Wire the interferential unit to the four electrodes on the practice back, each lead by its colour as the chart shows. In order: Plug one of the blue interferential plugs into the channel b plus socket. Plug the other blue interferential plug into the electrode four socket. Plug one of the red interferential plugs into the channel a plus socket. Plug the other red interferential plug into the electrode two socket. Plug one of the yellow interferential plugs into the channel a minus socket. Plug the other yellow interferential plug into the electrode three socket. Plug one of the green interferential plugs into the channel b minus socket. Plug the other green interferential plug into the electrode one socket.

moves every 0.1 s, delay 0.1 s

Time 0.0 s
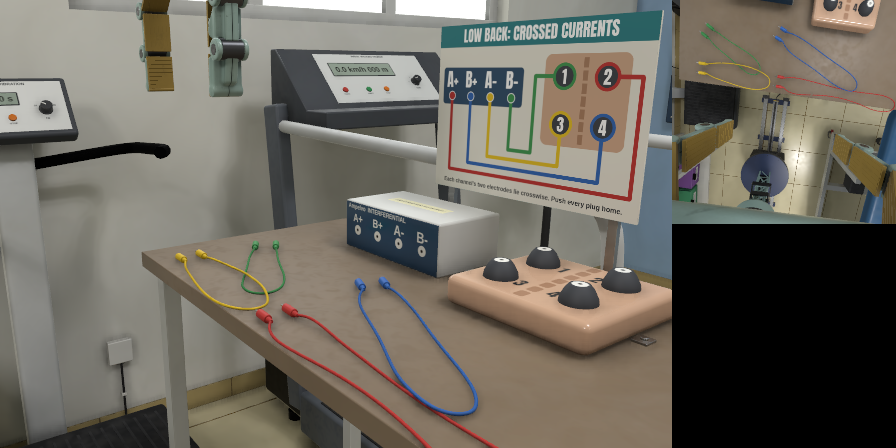C514 R462505431500600500557500418176e376353387

hold
B505500500
B518500500
B532500500
B539500501
B536500501
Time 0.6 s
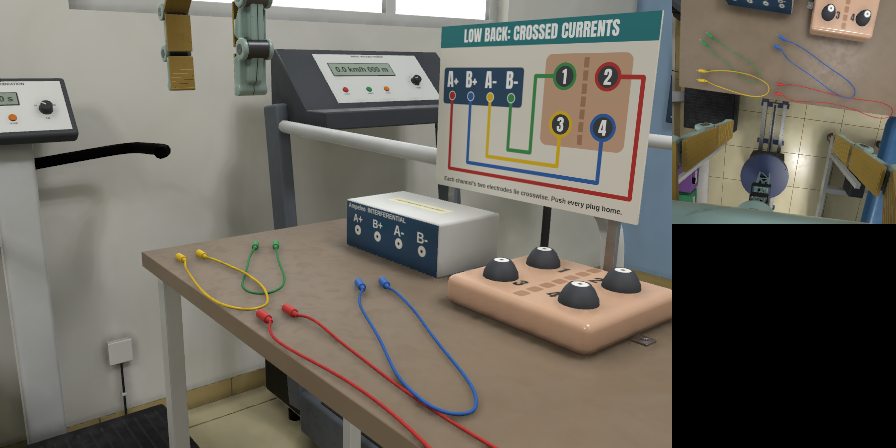C514 R472506438500600500557500418176e385353393

B523500500
hold
hold
hold
hold
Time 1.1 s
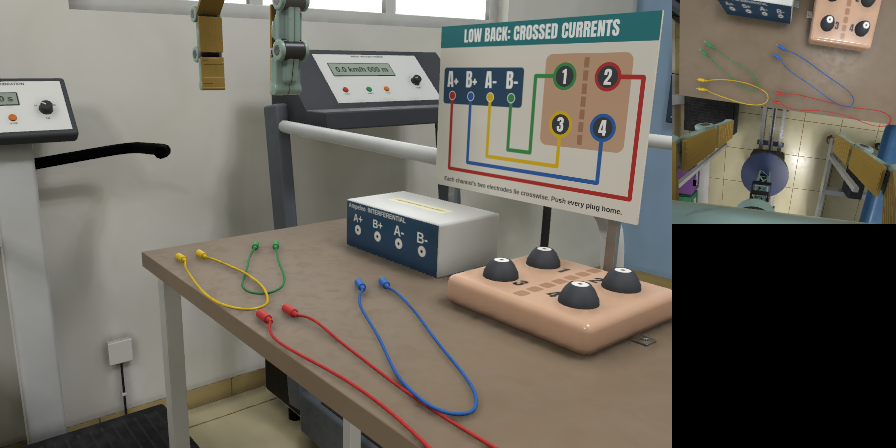C514 R476505442500600500557500418176e391353397

hold
hold
R507508507501496500460
R514516514501491500460
R521525521502486499460
R523528524503484499460
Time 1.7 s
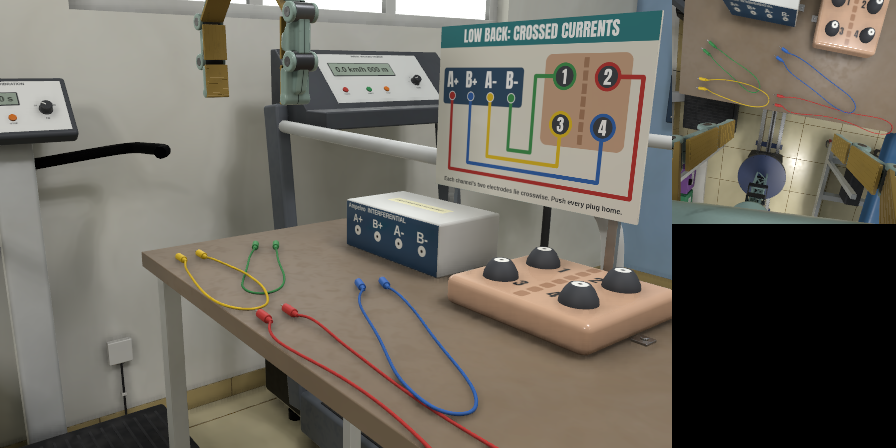C514 R479509445500600501562501422166e394356399

R526530526503483498460
R527531527503483498460
R527530527504483497460
R527530526504483497460
R527530527504482497460
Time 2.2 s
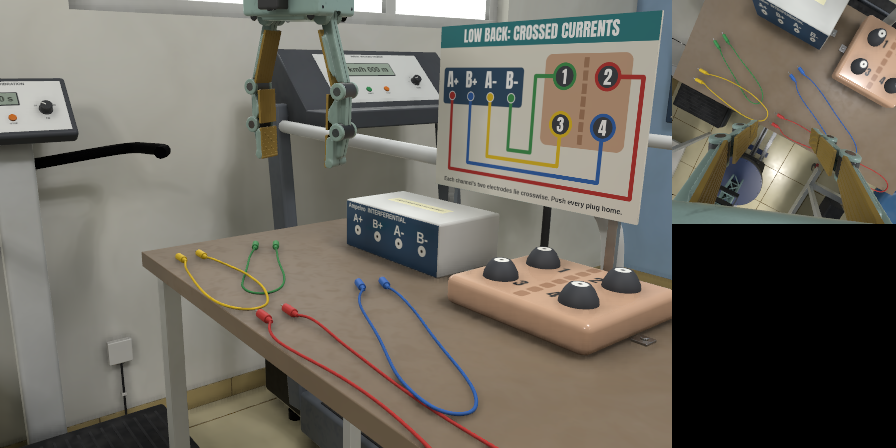C514 R495527460500600505586503449087e413374411

R527531527505482497460
R527531526505483498461
R527531527505483497500
R527531528504483497500
R526530527504483497500
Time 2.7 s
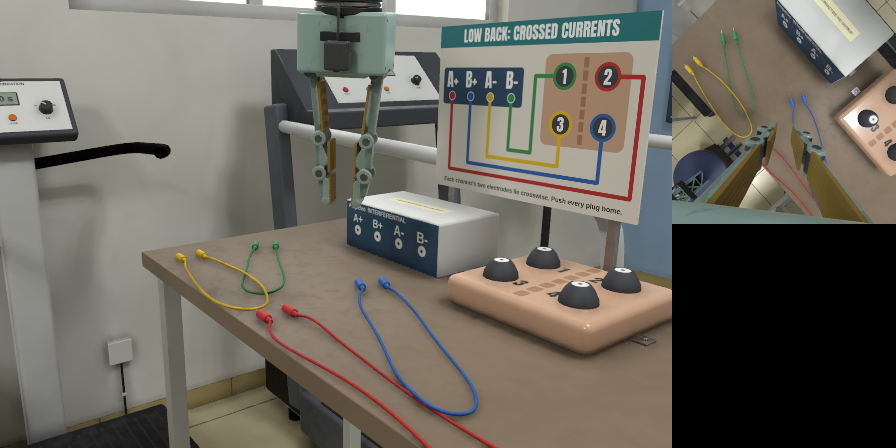C514 R509544475498599510598504481027e428394420

R526531526505483497500
R525532525505483497500
R520530520505484497500
R514527514504487497500
R508520508503491497500
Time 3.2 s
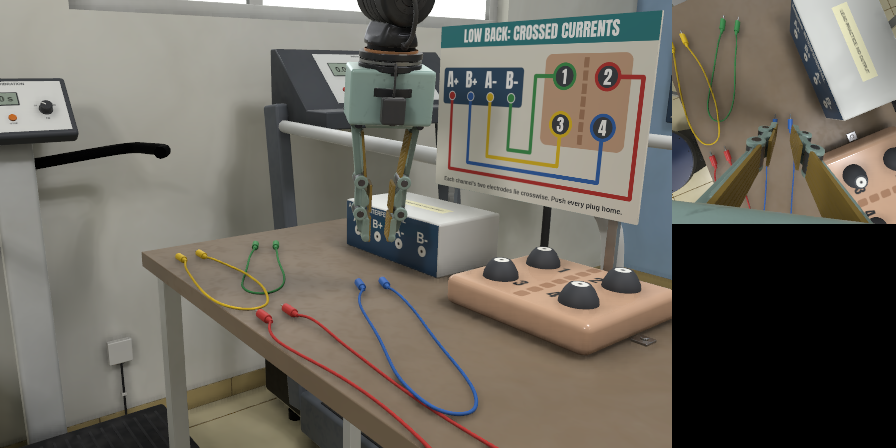C514 R522560487495599514599503513026e439415427

R503514504503494498500
R501508501
hold
R500500500501500499500
hold
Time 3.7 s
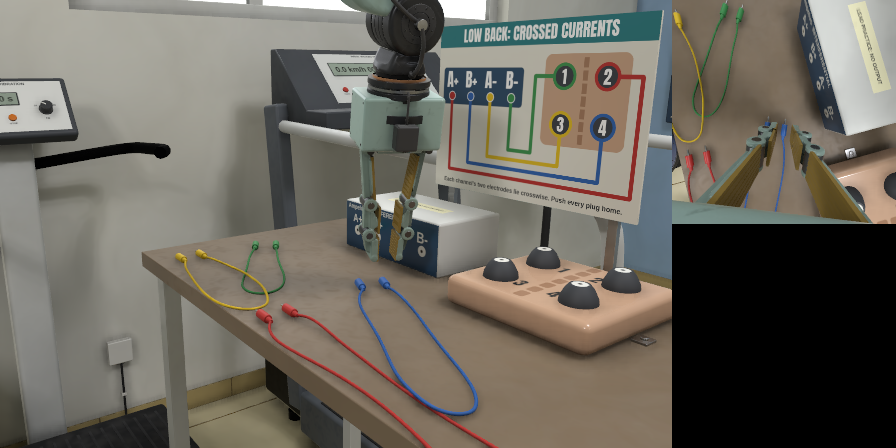C514 R523566489496599517598501521026e441417427

hold
hold
R501510498
R502520496
R502524496
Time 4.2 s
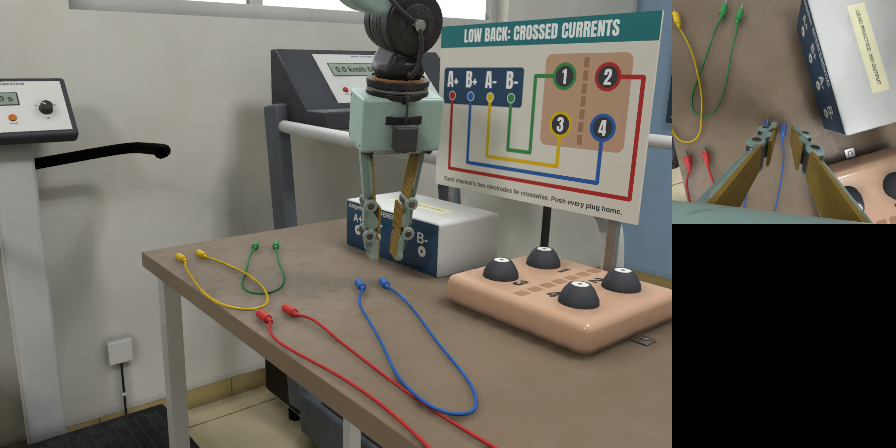C514 R524568488496598517598500521026e442419427

R501520496
R501516497
R501513499
R500506500
hold
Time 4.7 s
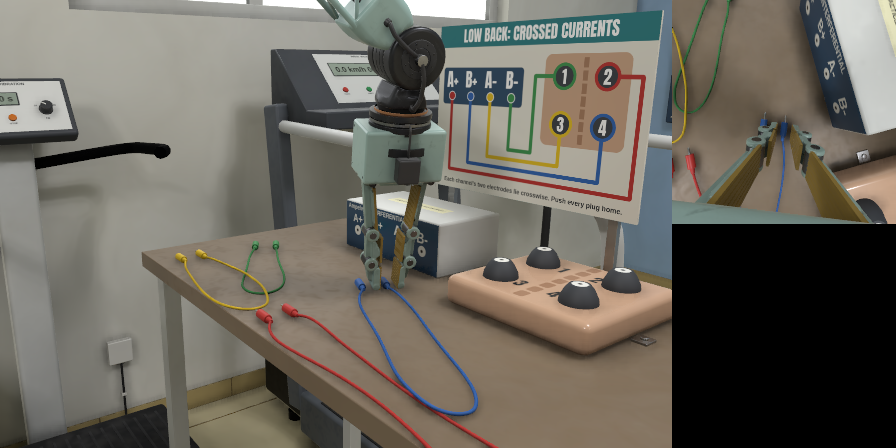C514 R524577487496598517598500521026e444424427

hold
R500502500500500500490
R500502500500500500490
R500502500500500500490
hold
R500501500500500500482
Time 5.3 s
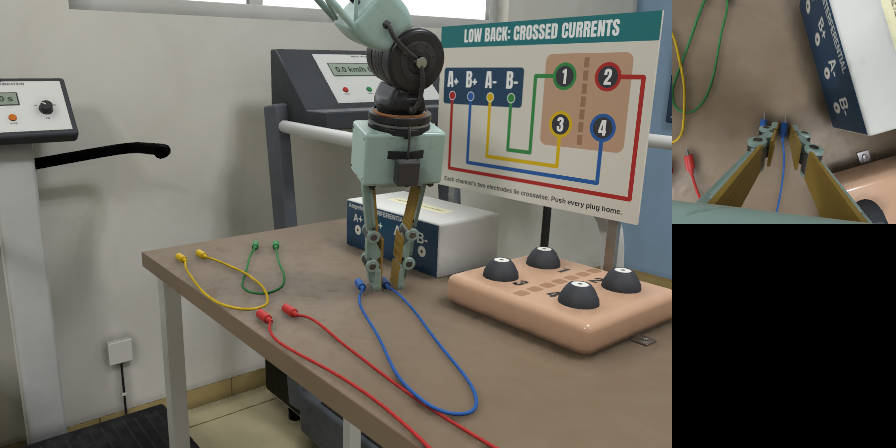C514 R524578487496598517598500521017e444424427

hold
hold
hold
hold
hold
R499488501500503500500
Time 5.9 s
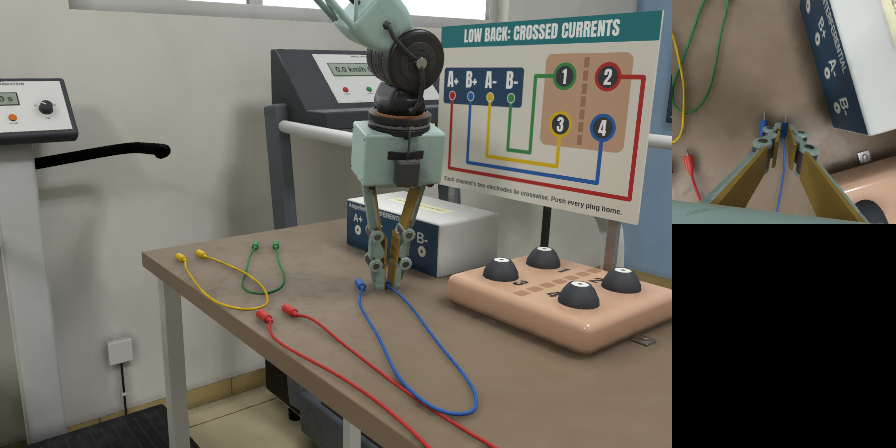C514 R524578487496598517598500521012e444424427

R498476503500508500500
R494472507500513500500
R492479512499516500500
R489487516499517501500
R488491518499517501500
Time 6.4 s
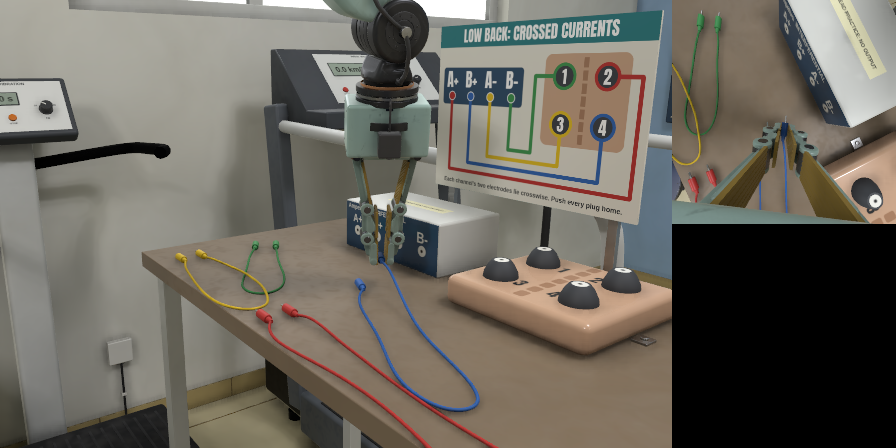C514 R521566492501598517600500496012e437414429

R488497518500518500500
R488498518500518500500
R488499518500518500500
R487500519500518500500
R487500519500517500500
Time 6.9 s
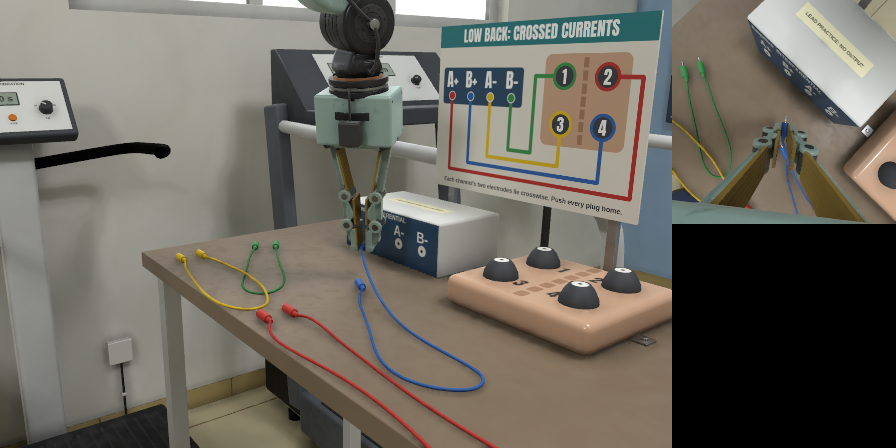C514 R514566502506599516592500461012e431411436

R487499518500517500500
R488500519500518500500
R490501520500518500500
R492502521500517500500
R496503521500517499500
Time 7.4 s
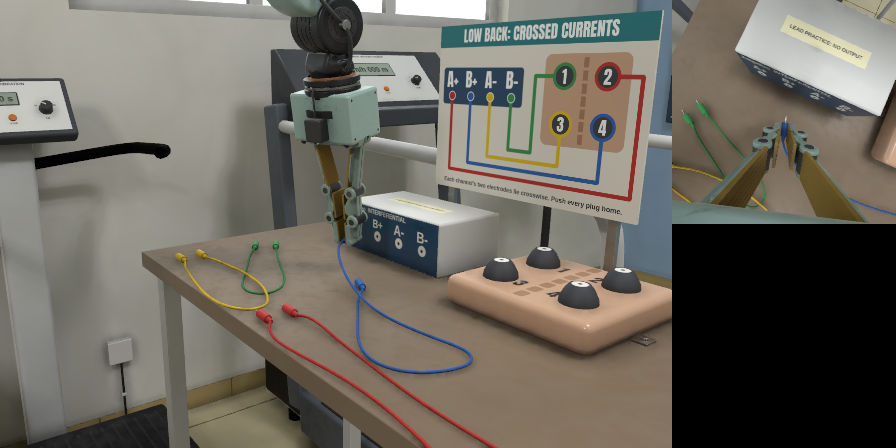C514 R508566513511599513574500432012e425411444

R503505522500516499500
R508507522500513499500
R511507517500508500500
R510505510501504499500
R507503505
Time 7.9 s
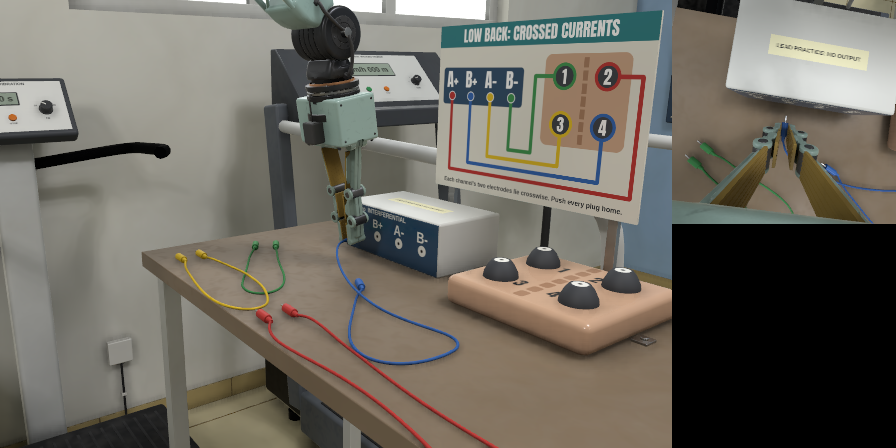C514 R512569522513599509558499419012e426420451

R503501503
R502501501
R501500500500501500500
R500500500
hold
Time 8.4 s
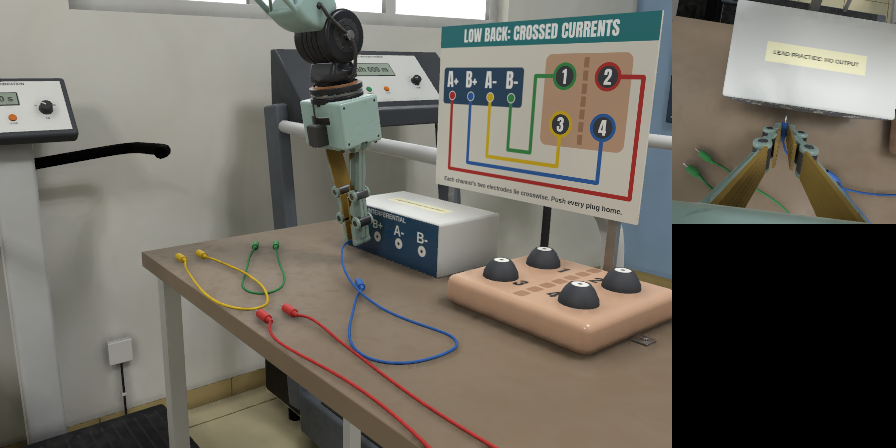C514 R513569523514598510557500418012e426421451

hold
R504501502
R508501504
R508501504
R506500504
R506499504
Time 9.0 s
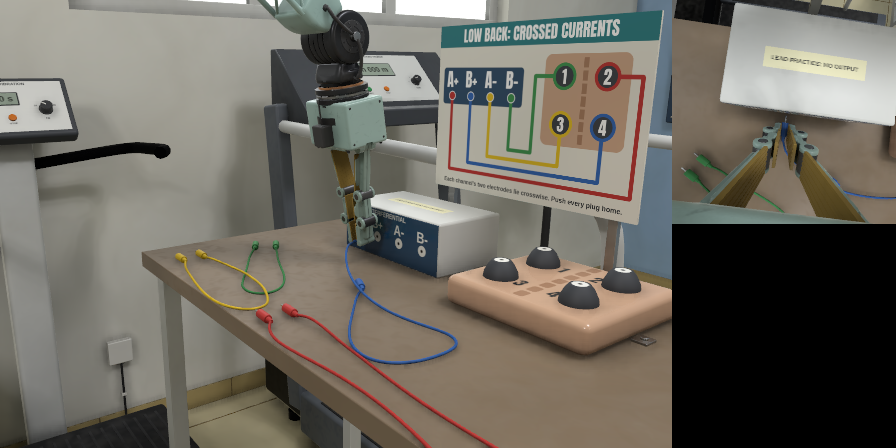C514 R516569525514599509557500418012e427424452

R505501504
R504500503
hold
hold
R501501500
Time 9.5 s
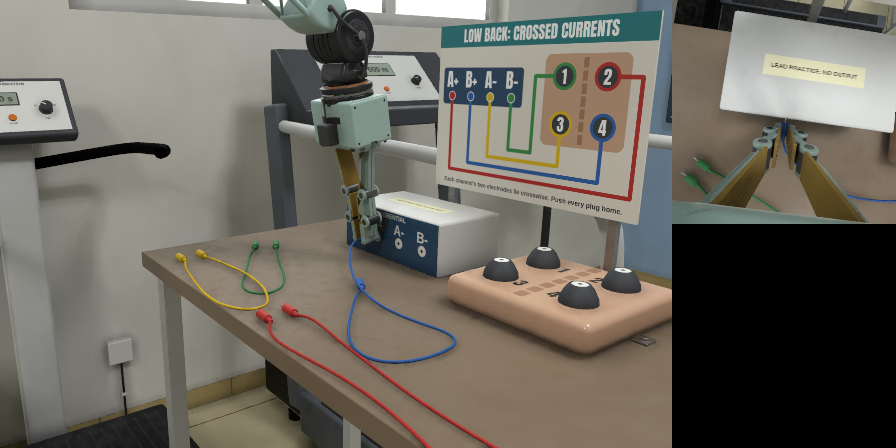C514 R518569526514599510557500418012e428426453

hold
R503500502
R506500504
R507500504
R507501505
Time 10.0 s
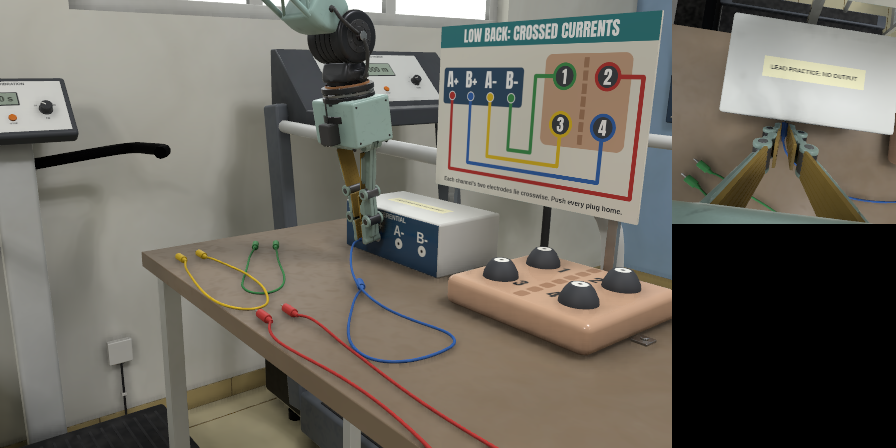C514 R518569526513599509557500418012e429428453

R508501505
R506501504
hold
hold
R502501501
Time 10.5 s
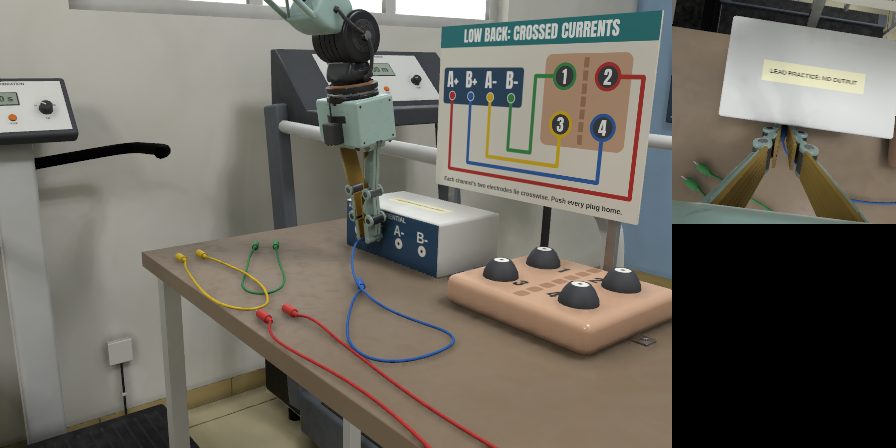C514 R519569527513599509557500418012e429429453

R500501499
R499501499
R500500499
hold
hold
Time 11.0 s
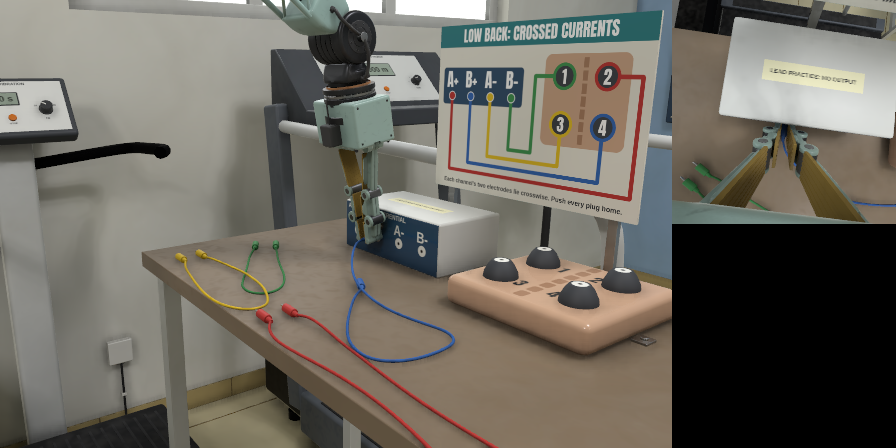C514 R519569527514599510557500418012e429427453

R500500499500500500514
hold
hold
hold
R500500500
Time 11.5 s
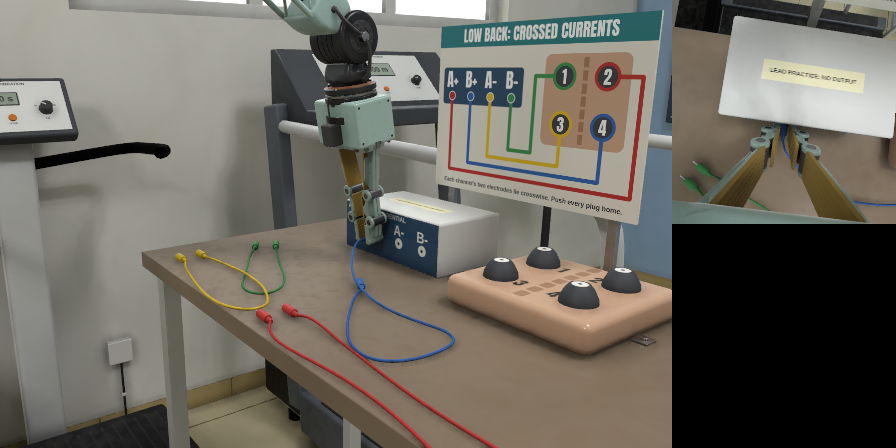C514 R519569527514599510557500418026e429427453

hold
R498493499
R495481496
R493473488502496499500
R492476478505490498500
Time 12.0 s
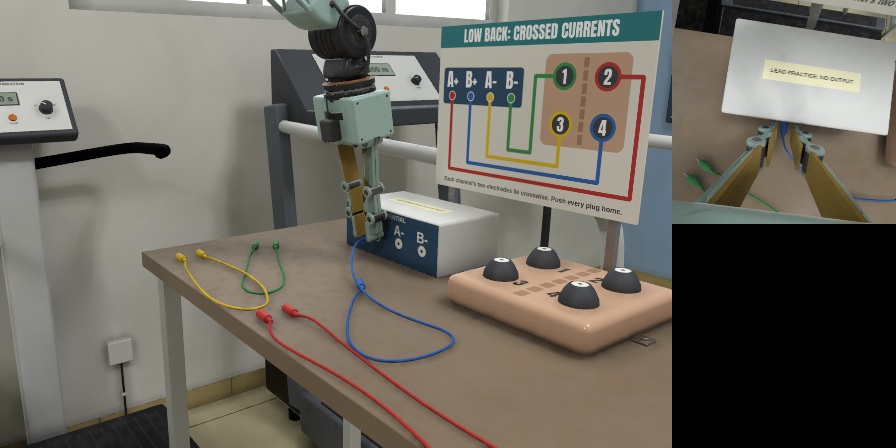C514 R518564526515598511558500419026e426419450

R495484473508486497500
R497493473508484497500
R499500476508484498500
R500501478507486498500
R500500478507487499500
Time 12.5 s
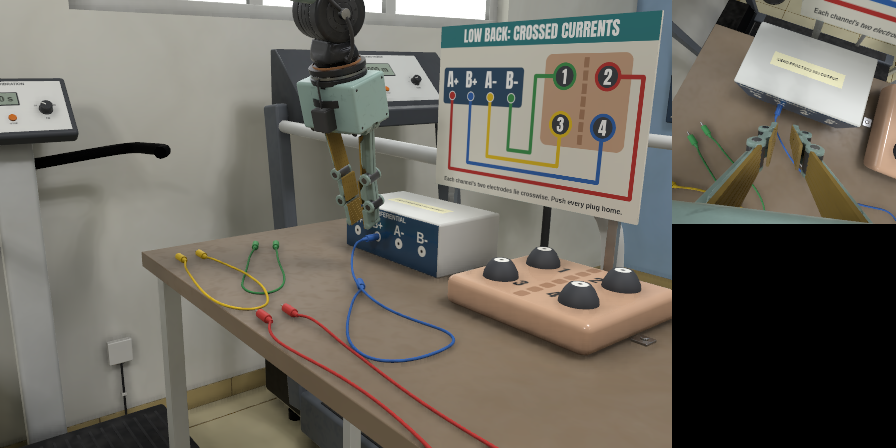C514 R515559512517595528578505437026e427403435

R499500480507488499500
R500501479507488499500
R500501480506487498500
R501500479507487498500
R500500479507487498500
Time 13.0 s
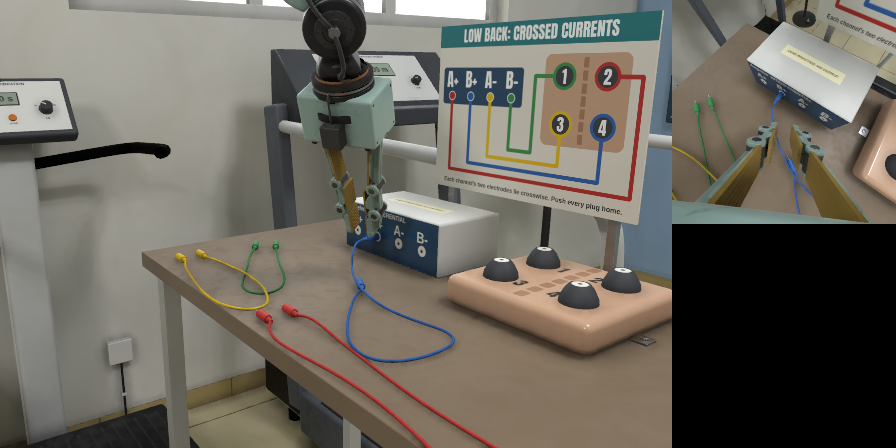C514 R515559501513590543591506458026e432400422

R499501477508485498500
R499501476509484497500
R500502475509484497500
R499503476509483497500
R499507479508484498500
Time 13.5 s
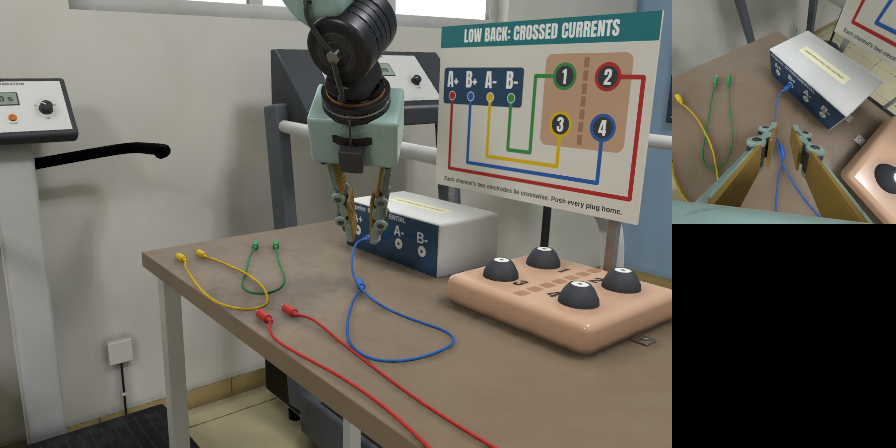C514 R515559488505582558599503486026e440402408

R499510483508486498500
R500512489506489499500
R500511495504493500500
R499509498502496500500
R499505499501498500500
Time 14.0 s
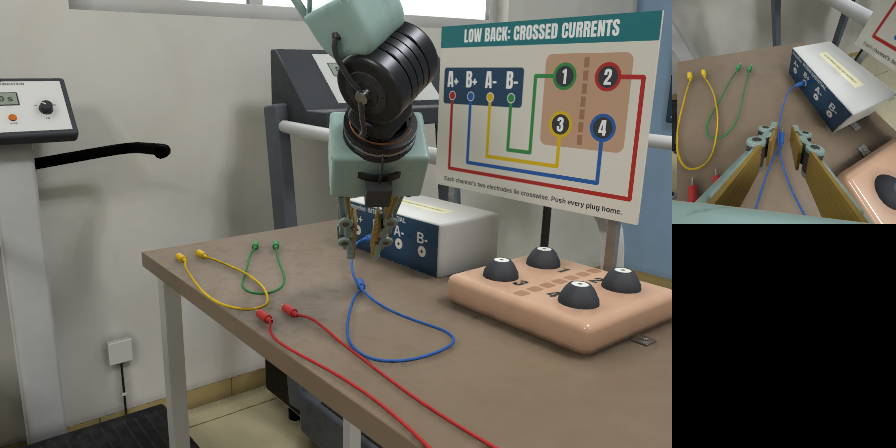C514 R514564482495575566600501507026e447410402

R500502500501499500500
hold
hold
hold
hold
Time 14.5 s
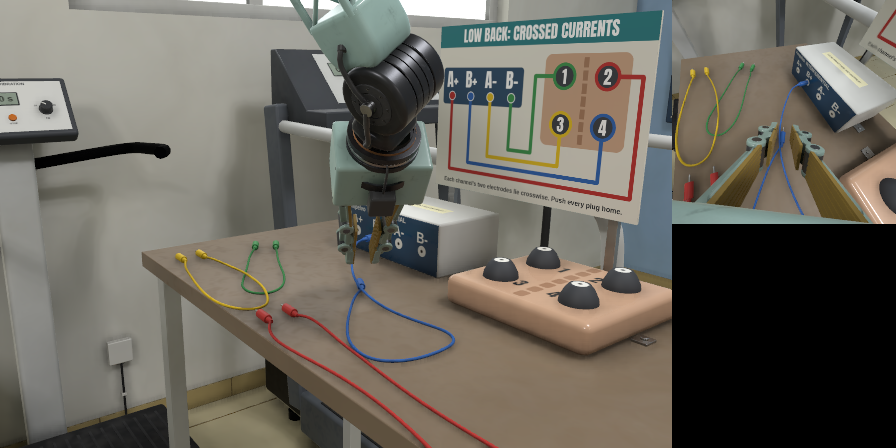C514 R514565481494574567600500508026e448411401

R499510502500501500500
R499520505500502500500
R499523506500502500500
R500519504
R500516501500501499500
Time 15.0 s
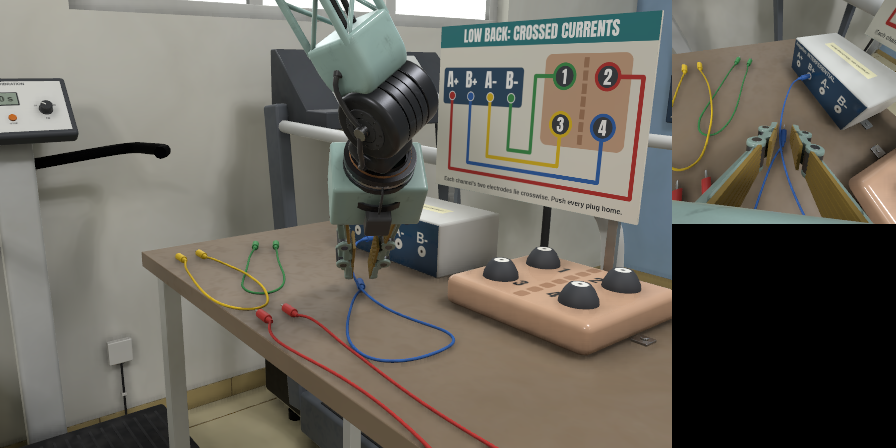C514 R514574483495574567600501506026e451417404

R500513500
R500506500
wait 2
R500502500500500500490
R500502500500500500490
R500502500499501500490
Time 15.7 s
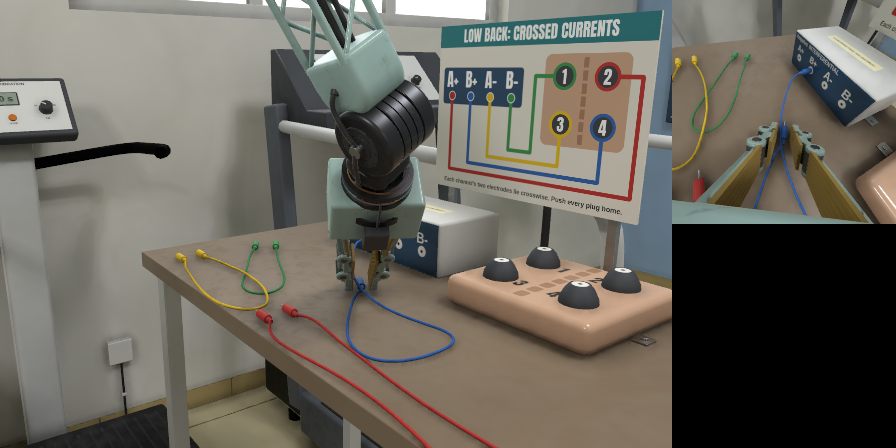C514 R514577484496574567600500506026e452419404

R500502500499500500490
R499502500500500500492
R500501500500500500493
R500501500499500500494
R500501500499500500494
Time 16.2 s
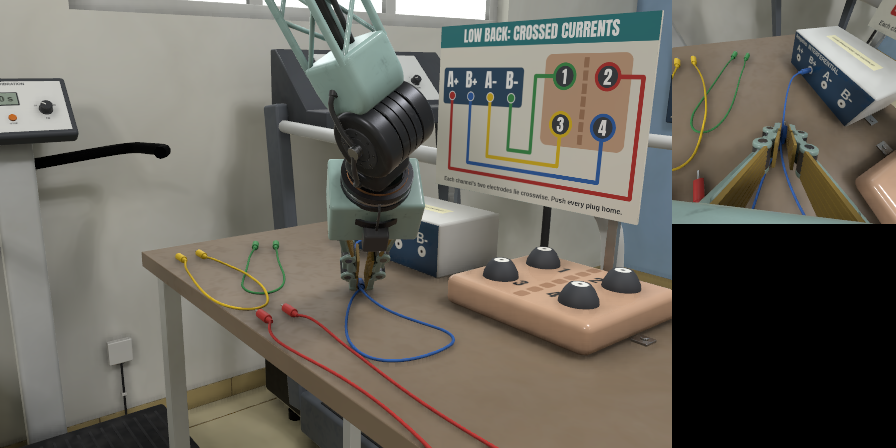C514 R514577484496574567600500505012e451419404

R500501500500500500494
hold
hold
R500488500498499499500
R501474499496497497500
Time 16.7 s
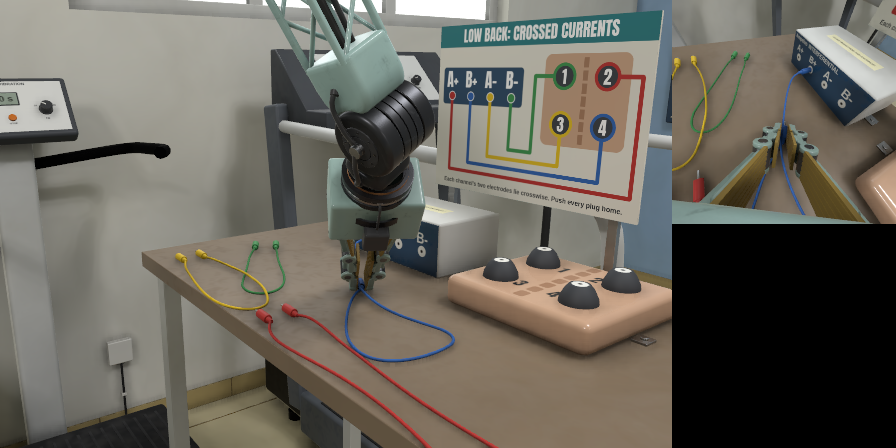C514 R514577484496575567600500506012e451417404

R504462496492495494500
R510461494488492492500
R515468491486491492500
R521478488485491491500
R524487486486491490500
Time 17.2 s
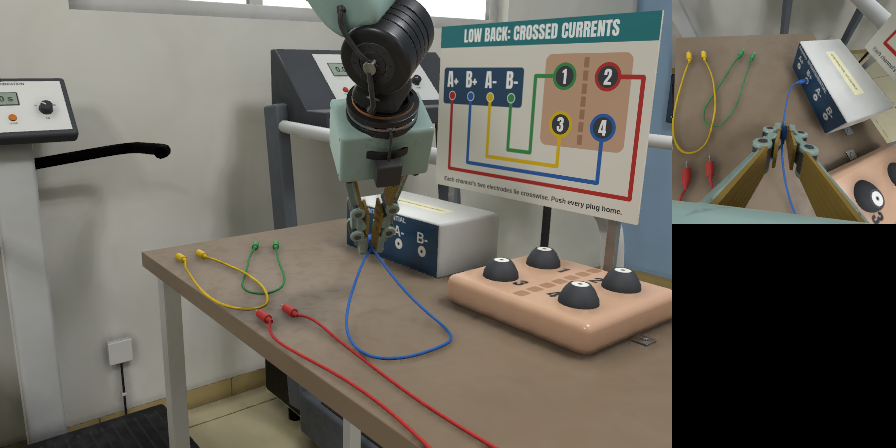C514 R519559480499585553598489519012e441403406

R525490485486492490500
R526492485486492489500
R526494485486492489500
R526494485486492489500
R526494485485492488500
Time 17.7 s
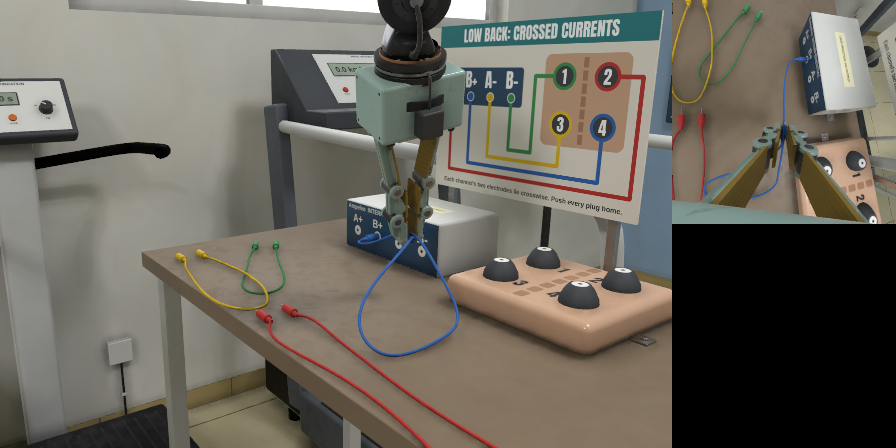C514 R533554472508594532590480539012e439402409

R525494485485492488500
R526493485485492488500
R526494484485492489500
R526494485485492489500
R526494485485492488500
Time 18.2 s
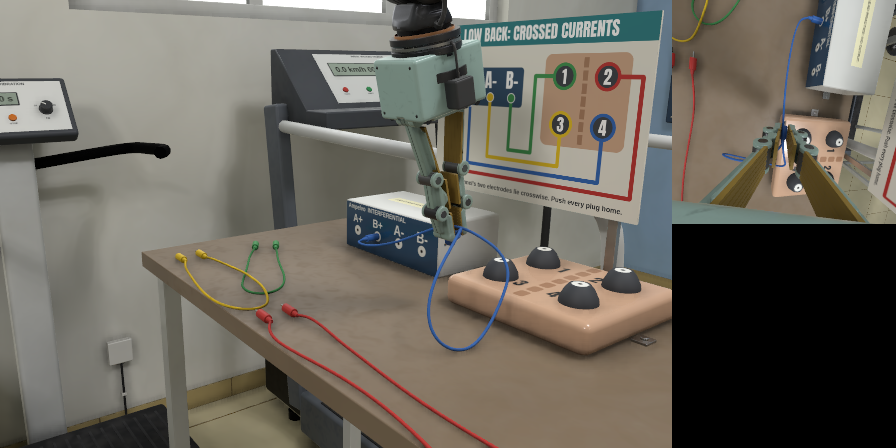C514 R545550464520597513579476557012e438403413

R526493485486492488500
R526492485486492488500
R526492484485492488500
R526492484485492488500
R527492484485492488500
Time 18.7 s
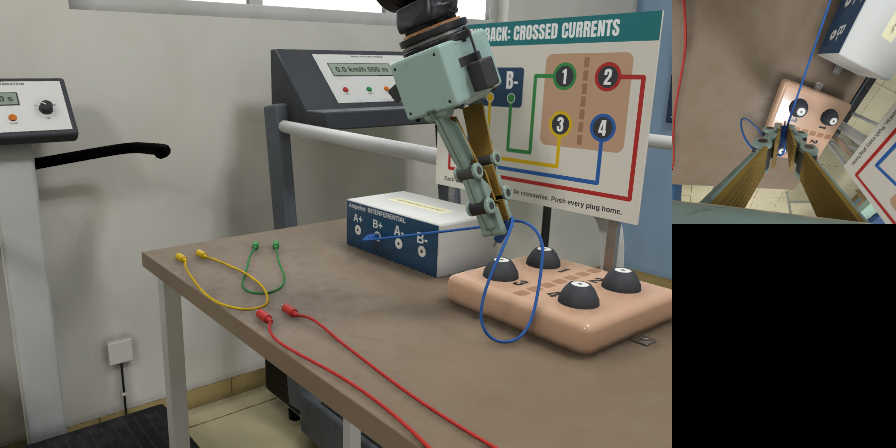C514 R560546455539592492562480576012e438405418

R526493484486492488500
R526495484486492488500
R524497484486492488500
R522501485486492488500
R518504486487493488500
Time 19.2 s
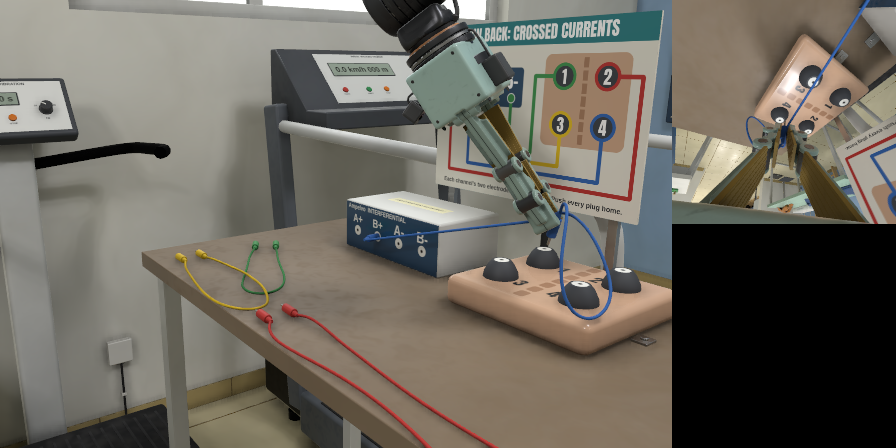C514 R573544448557580480545490589012e439409421

R515507489488494489500
R510509491491496492500
R507508492494498495500
R505504492496499497500
R505502492
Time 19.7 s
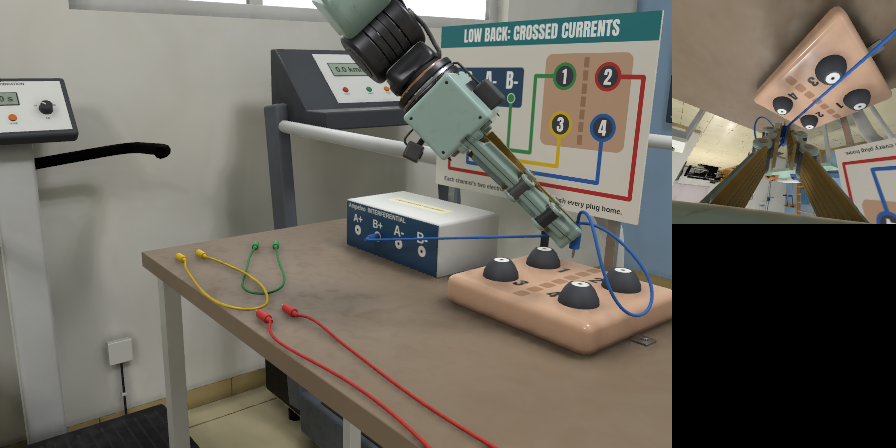C514 R577549447568569476535499594012e440414425

R505500491498501498500
hold
hold
hold
hold
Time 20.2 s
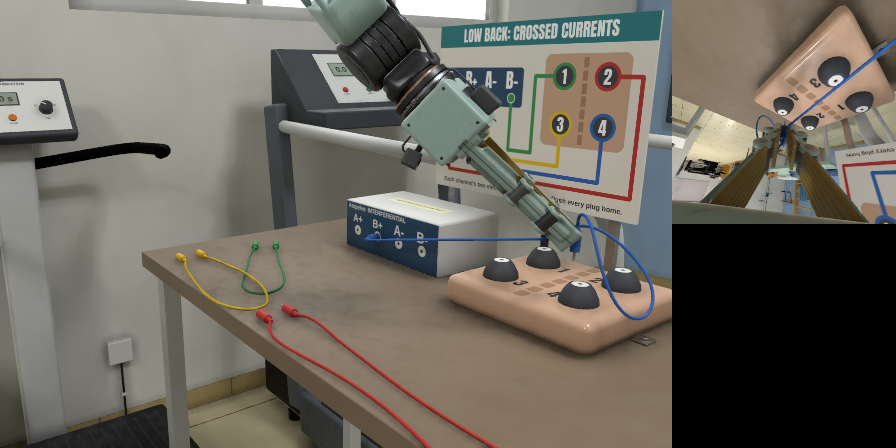C514 R577549446569568475534500594012e440414425

hold
hold
hold
R508508487
R510516484
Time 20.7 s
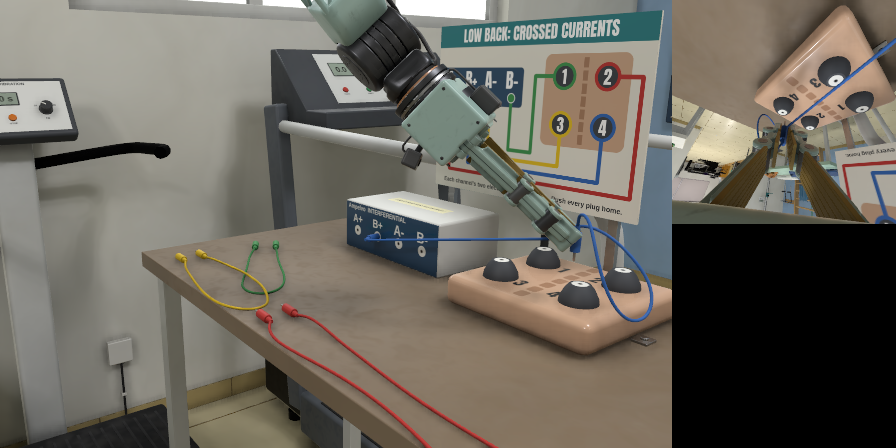C514 R577550446569568475534500594012e440415425

R511517485
R508512488
R506509490
R506509490
hold
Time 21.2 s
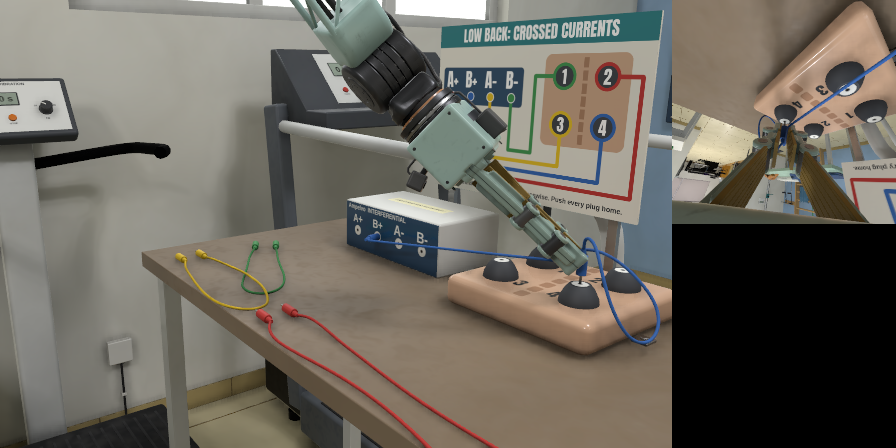C514 R578557444569567475534500594012e443420425

hold
hold
hold
R505507491
R505510491
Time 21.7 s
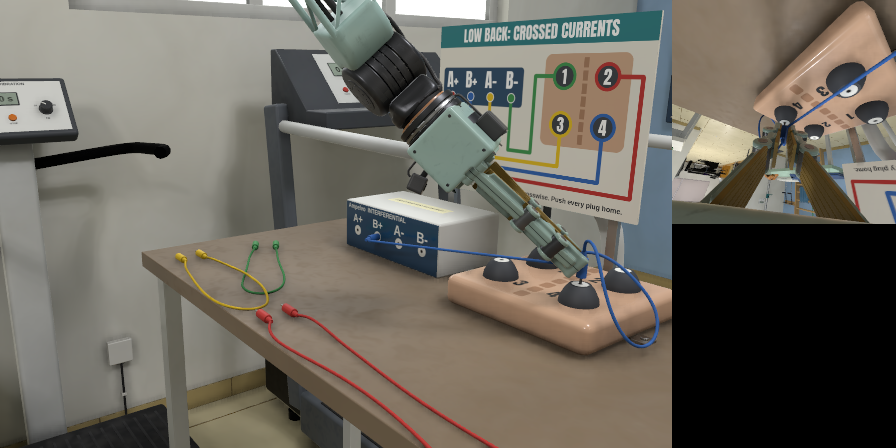C514 R578557444569567475534499594012e443420425

R505511492
R505511492
R505512492
R505511491
R505508491
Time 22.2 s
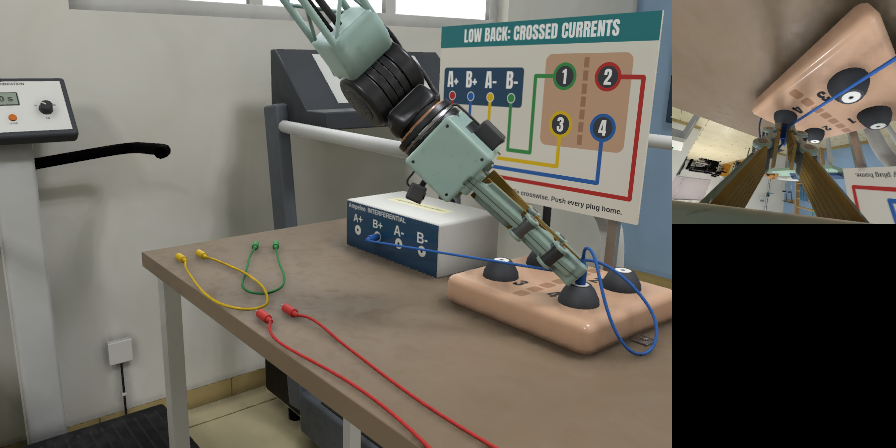C514 R578560444570566475534500594012e444422426

hold
hold
hold
R505503492
R505500492
R505499492
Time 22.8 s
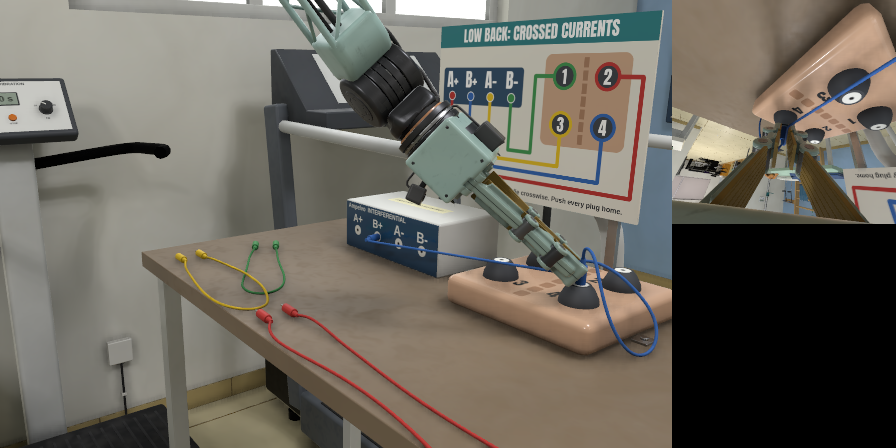C514 R578560444570567475534500594012e444422425

hold
hold
R502500496499501500500
R500500500500500501514
R501501500500500500500
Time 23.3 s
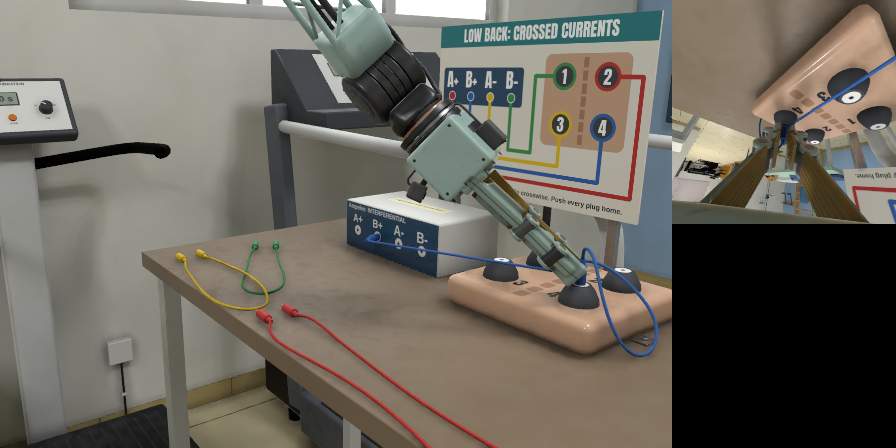C514 R578560444569568475534500594012e444421425

hold
R502501498
hold
hold
R498498501
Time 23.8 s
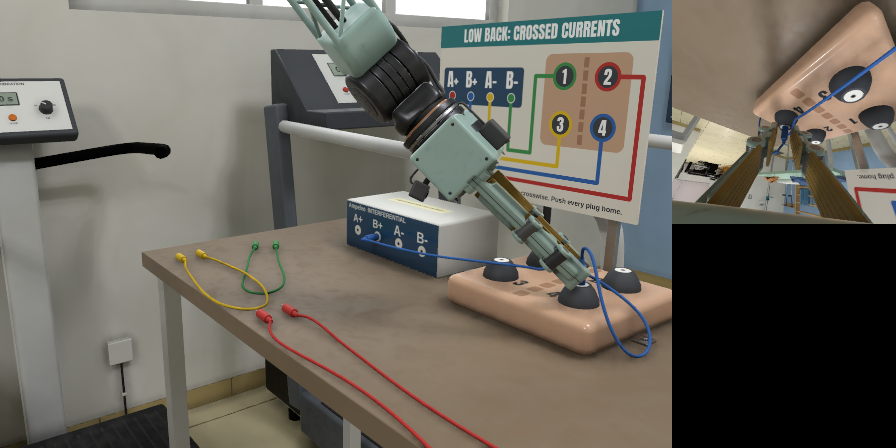C514 R579560444569568475534500594026e444422425

R491489503
R481480505501501501500
R467480507504504505500
R455488508507507510500
R449497508508509513500
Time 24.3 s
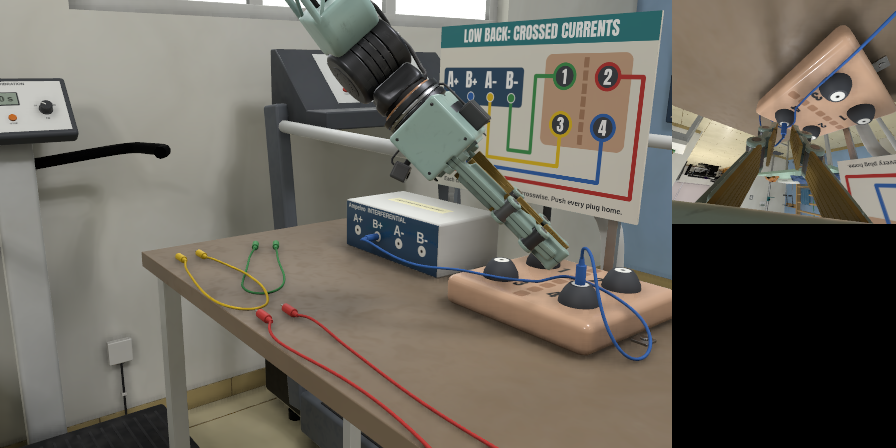C514 R568553447565572476537497593026e436409426

R447503508509510515500
R447506507510511516500
R448505506511511516500
R447506507511511516500
R448506507511510517500
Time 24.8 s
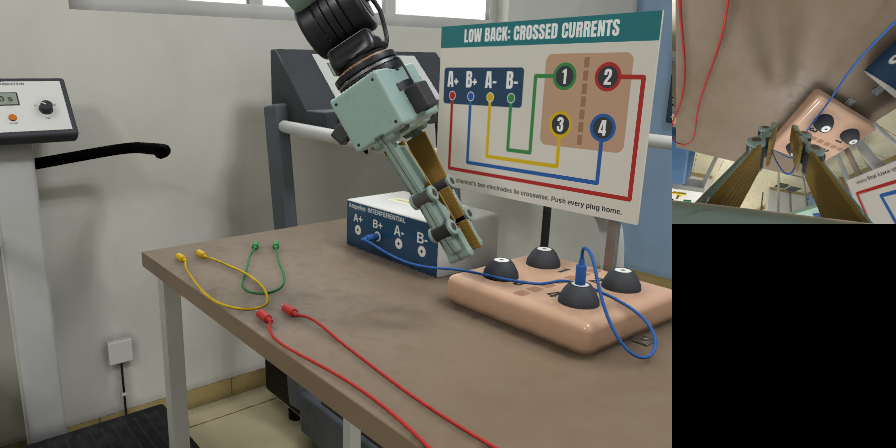C514 R539554451544588481555491583026e428397424

R448506507511510517500
R448505507511510517500
R447506507511510517500
R448505507511510517500
R449506507512510517500
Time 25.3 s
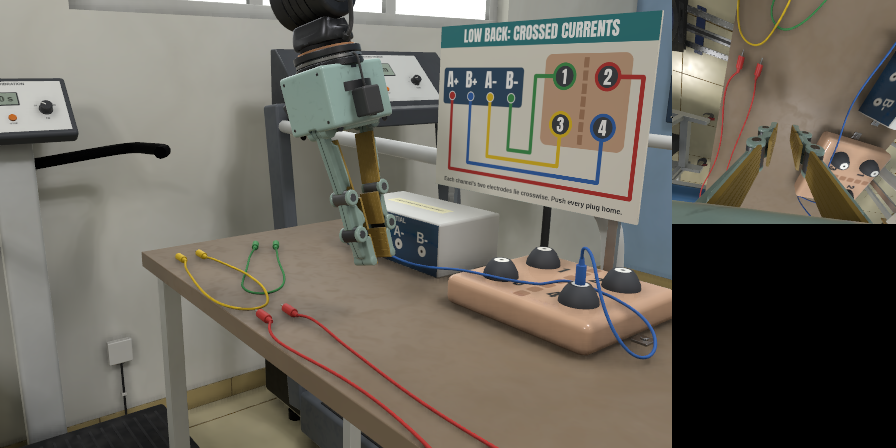C514 R510557456519598494571491570026e423388419

R451507507512510517500
R460510506511509516500
R469513505510508514500
R483515503507506511500
R493513501505504508500
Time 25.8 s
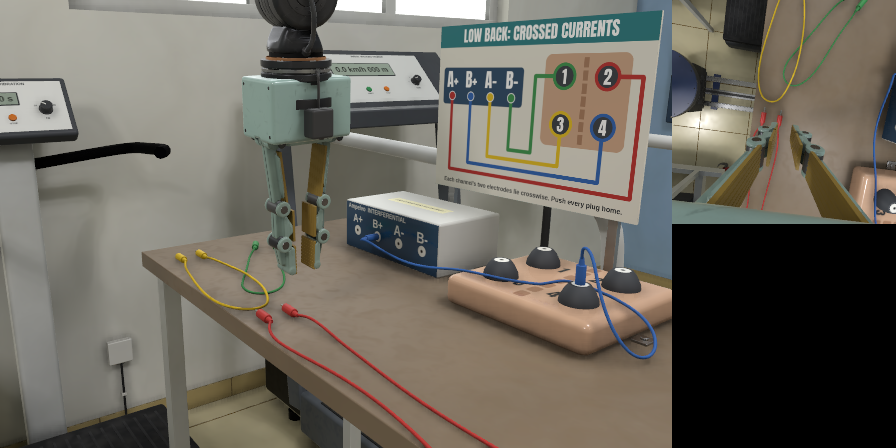C514 R489562459497599510583497556026e425388415

R498509501504502505500
R500504500
R500501500501500502500
hold
hold
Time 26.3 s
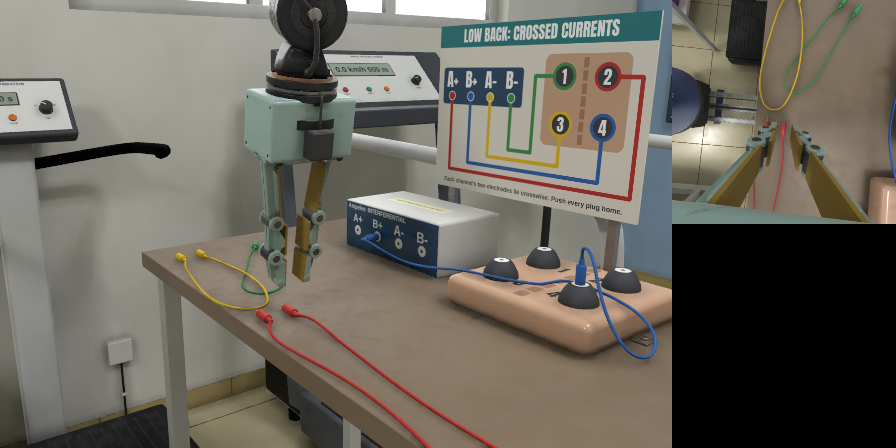C514 R488565459491599514585500553026e428390414

hold
R501510498
R502520497
R502524498
R501520498
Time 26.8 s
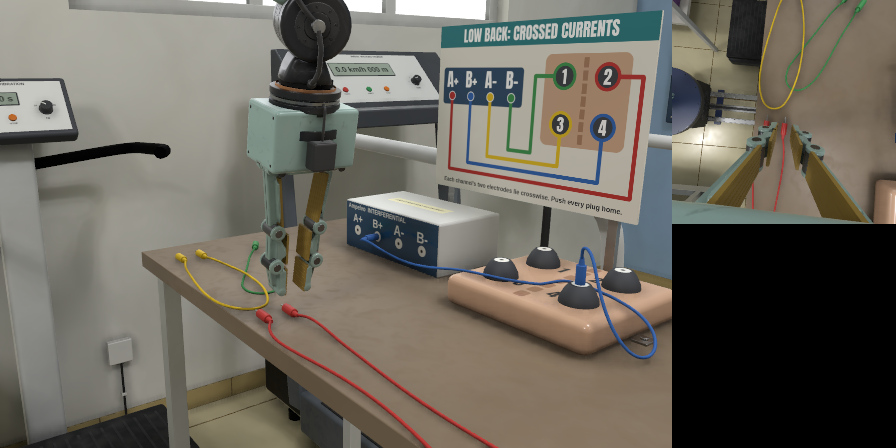C514 R488571458490598514585501553026e432395415

R500517499
R500513499
R500507500
R500502500
R500502500500500499474
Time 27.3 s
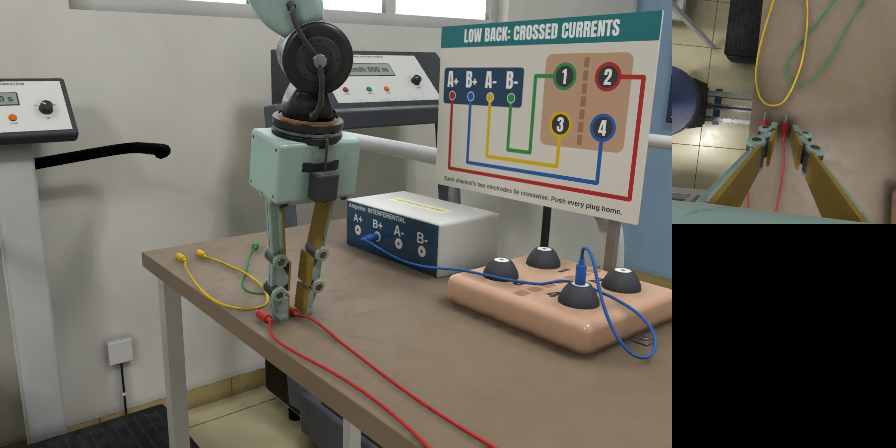C514 R488577458490598515585500553026e434399415

hold
hold
hold
hold
hold
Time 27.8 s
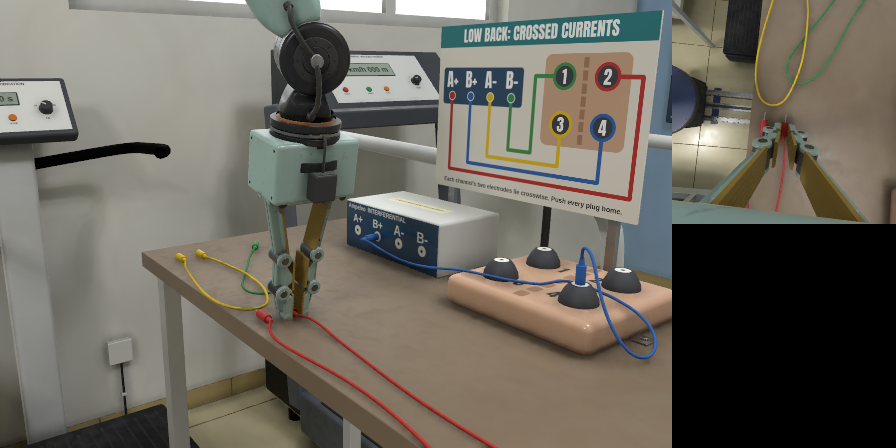C514 R488578458491599515585500553012e434399415

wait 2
R500487502500504500500
R500474505500509500500
R501471513500513500500
R502478522500517501500
R503488529500518501500
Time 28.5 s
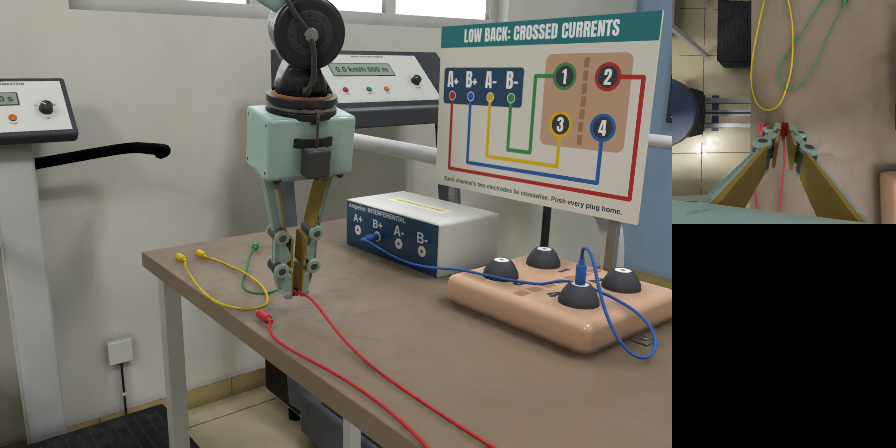C514 R489568462494598516592499539012e428392416

R504493533500518500500
R503498535500519500500
R503500535501519499500
R503500535501519499500
R503500535501519499500
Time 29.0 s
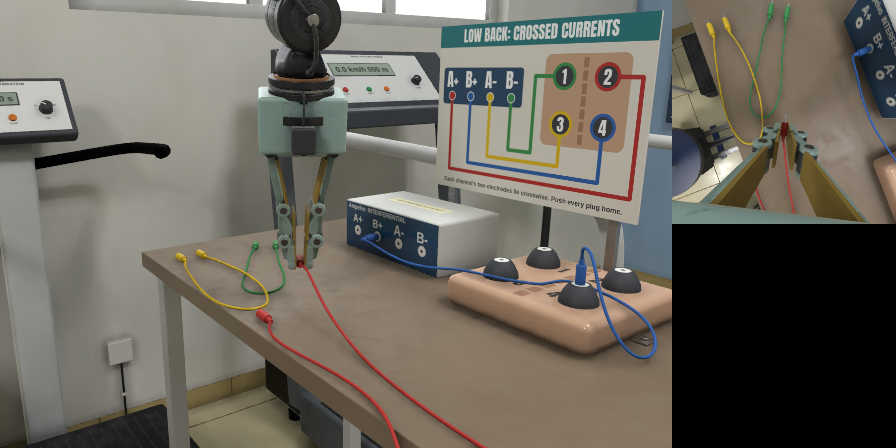C514 R491565480499599516600501504012e425394426

R503500535501519499500
R503501536501519499500
R503500535501518499500
R503500536501519499500
R503500535501519499500
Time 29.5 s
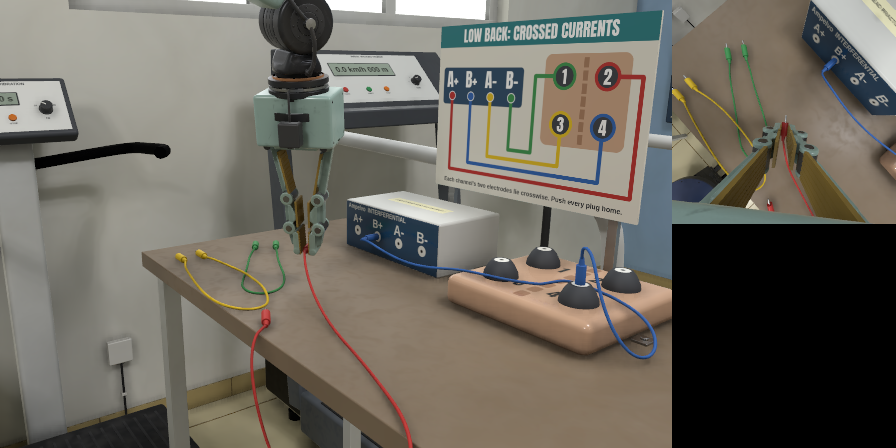C514 R492566498504599515596501471012e422398436

R503501535501519498500
R503500535501519498500
R504501536501518499500
R506502536501518499500
R509503536501519499500
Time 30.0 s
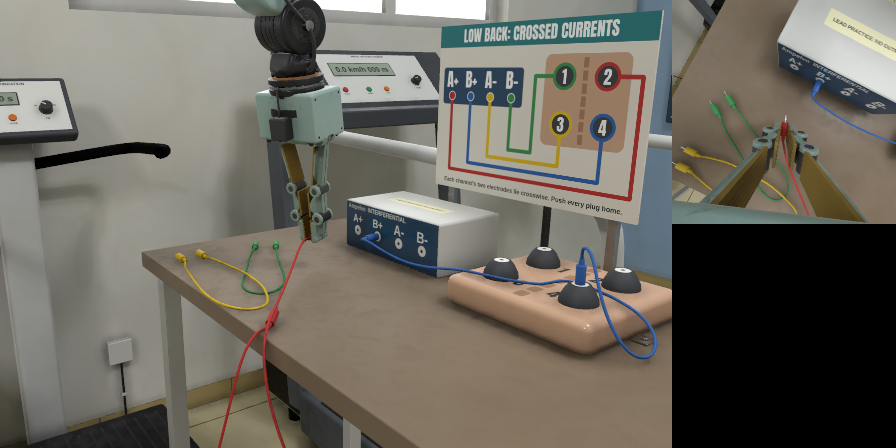C514 R494566517510599513579500439012e418406448

R515505534501517499500
R520508530501513498500
R518508521501509498500
R512506513502505498500
R507502506
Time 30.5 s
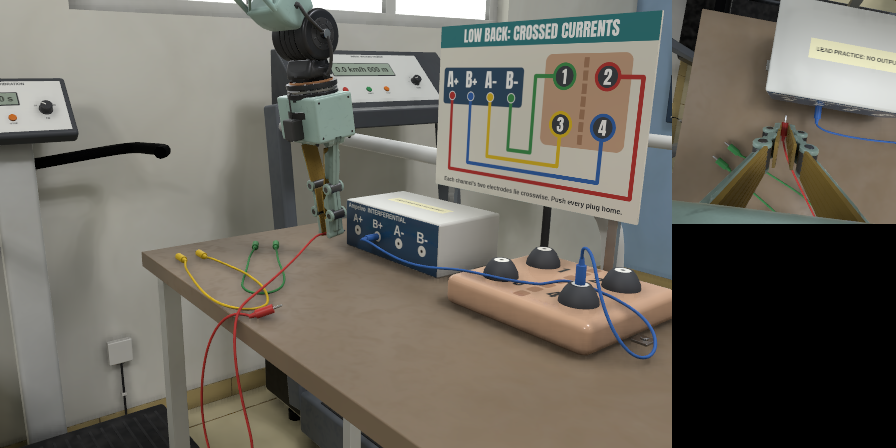C514 R503569534513599508557499418012e420422459

R504501502
R502500500
R501500501
R500500501500501500500
hold
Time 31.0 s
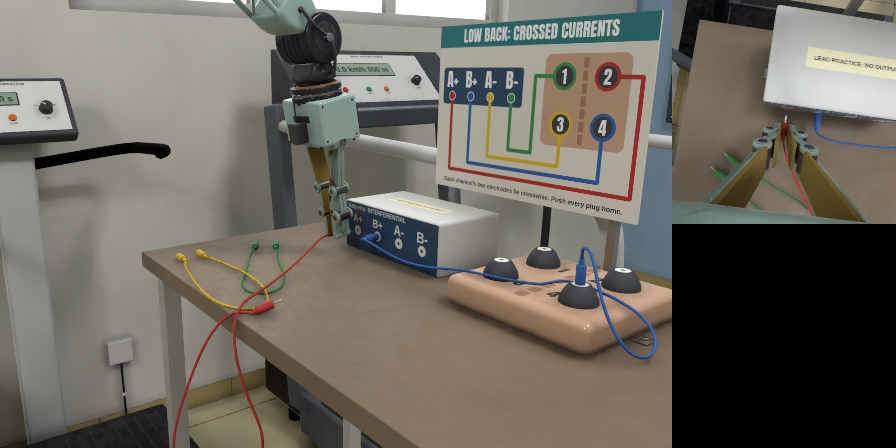C514 R505569536514598510557500418012e420423459

hold
hold
hold
hold
R505500502
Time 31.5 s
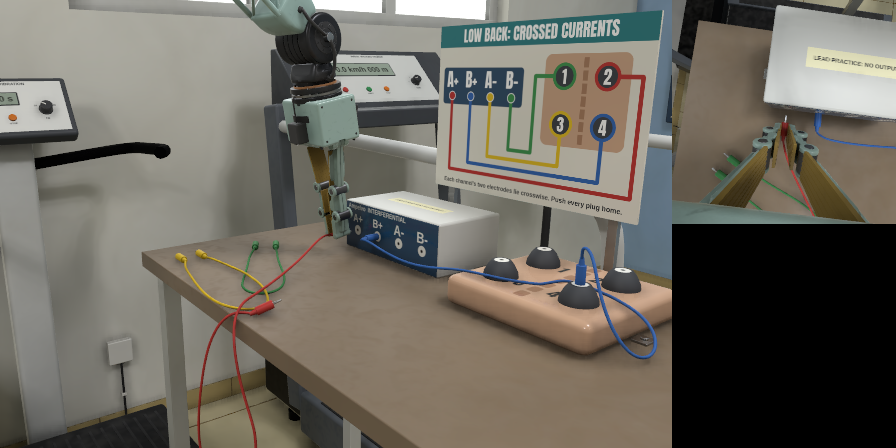C514 R505569536514598510556500417012e420423459

R510500504
R511501505
R508501505
R504500504
hold
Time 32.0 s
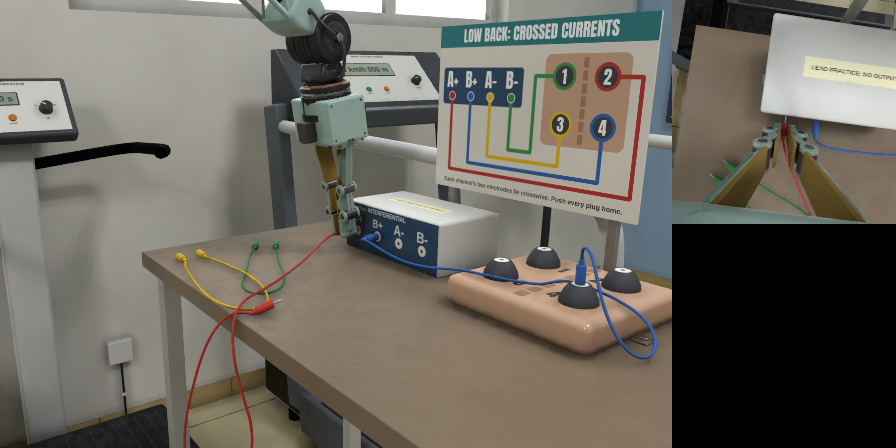C514 R508569538513599509557500418012e423428460

hold
hold
hold
R504500502500500500500
R507500504
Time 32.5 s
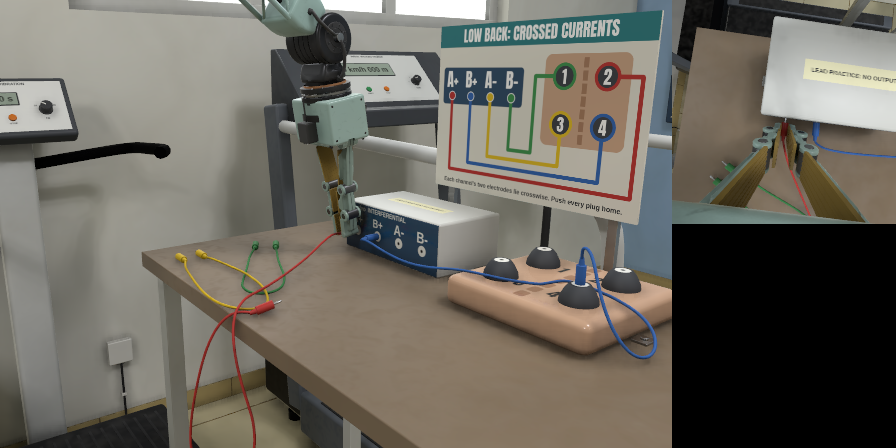C514 R509569538514599510557500418012e423428460

R508500504
R507501504
R507501505
R506501504
hold
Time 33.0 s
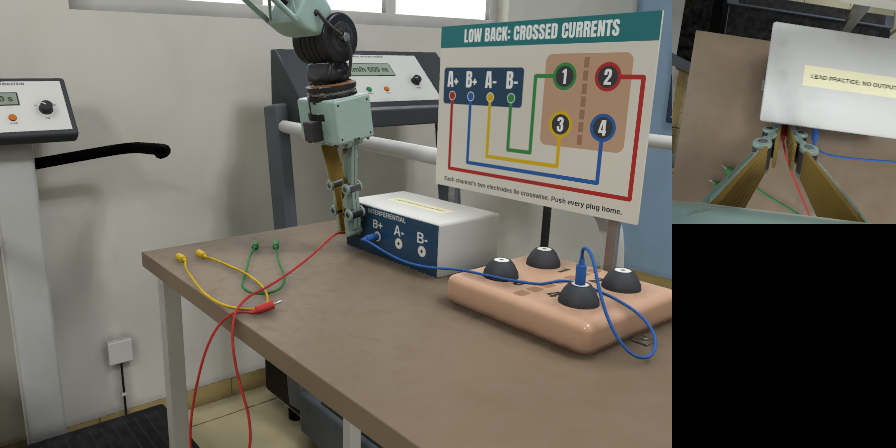C514 R511569539513599509557500418012e424431460

hold
R503501501
R500501499
hold
hold
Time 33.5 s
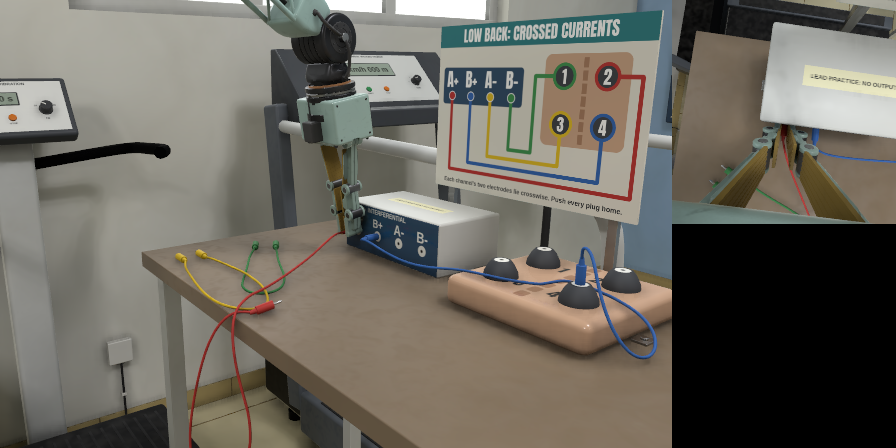C514 R511569539514598510557500418012e423429460

R501500499499500500514
R501500499500500500500
hold
hold
hold
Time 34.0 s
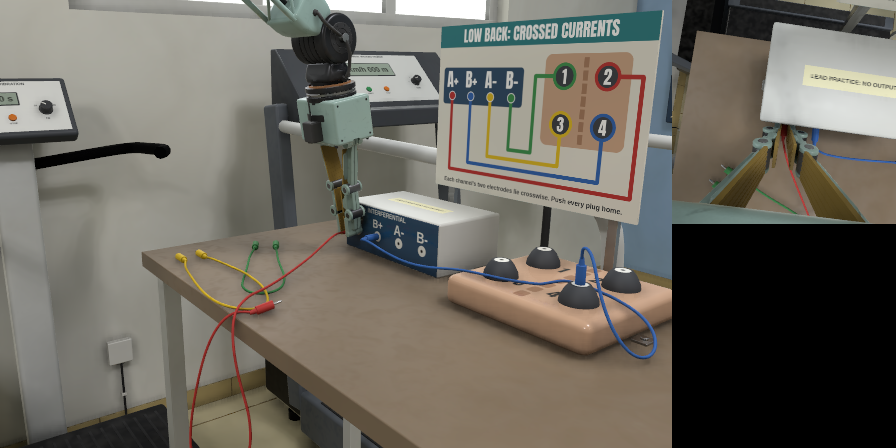C514 R511569539514599510557500418012e423429460

hold
hold
hold
R499498500
R496487497
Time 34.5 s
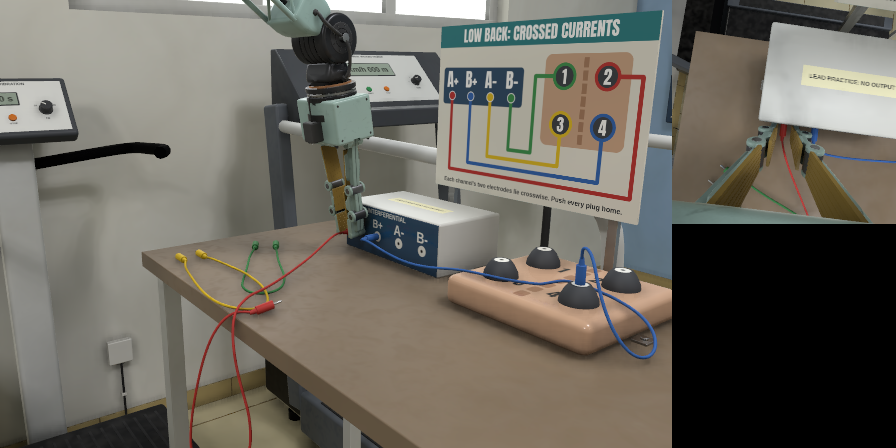C514 R511569539514599510557500418026e423429460

R492476492
R486472477500501500500
R482479463500503500500
R481488453500503500500
R482495449499503500500
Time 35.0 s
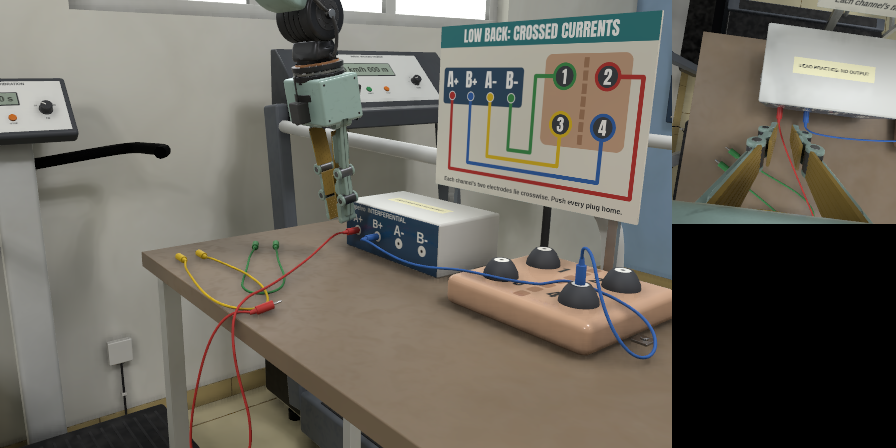C514 R504559527516598511555500416026e417407450

R482500447499503501500
R482500448499504501500
R482500448499504501500
R481500448498503501500
R482500447498503501500
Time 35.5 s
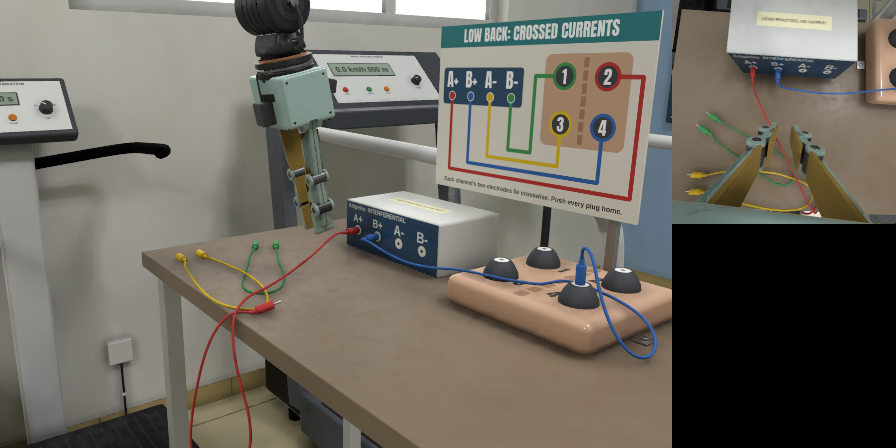C514 R495558502519598512550501413026e414392439

R482500448498504501500
R482500448498504501500
R482501449498504501500
R484505454499504501500
R487509462499503501500
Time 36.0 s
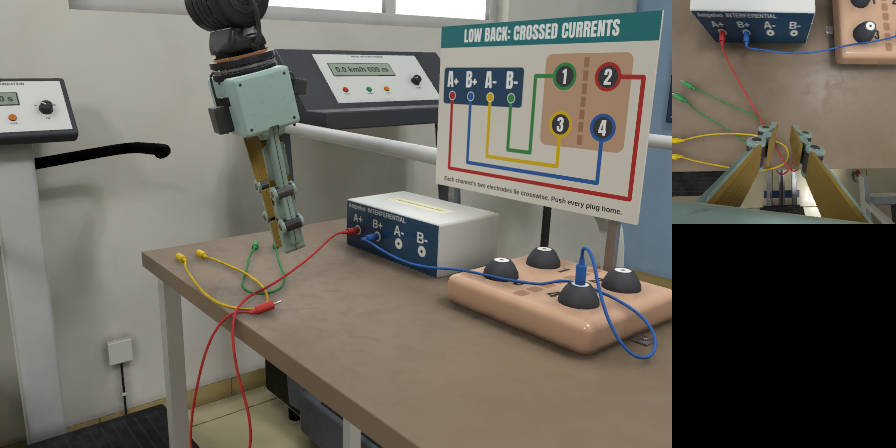C514 R483558470521597511543501410026e411378422

R492512476498502501500
R497513490
R500510498498501501500
R501506500
R500502500
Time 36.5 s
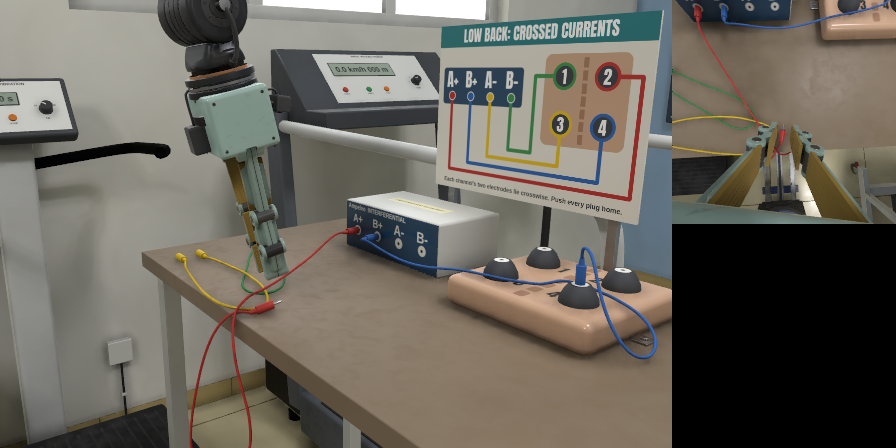C514 R480564461521597510541500409026e413379421

hold
hold
hold
hold
R497511499500500500497
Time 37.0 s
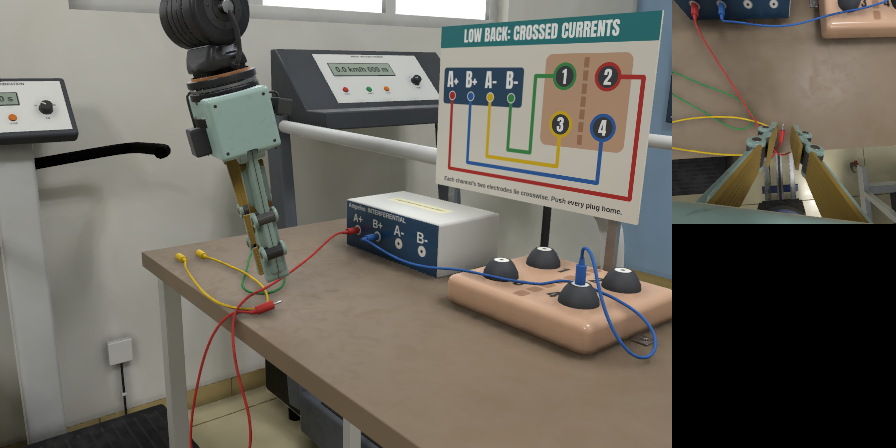C514 R480564461521597509541500409026e413379421

R495521499
R496524499
R496520498
R497516499
R498513500
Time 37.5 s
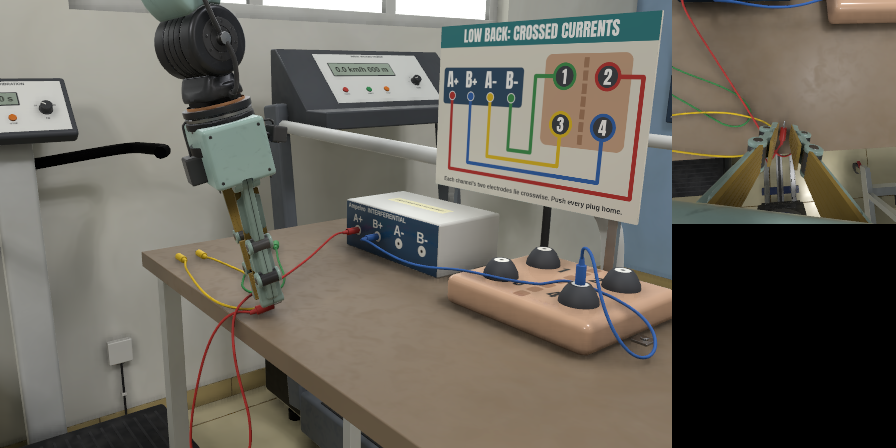C514 R478575461521597509541500409023e418386425

R499507500
hold
R500500499
R501501500500500500477
hold
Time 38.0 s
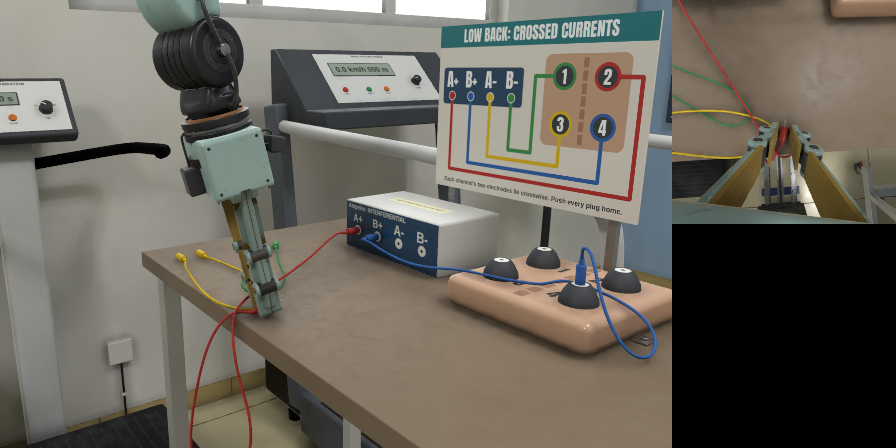C514 R478576461521597509541500409021e419387426

hold
hold
hold
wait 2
R501488499500502501500
R504477497500506502500
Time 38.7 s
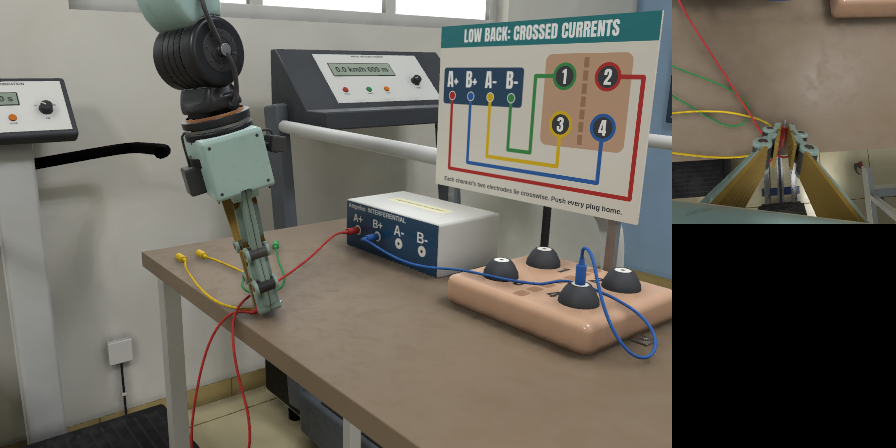C514 R478577461521597509541500409012e419387426

R515475491500511503500
R529484485500515504500
R538492480500516504500
R542498478500516503500
R543501477500517503500
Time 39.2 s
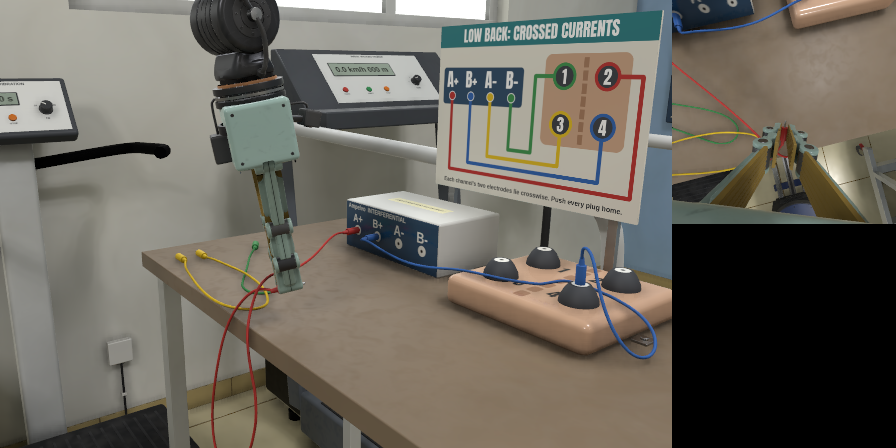C514 R491567453515599505517502401012e423386416

R543501476500517503500
R542501477500517502500
R542501477499517502500
R543501477499517501500
R542501477499517502500
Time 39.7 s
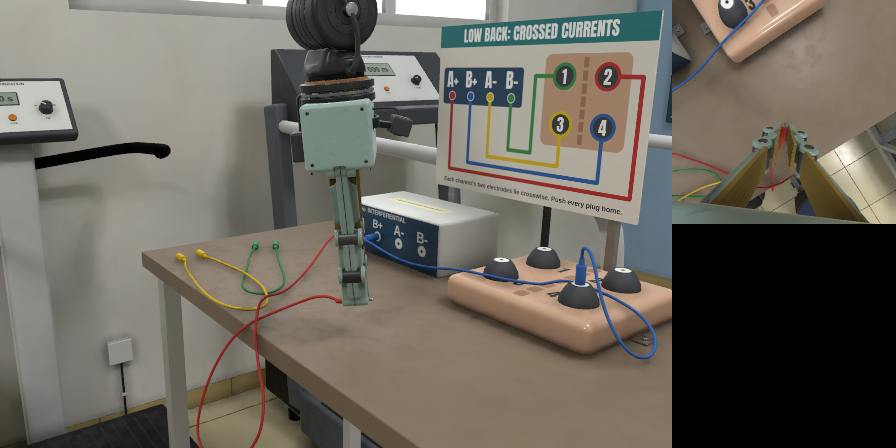C514 R515567441508600501484502401012e436397408

R541501478500516502500
R538503480500515502500
R530506483500513501500
R522510488500510500500
R514515493500507499500
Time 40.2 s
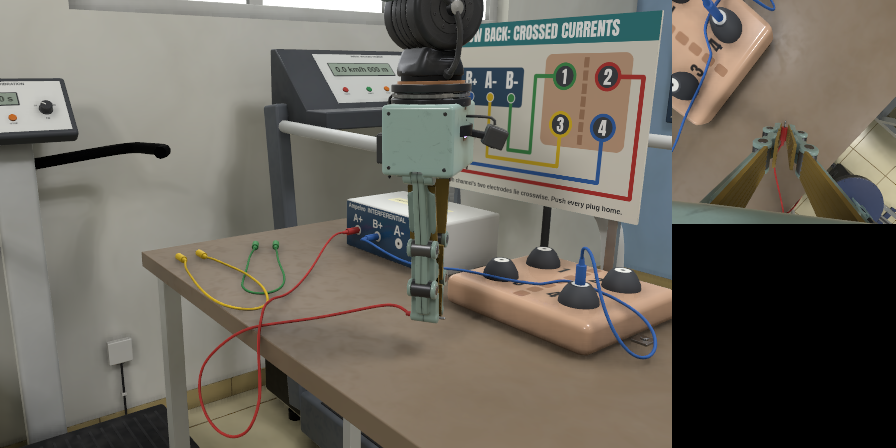C514 R534569429501600500456500410012e448410401

R507518496499505499500
R502518498499503499500
R500515500500502499500
R500508500
R500503500500500500514
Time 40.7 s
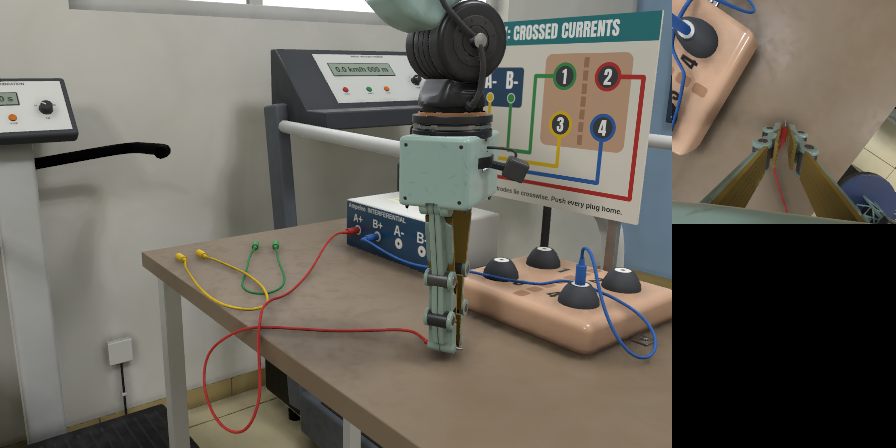C514 R537577428501600499450500414012e451415401

hold
hold
hold
R500498500
R500488500499500497500
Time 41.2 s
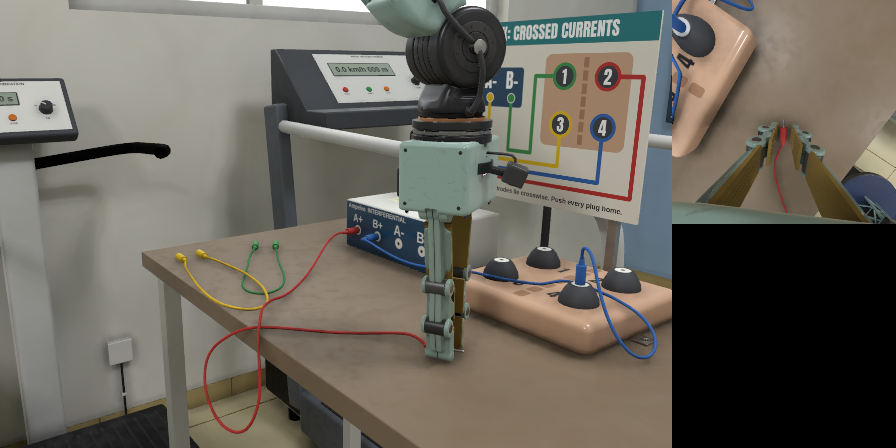C514 R537578428501600499450500414026e451416401

R499478500497500494500
R497475502494500490500
R496481502491500487500
R495487503491500486500
R495490504491500486500
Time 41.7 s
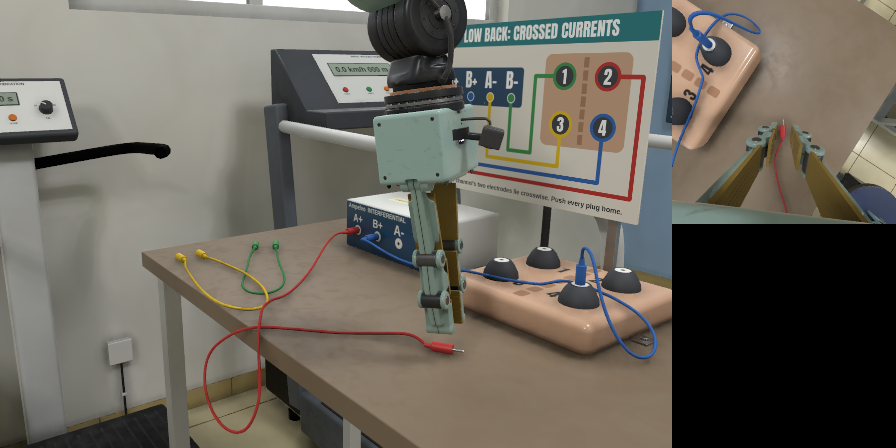C514 R536568428518598490450501413026e440402407

R495494504491501487500
R495496504491501488500
R495496503492500488500
R495497503492500488500
R495497504492500488500
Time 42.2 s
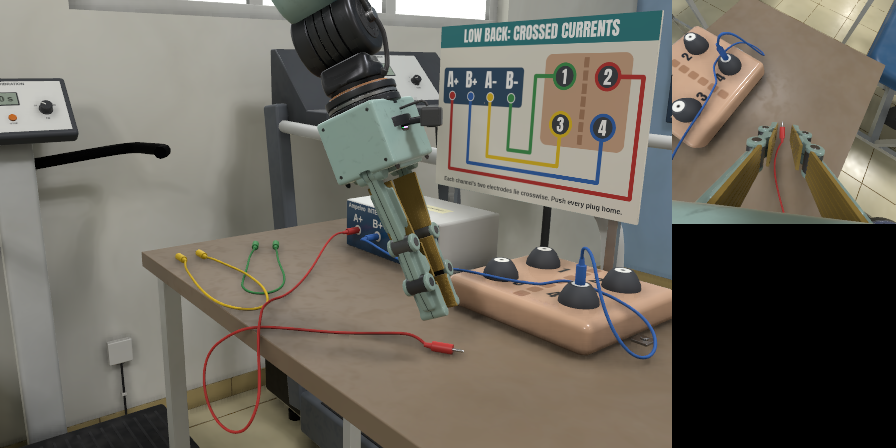C514 R533565430539589478450500414026e432397417

R497499503492500488500
R497501502492500488500
R498502502494501490500
R499503502496501493500
R501502500497500496500
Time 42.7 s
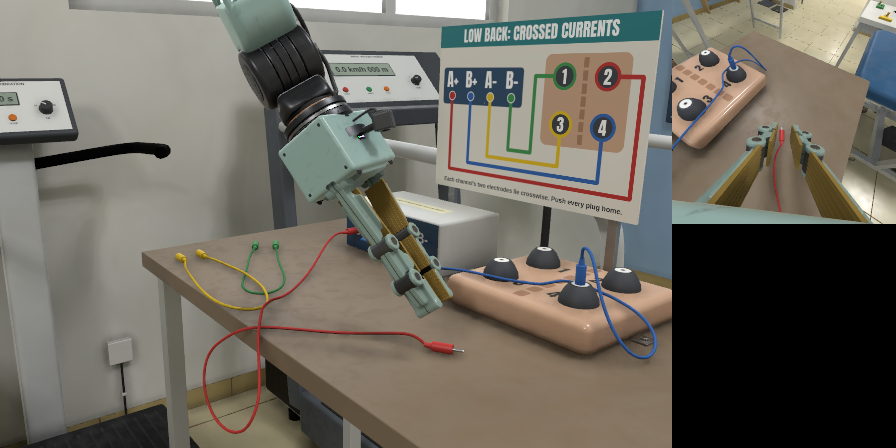C514 R531565431555577468450501414026e430400426

R501502500498500498500
hold
R499501500499500499500
hold
hold
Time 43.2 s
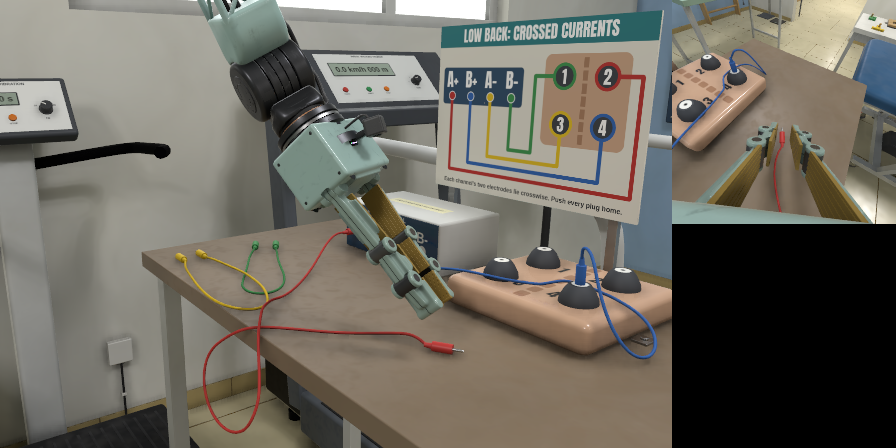C514 R531565431558574466450500414026e430402428

R500500500
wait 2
R501501500
R503509498500497500500
R504518497500493500500
R504522496500492500500
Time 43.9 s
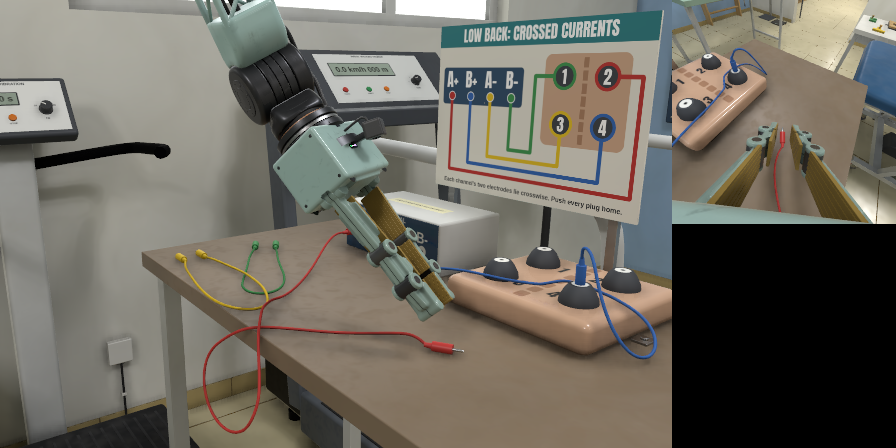C514 R532568431559574468452499412026e432404427

R504520498501494500500
R503516499501496500500
R501513499
hold
R500502500
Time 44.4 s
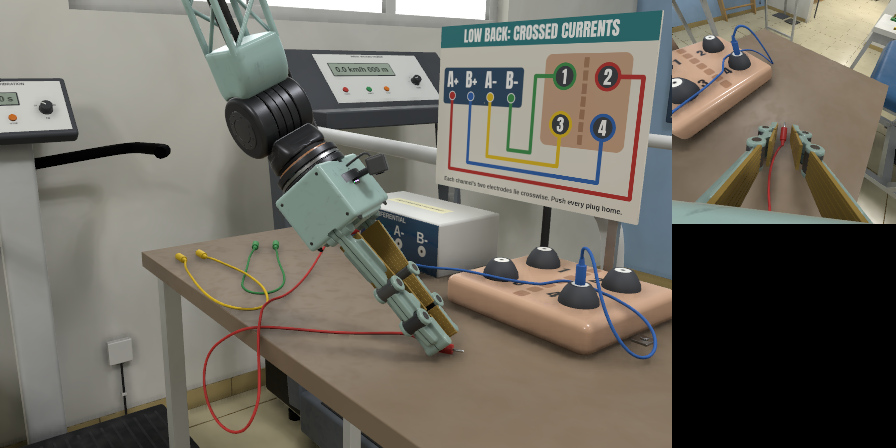C514 R533577430561574473459500409026e436409426

R500502500500500500474
hold
hold
hold
R500501499
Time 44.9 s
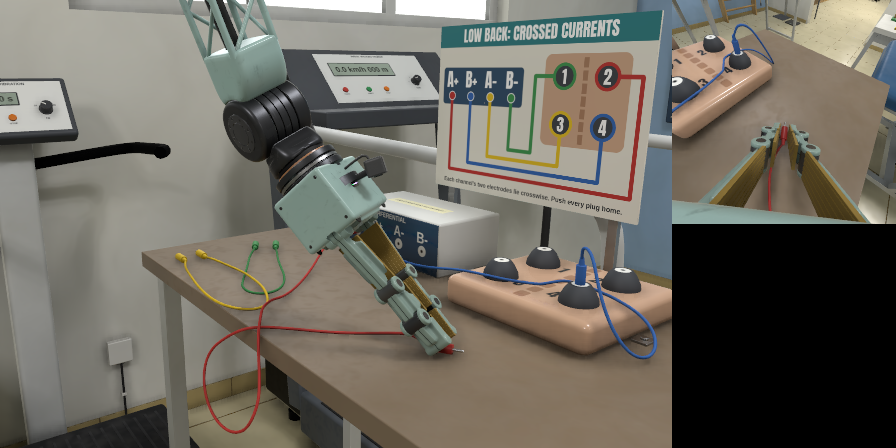C514 R533577430561574473460500409012e436409427

hold
hold
hold
R500487499498498501500
R500471499496496502500
R499456500495495503500
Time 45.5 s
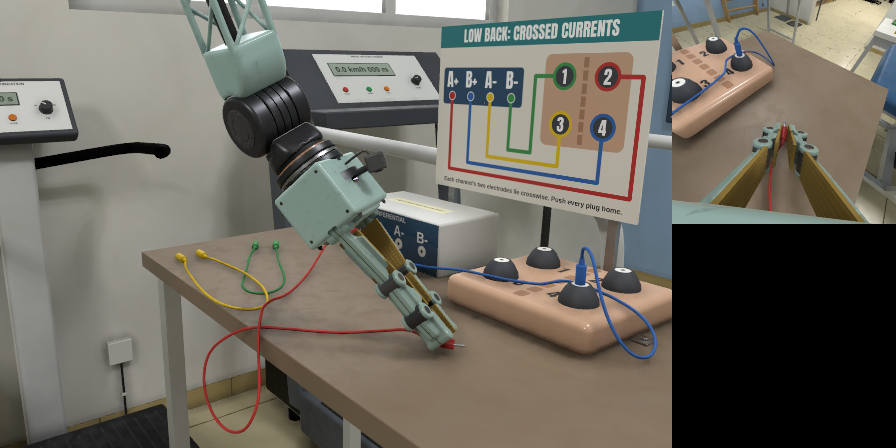C514 R534573430562574473462498408012e435408426

R501450500494493504500
R505452502491491505500
R509459504489489506500
R512472506487488506500
R514480506487487506500
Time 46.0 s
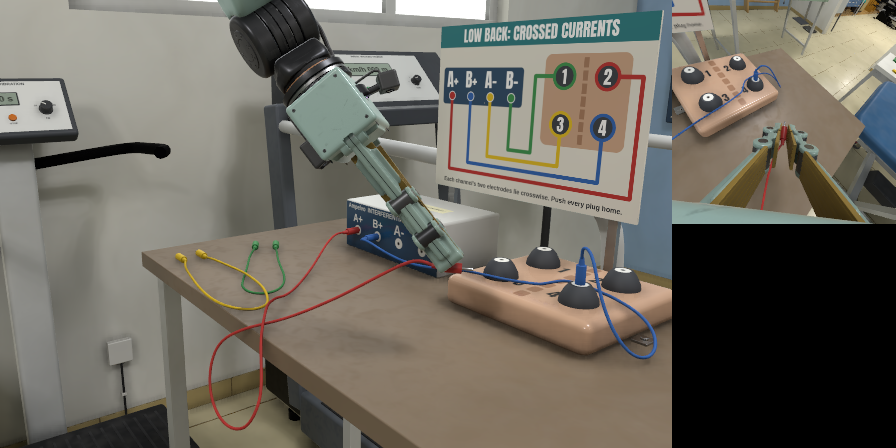C514 R537548431559575472483478404012e425390420

R515487507488487505500
R516491507488487505500
R516493508488486505500
R517494508488486505500
R517494507489486505500
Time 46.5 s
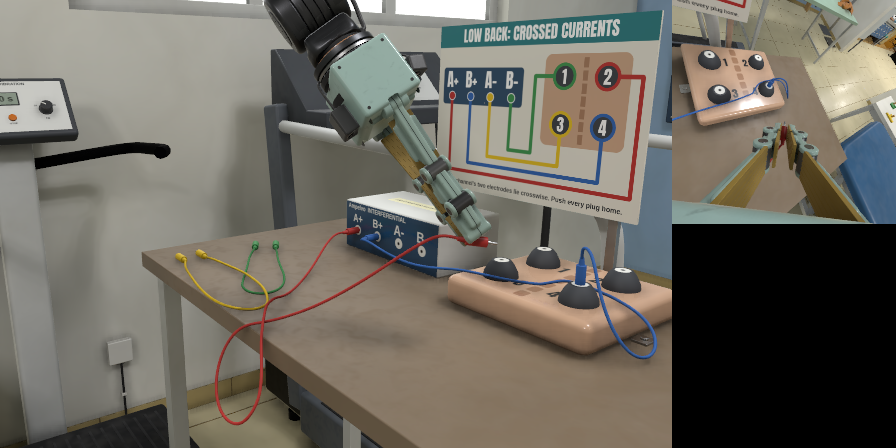C514 R545543435558576469511455411012e426393421

R517495507488486505500
R516496507488486505500
R516496508488487504500
R517495508489487504500
R517496508489486505500
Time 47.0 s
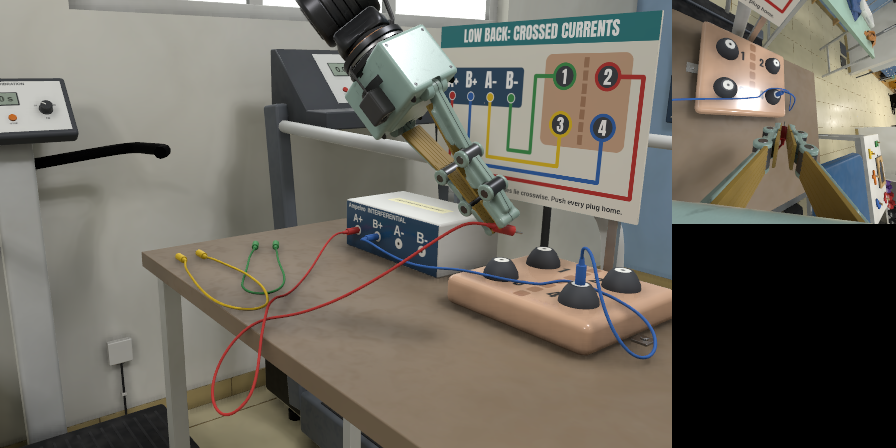C514 R554541439557575467538440429012e430398423

R516496507488486505500
R516495507488486504500
R517495508488486505500
R517496508488486505500
R517496508488487505500
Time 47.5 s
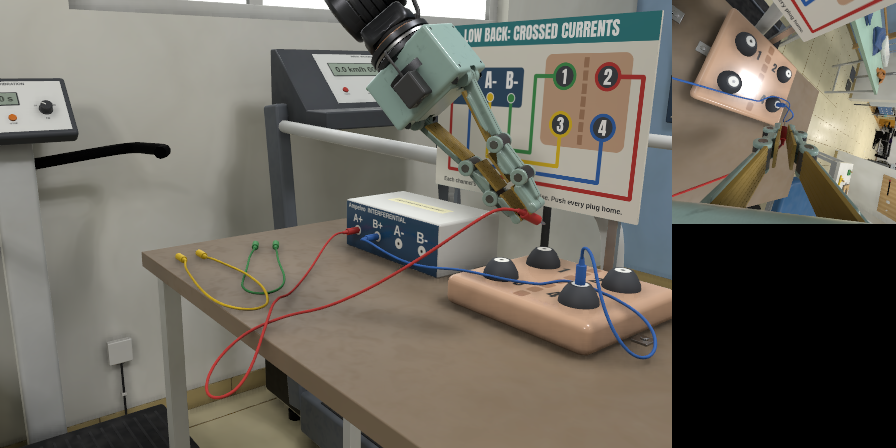C514 R563538443557575465559434454012e432403425

R516495507488487504500
R516496508489486504500
R517496508489486504500
R517495507488486505500
R517496507488486505500
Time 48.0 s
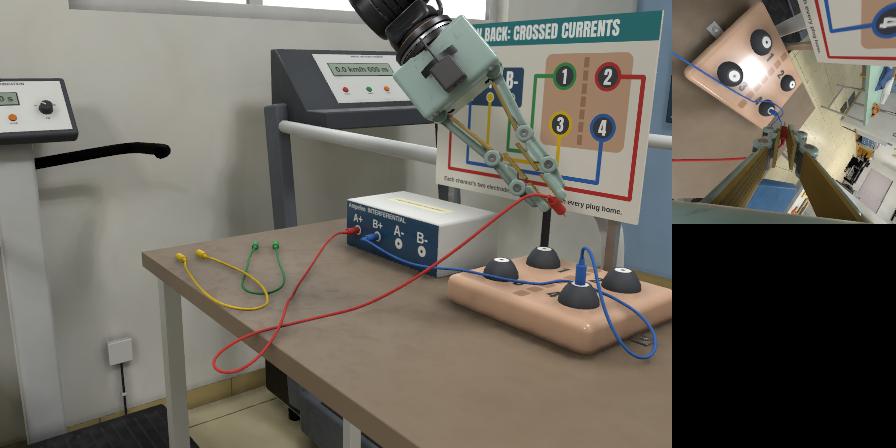C514 R572536447557573463576435490012e437412428

R516496507488486504500
R516495508488486504500
R516496508488487505500
R517497508488487505500
R517496508489486504500
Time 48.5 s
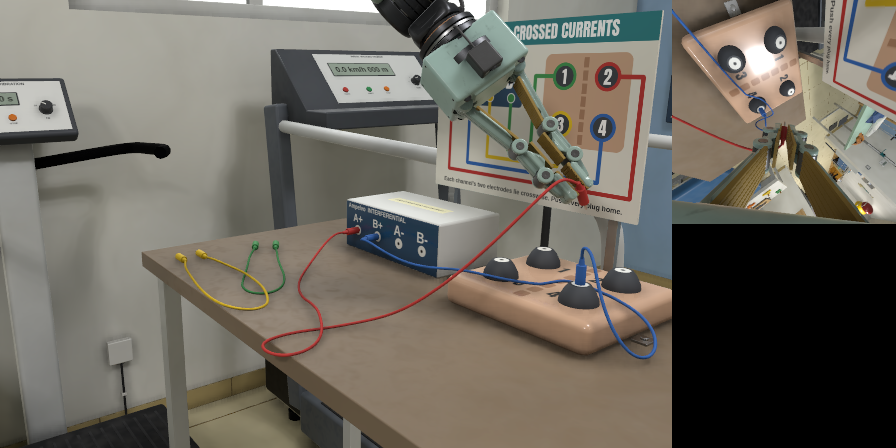C514 R582534452558571461581447524012e441421431

R517496507489486504500
R517495507488486504500
R516496508488486505500
R516498507488486505500
R516499507488486504500
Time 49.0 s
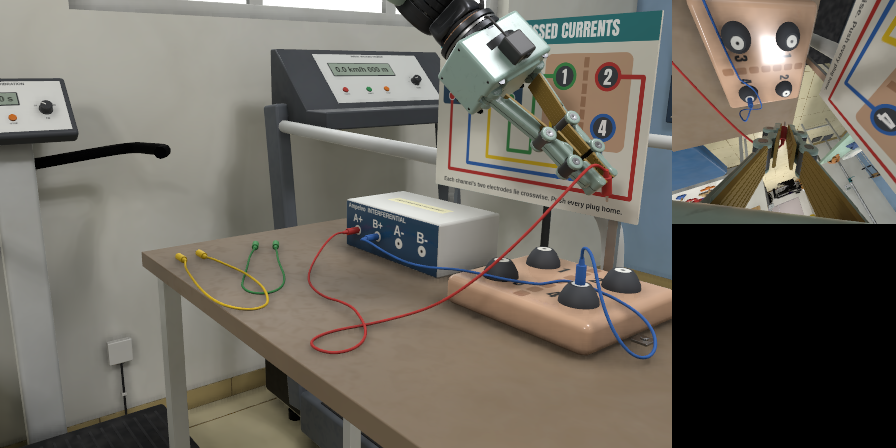C514 R591531456560570461576466555012e444431433

R515503507489486504500
R514506507488486504500
R513512505488486504500
R511518505489487504500
R507526503490488504500
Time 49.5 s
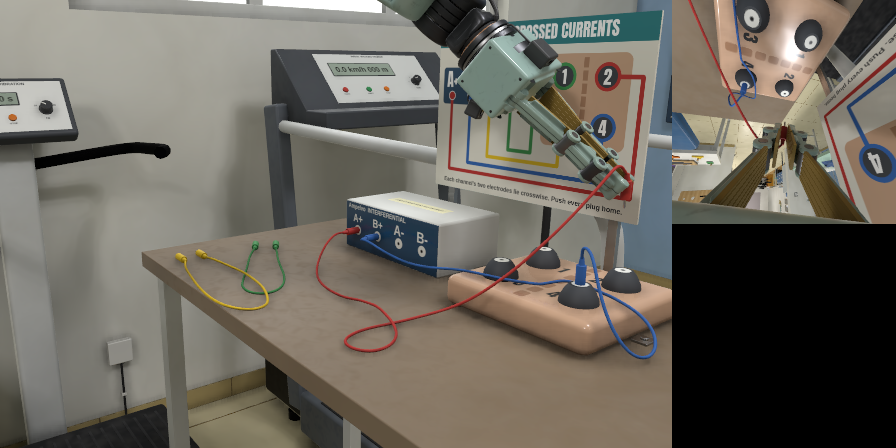C514 R598536459562568462561488578012e448443435

R505531502491489503500
R502527501494492502500
R500517501497495501500
R499509500499498501500
R500506500499499501500
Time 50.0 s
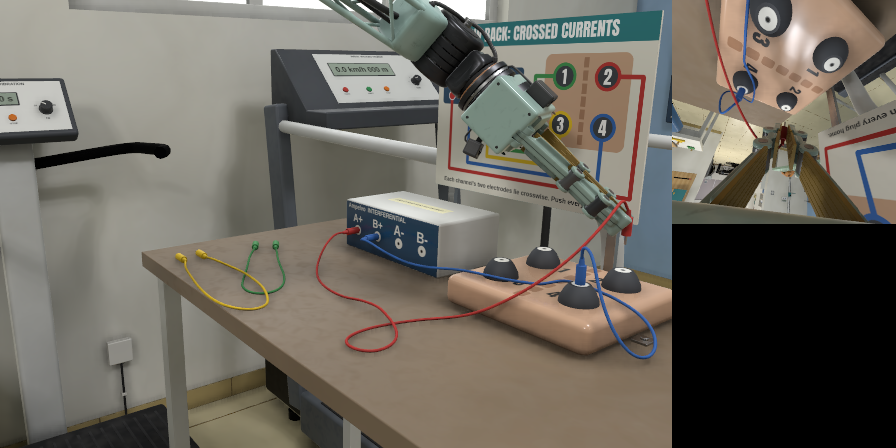C514 R599548459564567462551499586012e449449436

hold
hold
hold
hold
hold
R500510499
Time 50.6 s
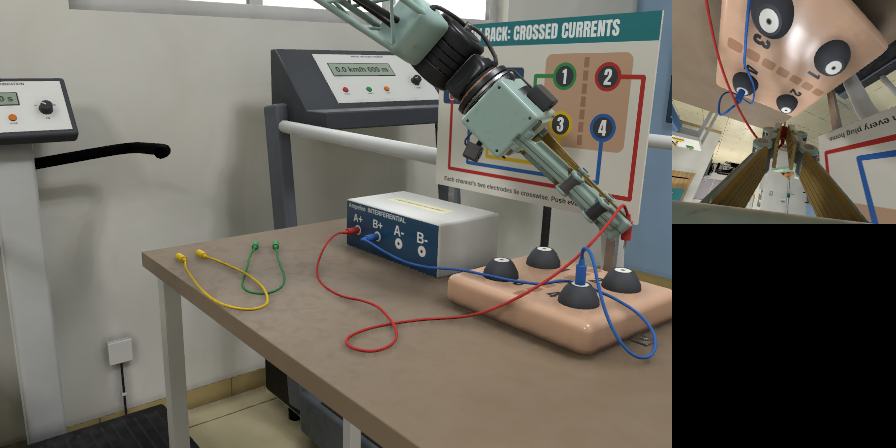C514 R599549459564567462551500586012e450450436

R500518499
R501519500
R500512501
R500509501
R501509500
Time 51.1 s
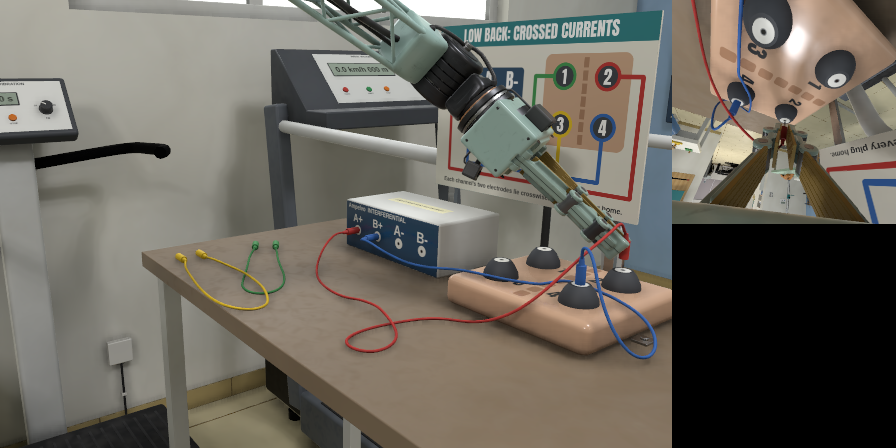C514 R599557459564567462551500586012e451455437

R500505500
R500503500
hold
hold
R500506500
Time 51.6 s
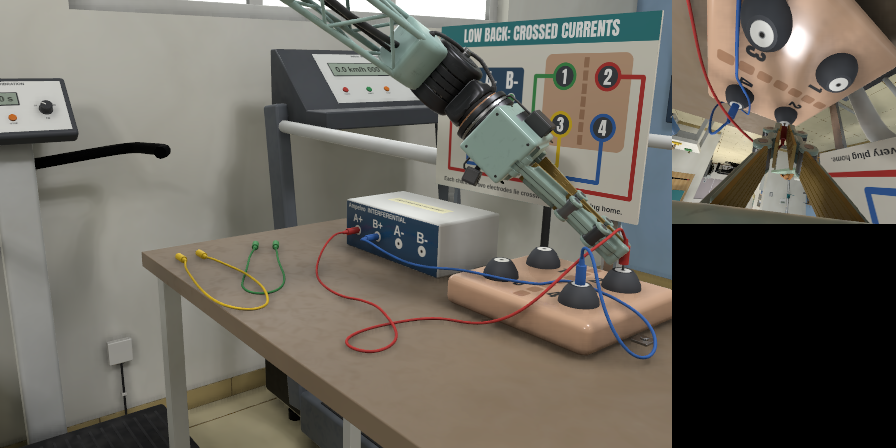C514 R599558459564567462551500586012e451456437

R500510500
R500510500
R500510500
R500511500
R500512499
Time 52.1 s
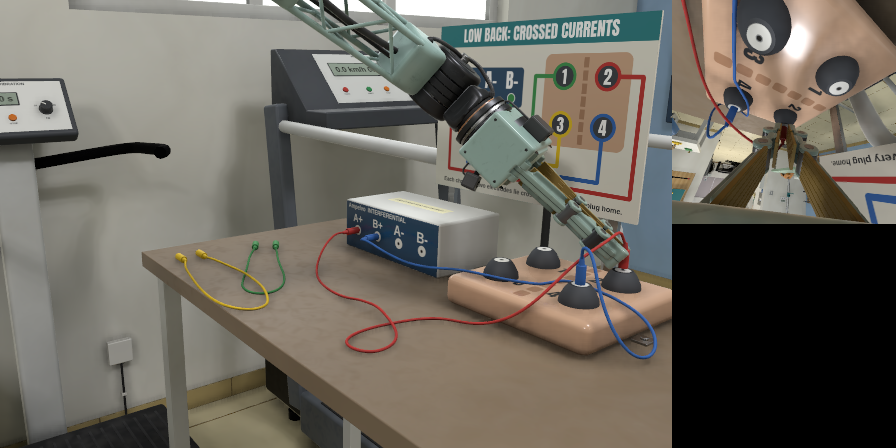C514 R599560459565566462551500586012e451458437

R500508499501499501500
R500508500
hold
hold
R500503500
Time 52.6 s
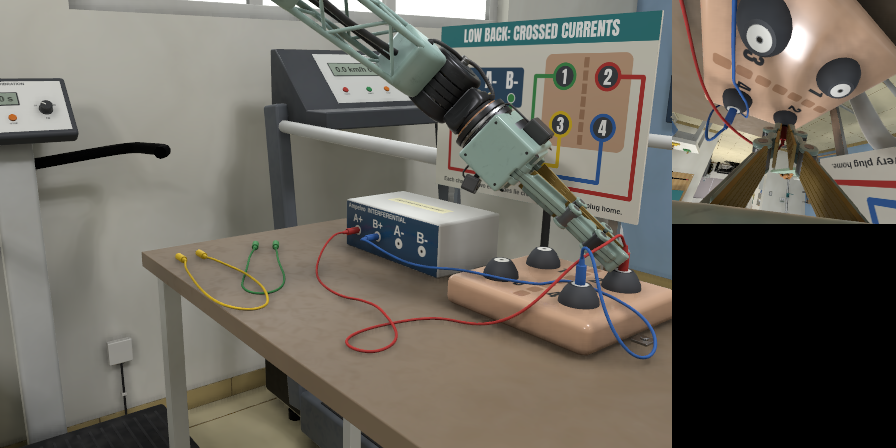C514 R599560459565566462550500586012e451457437

R500500500
R500499500
hold
hold
R500499501500500500514
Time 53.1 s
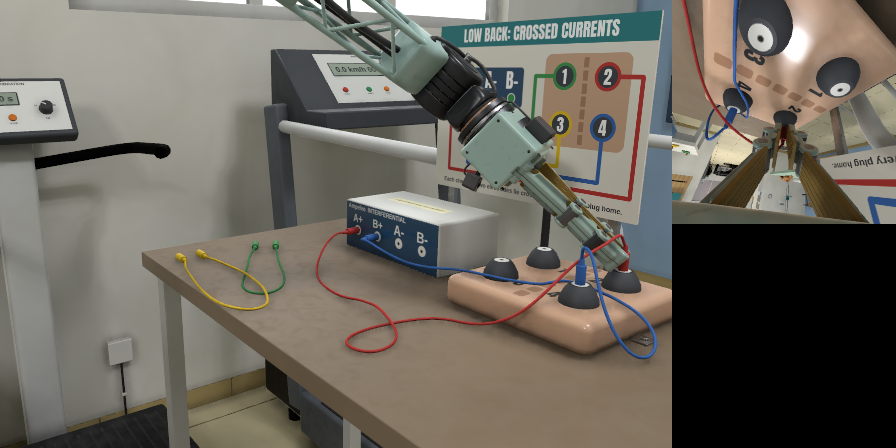C514 R599560459565567463550500587012e451456437

hold
hold
hold
hold
hold
R495494502
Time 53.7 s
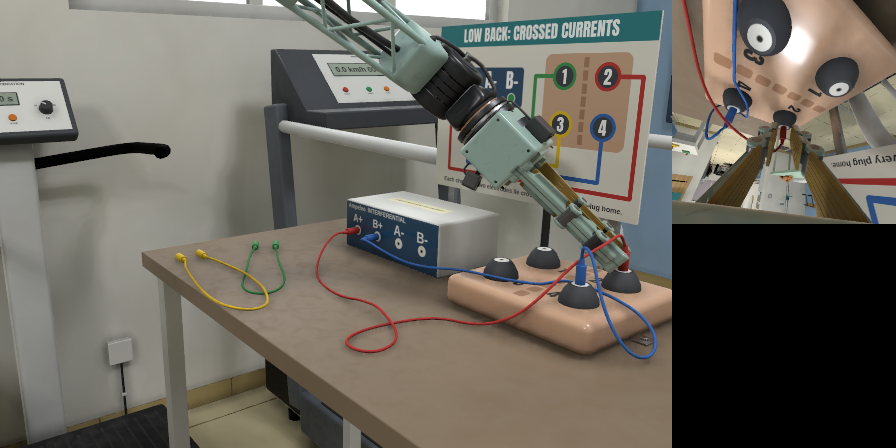C514 R599560459564567463550500587026e451456436

R488484506
R476478512501501501500
R463483518503502504500
R454490521504503507500
R450497521505504508500
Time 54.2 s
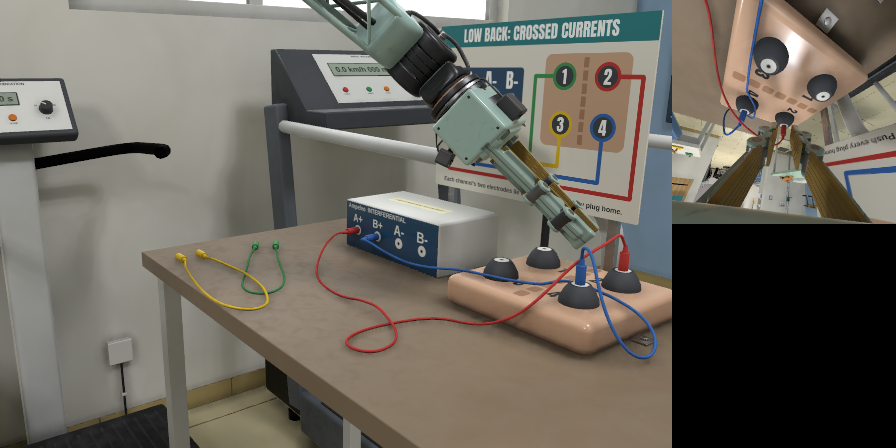C514 R584552467562570465551498586026e443438440

R449503521506505509500
R448504522506505510500
R449503521506505510500
R449503521506504510500
R449503521506504510500
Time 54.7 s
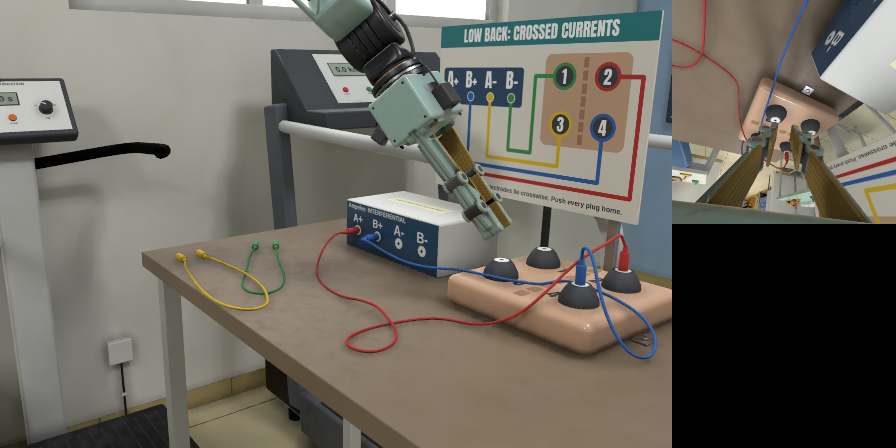C514 R556553479551581470557495582026e432423445

R448503522506504510500
R449504522506504510500
R449504522506505510500
R449504522506505511500
R449503522506504510500
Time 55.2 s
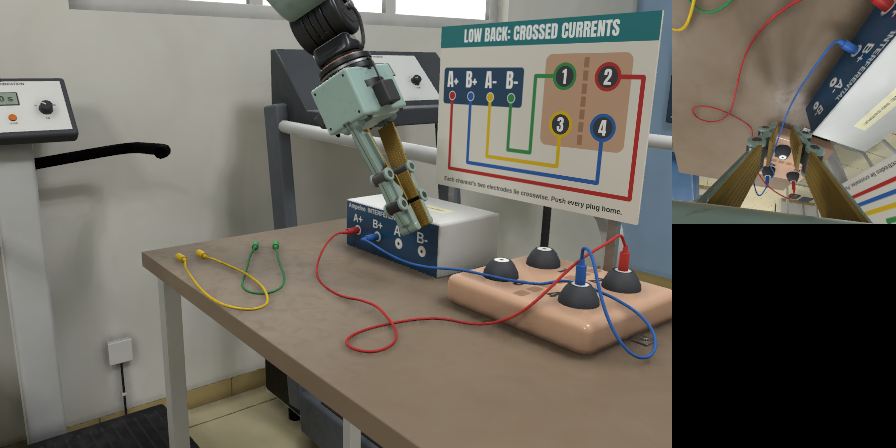C514 R528555491538590477563494577026e422411448

R449503522506504510500
R448503522506504510500
R449503521507504510500
R448503522507503510500
R449503522507503510500
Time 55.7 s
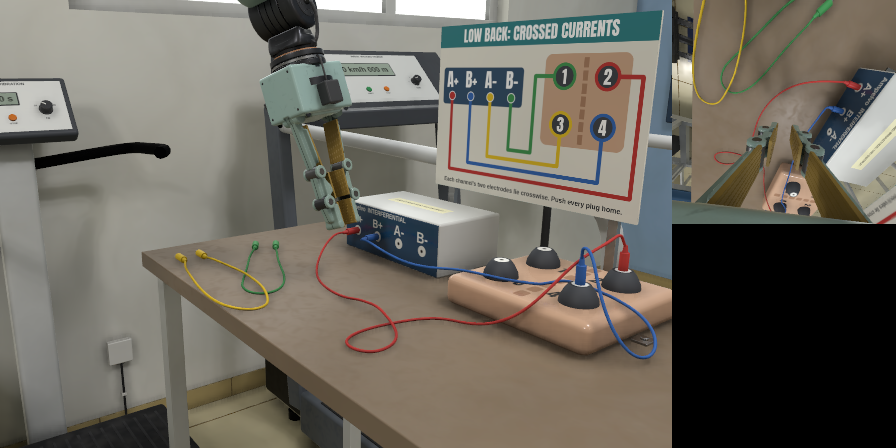C514 R500556503525596486568493573026e412402451

R449504522507504510500
R450503522506504510500
R449503523506503510500
R448504523507503510500
R449503522507503510500
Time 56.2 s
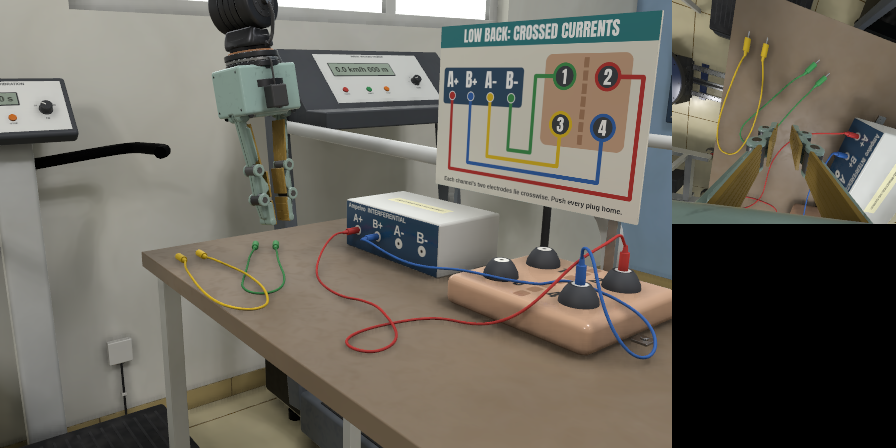C514 R472558515511599496573495568026e403396454

R449502522507503510500
R449503523507504510500
R452506521507504510500
R458510518508503510500
R470513513507503510500
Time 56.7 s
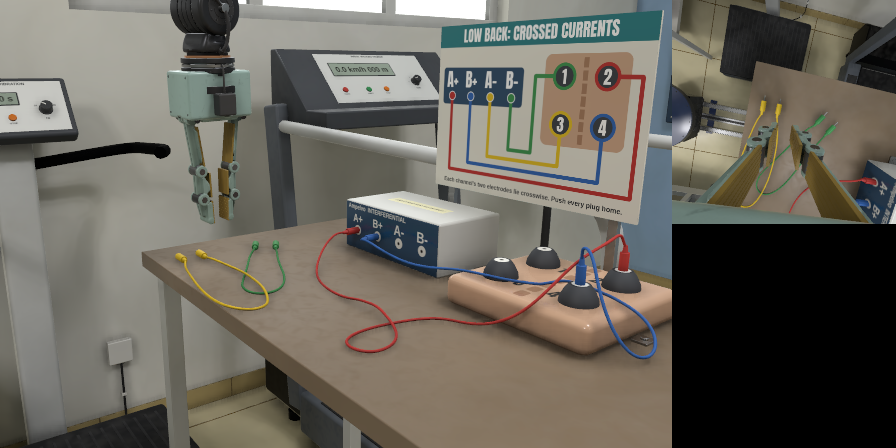C514 R446560527498600507578497562026e396392457

R485515507506502508500
R495513504505501506500
R499507501503501504500
hold
R500501500
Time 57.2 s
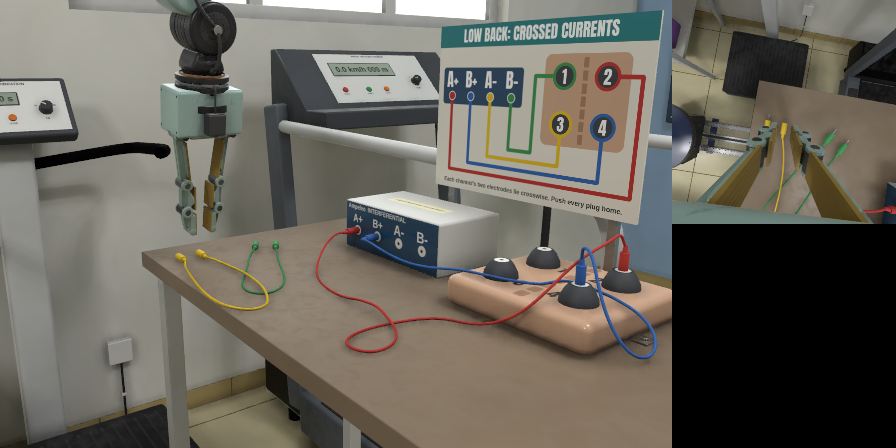C514 R442565529490599513580500560026e398395457

hold
hold
hold
R501510500500501501500
R502520499500502501500
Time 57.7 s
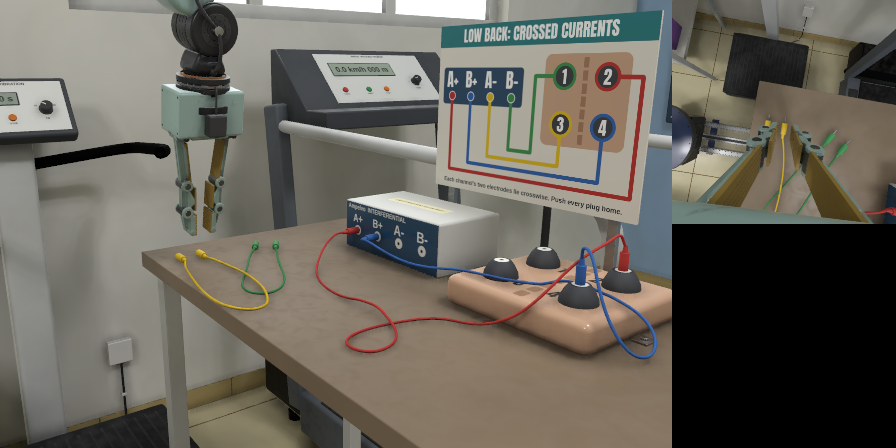C514 R442566529490599514580500560026e399395457

R502524498500502500500
R501520498
R501517499501501499500
R501513500
R500506500
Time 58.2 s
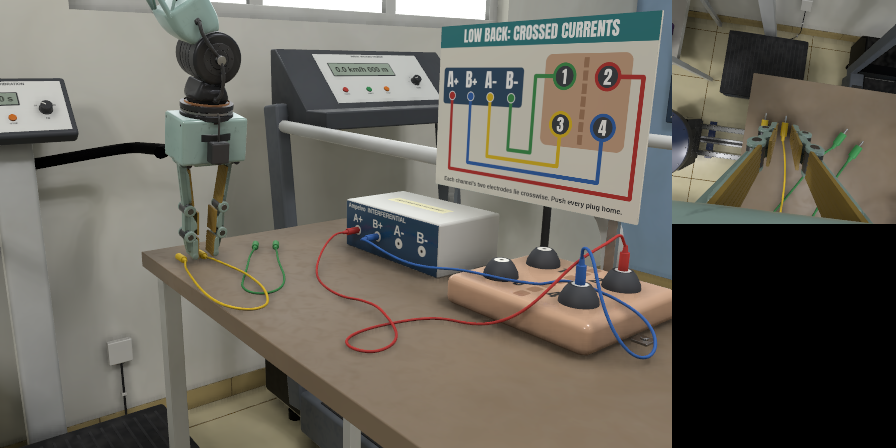C514 R443577528490598514582500557026e403402460

R500502500500500500500
hold
R499502500500500500490
R499502500500500500490
R500502500500500500490
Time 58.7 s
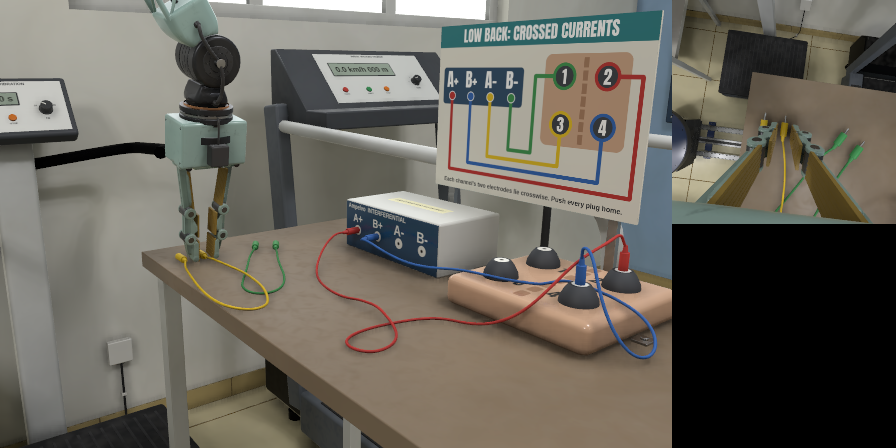C514 R443577528490599514582500557023e403402460

R500502500500500500490
R499501500500500500484
hold
hold
hold
hold
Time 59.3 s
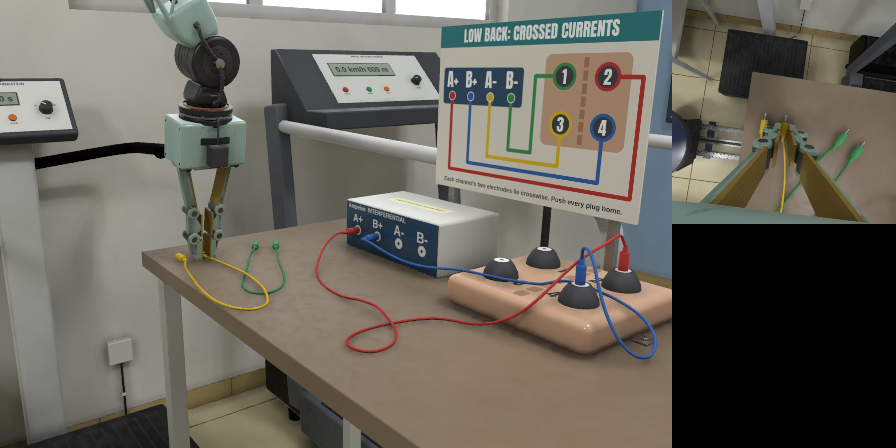C514 R443578528490599514582500557012e403402460

hold
R501487500500503501500
R503474499500507501500
R510467496500512500500
R519470495500516500500
R527479493499518500500
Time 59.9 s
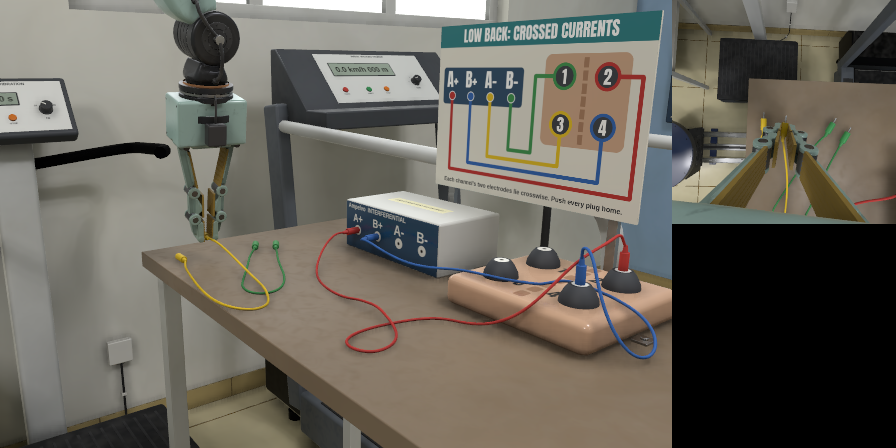C514 R447565527493598516591500542012e401394454

R531489492499518500500
R532497492500518500500
R534498491500518500500
R535499491500518499500
R534499491500518499500
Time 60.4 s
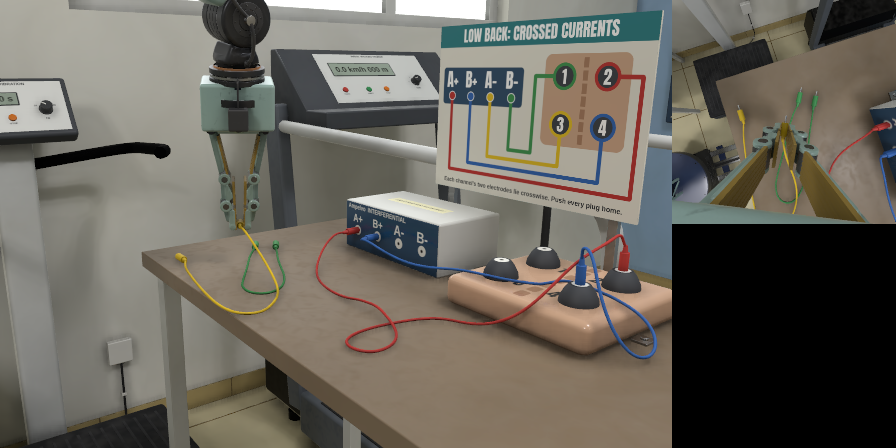C514 R465562522497598517600502508012e408395449

R533498491500519498500
R534498491500519498500
R534499491500518498500
R534499490500518499500
R533499491500518499500
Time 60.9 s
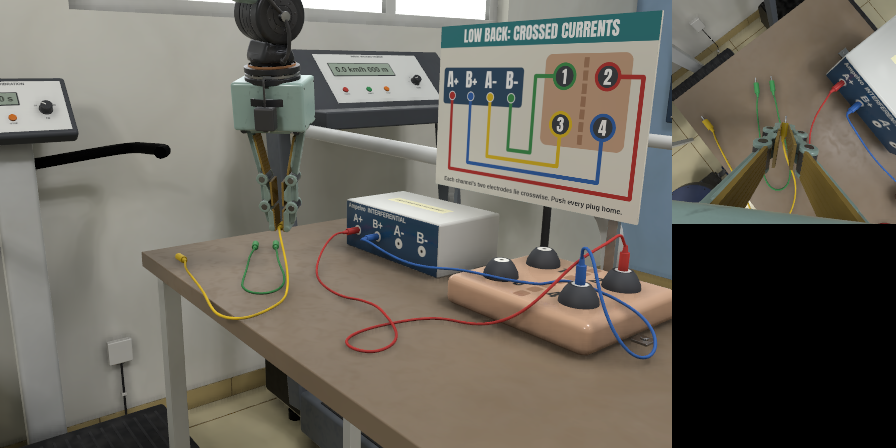C514 R484561516503599517596501473012e415399445

R534499491500518498500
R534499491500518498500
R534498491500518499500
R534499490499518499500
R533500491499518498500
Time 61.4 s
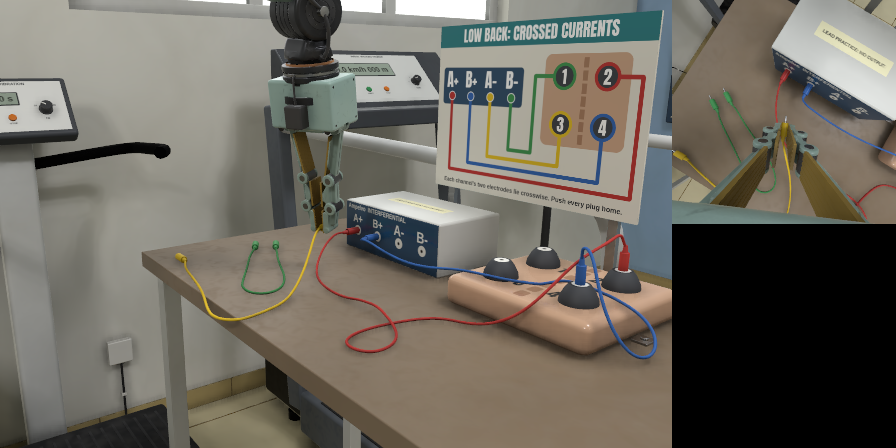C514 R503560511508599514581501441012e422404442

R533503494500518498500
R533507496500517498500
R529514500500514499500
R524517504500511498500
R516517506500508498500
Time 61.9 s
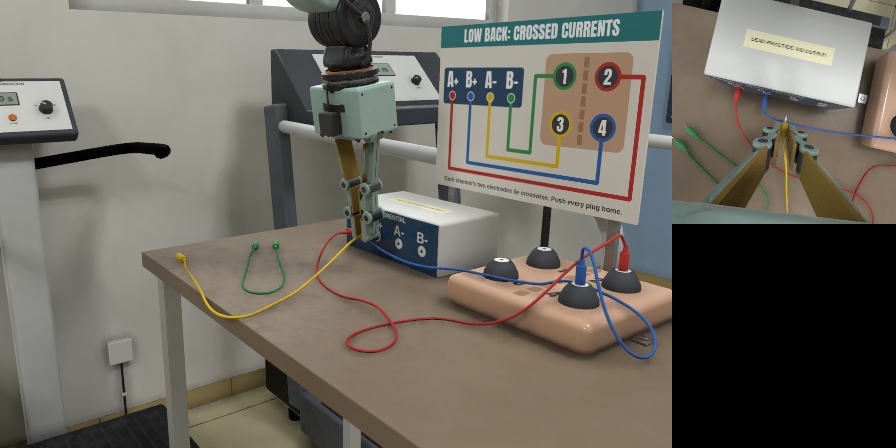C514 R519566509512599510560501420012e430416443

R508513505500504498500
R504507504
R501504503501501498500
hold
R500500500500500500500
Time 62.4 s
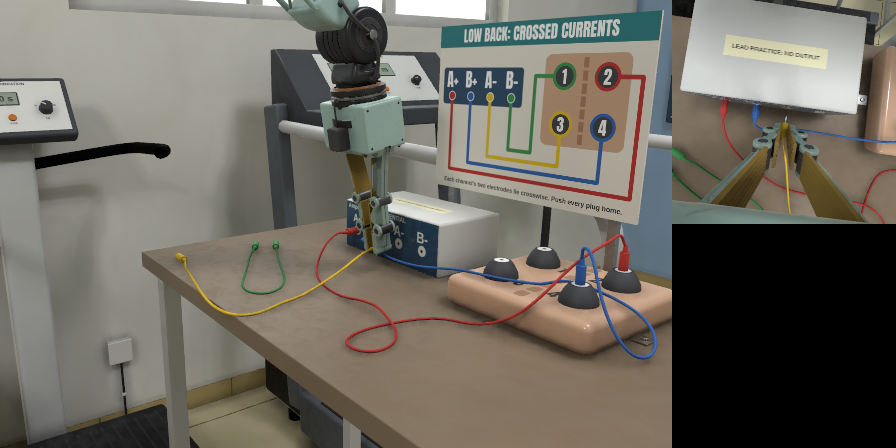C514 R522570511515598510557500418012e431420444

R501500500
hold
hold
hold
R504500503
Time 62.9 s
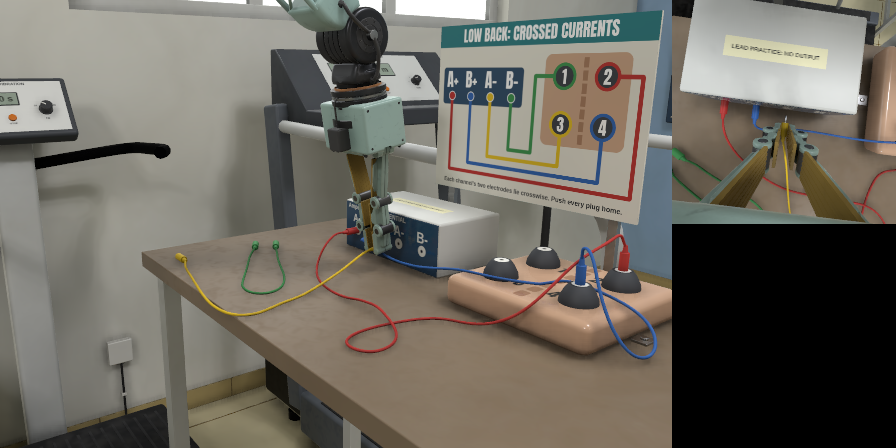C514 R522570511514599510557500418012e431421444

R509500505
R510500506
R509499506
R505499504
hold
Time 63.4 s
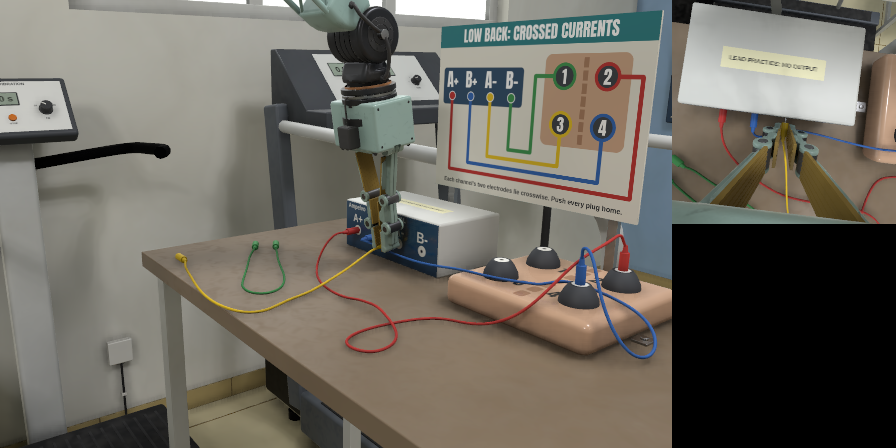C514 R526569513513599509557500418012e433425445

hold
R504500503
R507500505
R507500505
R507500505
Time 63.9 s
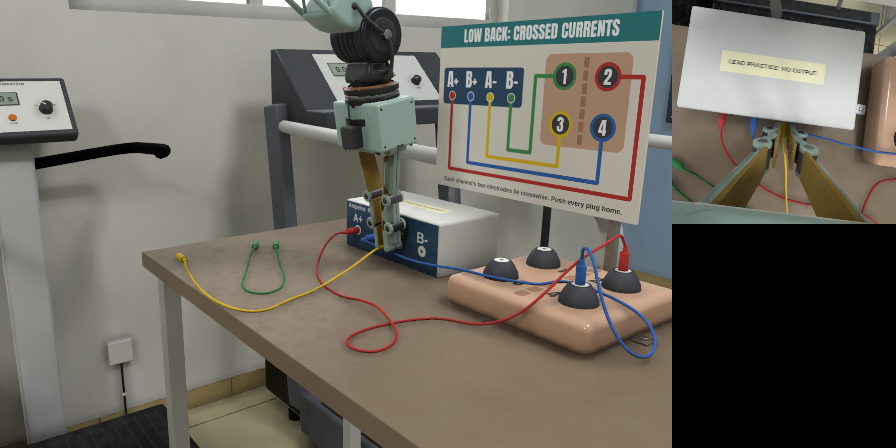C514 R527569514513599509557500418012e434427446

R507500505
R506500504
hold
hold
R502500501
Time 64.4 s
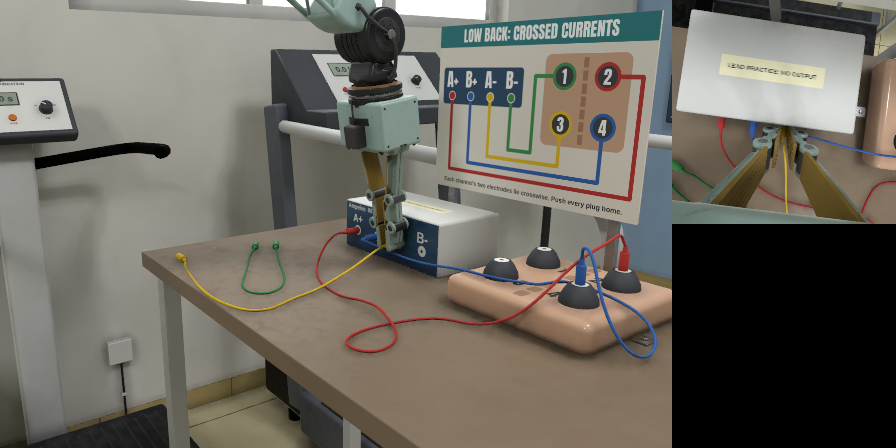C514 R528569515513599509557500418012e434429446

R500500500
R499500500
hold
hold
hold
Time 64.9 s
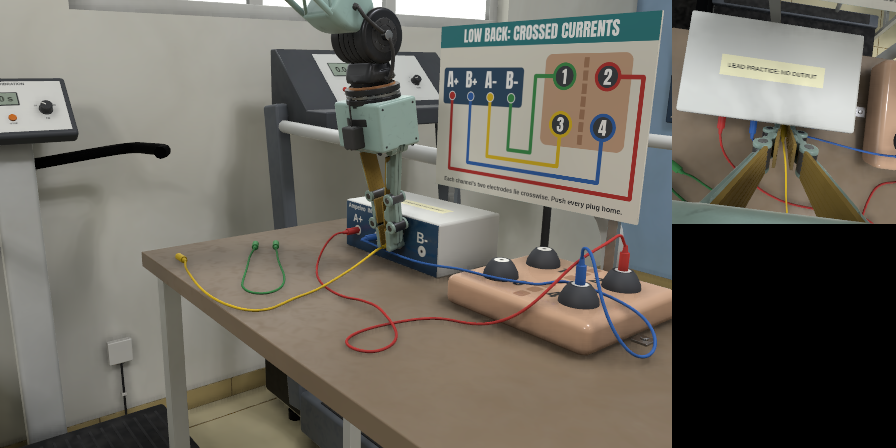C514 R528569515514599509557500418012e434427446

R500500500501500499514
R500500500500500500500
hold
hold
hold
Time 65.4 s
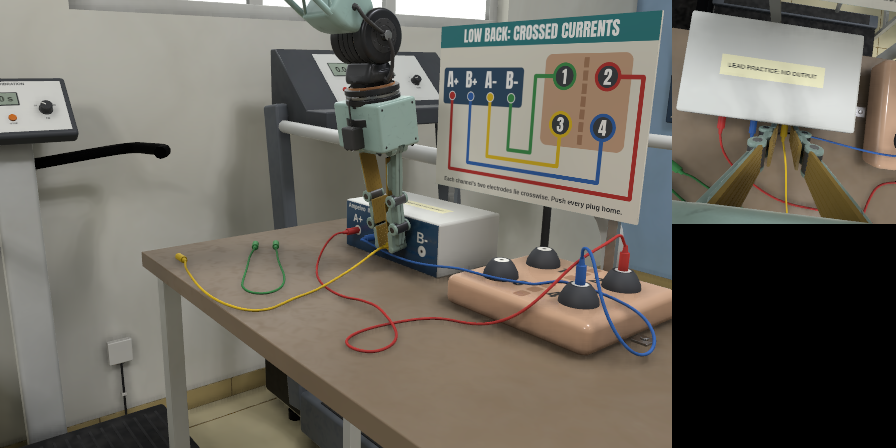C514 R528569515514599510557500418026e434427446

hold
R499498499
R496487497
R490475496501498500500
R477473496503493500500
R466480497505488499500
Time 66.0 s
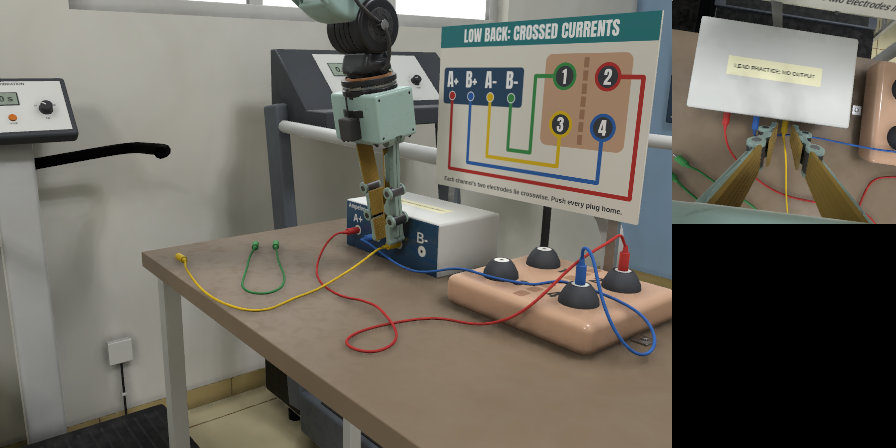C514 R524562514515598512559501419026e430416443

R461489500506484499500
R461496502507482500500
R462501502507482501500
R462501502507482501500
R462500502507483501500
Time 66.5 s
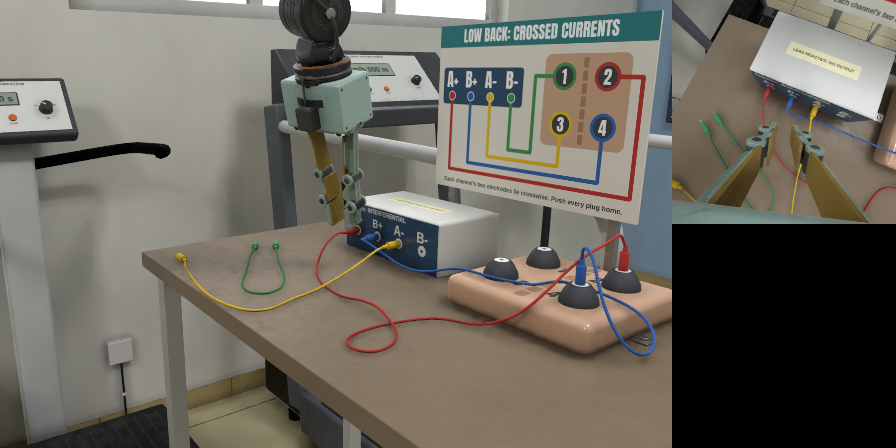C514 R503558514512595527581506442026e421399437

R463501502507483501500
R463500502507482501500
R464500502507482501500
R463501502507482502500
R462502503507482502500
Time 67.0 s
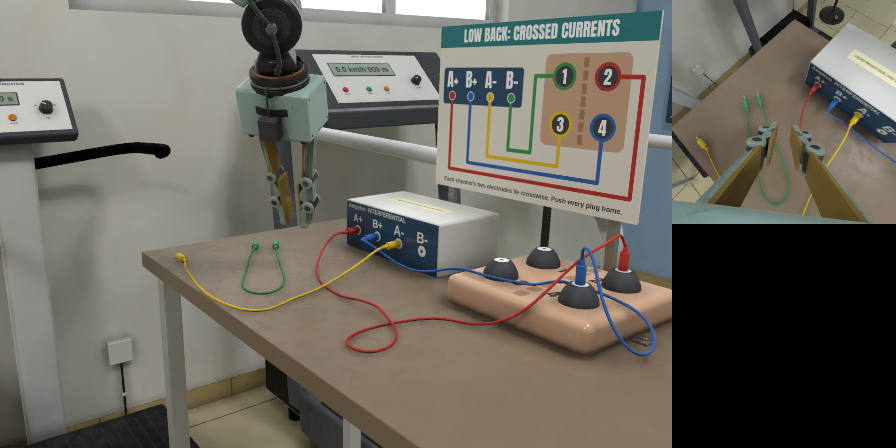C514 R483558515504591541595509471026e417392434

R462501504508482501500
R461500503508482501500
R461500503508481501500
R461501503508481501500
R461501503508481501500
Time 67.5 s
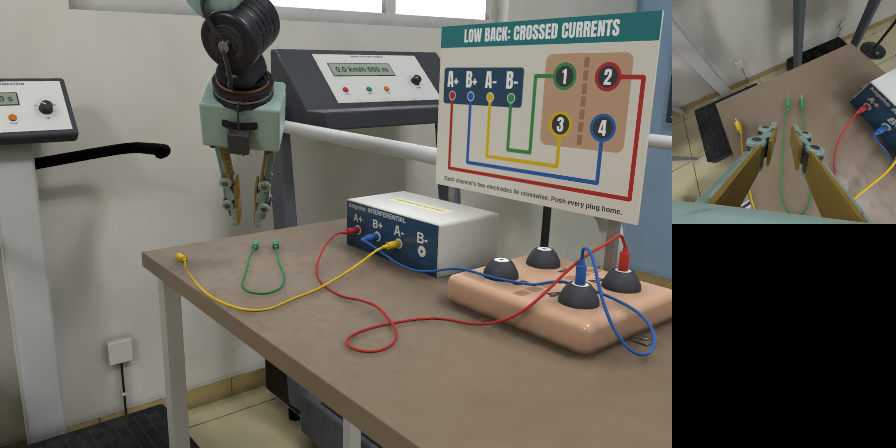C514 R461559517490585552600508506026e416390433

R461501503508481501500
R463503503508482501500
R465505503508482501500
R472508502507483501500
R480511502506484501500
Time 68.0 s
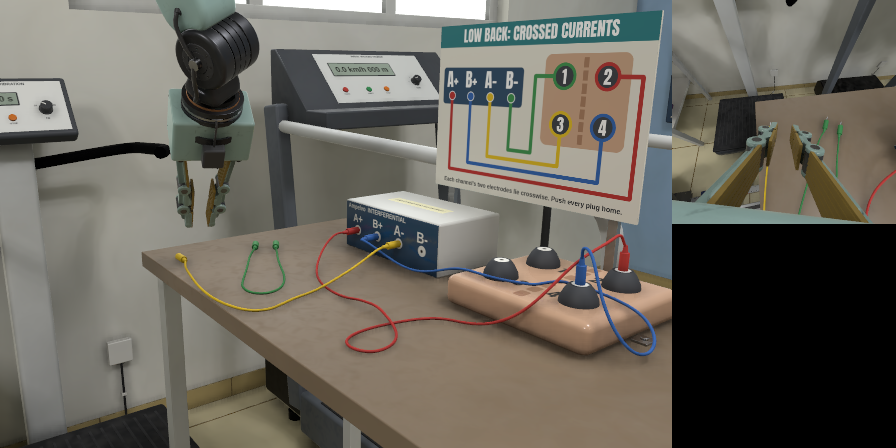C514 R441560518474578557592503539026e417392435

R489512501505488501500
R496511500503493501500
R499506500502496501500
R500503501
R500502501501499501500
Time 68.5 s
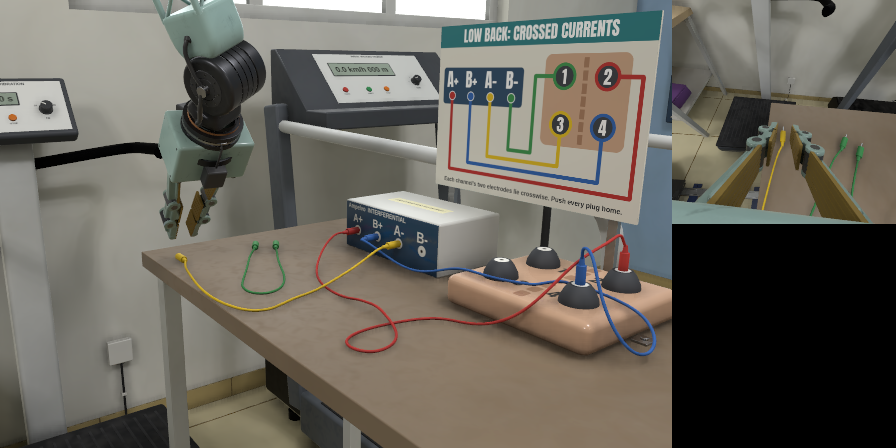C514 R437565518465575556585500553026e421398437

R500501500
hold
hold
hold
R499510503500498500500
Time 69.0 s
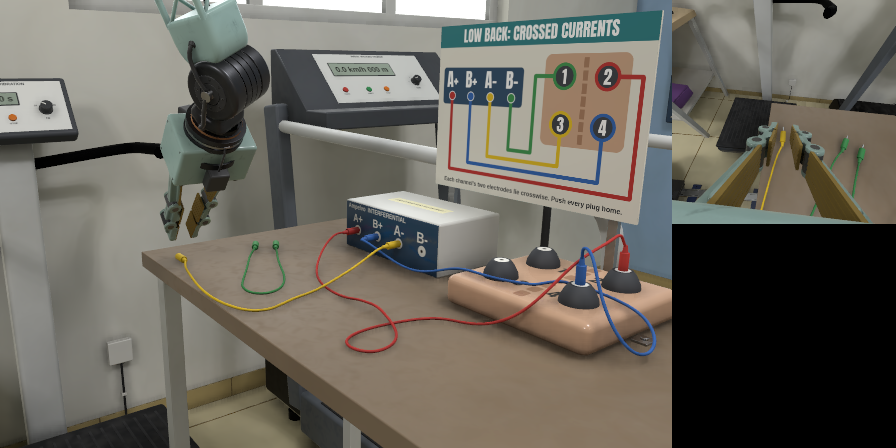C514 R437565518464574557585500553026e422399437

R497520506500497500500
R497524507500497500500
R498519505500498500500
R500516502500499499500
R499513501
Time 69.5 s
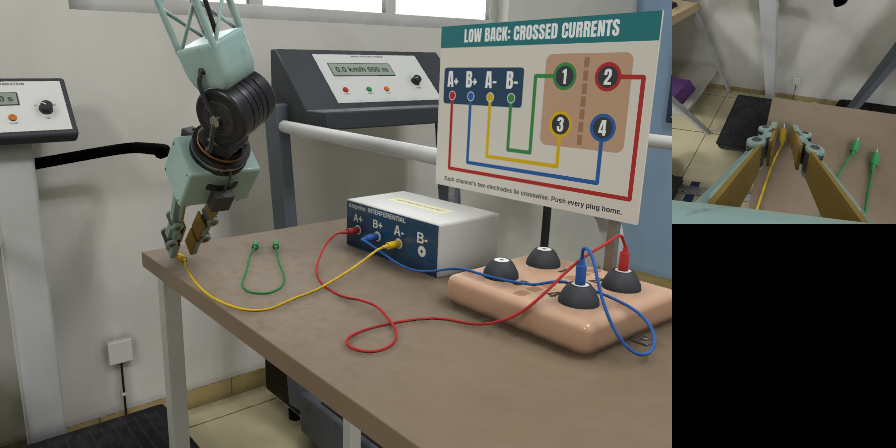C514 R436576521461574554582501558026e425408442

R500506500
R500502500
hold
R500502500500500500490
R500502500500500500490
R500502500500500500490
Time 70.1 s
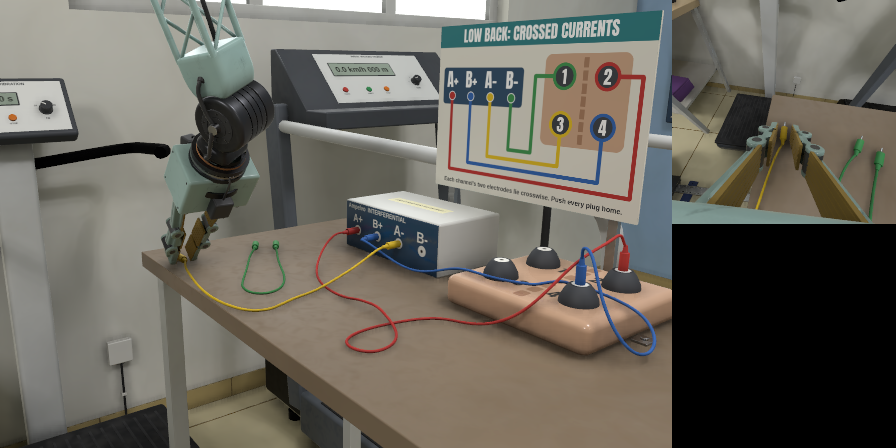C514 R436577521461574555582500558022e426409442

R500502500499500500483
hold
hold
hold
hold
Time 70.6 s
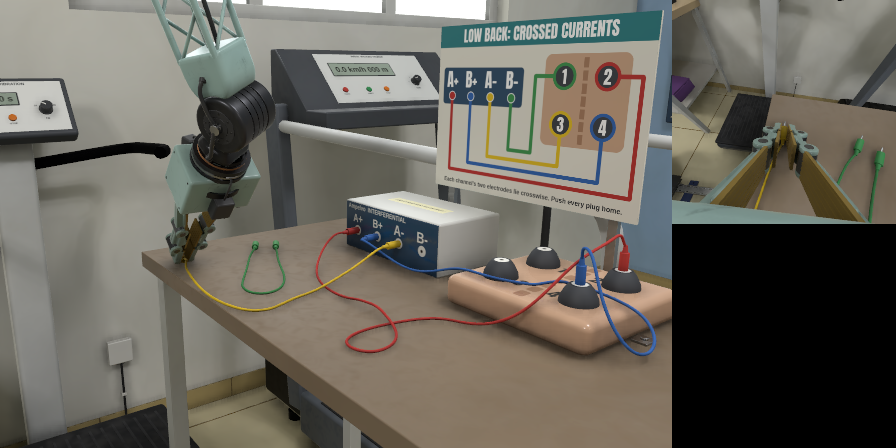C514 R436577521461574555582500558012e426409442

R499489500499500498500
R501475499497499496500
R507461496494497493500
R516458494492496491500
R528466489490495489500
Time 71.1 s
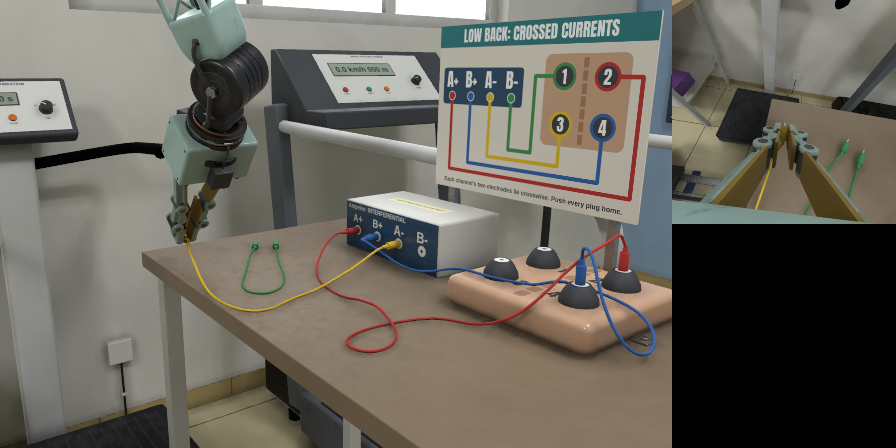C514 R439563519467581549580496560012e417395438

R540479485489495487500
R547488483489495487500
R549492482489495487500
R550494481489496486500
R549495481490496485500
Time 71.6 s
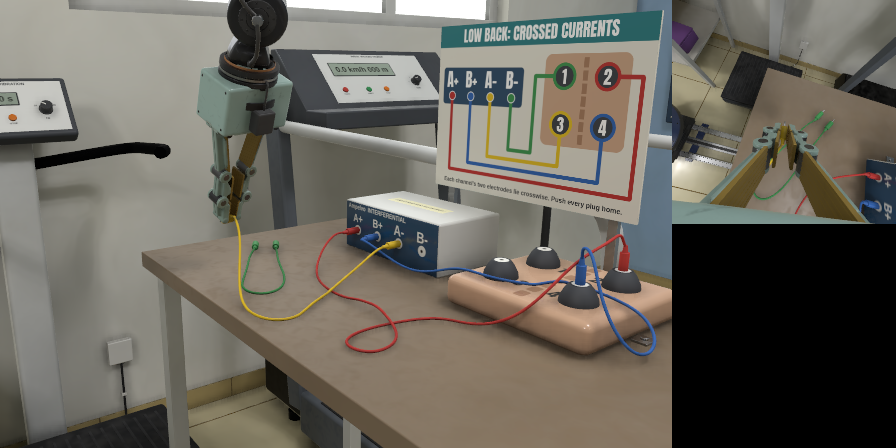C514 R463555510482594530572492569012e415390435

R550494481490496485500
R550494481489496485500
R550494481489496485500
R550493481489496485500
R549493481489496485500
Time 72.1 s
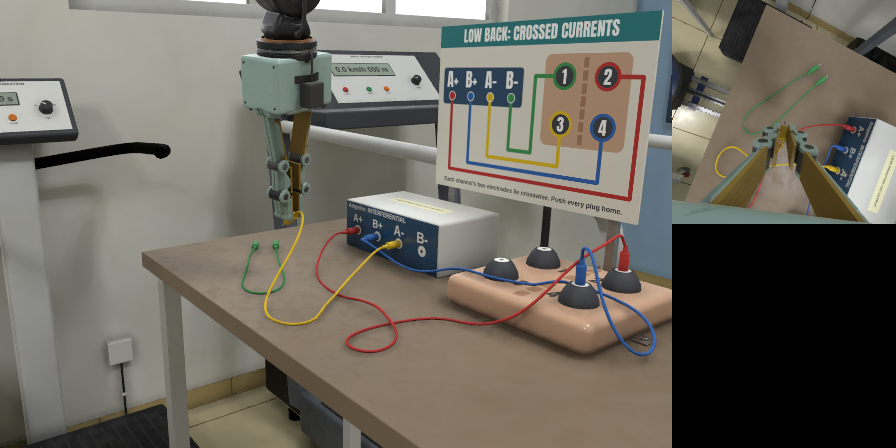C514 R490551499503599513563488577012e416391434

R549494481489496484500
R550494481489496484500
R550493482489496484500
R550493481489496485500
R549493481489495484500
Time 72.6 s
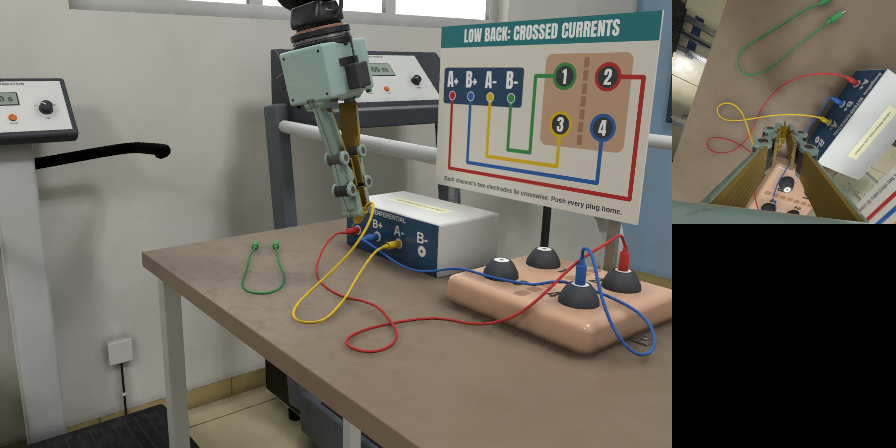C514 R517548488525597496554489584012e420395435

R550494481490495484500
R549493482490496484500
R550493481489496484500
R549493481489495484500
R549494481489495484500
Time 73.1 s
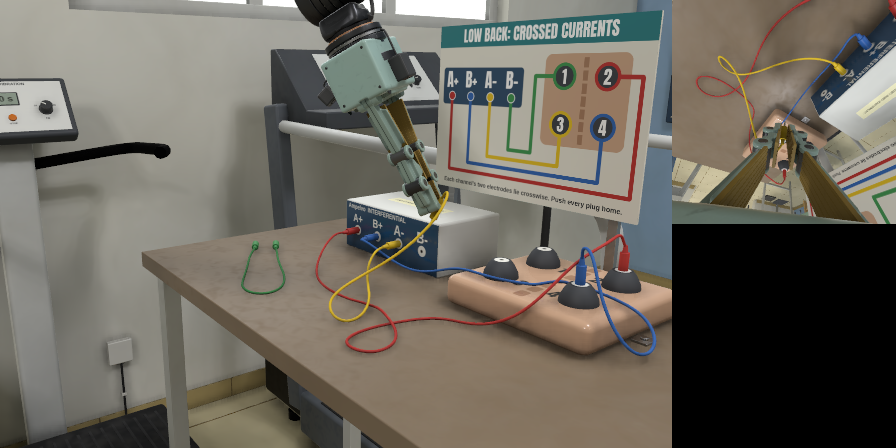C514 R543544477548586483543494590012e425402436

R545498483490495484500
R535505487490496484500
R523510492491496486500
R512511497493497489500
R504510499496498492500
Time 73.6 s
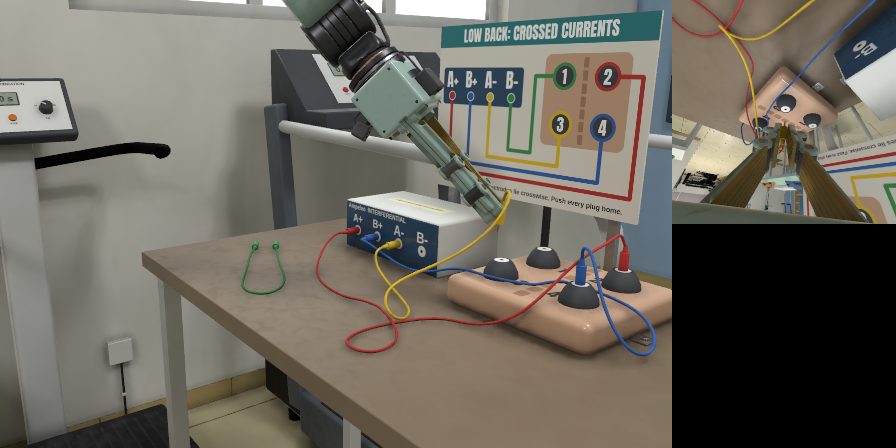C514 R560547471566571475536499593012e429412439

R500507501
R500504500499499498500
R500502500499500500500
hold
R500500500
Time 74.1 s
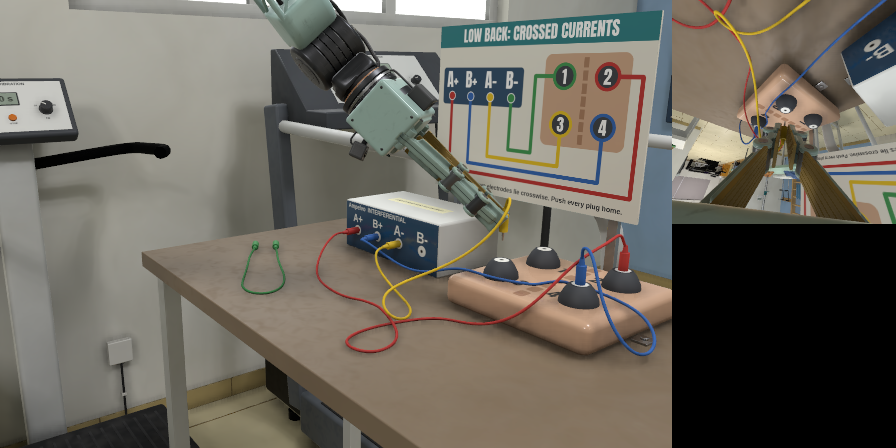C514 R560549471569567474534500594012e430414441

hold
hold
hold
R500509499
R500517499
R500518499
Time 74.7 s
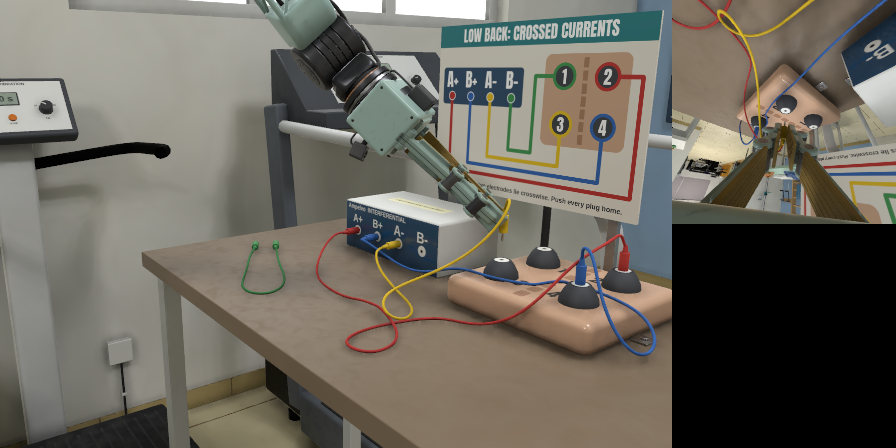C514 R560550471569568474535500594012e430415441

R499512499
R500509500
R500508500
R500505500
hold
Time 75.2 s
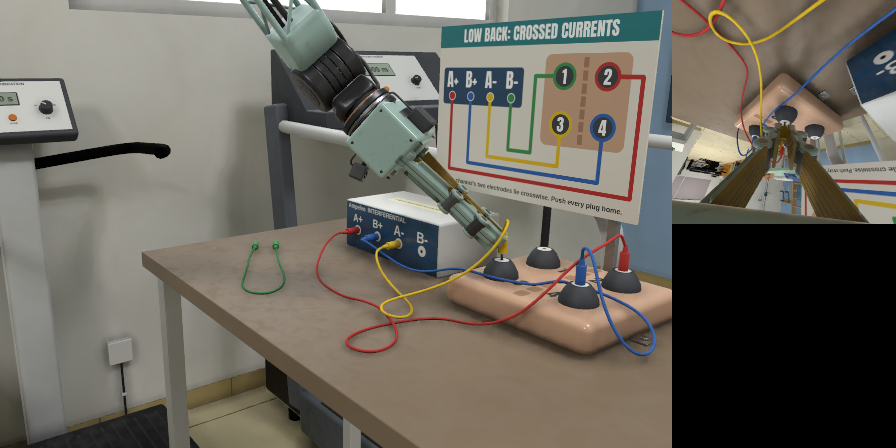C514 R560557471570567474535500594012e432419443

hold
R500506500
R500510500
R500511500
R499510500
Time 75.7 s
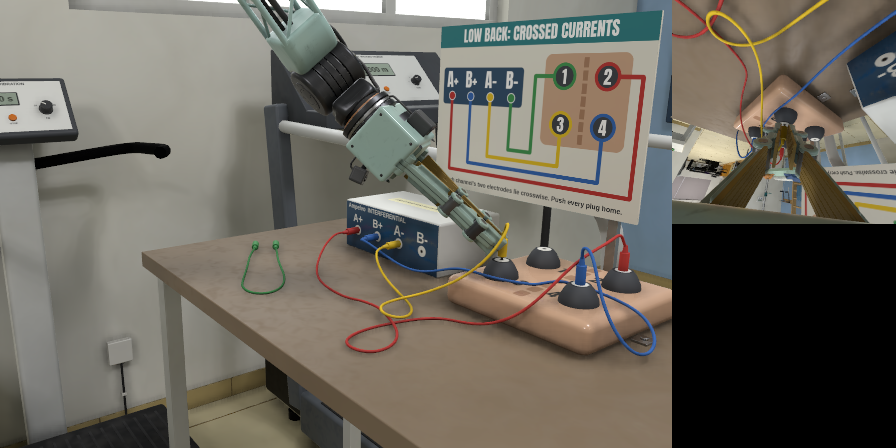C514 R560559471570567474535500594012e432420443

R500511500
R500511500
R500508500
hold
hold
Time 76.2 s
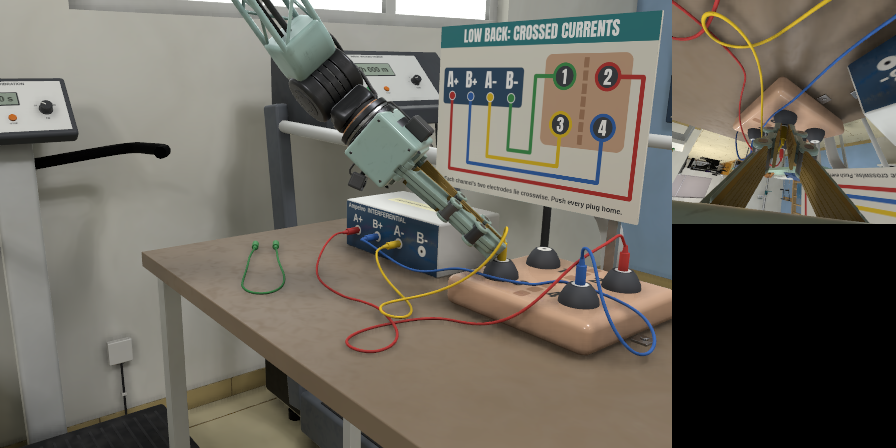C514 R560560471570566474535500594012e432421443

R500504500
R500500500
R500499500
hold
hold
R500499500499500500514
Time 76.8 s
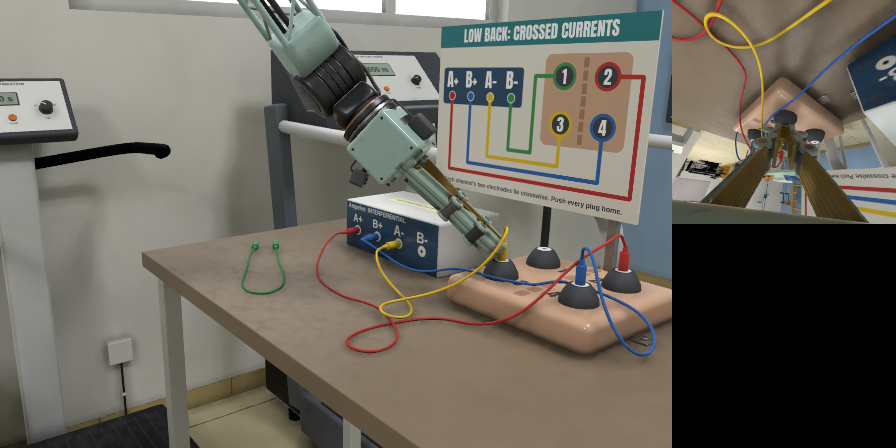C514 R560560471570567475534500594012e432421443

hold
hold
hold
hold
hold
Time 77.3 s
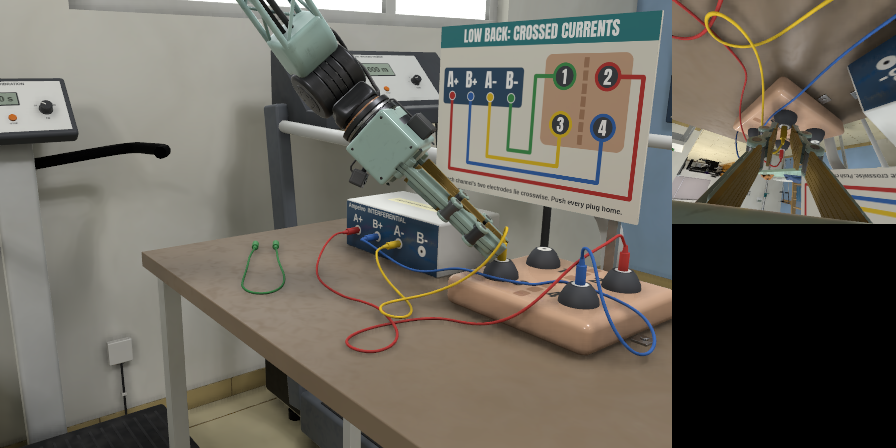C514 R560560471569567474535501594026e432421443

R496495502
R489486504501500500500
R479480511502502501500
R469482520505506504500
R464490528507510507500
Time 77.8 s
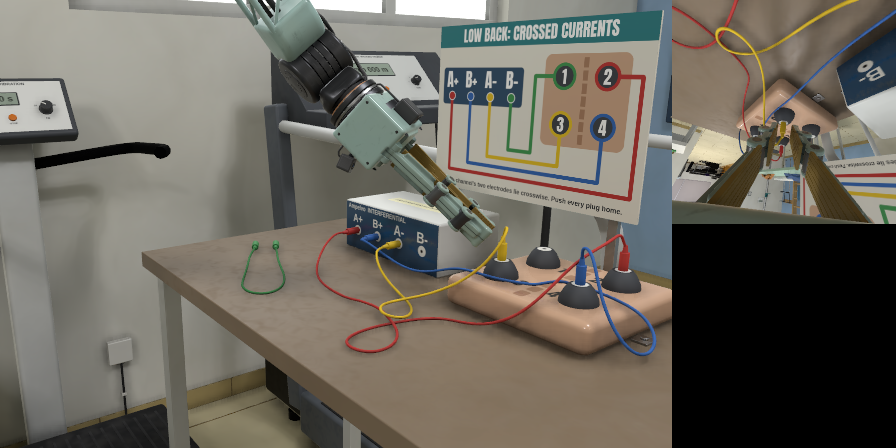C514 R551553476568569475538497593026e426413444

R463497530508512508500
R464504532509513509500
R464505532510513509500
R464505533511513510500
R464504533511513510500
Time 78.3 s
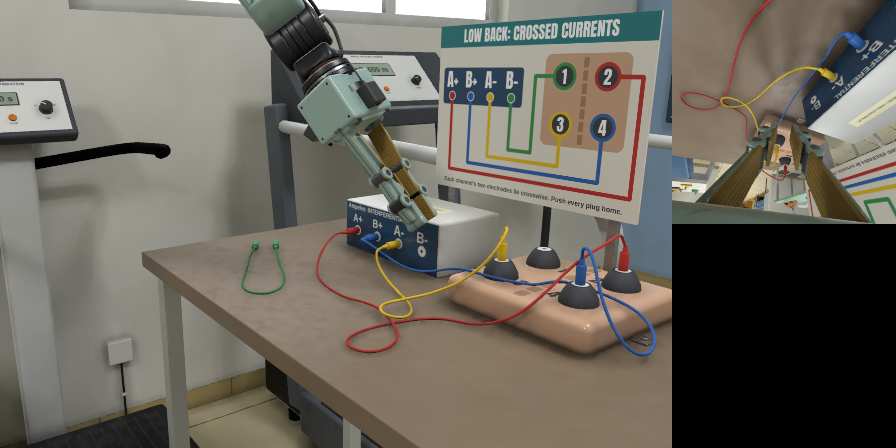C514 R531553493551582475559488580026e419411452

R465505533511513510500
R464505532510512510500
R464505532511512510500
R463505533511513510500
R464504533511513510500
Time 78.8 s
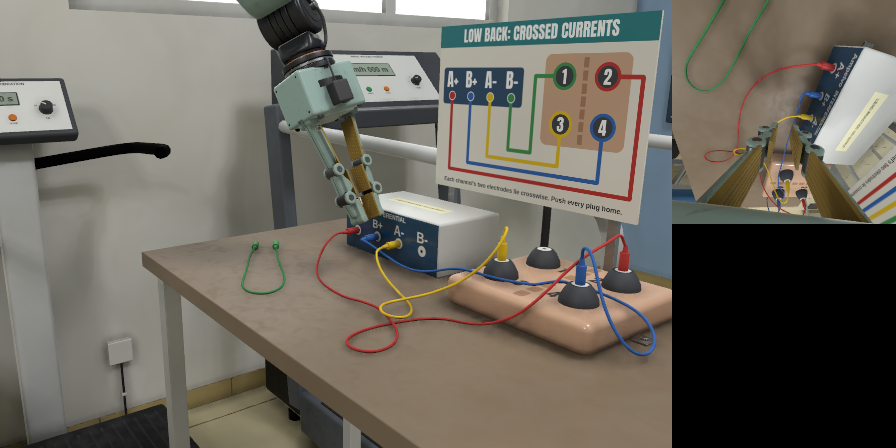C514 R512555511533593481578484560026e414412457

R464505533511512510500
R464504533512512510500
R464504533512512510500
R465504533512512510500
R465504533512512510500
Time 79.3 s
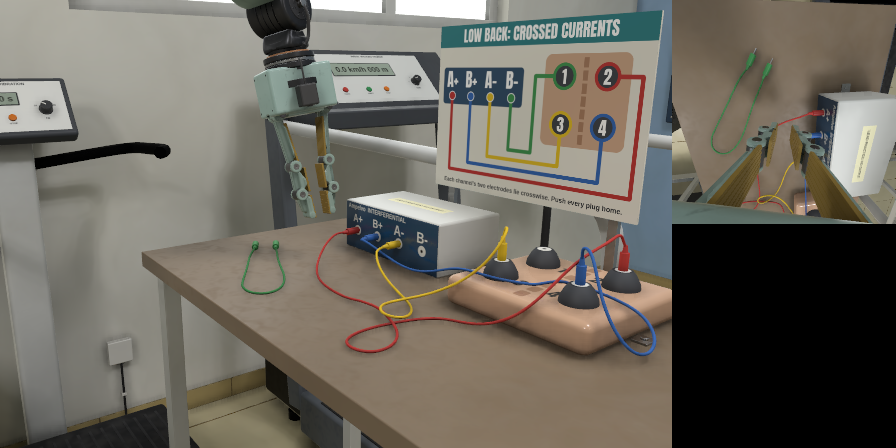C514 R492557529516599495592487538026e411411460

R465505532512513510500
R466506531512512510500
R472509526511511509500
R480512518510510508500
R488513511509508507500
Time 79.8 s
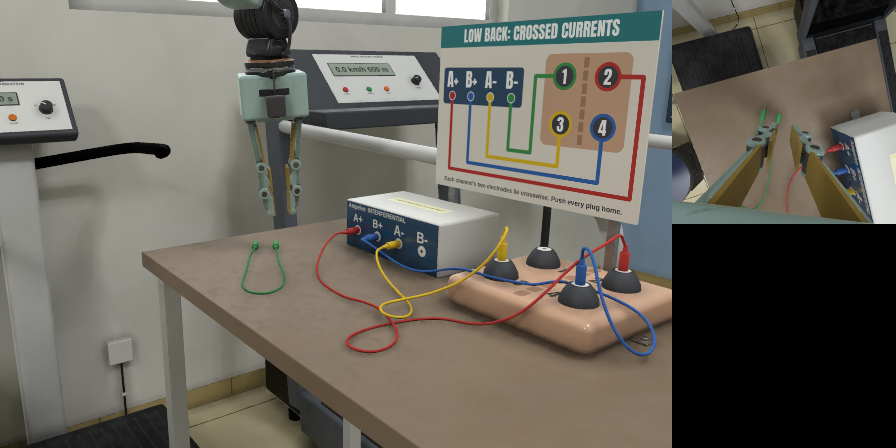C514 R476561543503599511599495515026e408411462

R496512505507506506500
R499508501
R500505500502501502500
R499502501502501501500
hold
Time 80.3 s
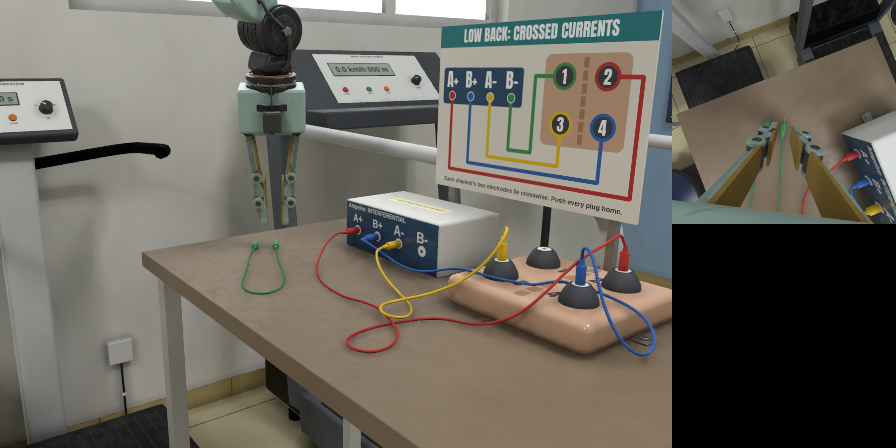C514 R475565545499599517600500508026e411412461

hold
hold
R501510498
R501520497500501500500
R501524497
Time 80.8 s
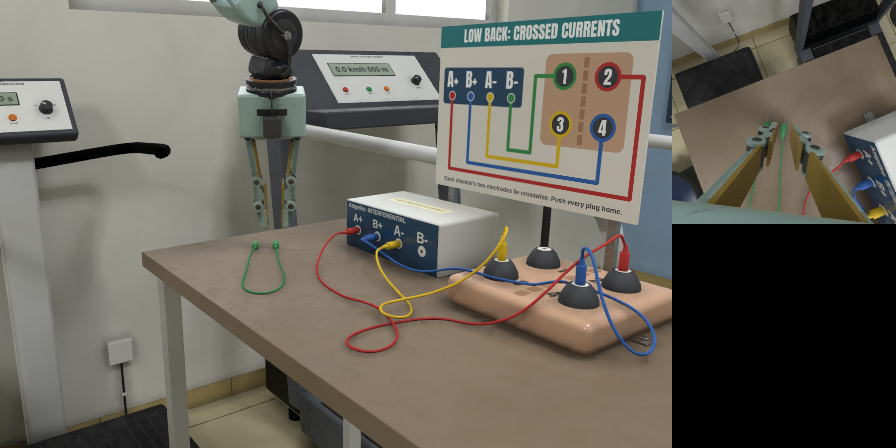C514 R475570544499599517600500508026e412414461

R500520497500501500500
R500516498
R500513499
R500506499
hold
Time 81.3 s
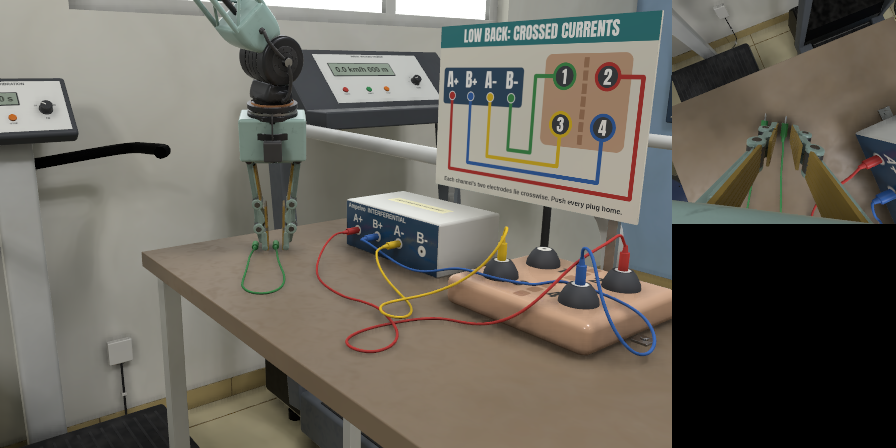C514 R475577543499599517600500507026e414419463

R500502500
R500501500500500500490
R500501500500500500490
R500501500500500500490
R500501500500500500478
hold
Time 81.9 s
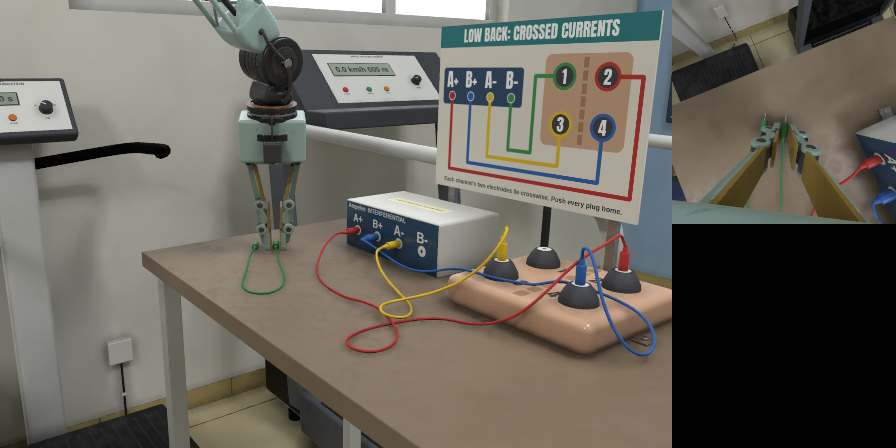C514 R475578543499599517600500507016e414419463

hold
hold
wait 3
R501488500500502500500
R503475498500505500500
R509465490500510500500
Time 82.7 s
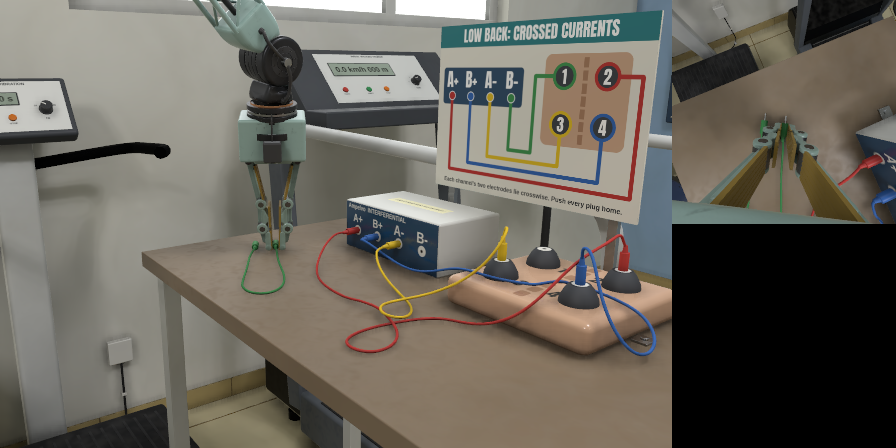C514 R475574543499598518600500504012e413415461

R518468482500514501500
R526478475500516501500
R531489471499517501500
R534497468499517500500
R535498467499517500500
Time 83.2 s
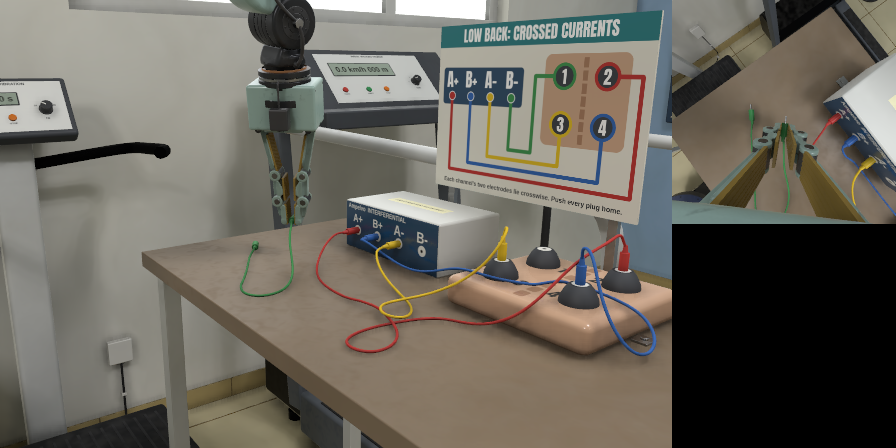C514 R488562531503598517597501476012e417407451

R534498467499518499500
R533498468499518499500
R533498468499518499500
R535499467499518499500
R534499468499517499500
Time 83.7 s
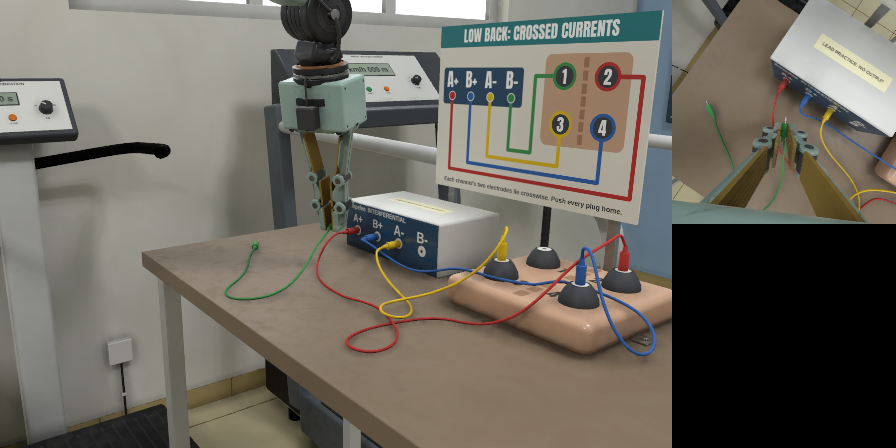C514 R507561513509598515583501445012e425407441

R534499468499517499500
R532502473499516499500
R530506478499515499500
R527513489499512499500
R522518497499508498500
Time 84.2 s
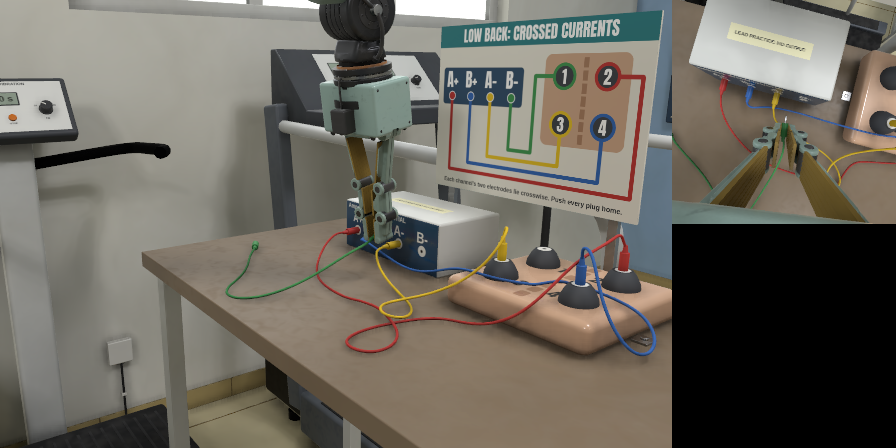C514 R524562498512599511563501422012e434414435

R515518503500505498500
R508512505500503498500
R504506504
R501504502
hold
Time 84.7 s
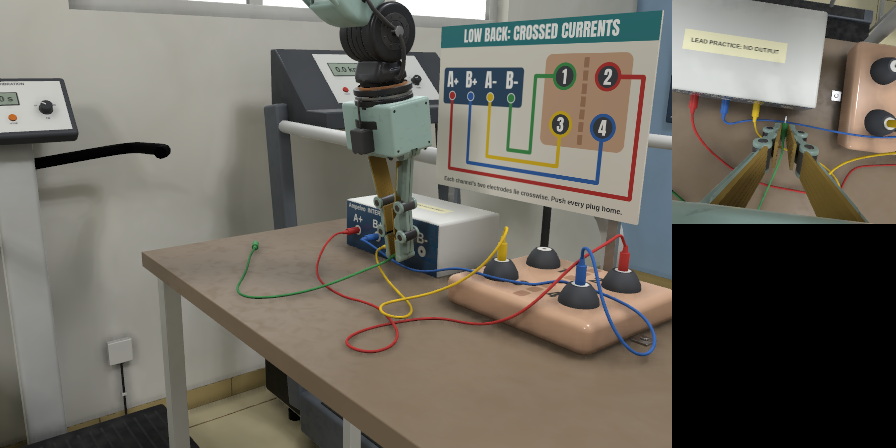C514 R530569499514599509557500418012e436420437

R500501501
hold
hold
hold
R504500502
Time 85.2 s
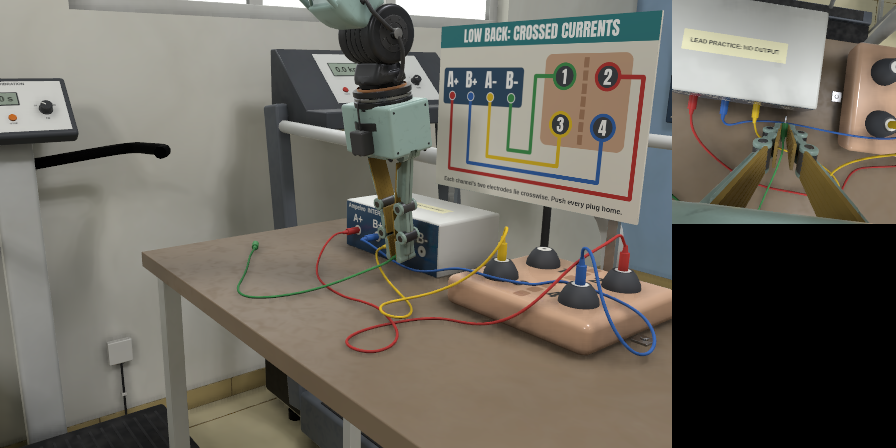C514 R531570499514599510557500418012e436421437

R508500504
R508500505
R507499505
R506499504
R505501503
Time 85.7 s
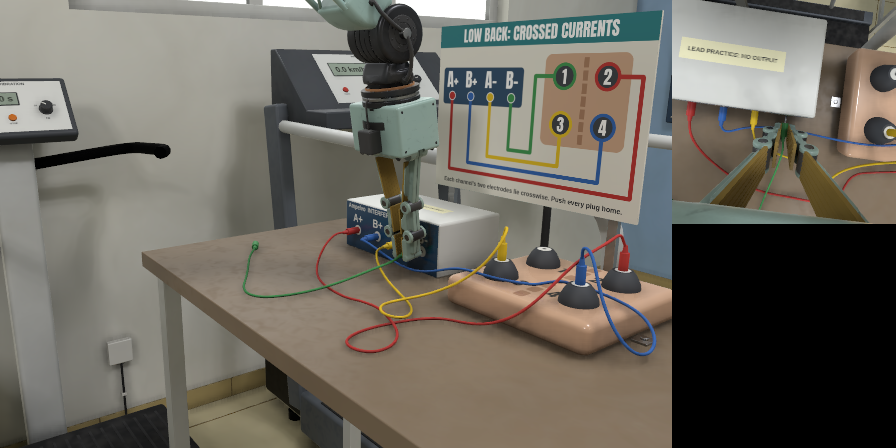C514 R534569501514599509557500418012e438425438

hold
R502501502
hold
hold
R504501503
R507501505
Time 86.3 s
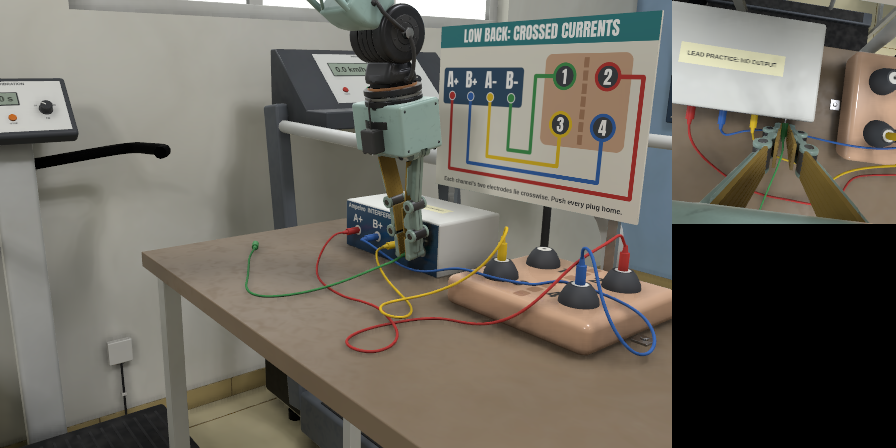C514 R535569501514599509557500418012e438426438

R507500505
R507501505
R507501505
R506500504
hold
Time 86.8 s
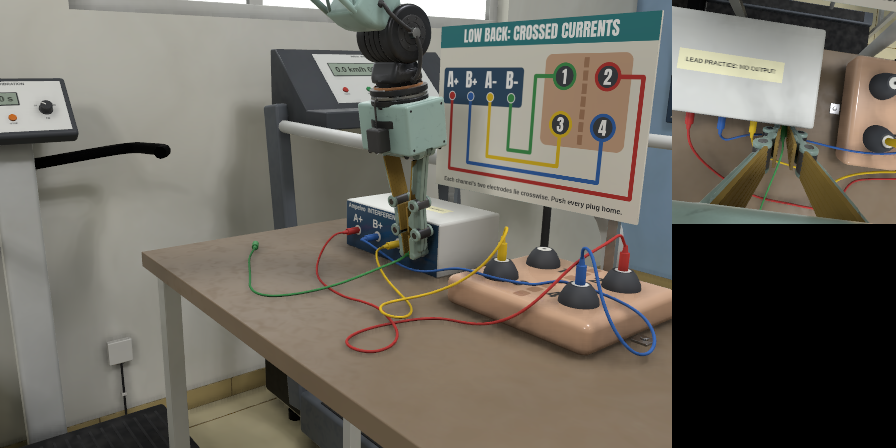C514 R537569503513599509557500418012e439429439

hold
hold
R502501502
R500501500
hold
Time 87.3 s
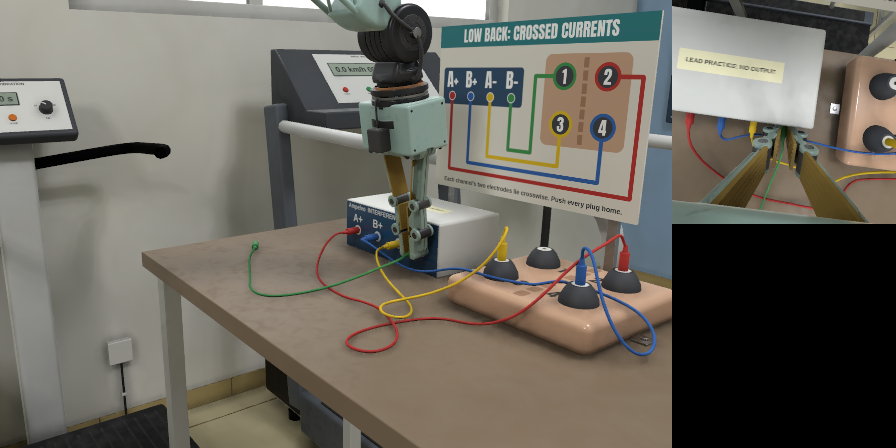C514 R537569503514599509557500418012e439427439

R500500500
hold
hold
R500500500500500500514
R500500500500500500500
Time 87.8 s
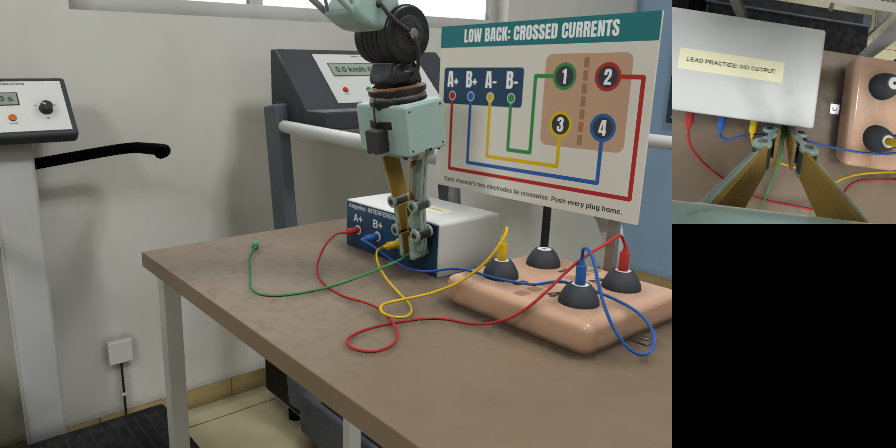C514 R537569503514598510557500418012e439427439

hold
hold
hold
hold
R498493499
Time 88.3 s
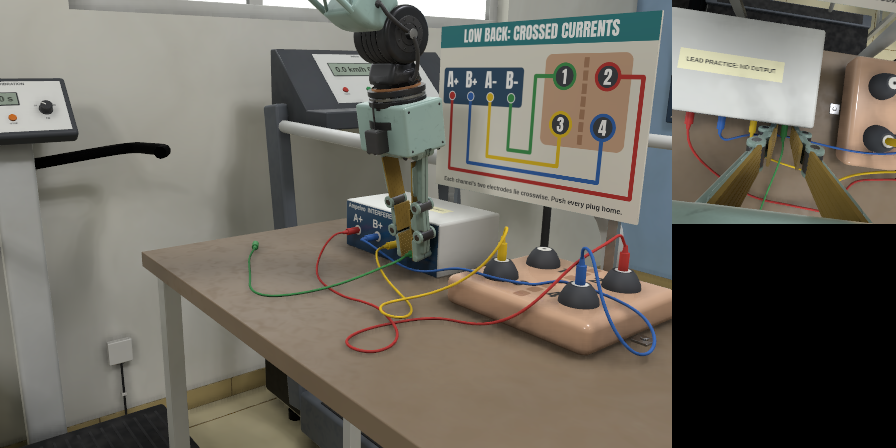C514 R536569503514599510557500418026e439427439

R494481497
R484473500502497499500
R470476508505491498500
R461484515506487497500
R459493520507485497500
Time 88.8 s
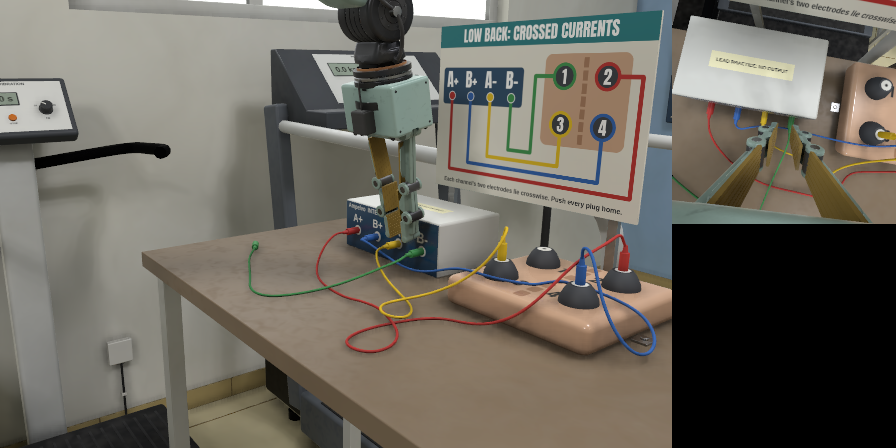C514 R527559505516597516564502423026e430409436

R459500522508484498500
R460501523509484498500
R462500522509484498500
R464501519508485499500
R467501519507486499500
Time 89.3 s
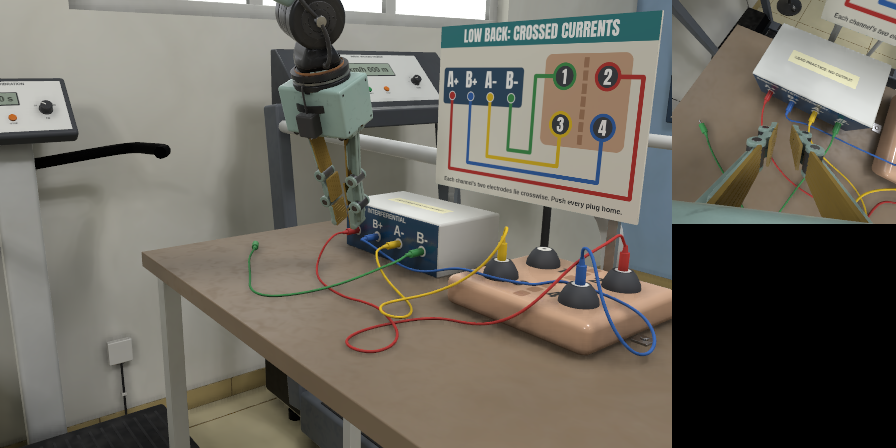C514 R505559517517592535584505446026e421399437

R468500519507487499500
R469501518508487499500
R470501517508487499500
R469500518508487498500
R468500519507487498500
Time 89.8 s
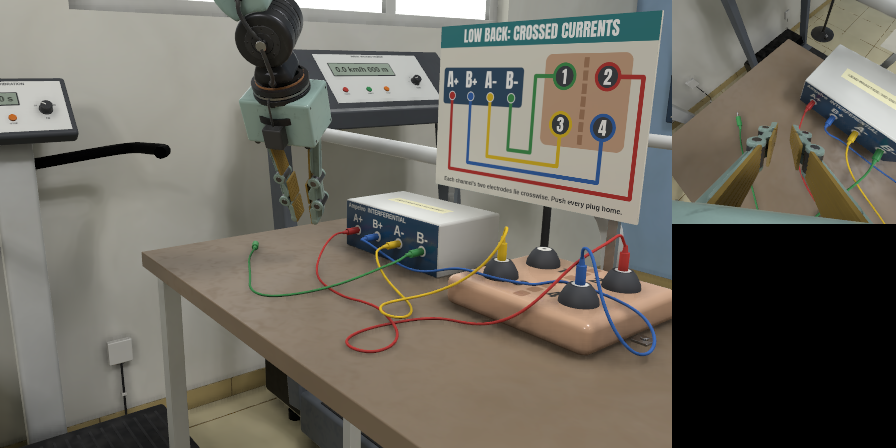C514 R488559526512586549594506468026e417395438

R466501520508486498500
R464502522509484498500
R466506520509484498500
R472509517508485498500
R481511511507488499500
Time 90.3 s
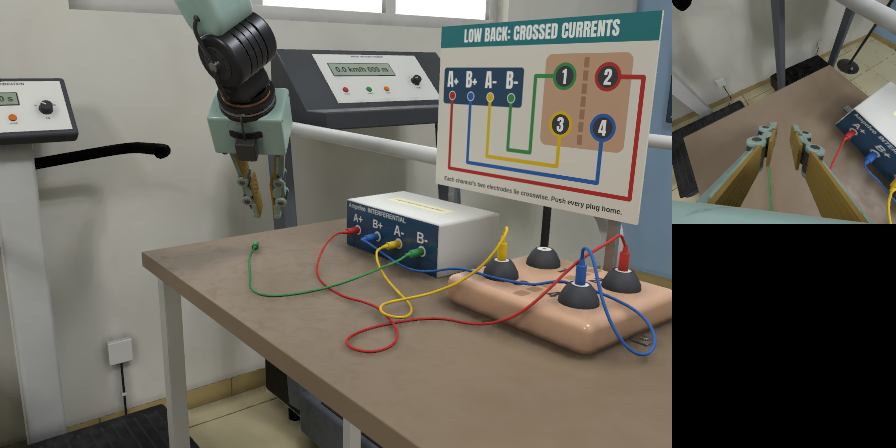C514 R469561537502579561600501494026e416397442

R491512506506492500500
R498510503504495500500
R500506502
R500502500501499501500
R500502500501499501500
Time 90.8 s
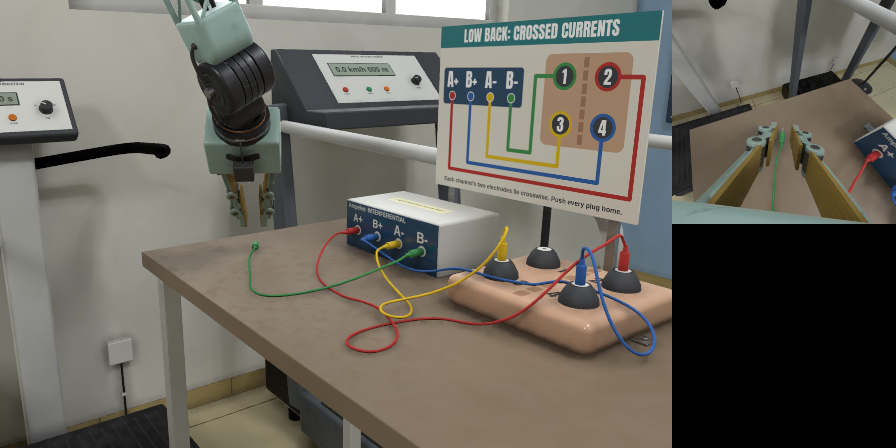C514 R465565539497575566600500505026e419402443

hold
hold
hold
hold
R500510502
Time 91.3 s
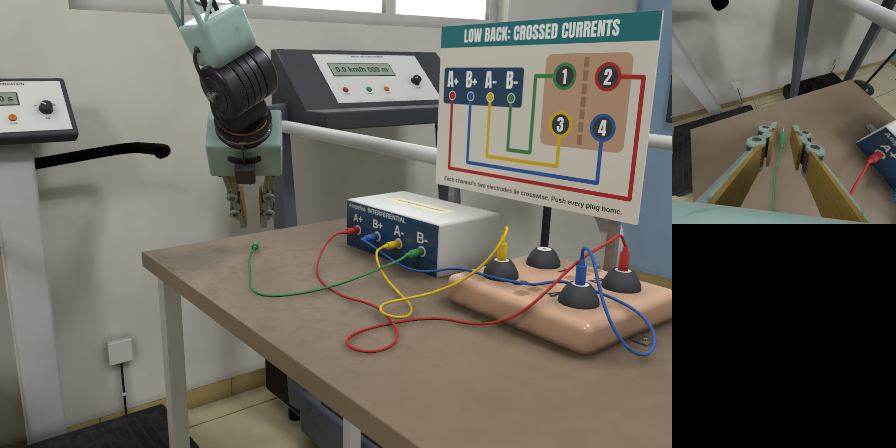C514 R465565539496574567600500506026e420403443

R500519505500499500500
R501523506
R500519504
R500516502
R500512501
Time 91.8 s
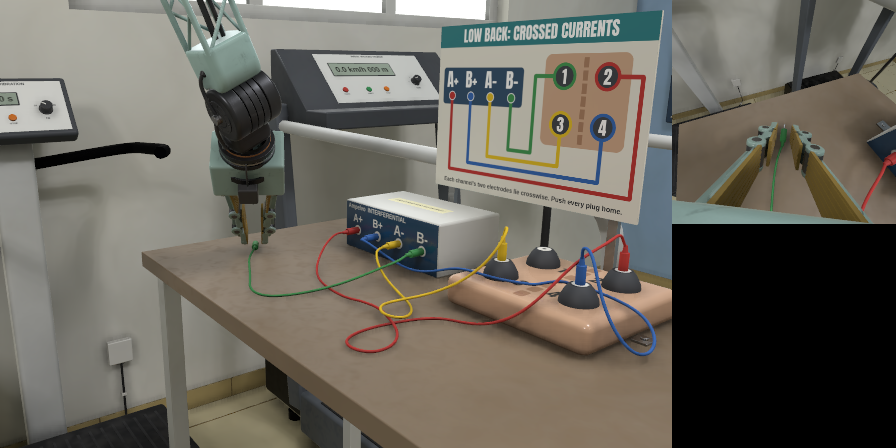C514 R465576541495574567600501507026e423411447

R500507500
R500502500
R500502500500500500474
hold
hold
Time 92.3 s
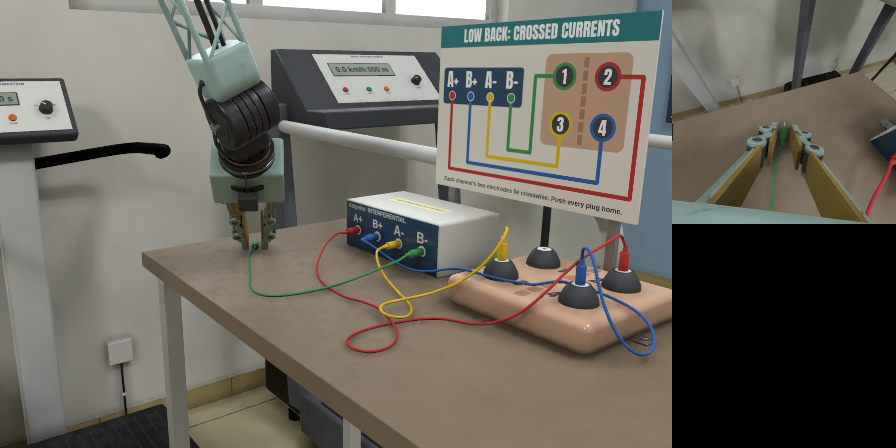C514 R466577541495574567600500507013e424412447

hold
hold
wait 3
R499488500498499498500
R500474499495497497500
R505463496492495495500
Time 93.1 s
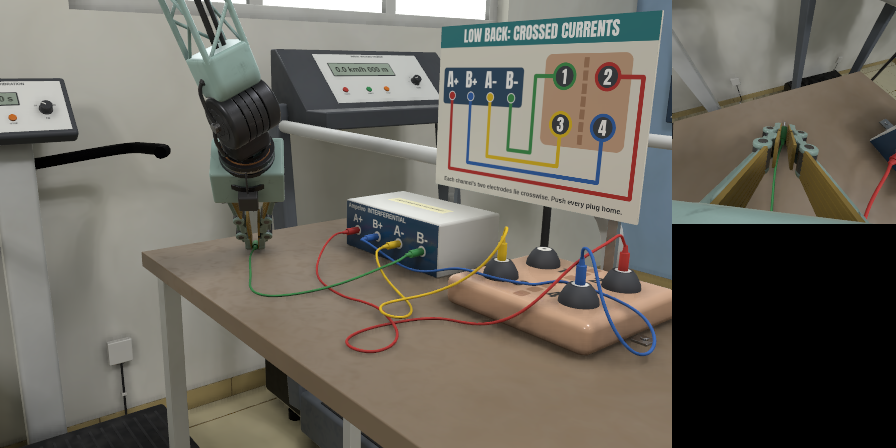C514 R465574541496575566600498508012e421408446

R512460495490494494500
R519467492489493493500
R527478488489493492500
R533486485489493492500
R536489483489493492500
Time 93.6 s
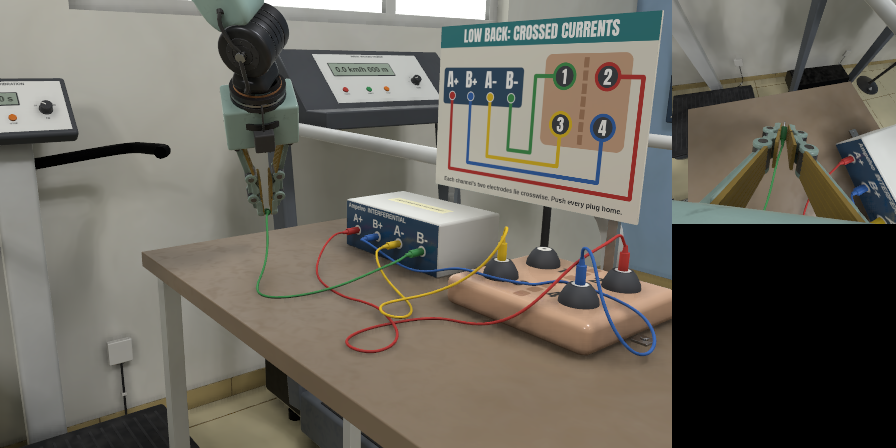C514 R475557536498586551597489522012e416397442

R539491482489493491500
R544492480487493490500
R546492478486493489500
R547491478486492488500
R547491478486492487500
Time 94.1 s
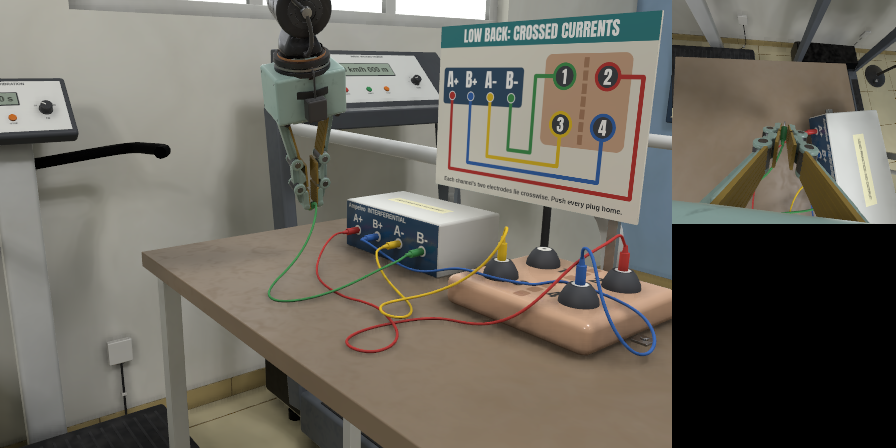C514 R498552525505595532590481540012e420401440

R548490478486492487500
R548491478486492487500
R547492478486492488500
R547491478486492487500
R547490477485493487500
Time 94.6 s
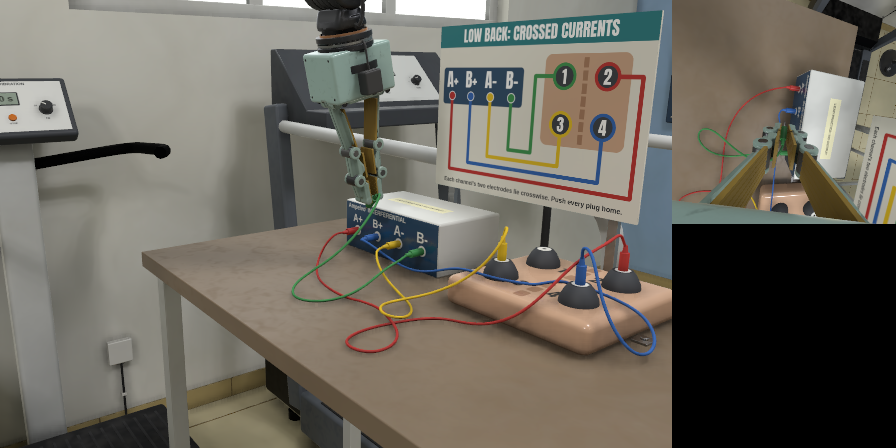C514 R523547513520597512577477559012e425407441

R548490478485492487500
R548490478486492487500
R547491478486492487500
R547491478486492486500
R547490478486491486500
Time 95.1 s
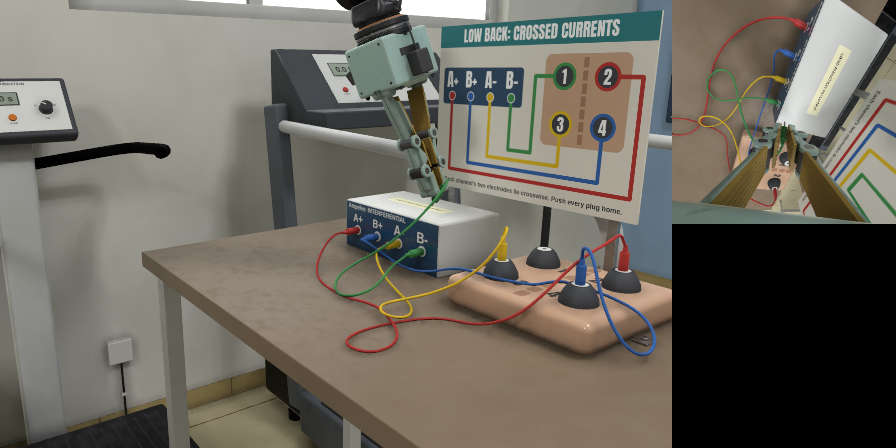C514 R548542501537592493562481576012e430417443

R548490479486491486500
R548490479486491487500
R544495480486491487500
R540501481486491486500
R530512486487492487500
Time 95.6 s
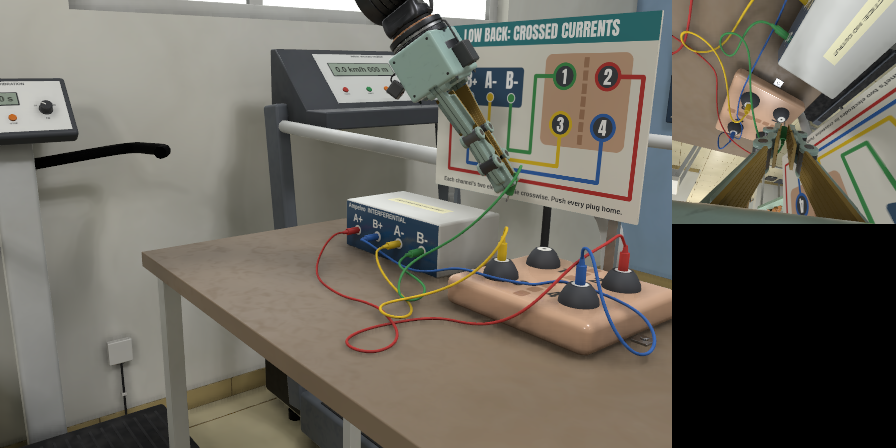C514 R573538489556580480545491589012e436428443

R520523492489493488500
R510523497492495491500
R503517500495497494500
R499510500497498497500
R500506499
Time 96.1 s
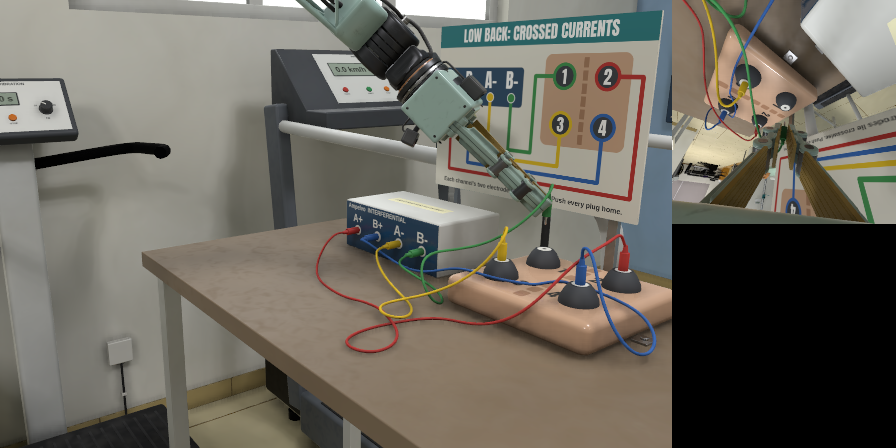C514 R580548486569568474535500594012e437435446

hold
R500501500
hold
hold
hold
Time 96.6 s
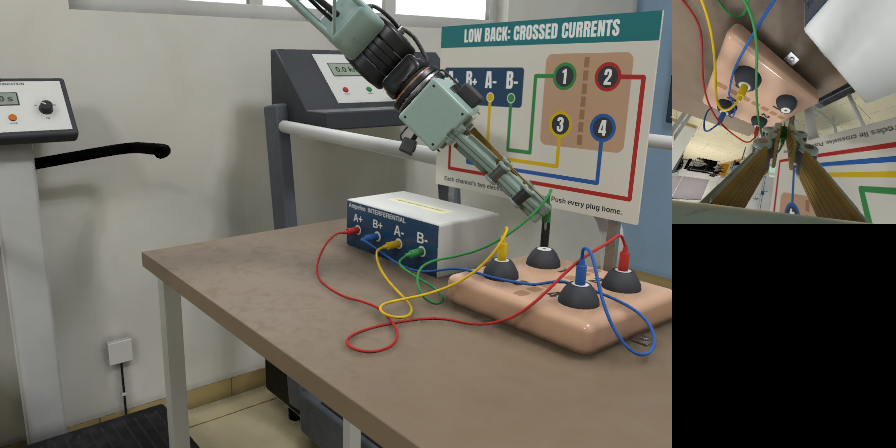C514 R580549485569567474534500594012e438435446

hold
hold
hold
R500509500
R501517500
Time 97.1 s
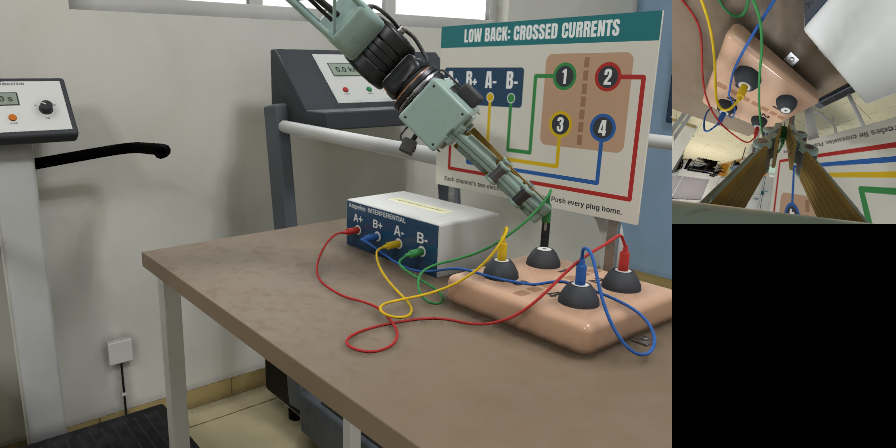C514 R580549485569567474534500594012e438436447

R501518500
R500512500
R500509500
R500509499
R500505500
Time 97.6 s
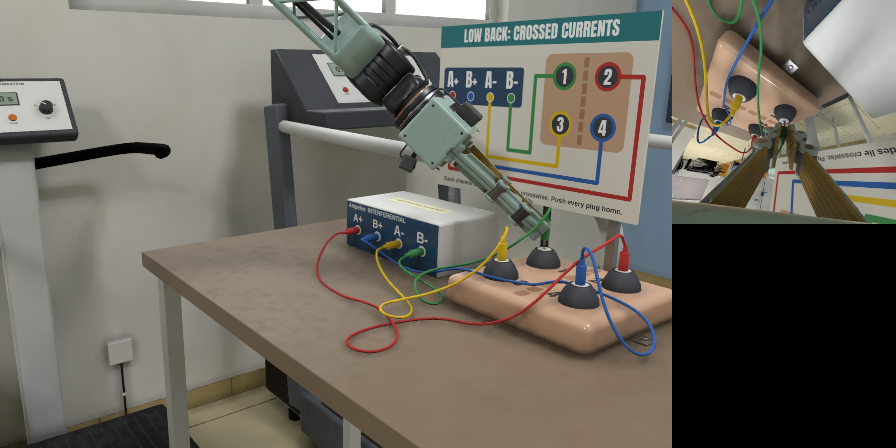C514 R580557485570567474535500594012e439440447

R500503500
hold
hold
R500506500
R500509500
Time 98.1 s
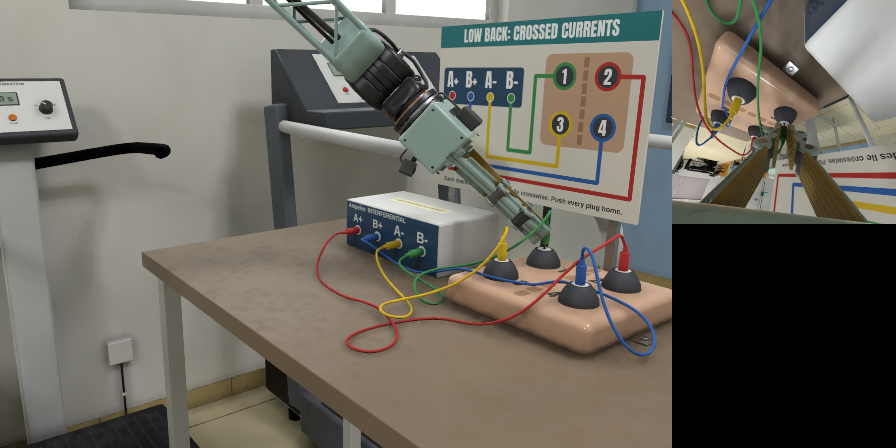C514 R580558485570567474535500594012e439441447

R500510500
R499510500
R500511500
R500511500
hold
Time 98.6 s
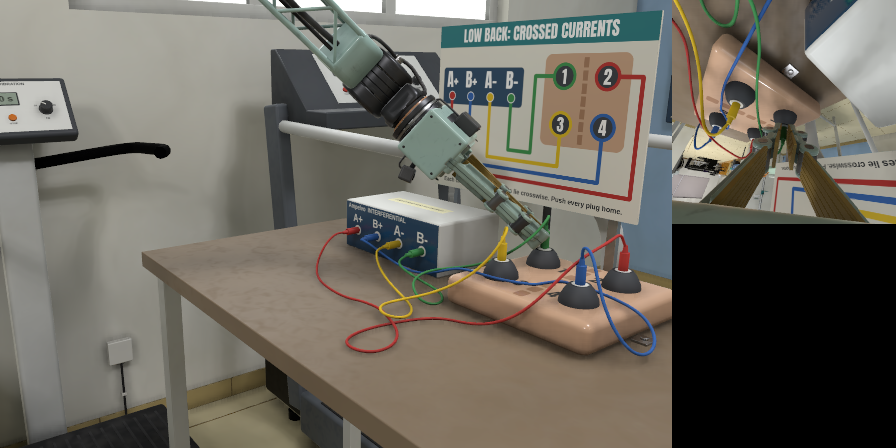C514 R580560485570566474535500594012e439443448

R500507500
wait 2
R500503501
R500500501
R500499500
hold
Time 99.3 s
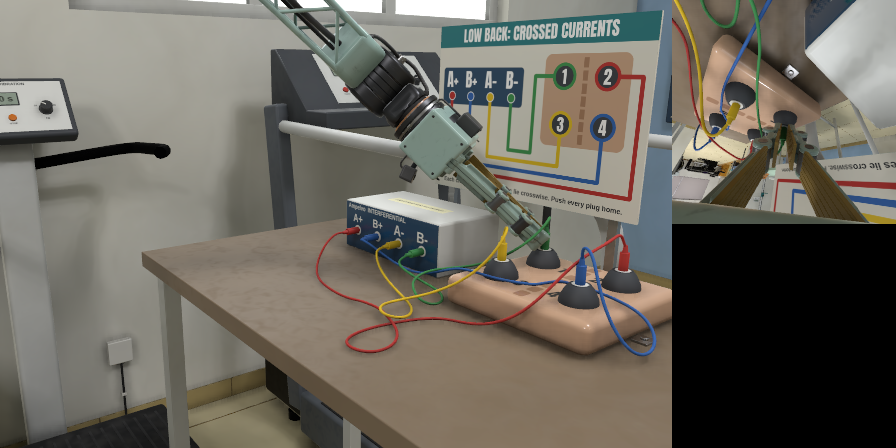C514 R580560485569567474535500594012e440443448

hold
R500499501500500500514
hold
hold
hold
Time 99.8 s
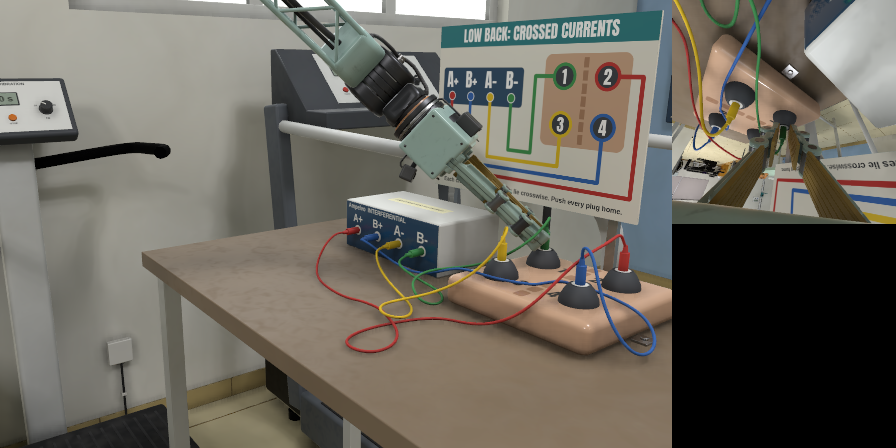C514 R580560485570567474534500594026e439442448

hold
hold
R497496501
R491487503
R483477502500500500534
R477469499
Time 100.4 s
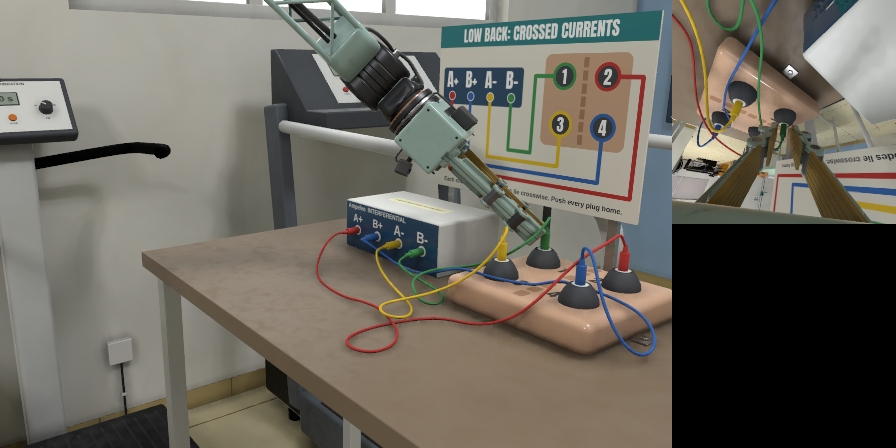C514 R578556486570567475534500594026e438439448

R475466494
R474466487
R476470484
R480475484
R485481488
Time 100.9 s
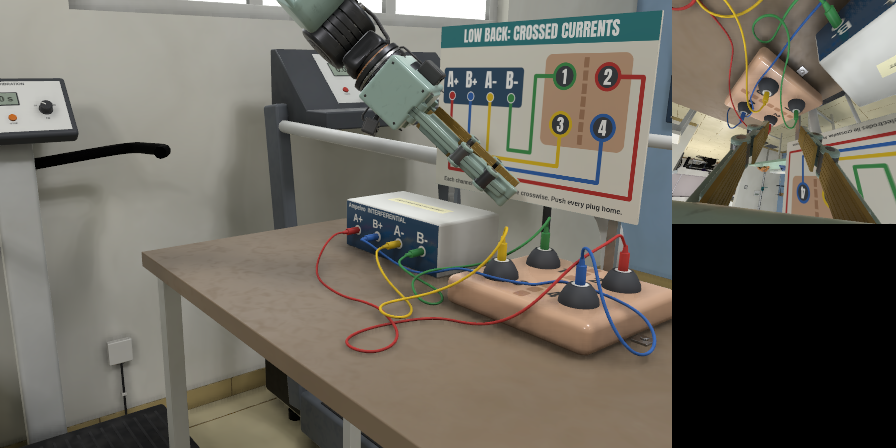C514 R563538480571566476533499594060e427412443

R489486490
R493492494
hold
hold
hold
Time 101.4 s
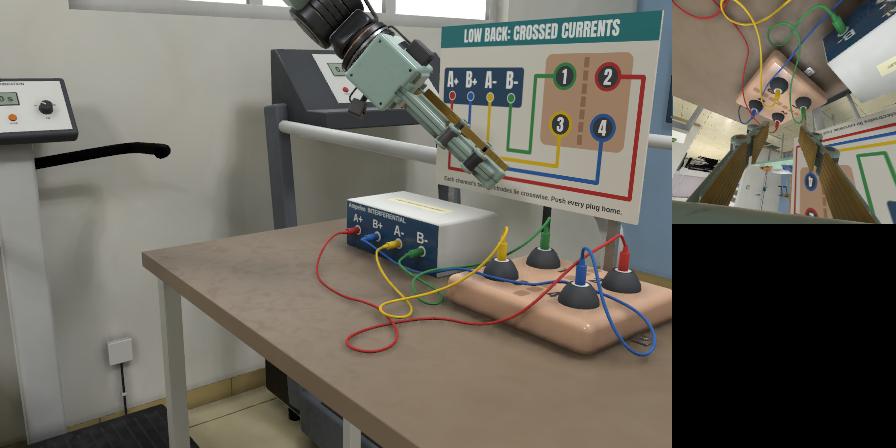C514 R560534478570567475534500594060e425407441

hold
hold
hold
hold
hold
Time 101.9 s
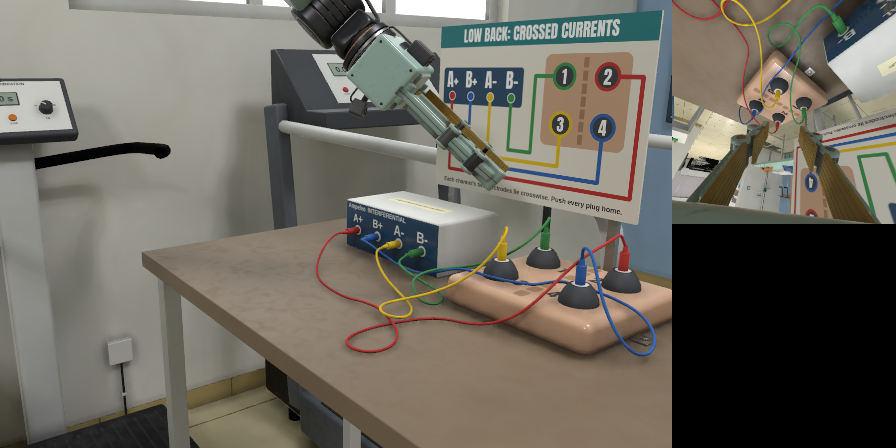C514 R560534478570567474534500594060e425408441

hold
hold
hold
hold
hold
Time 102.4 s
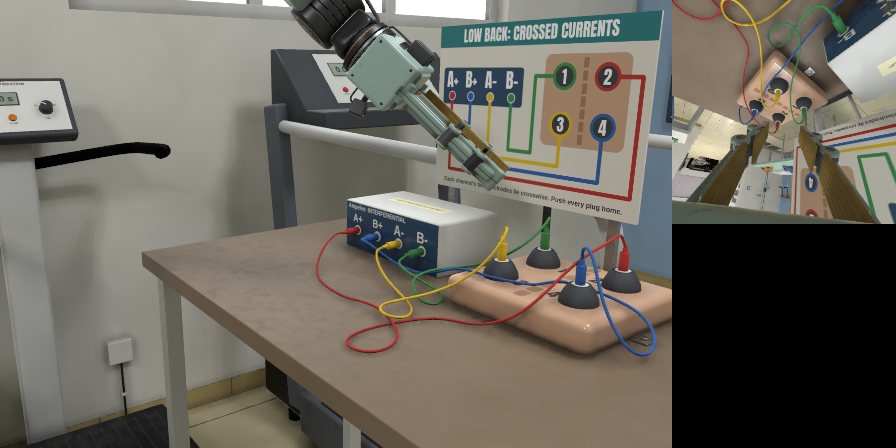C514 R560534478570567474534500594060e425408441

done
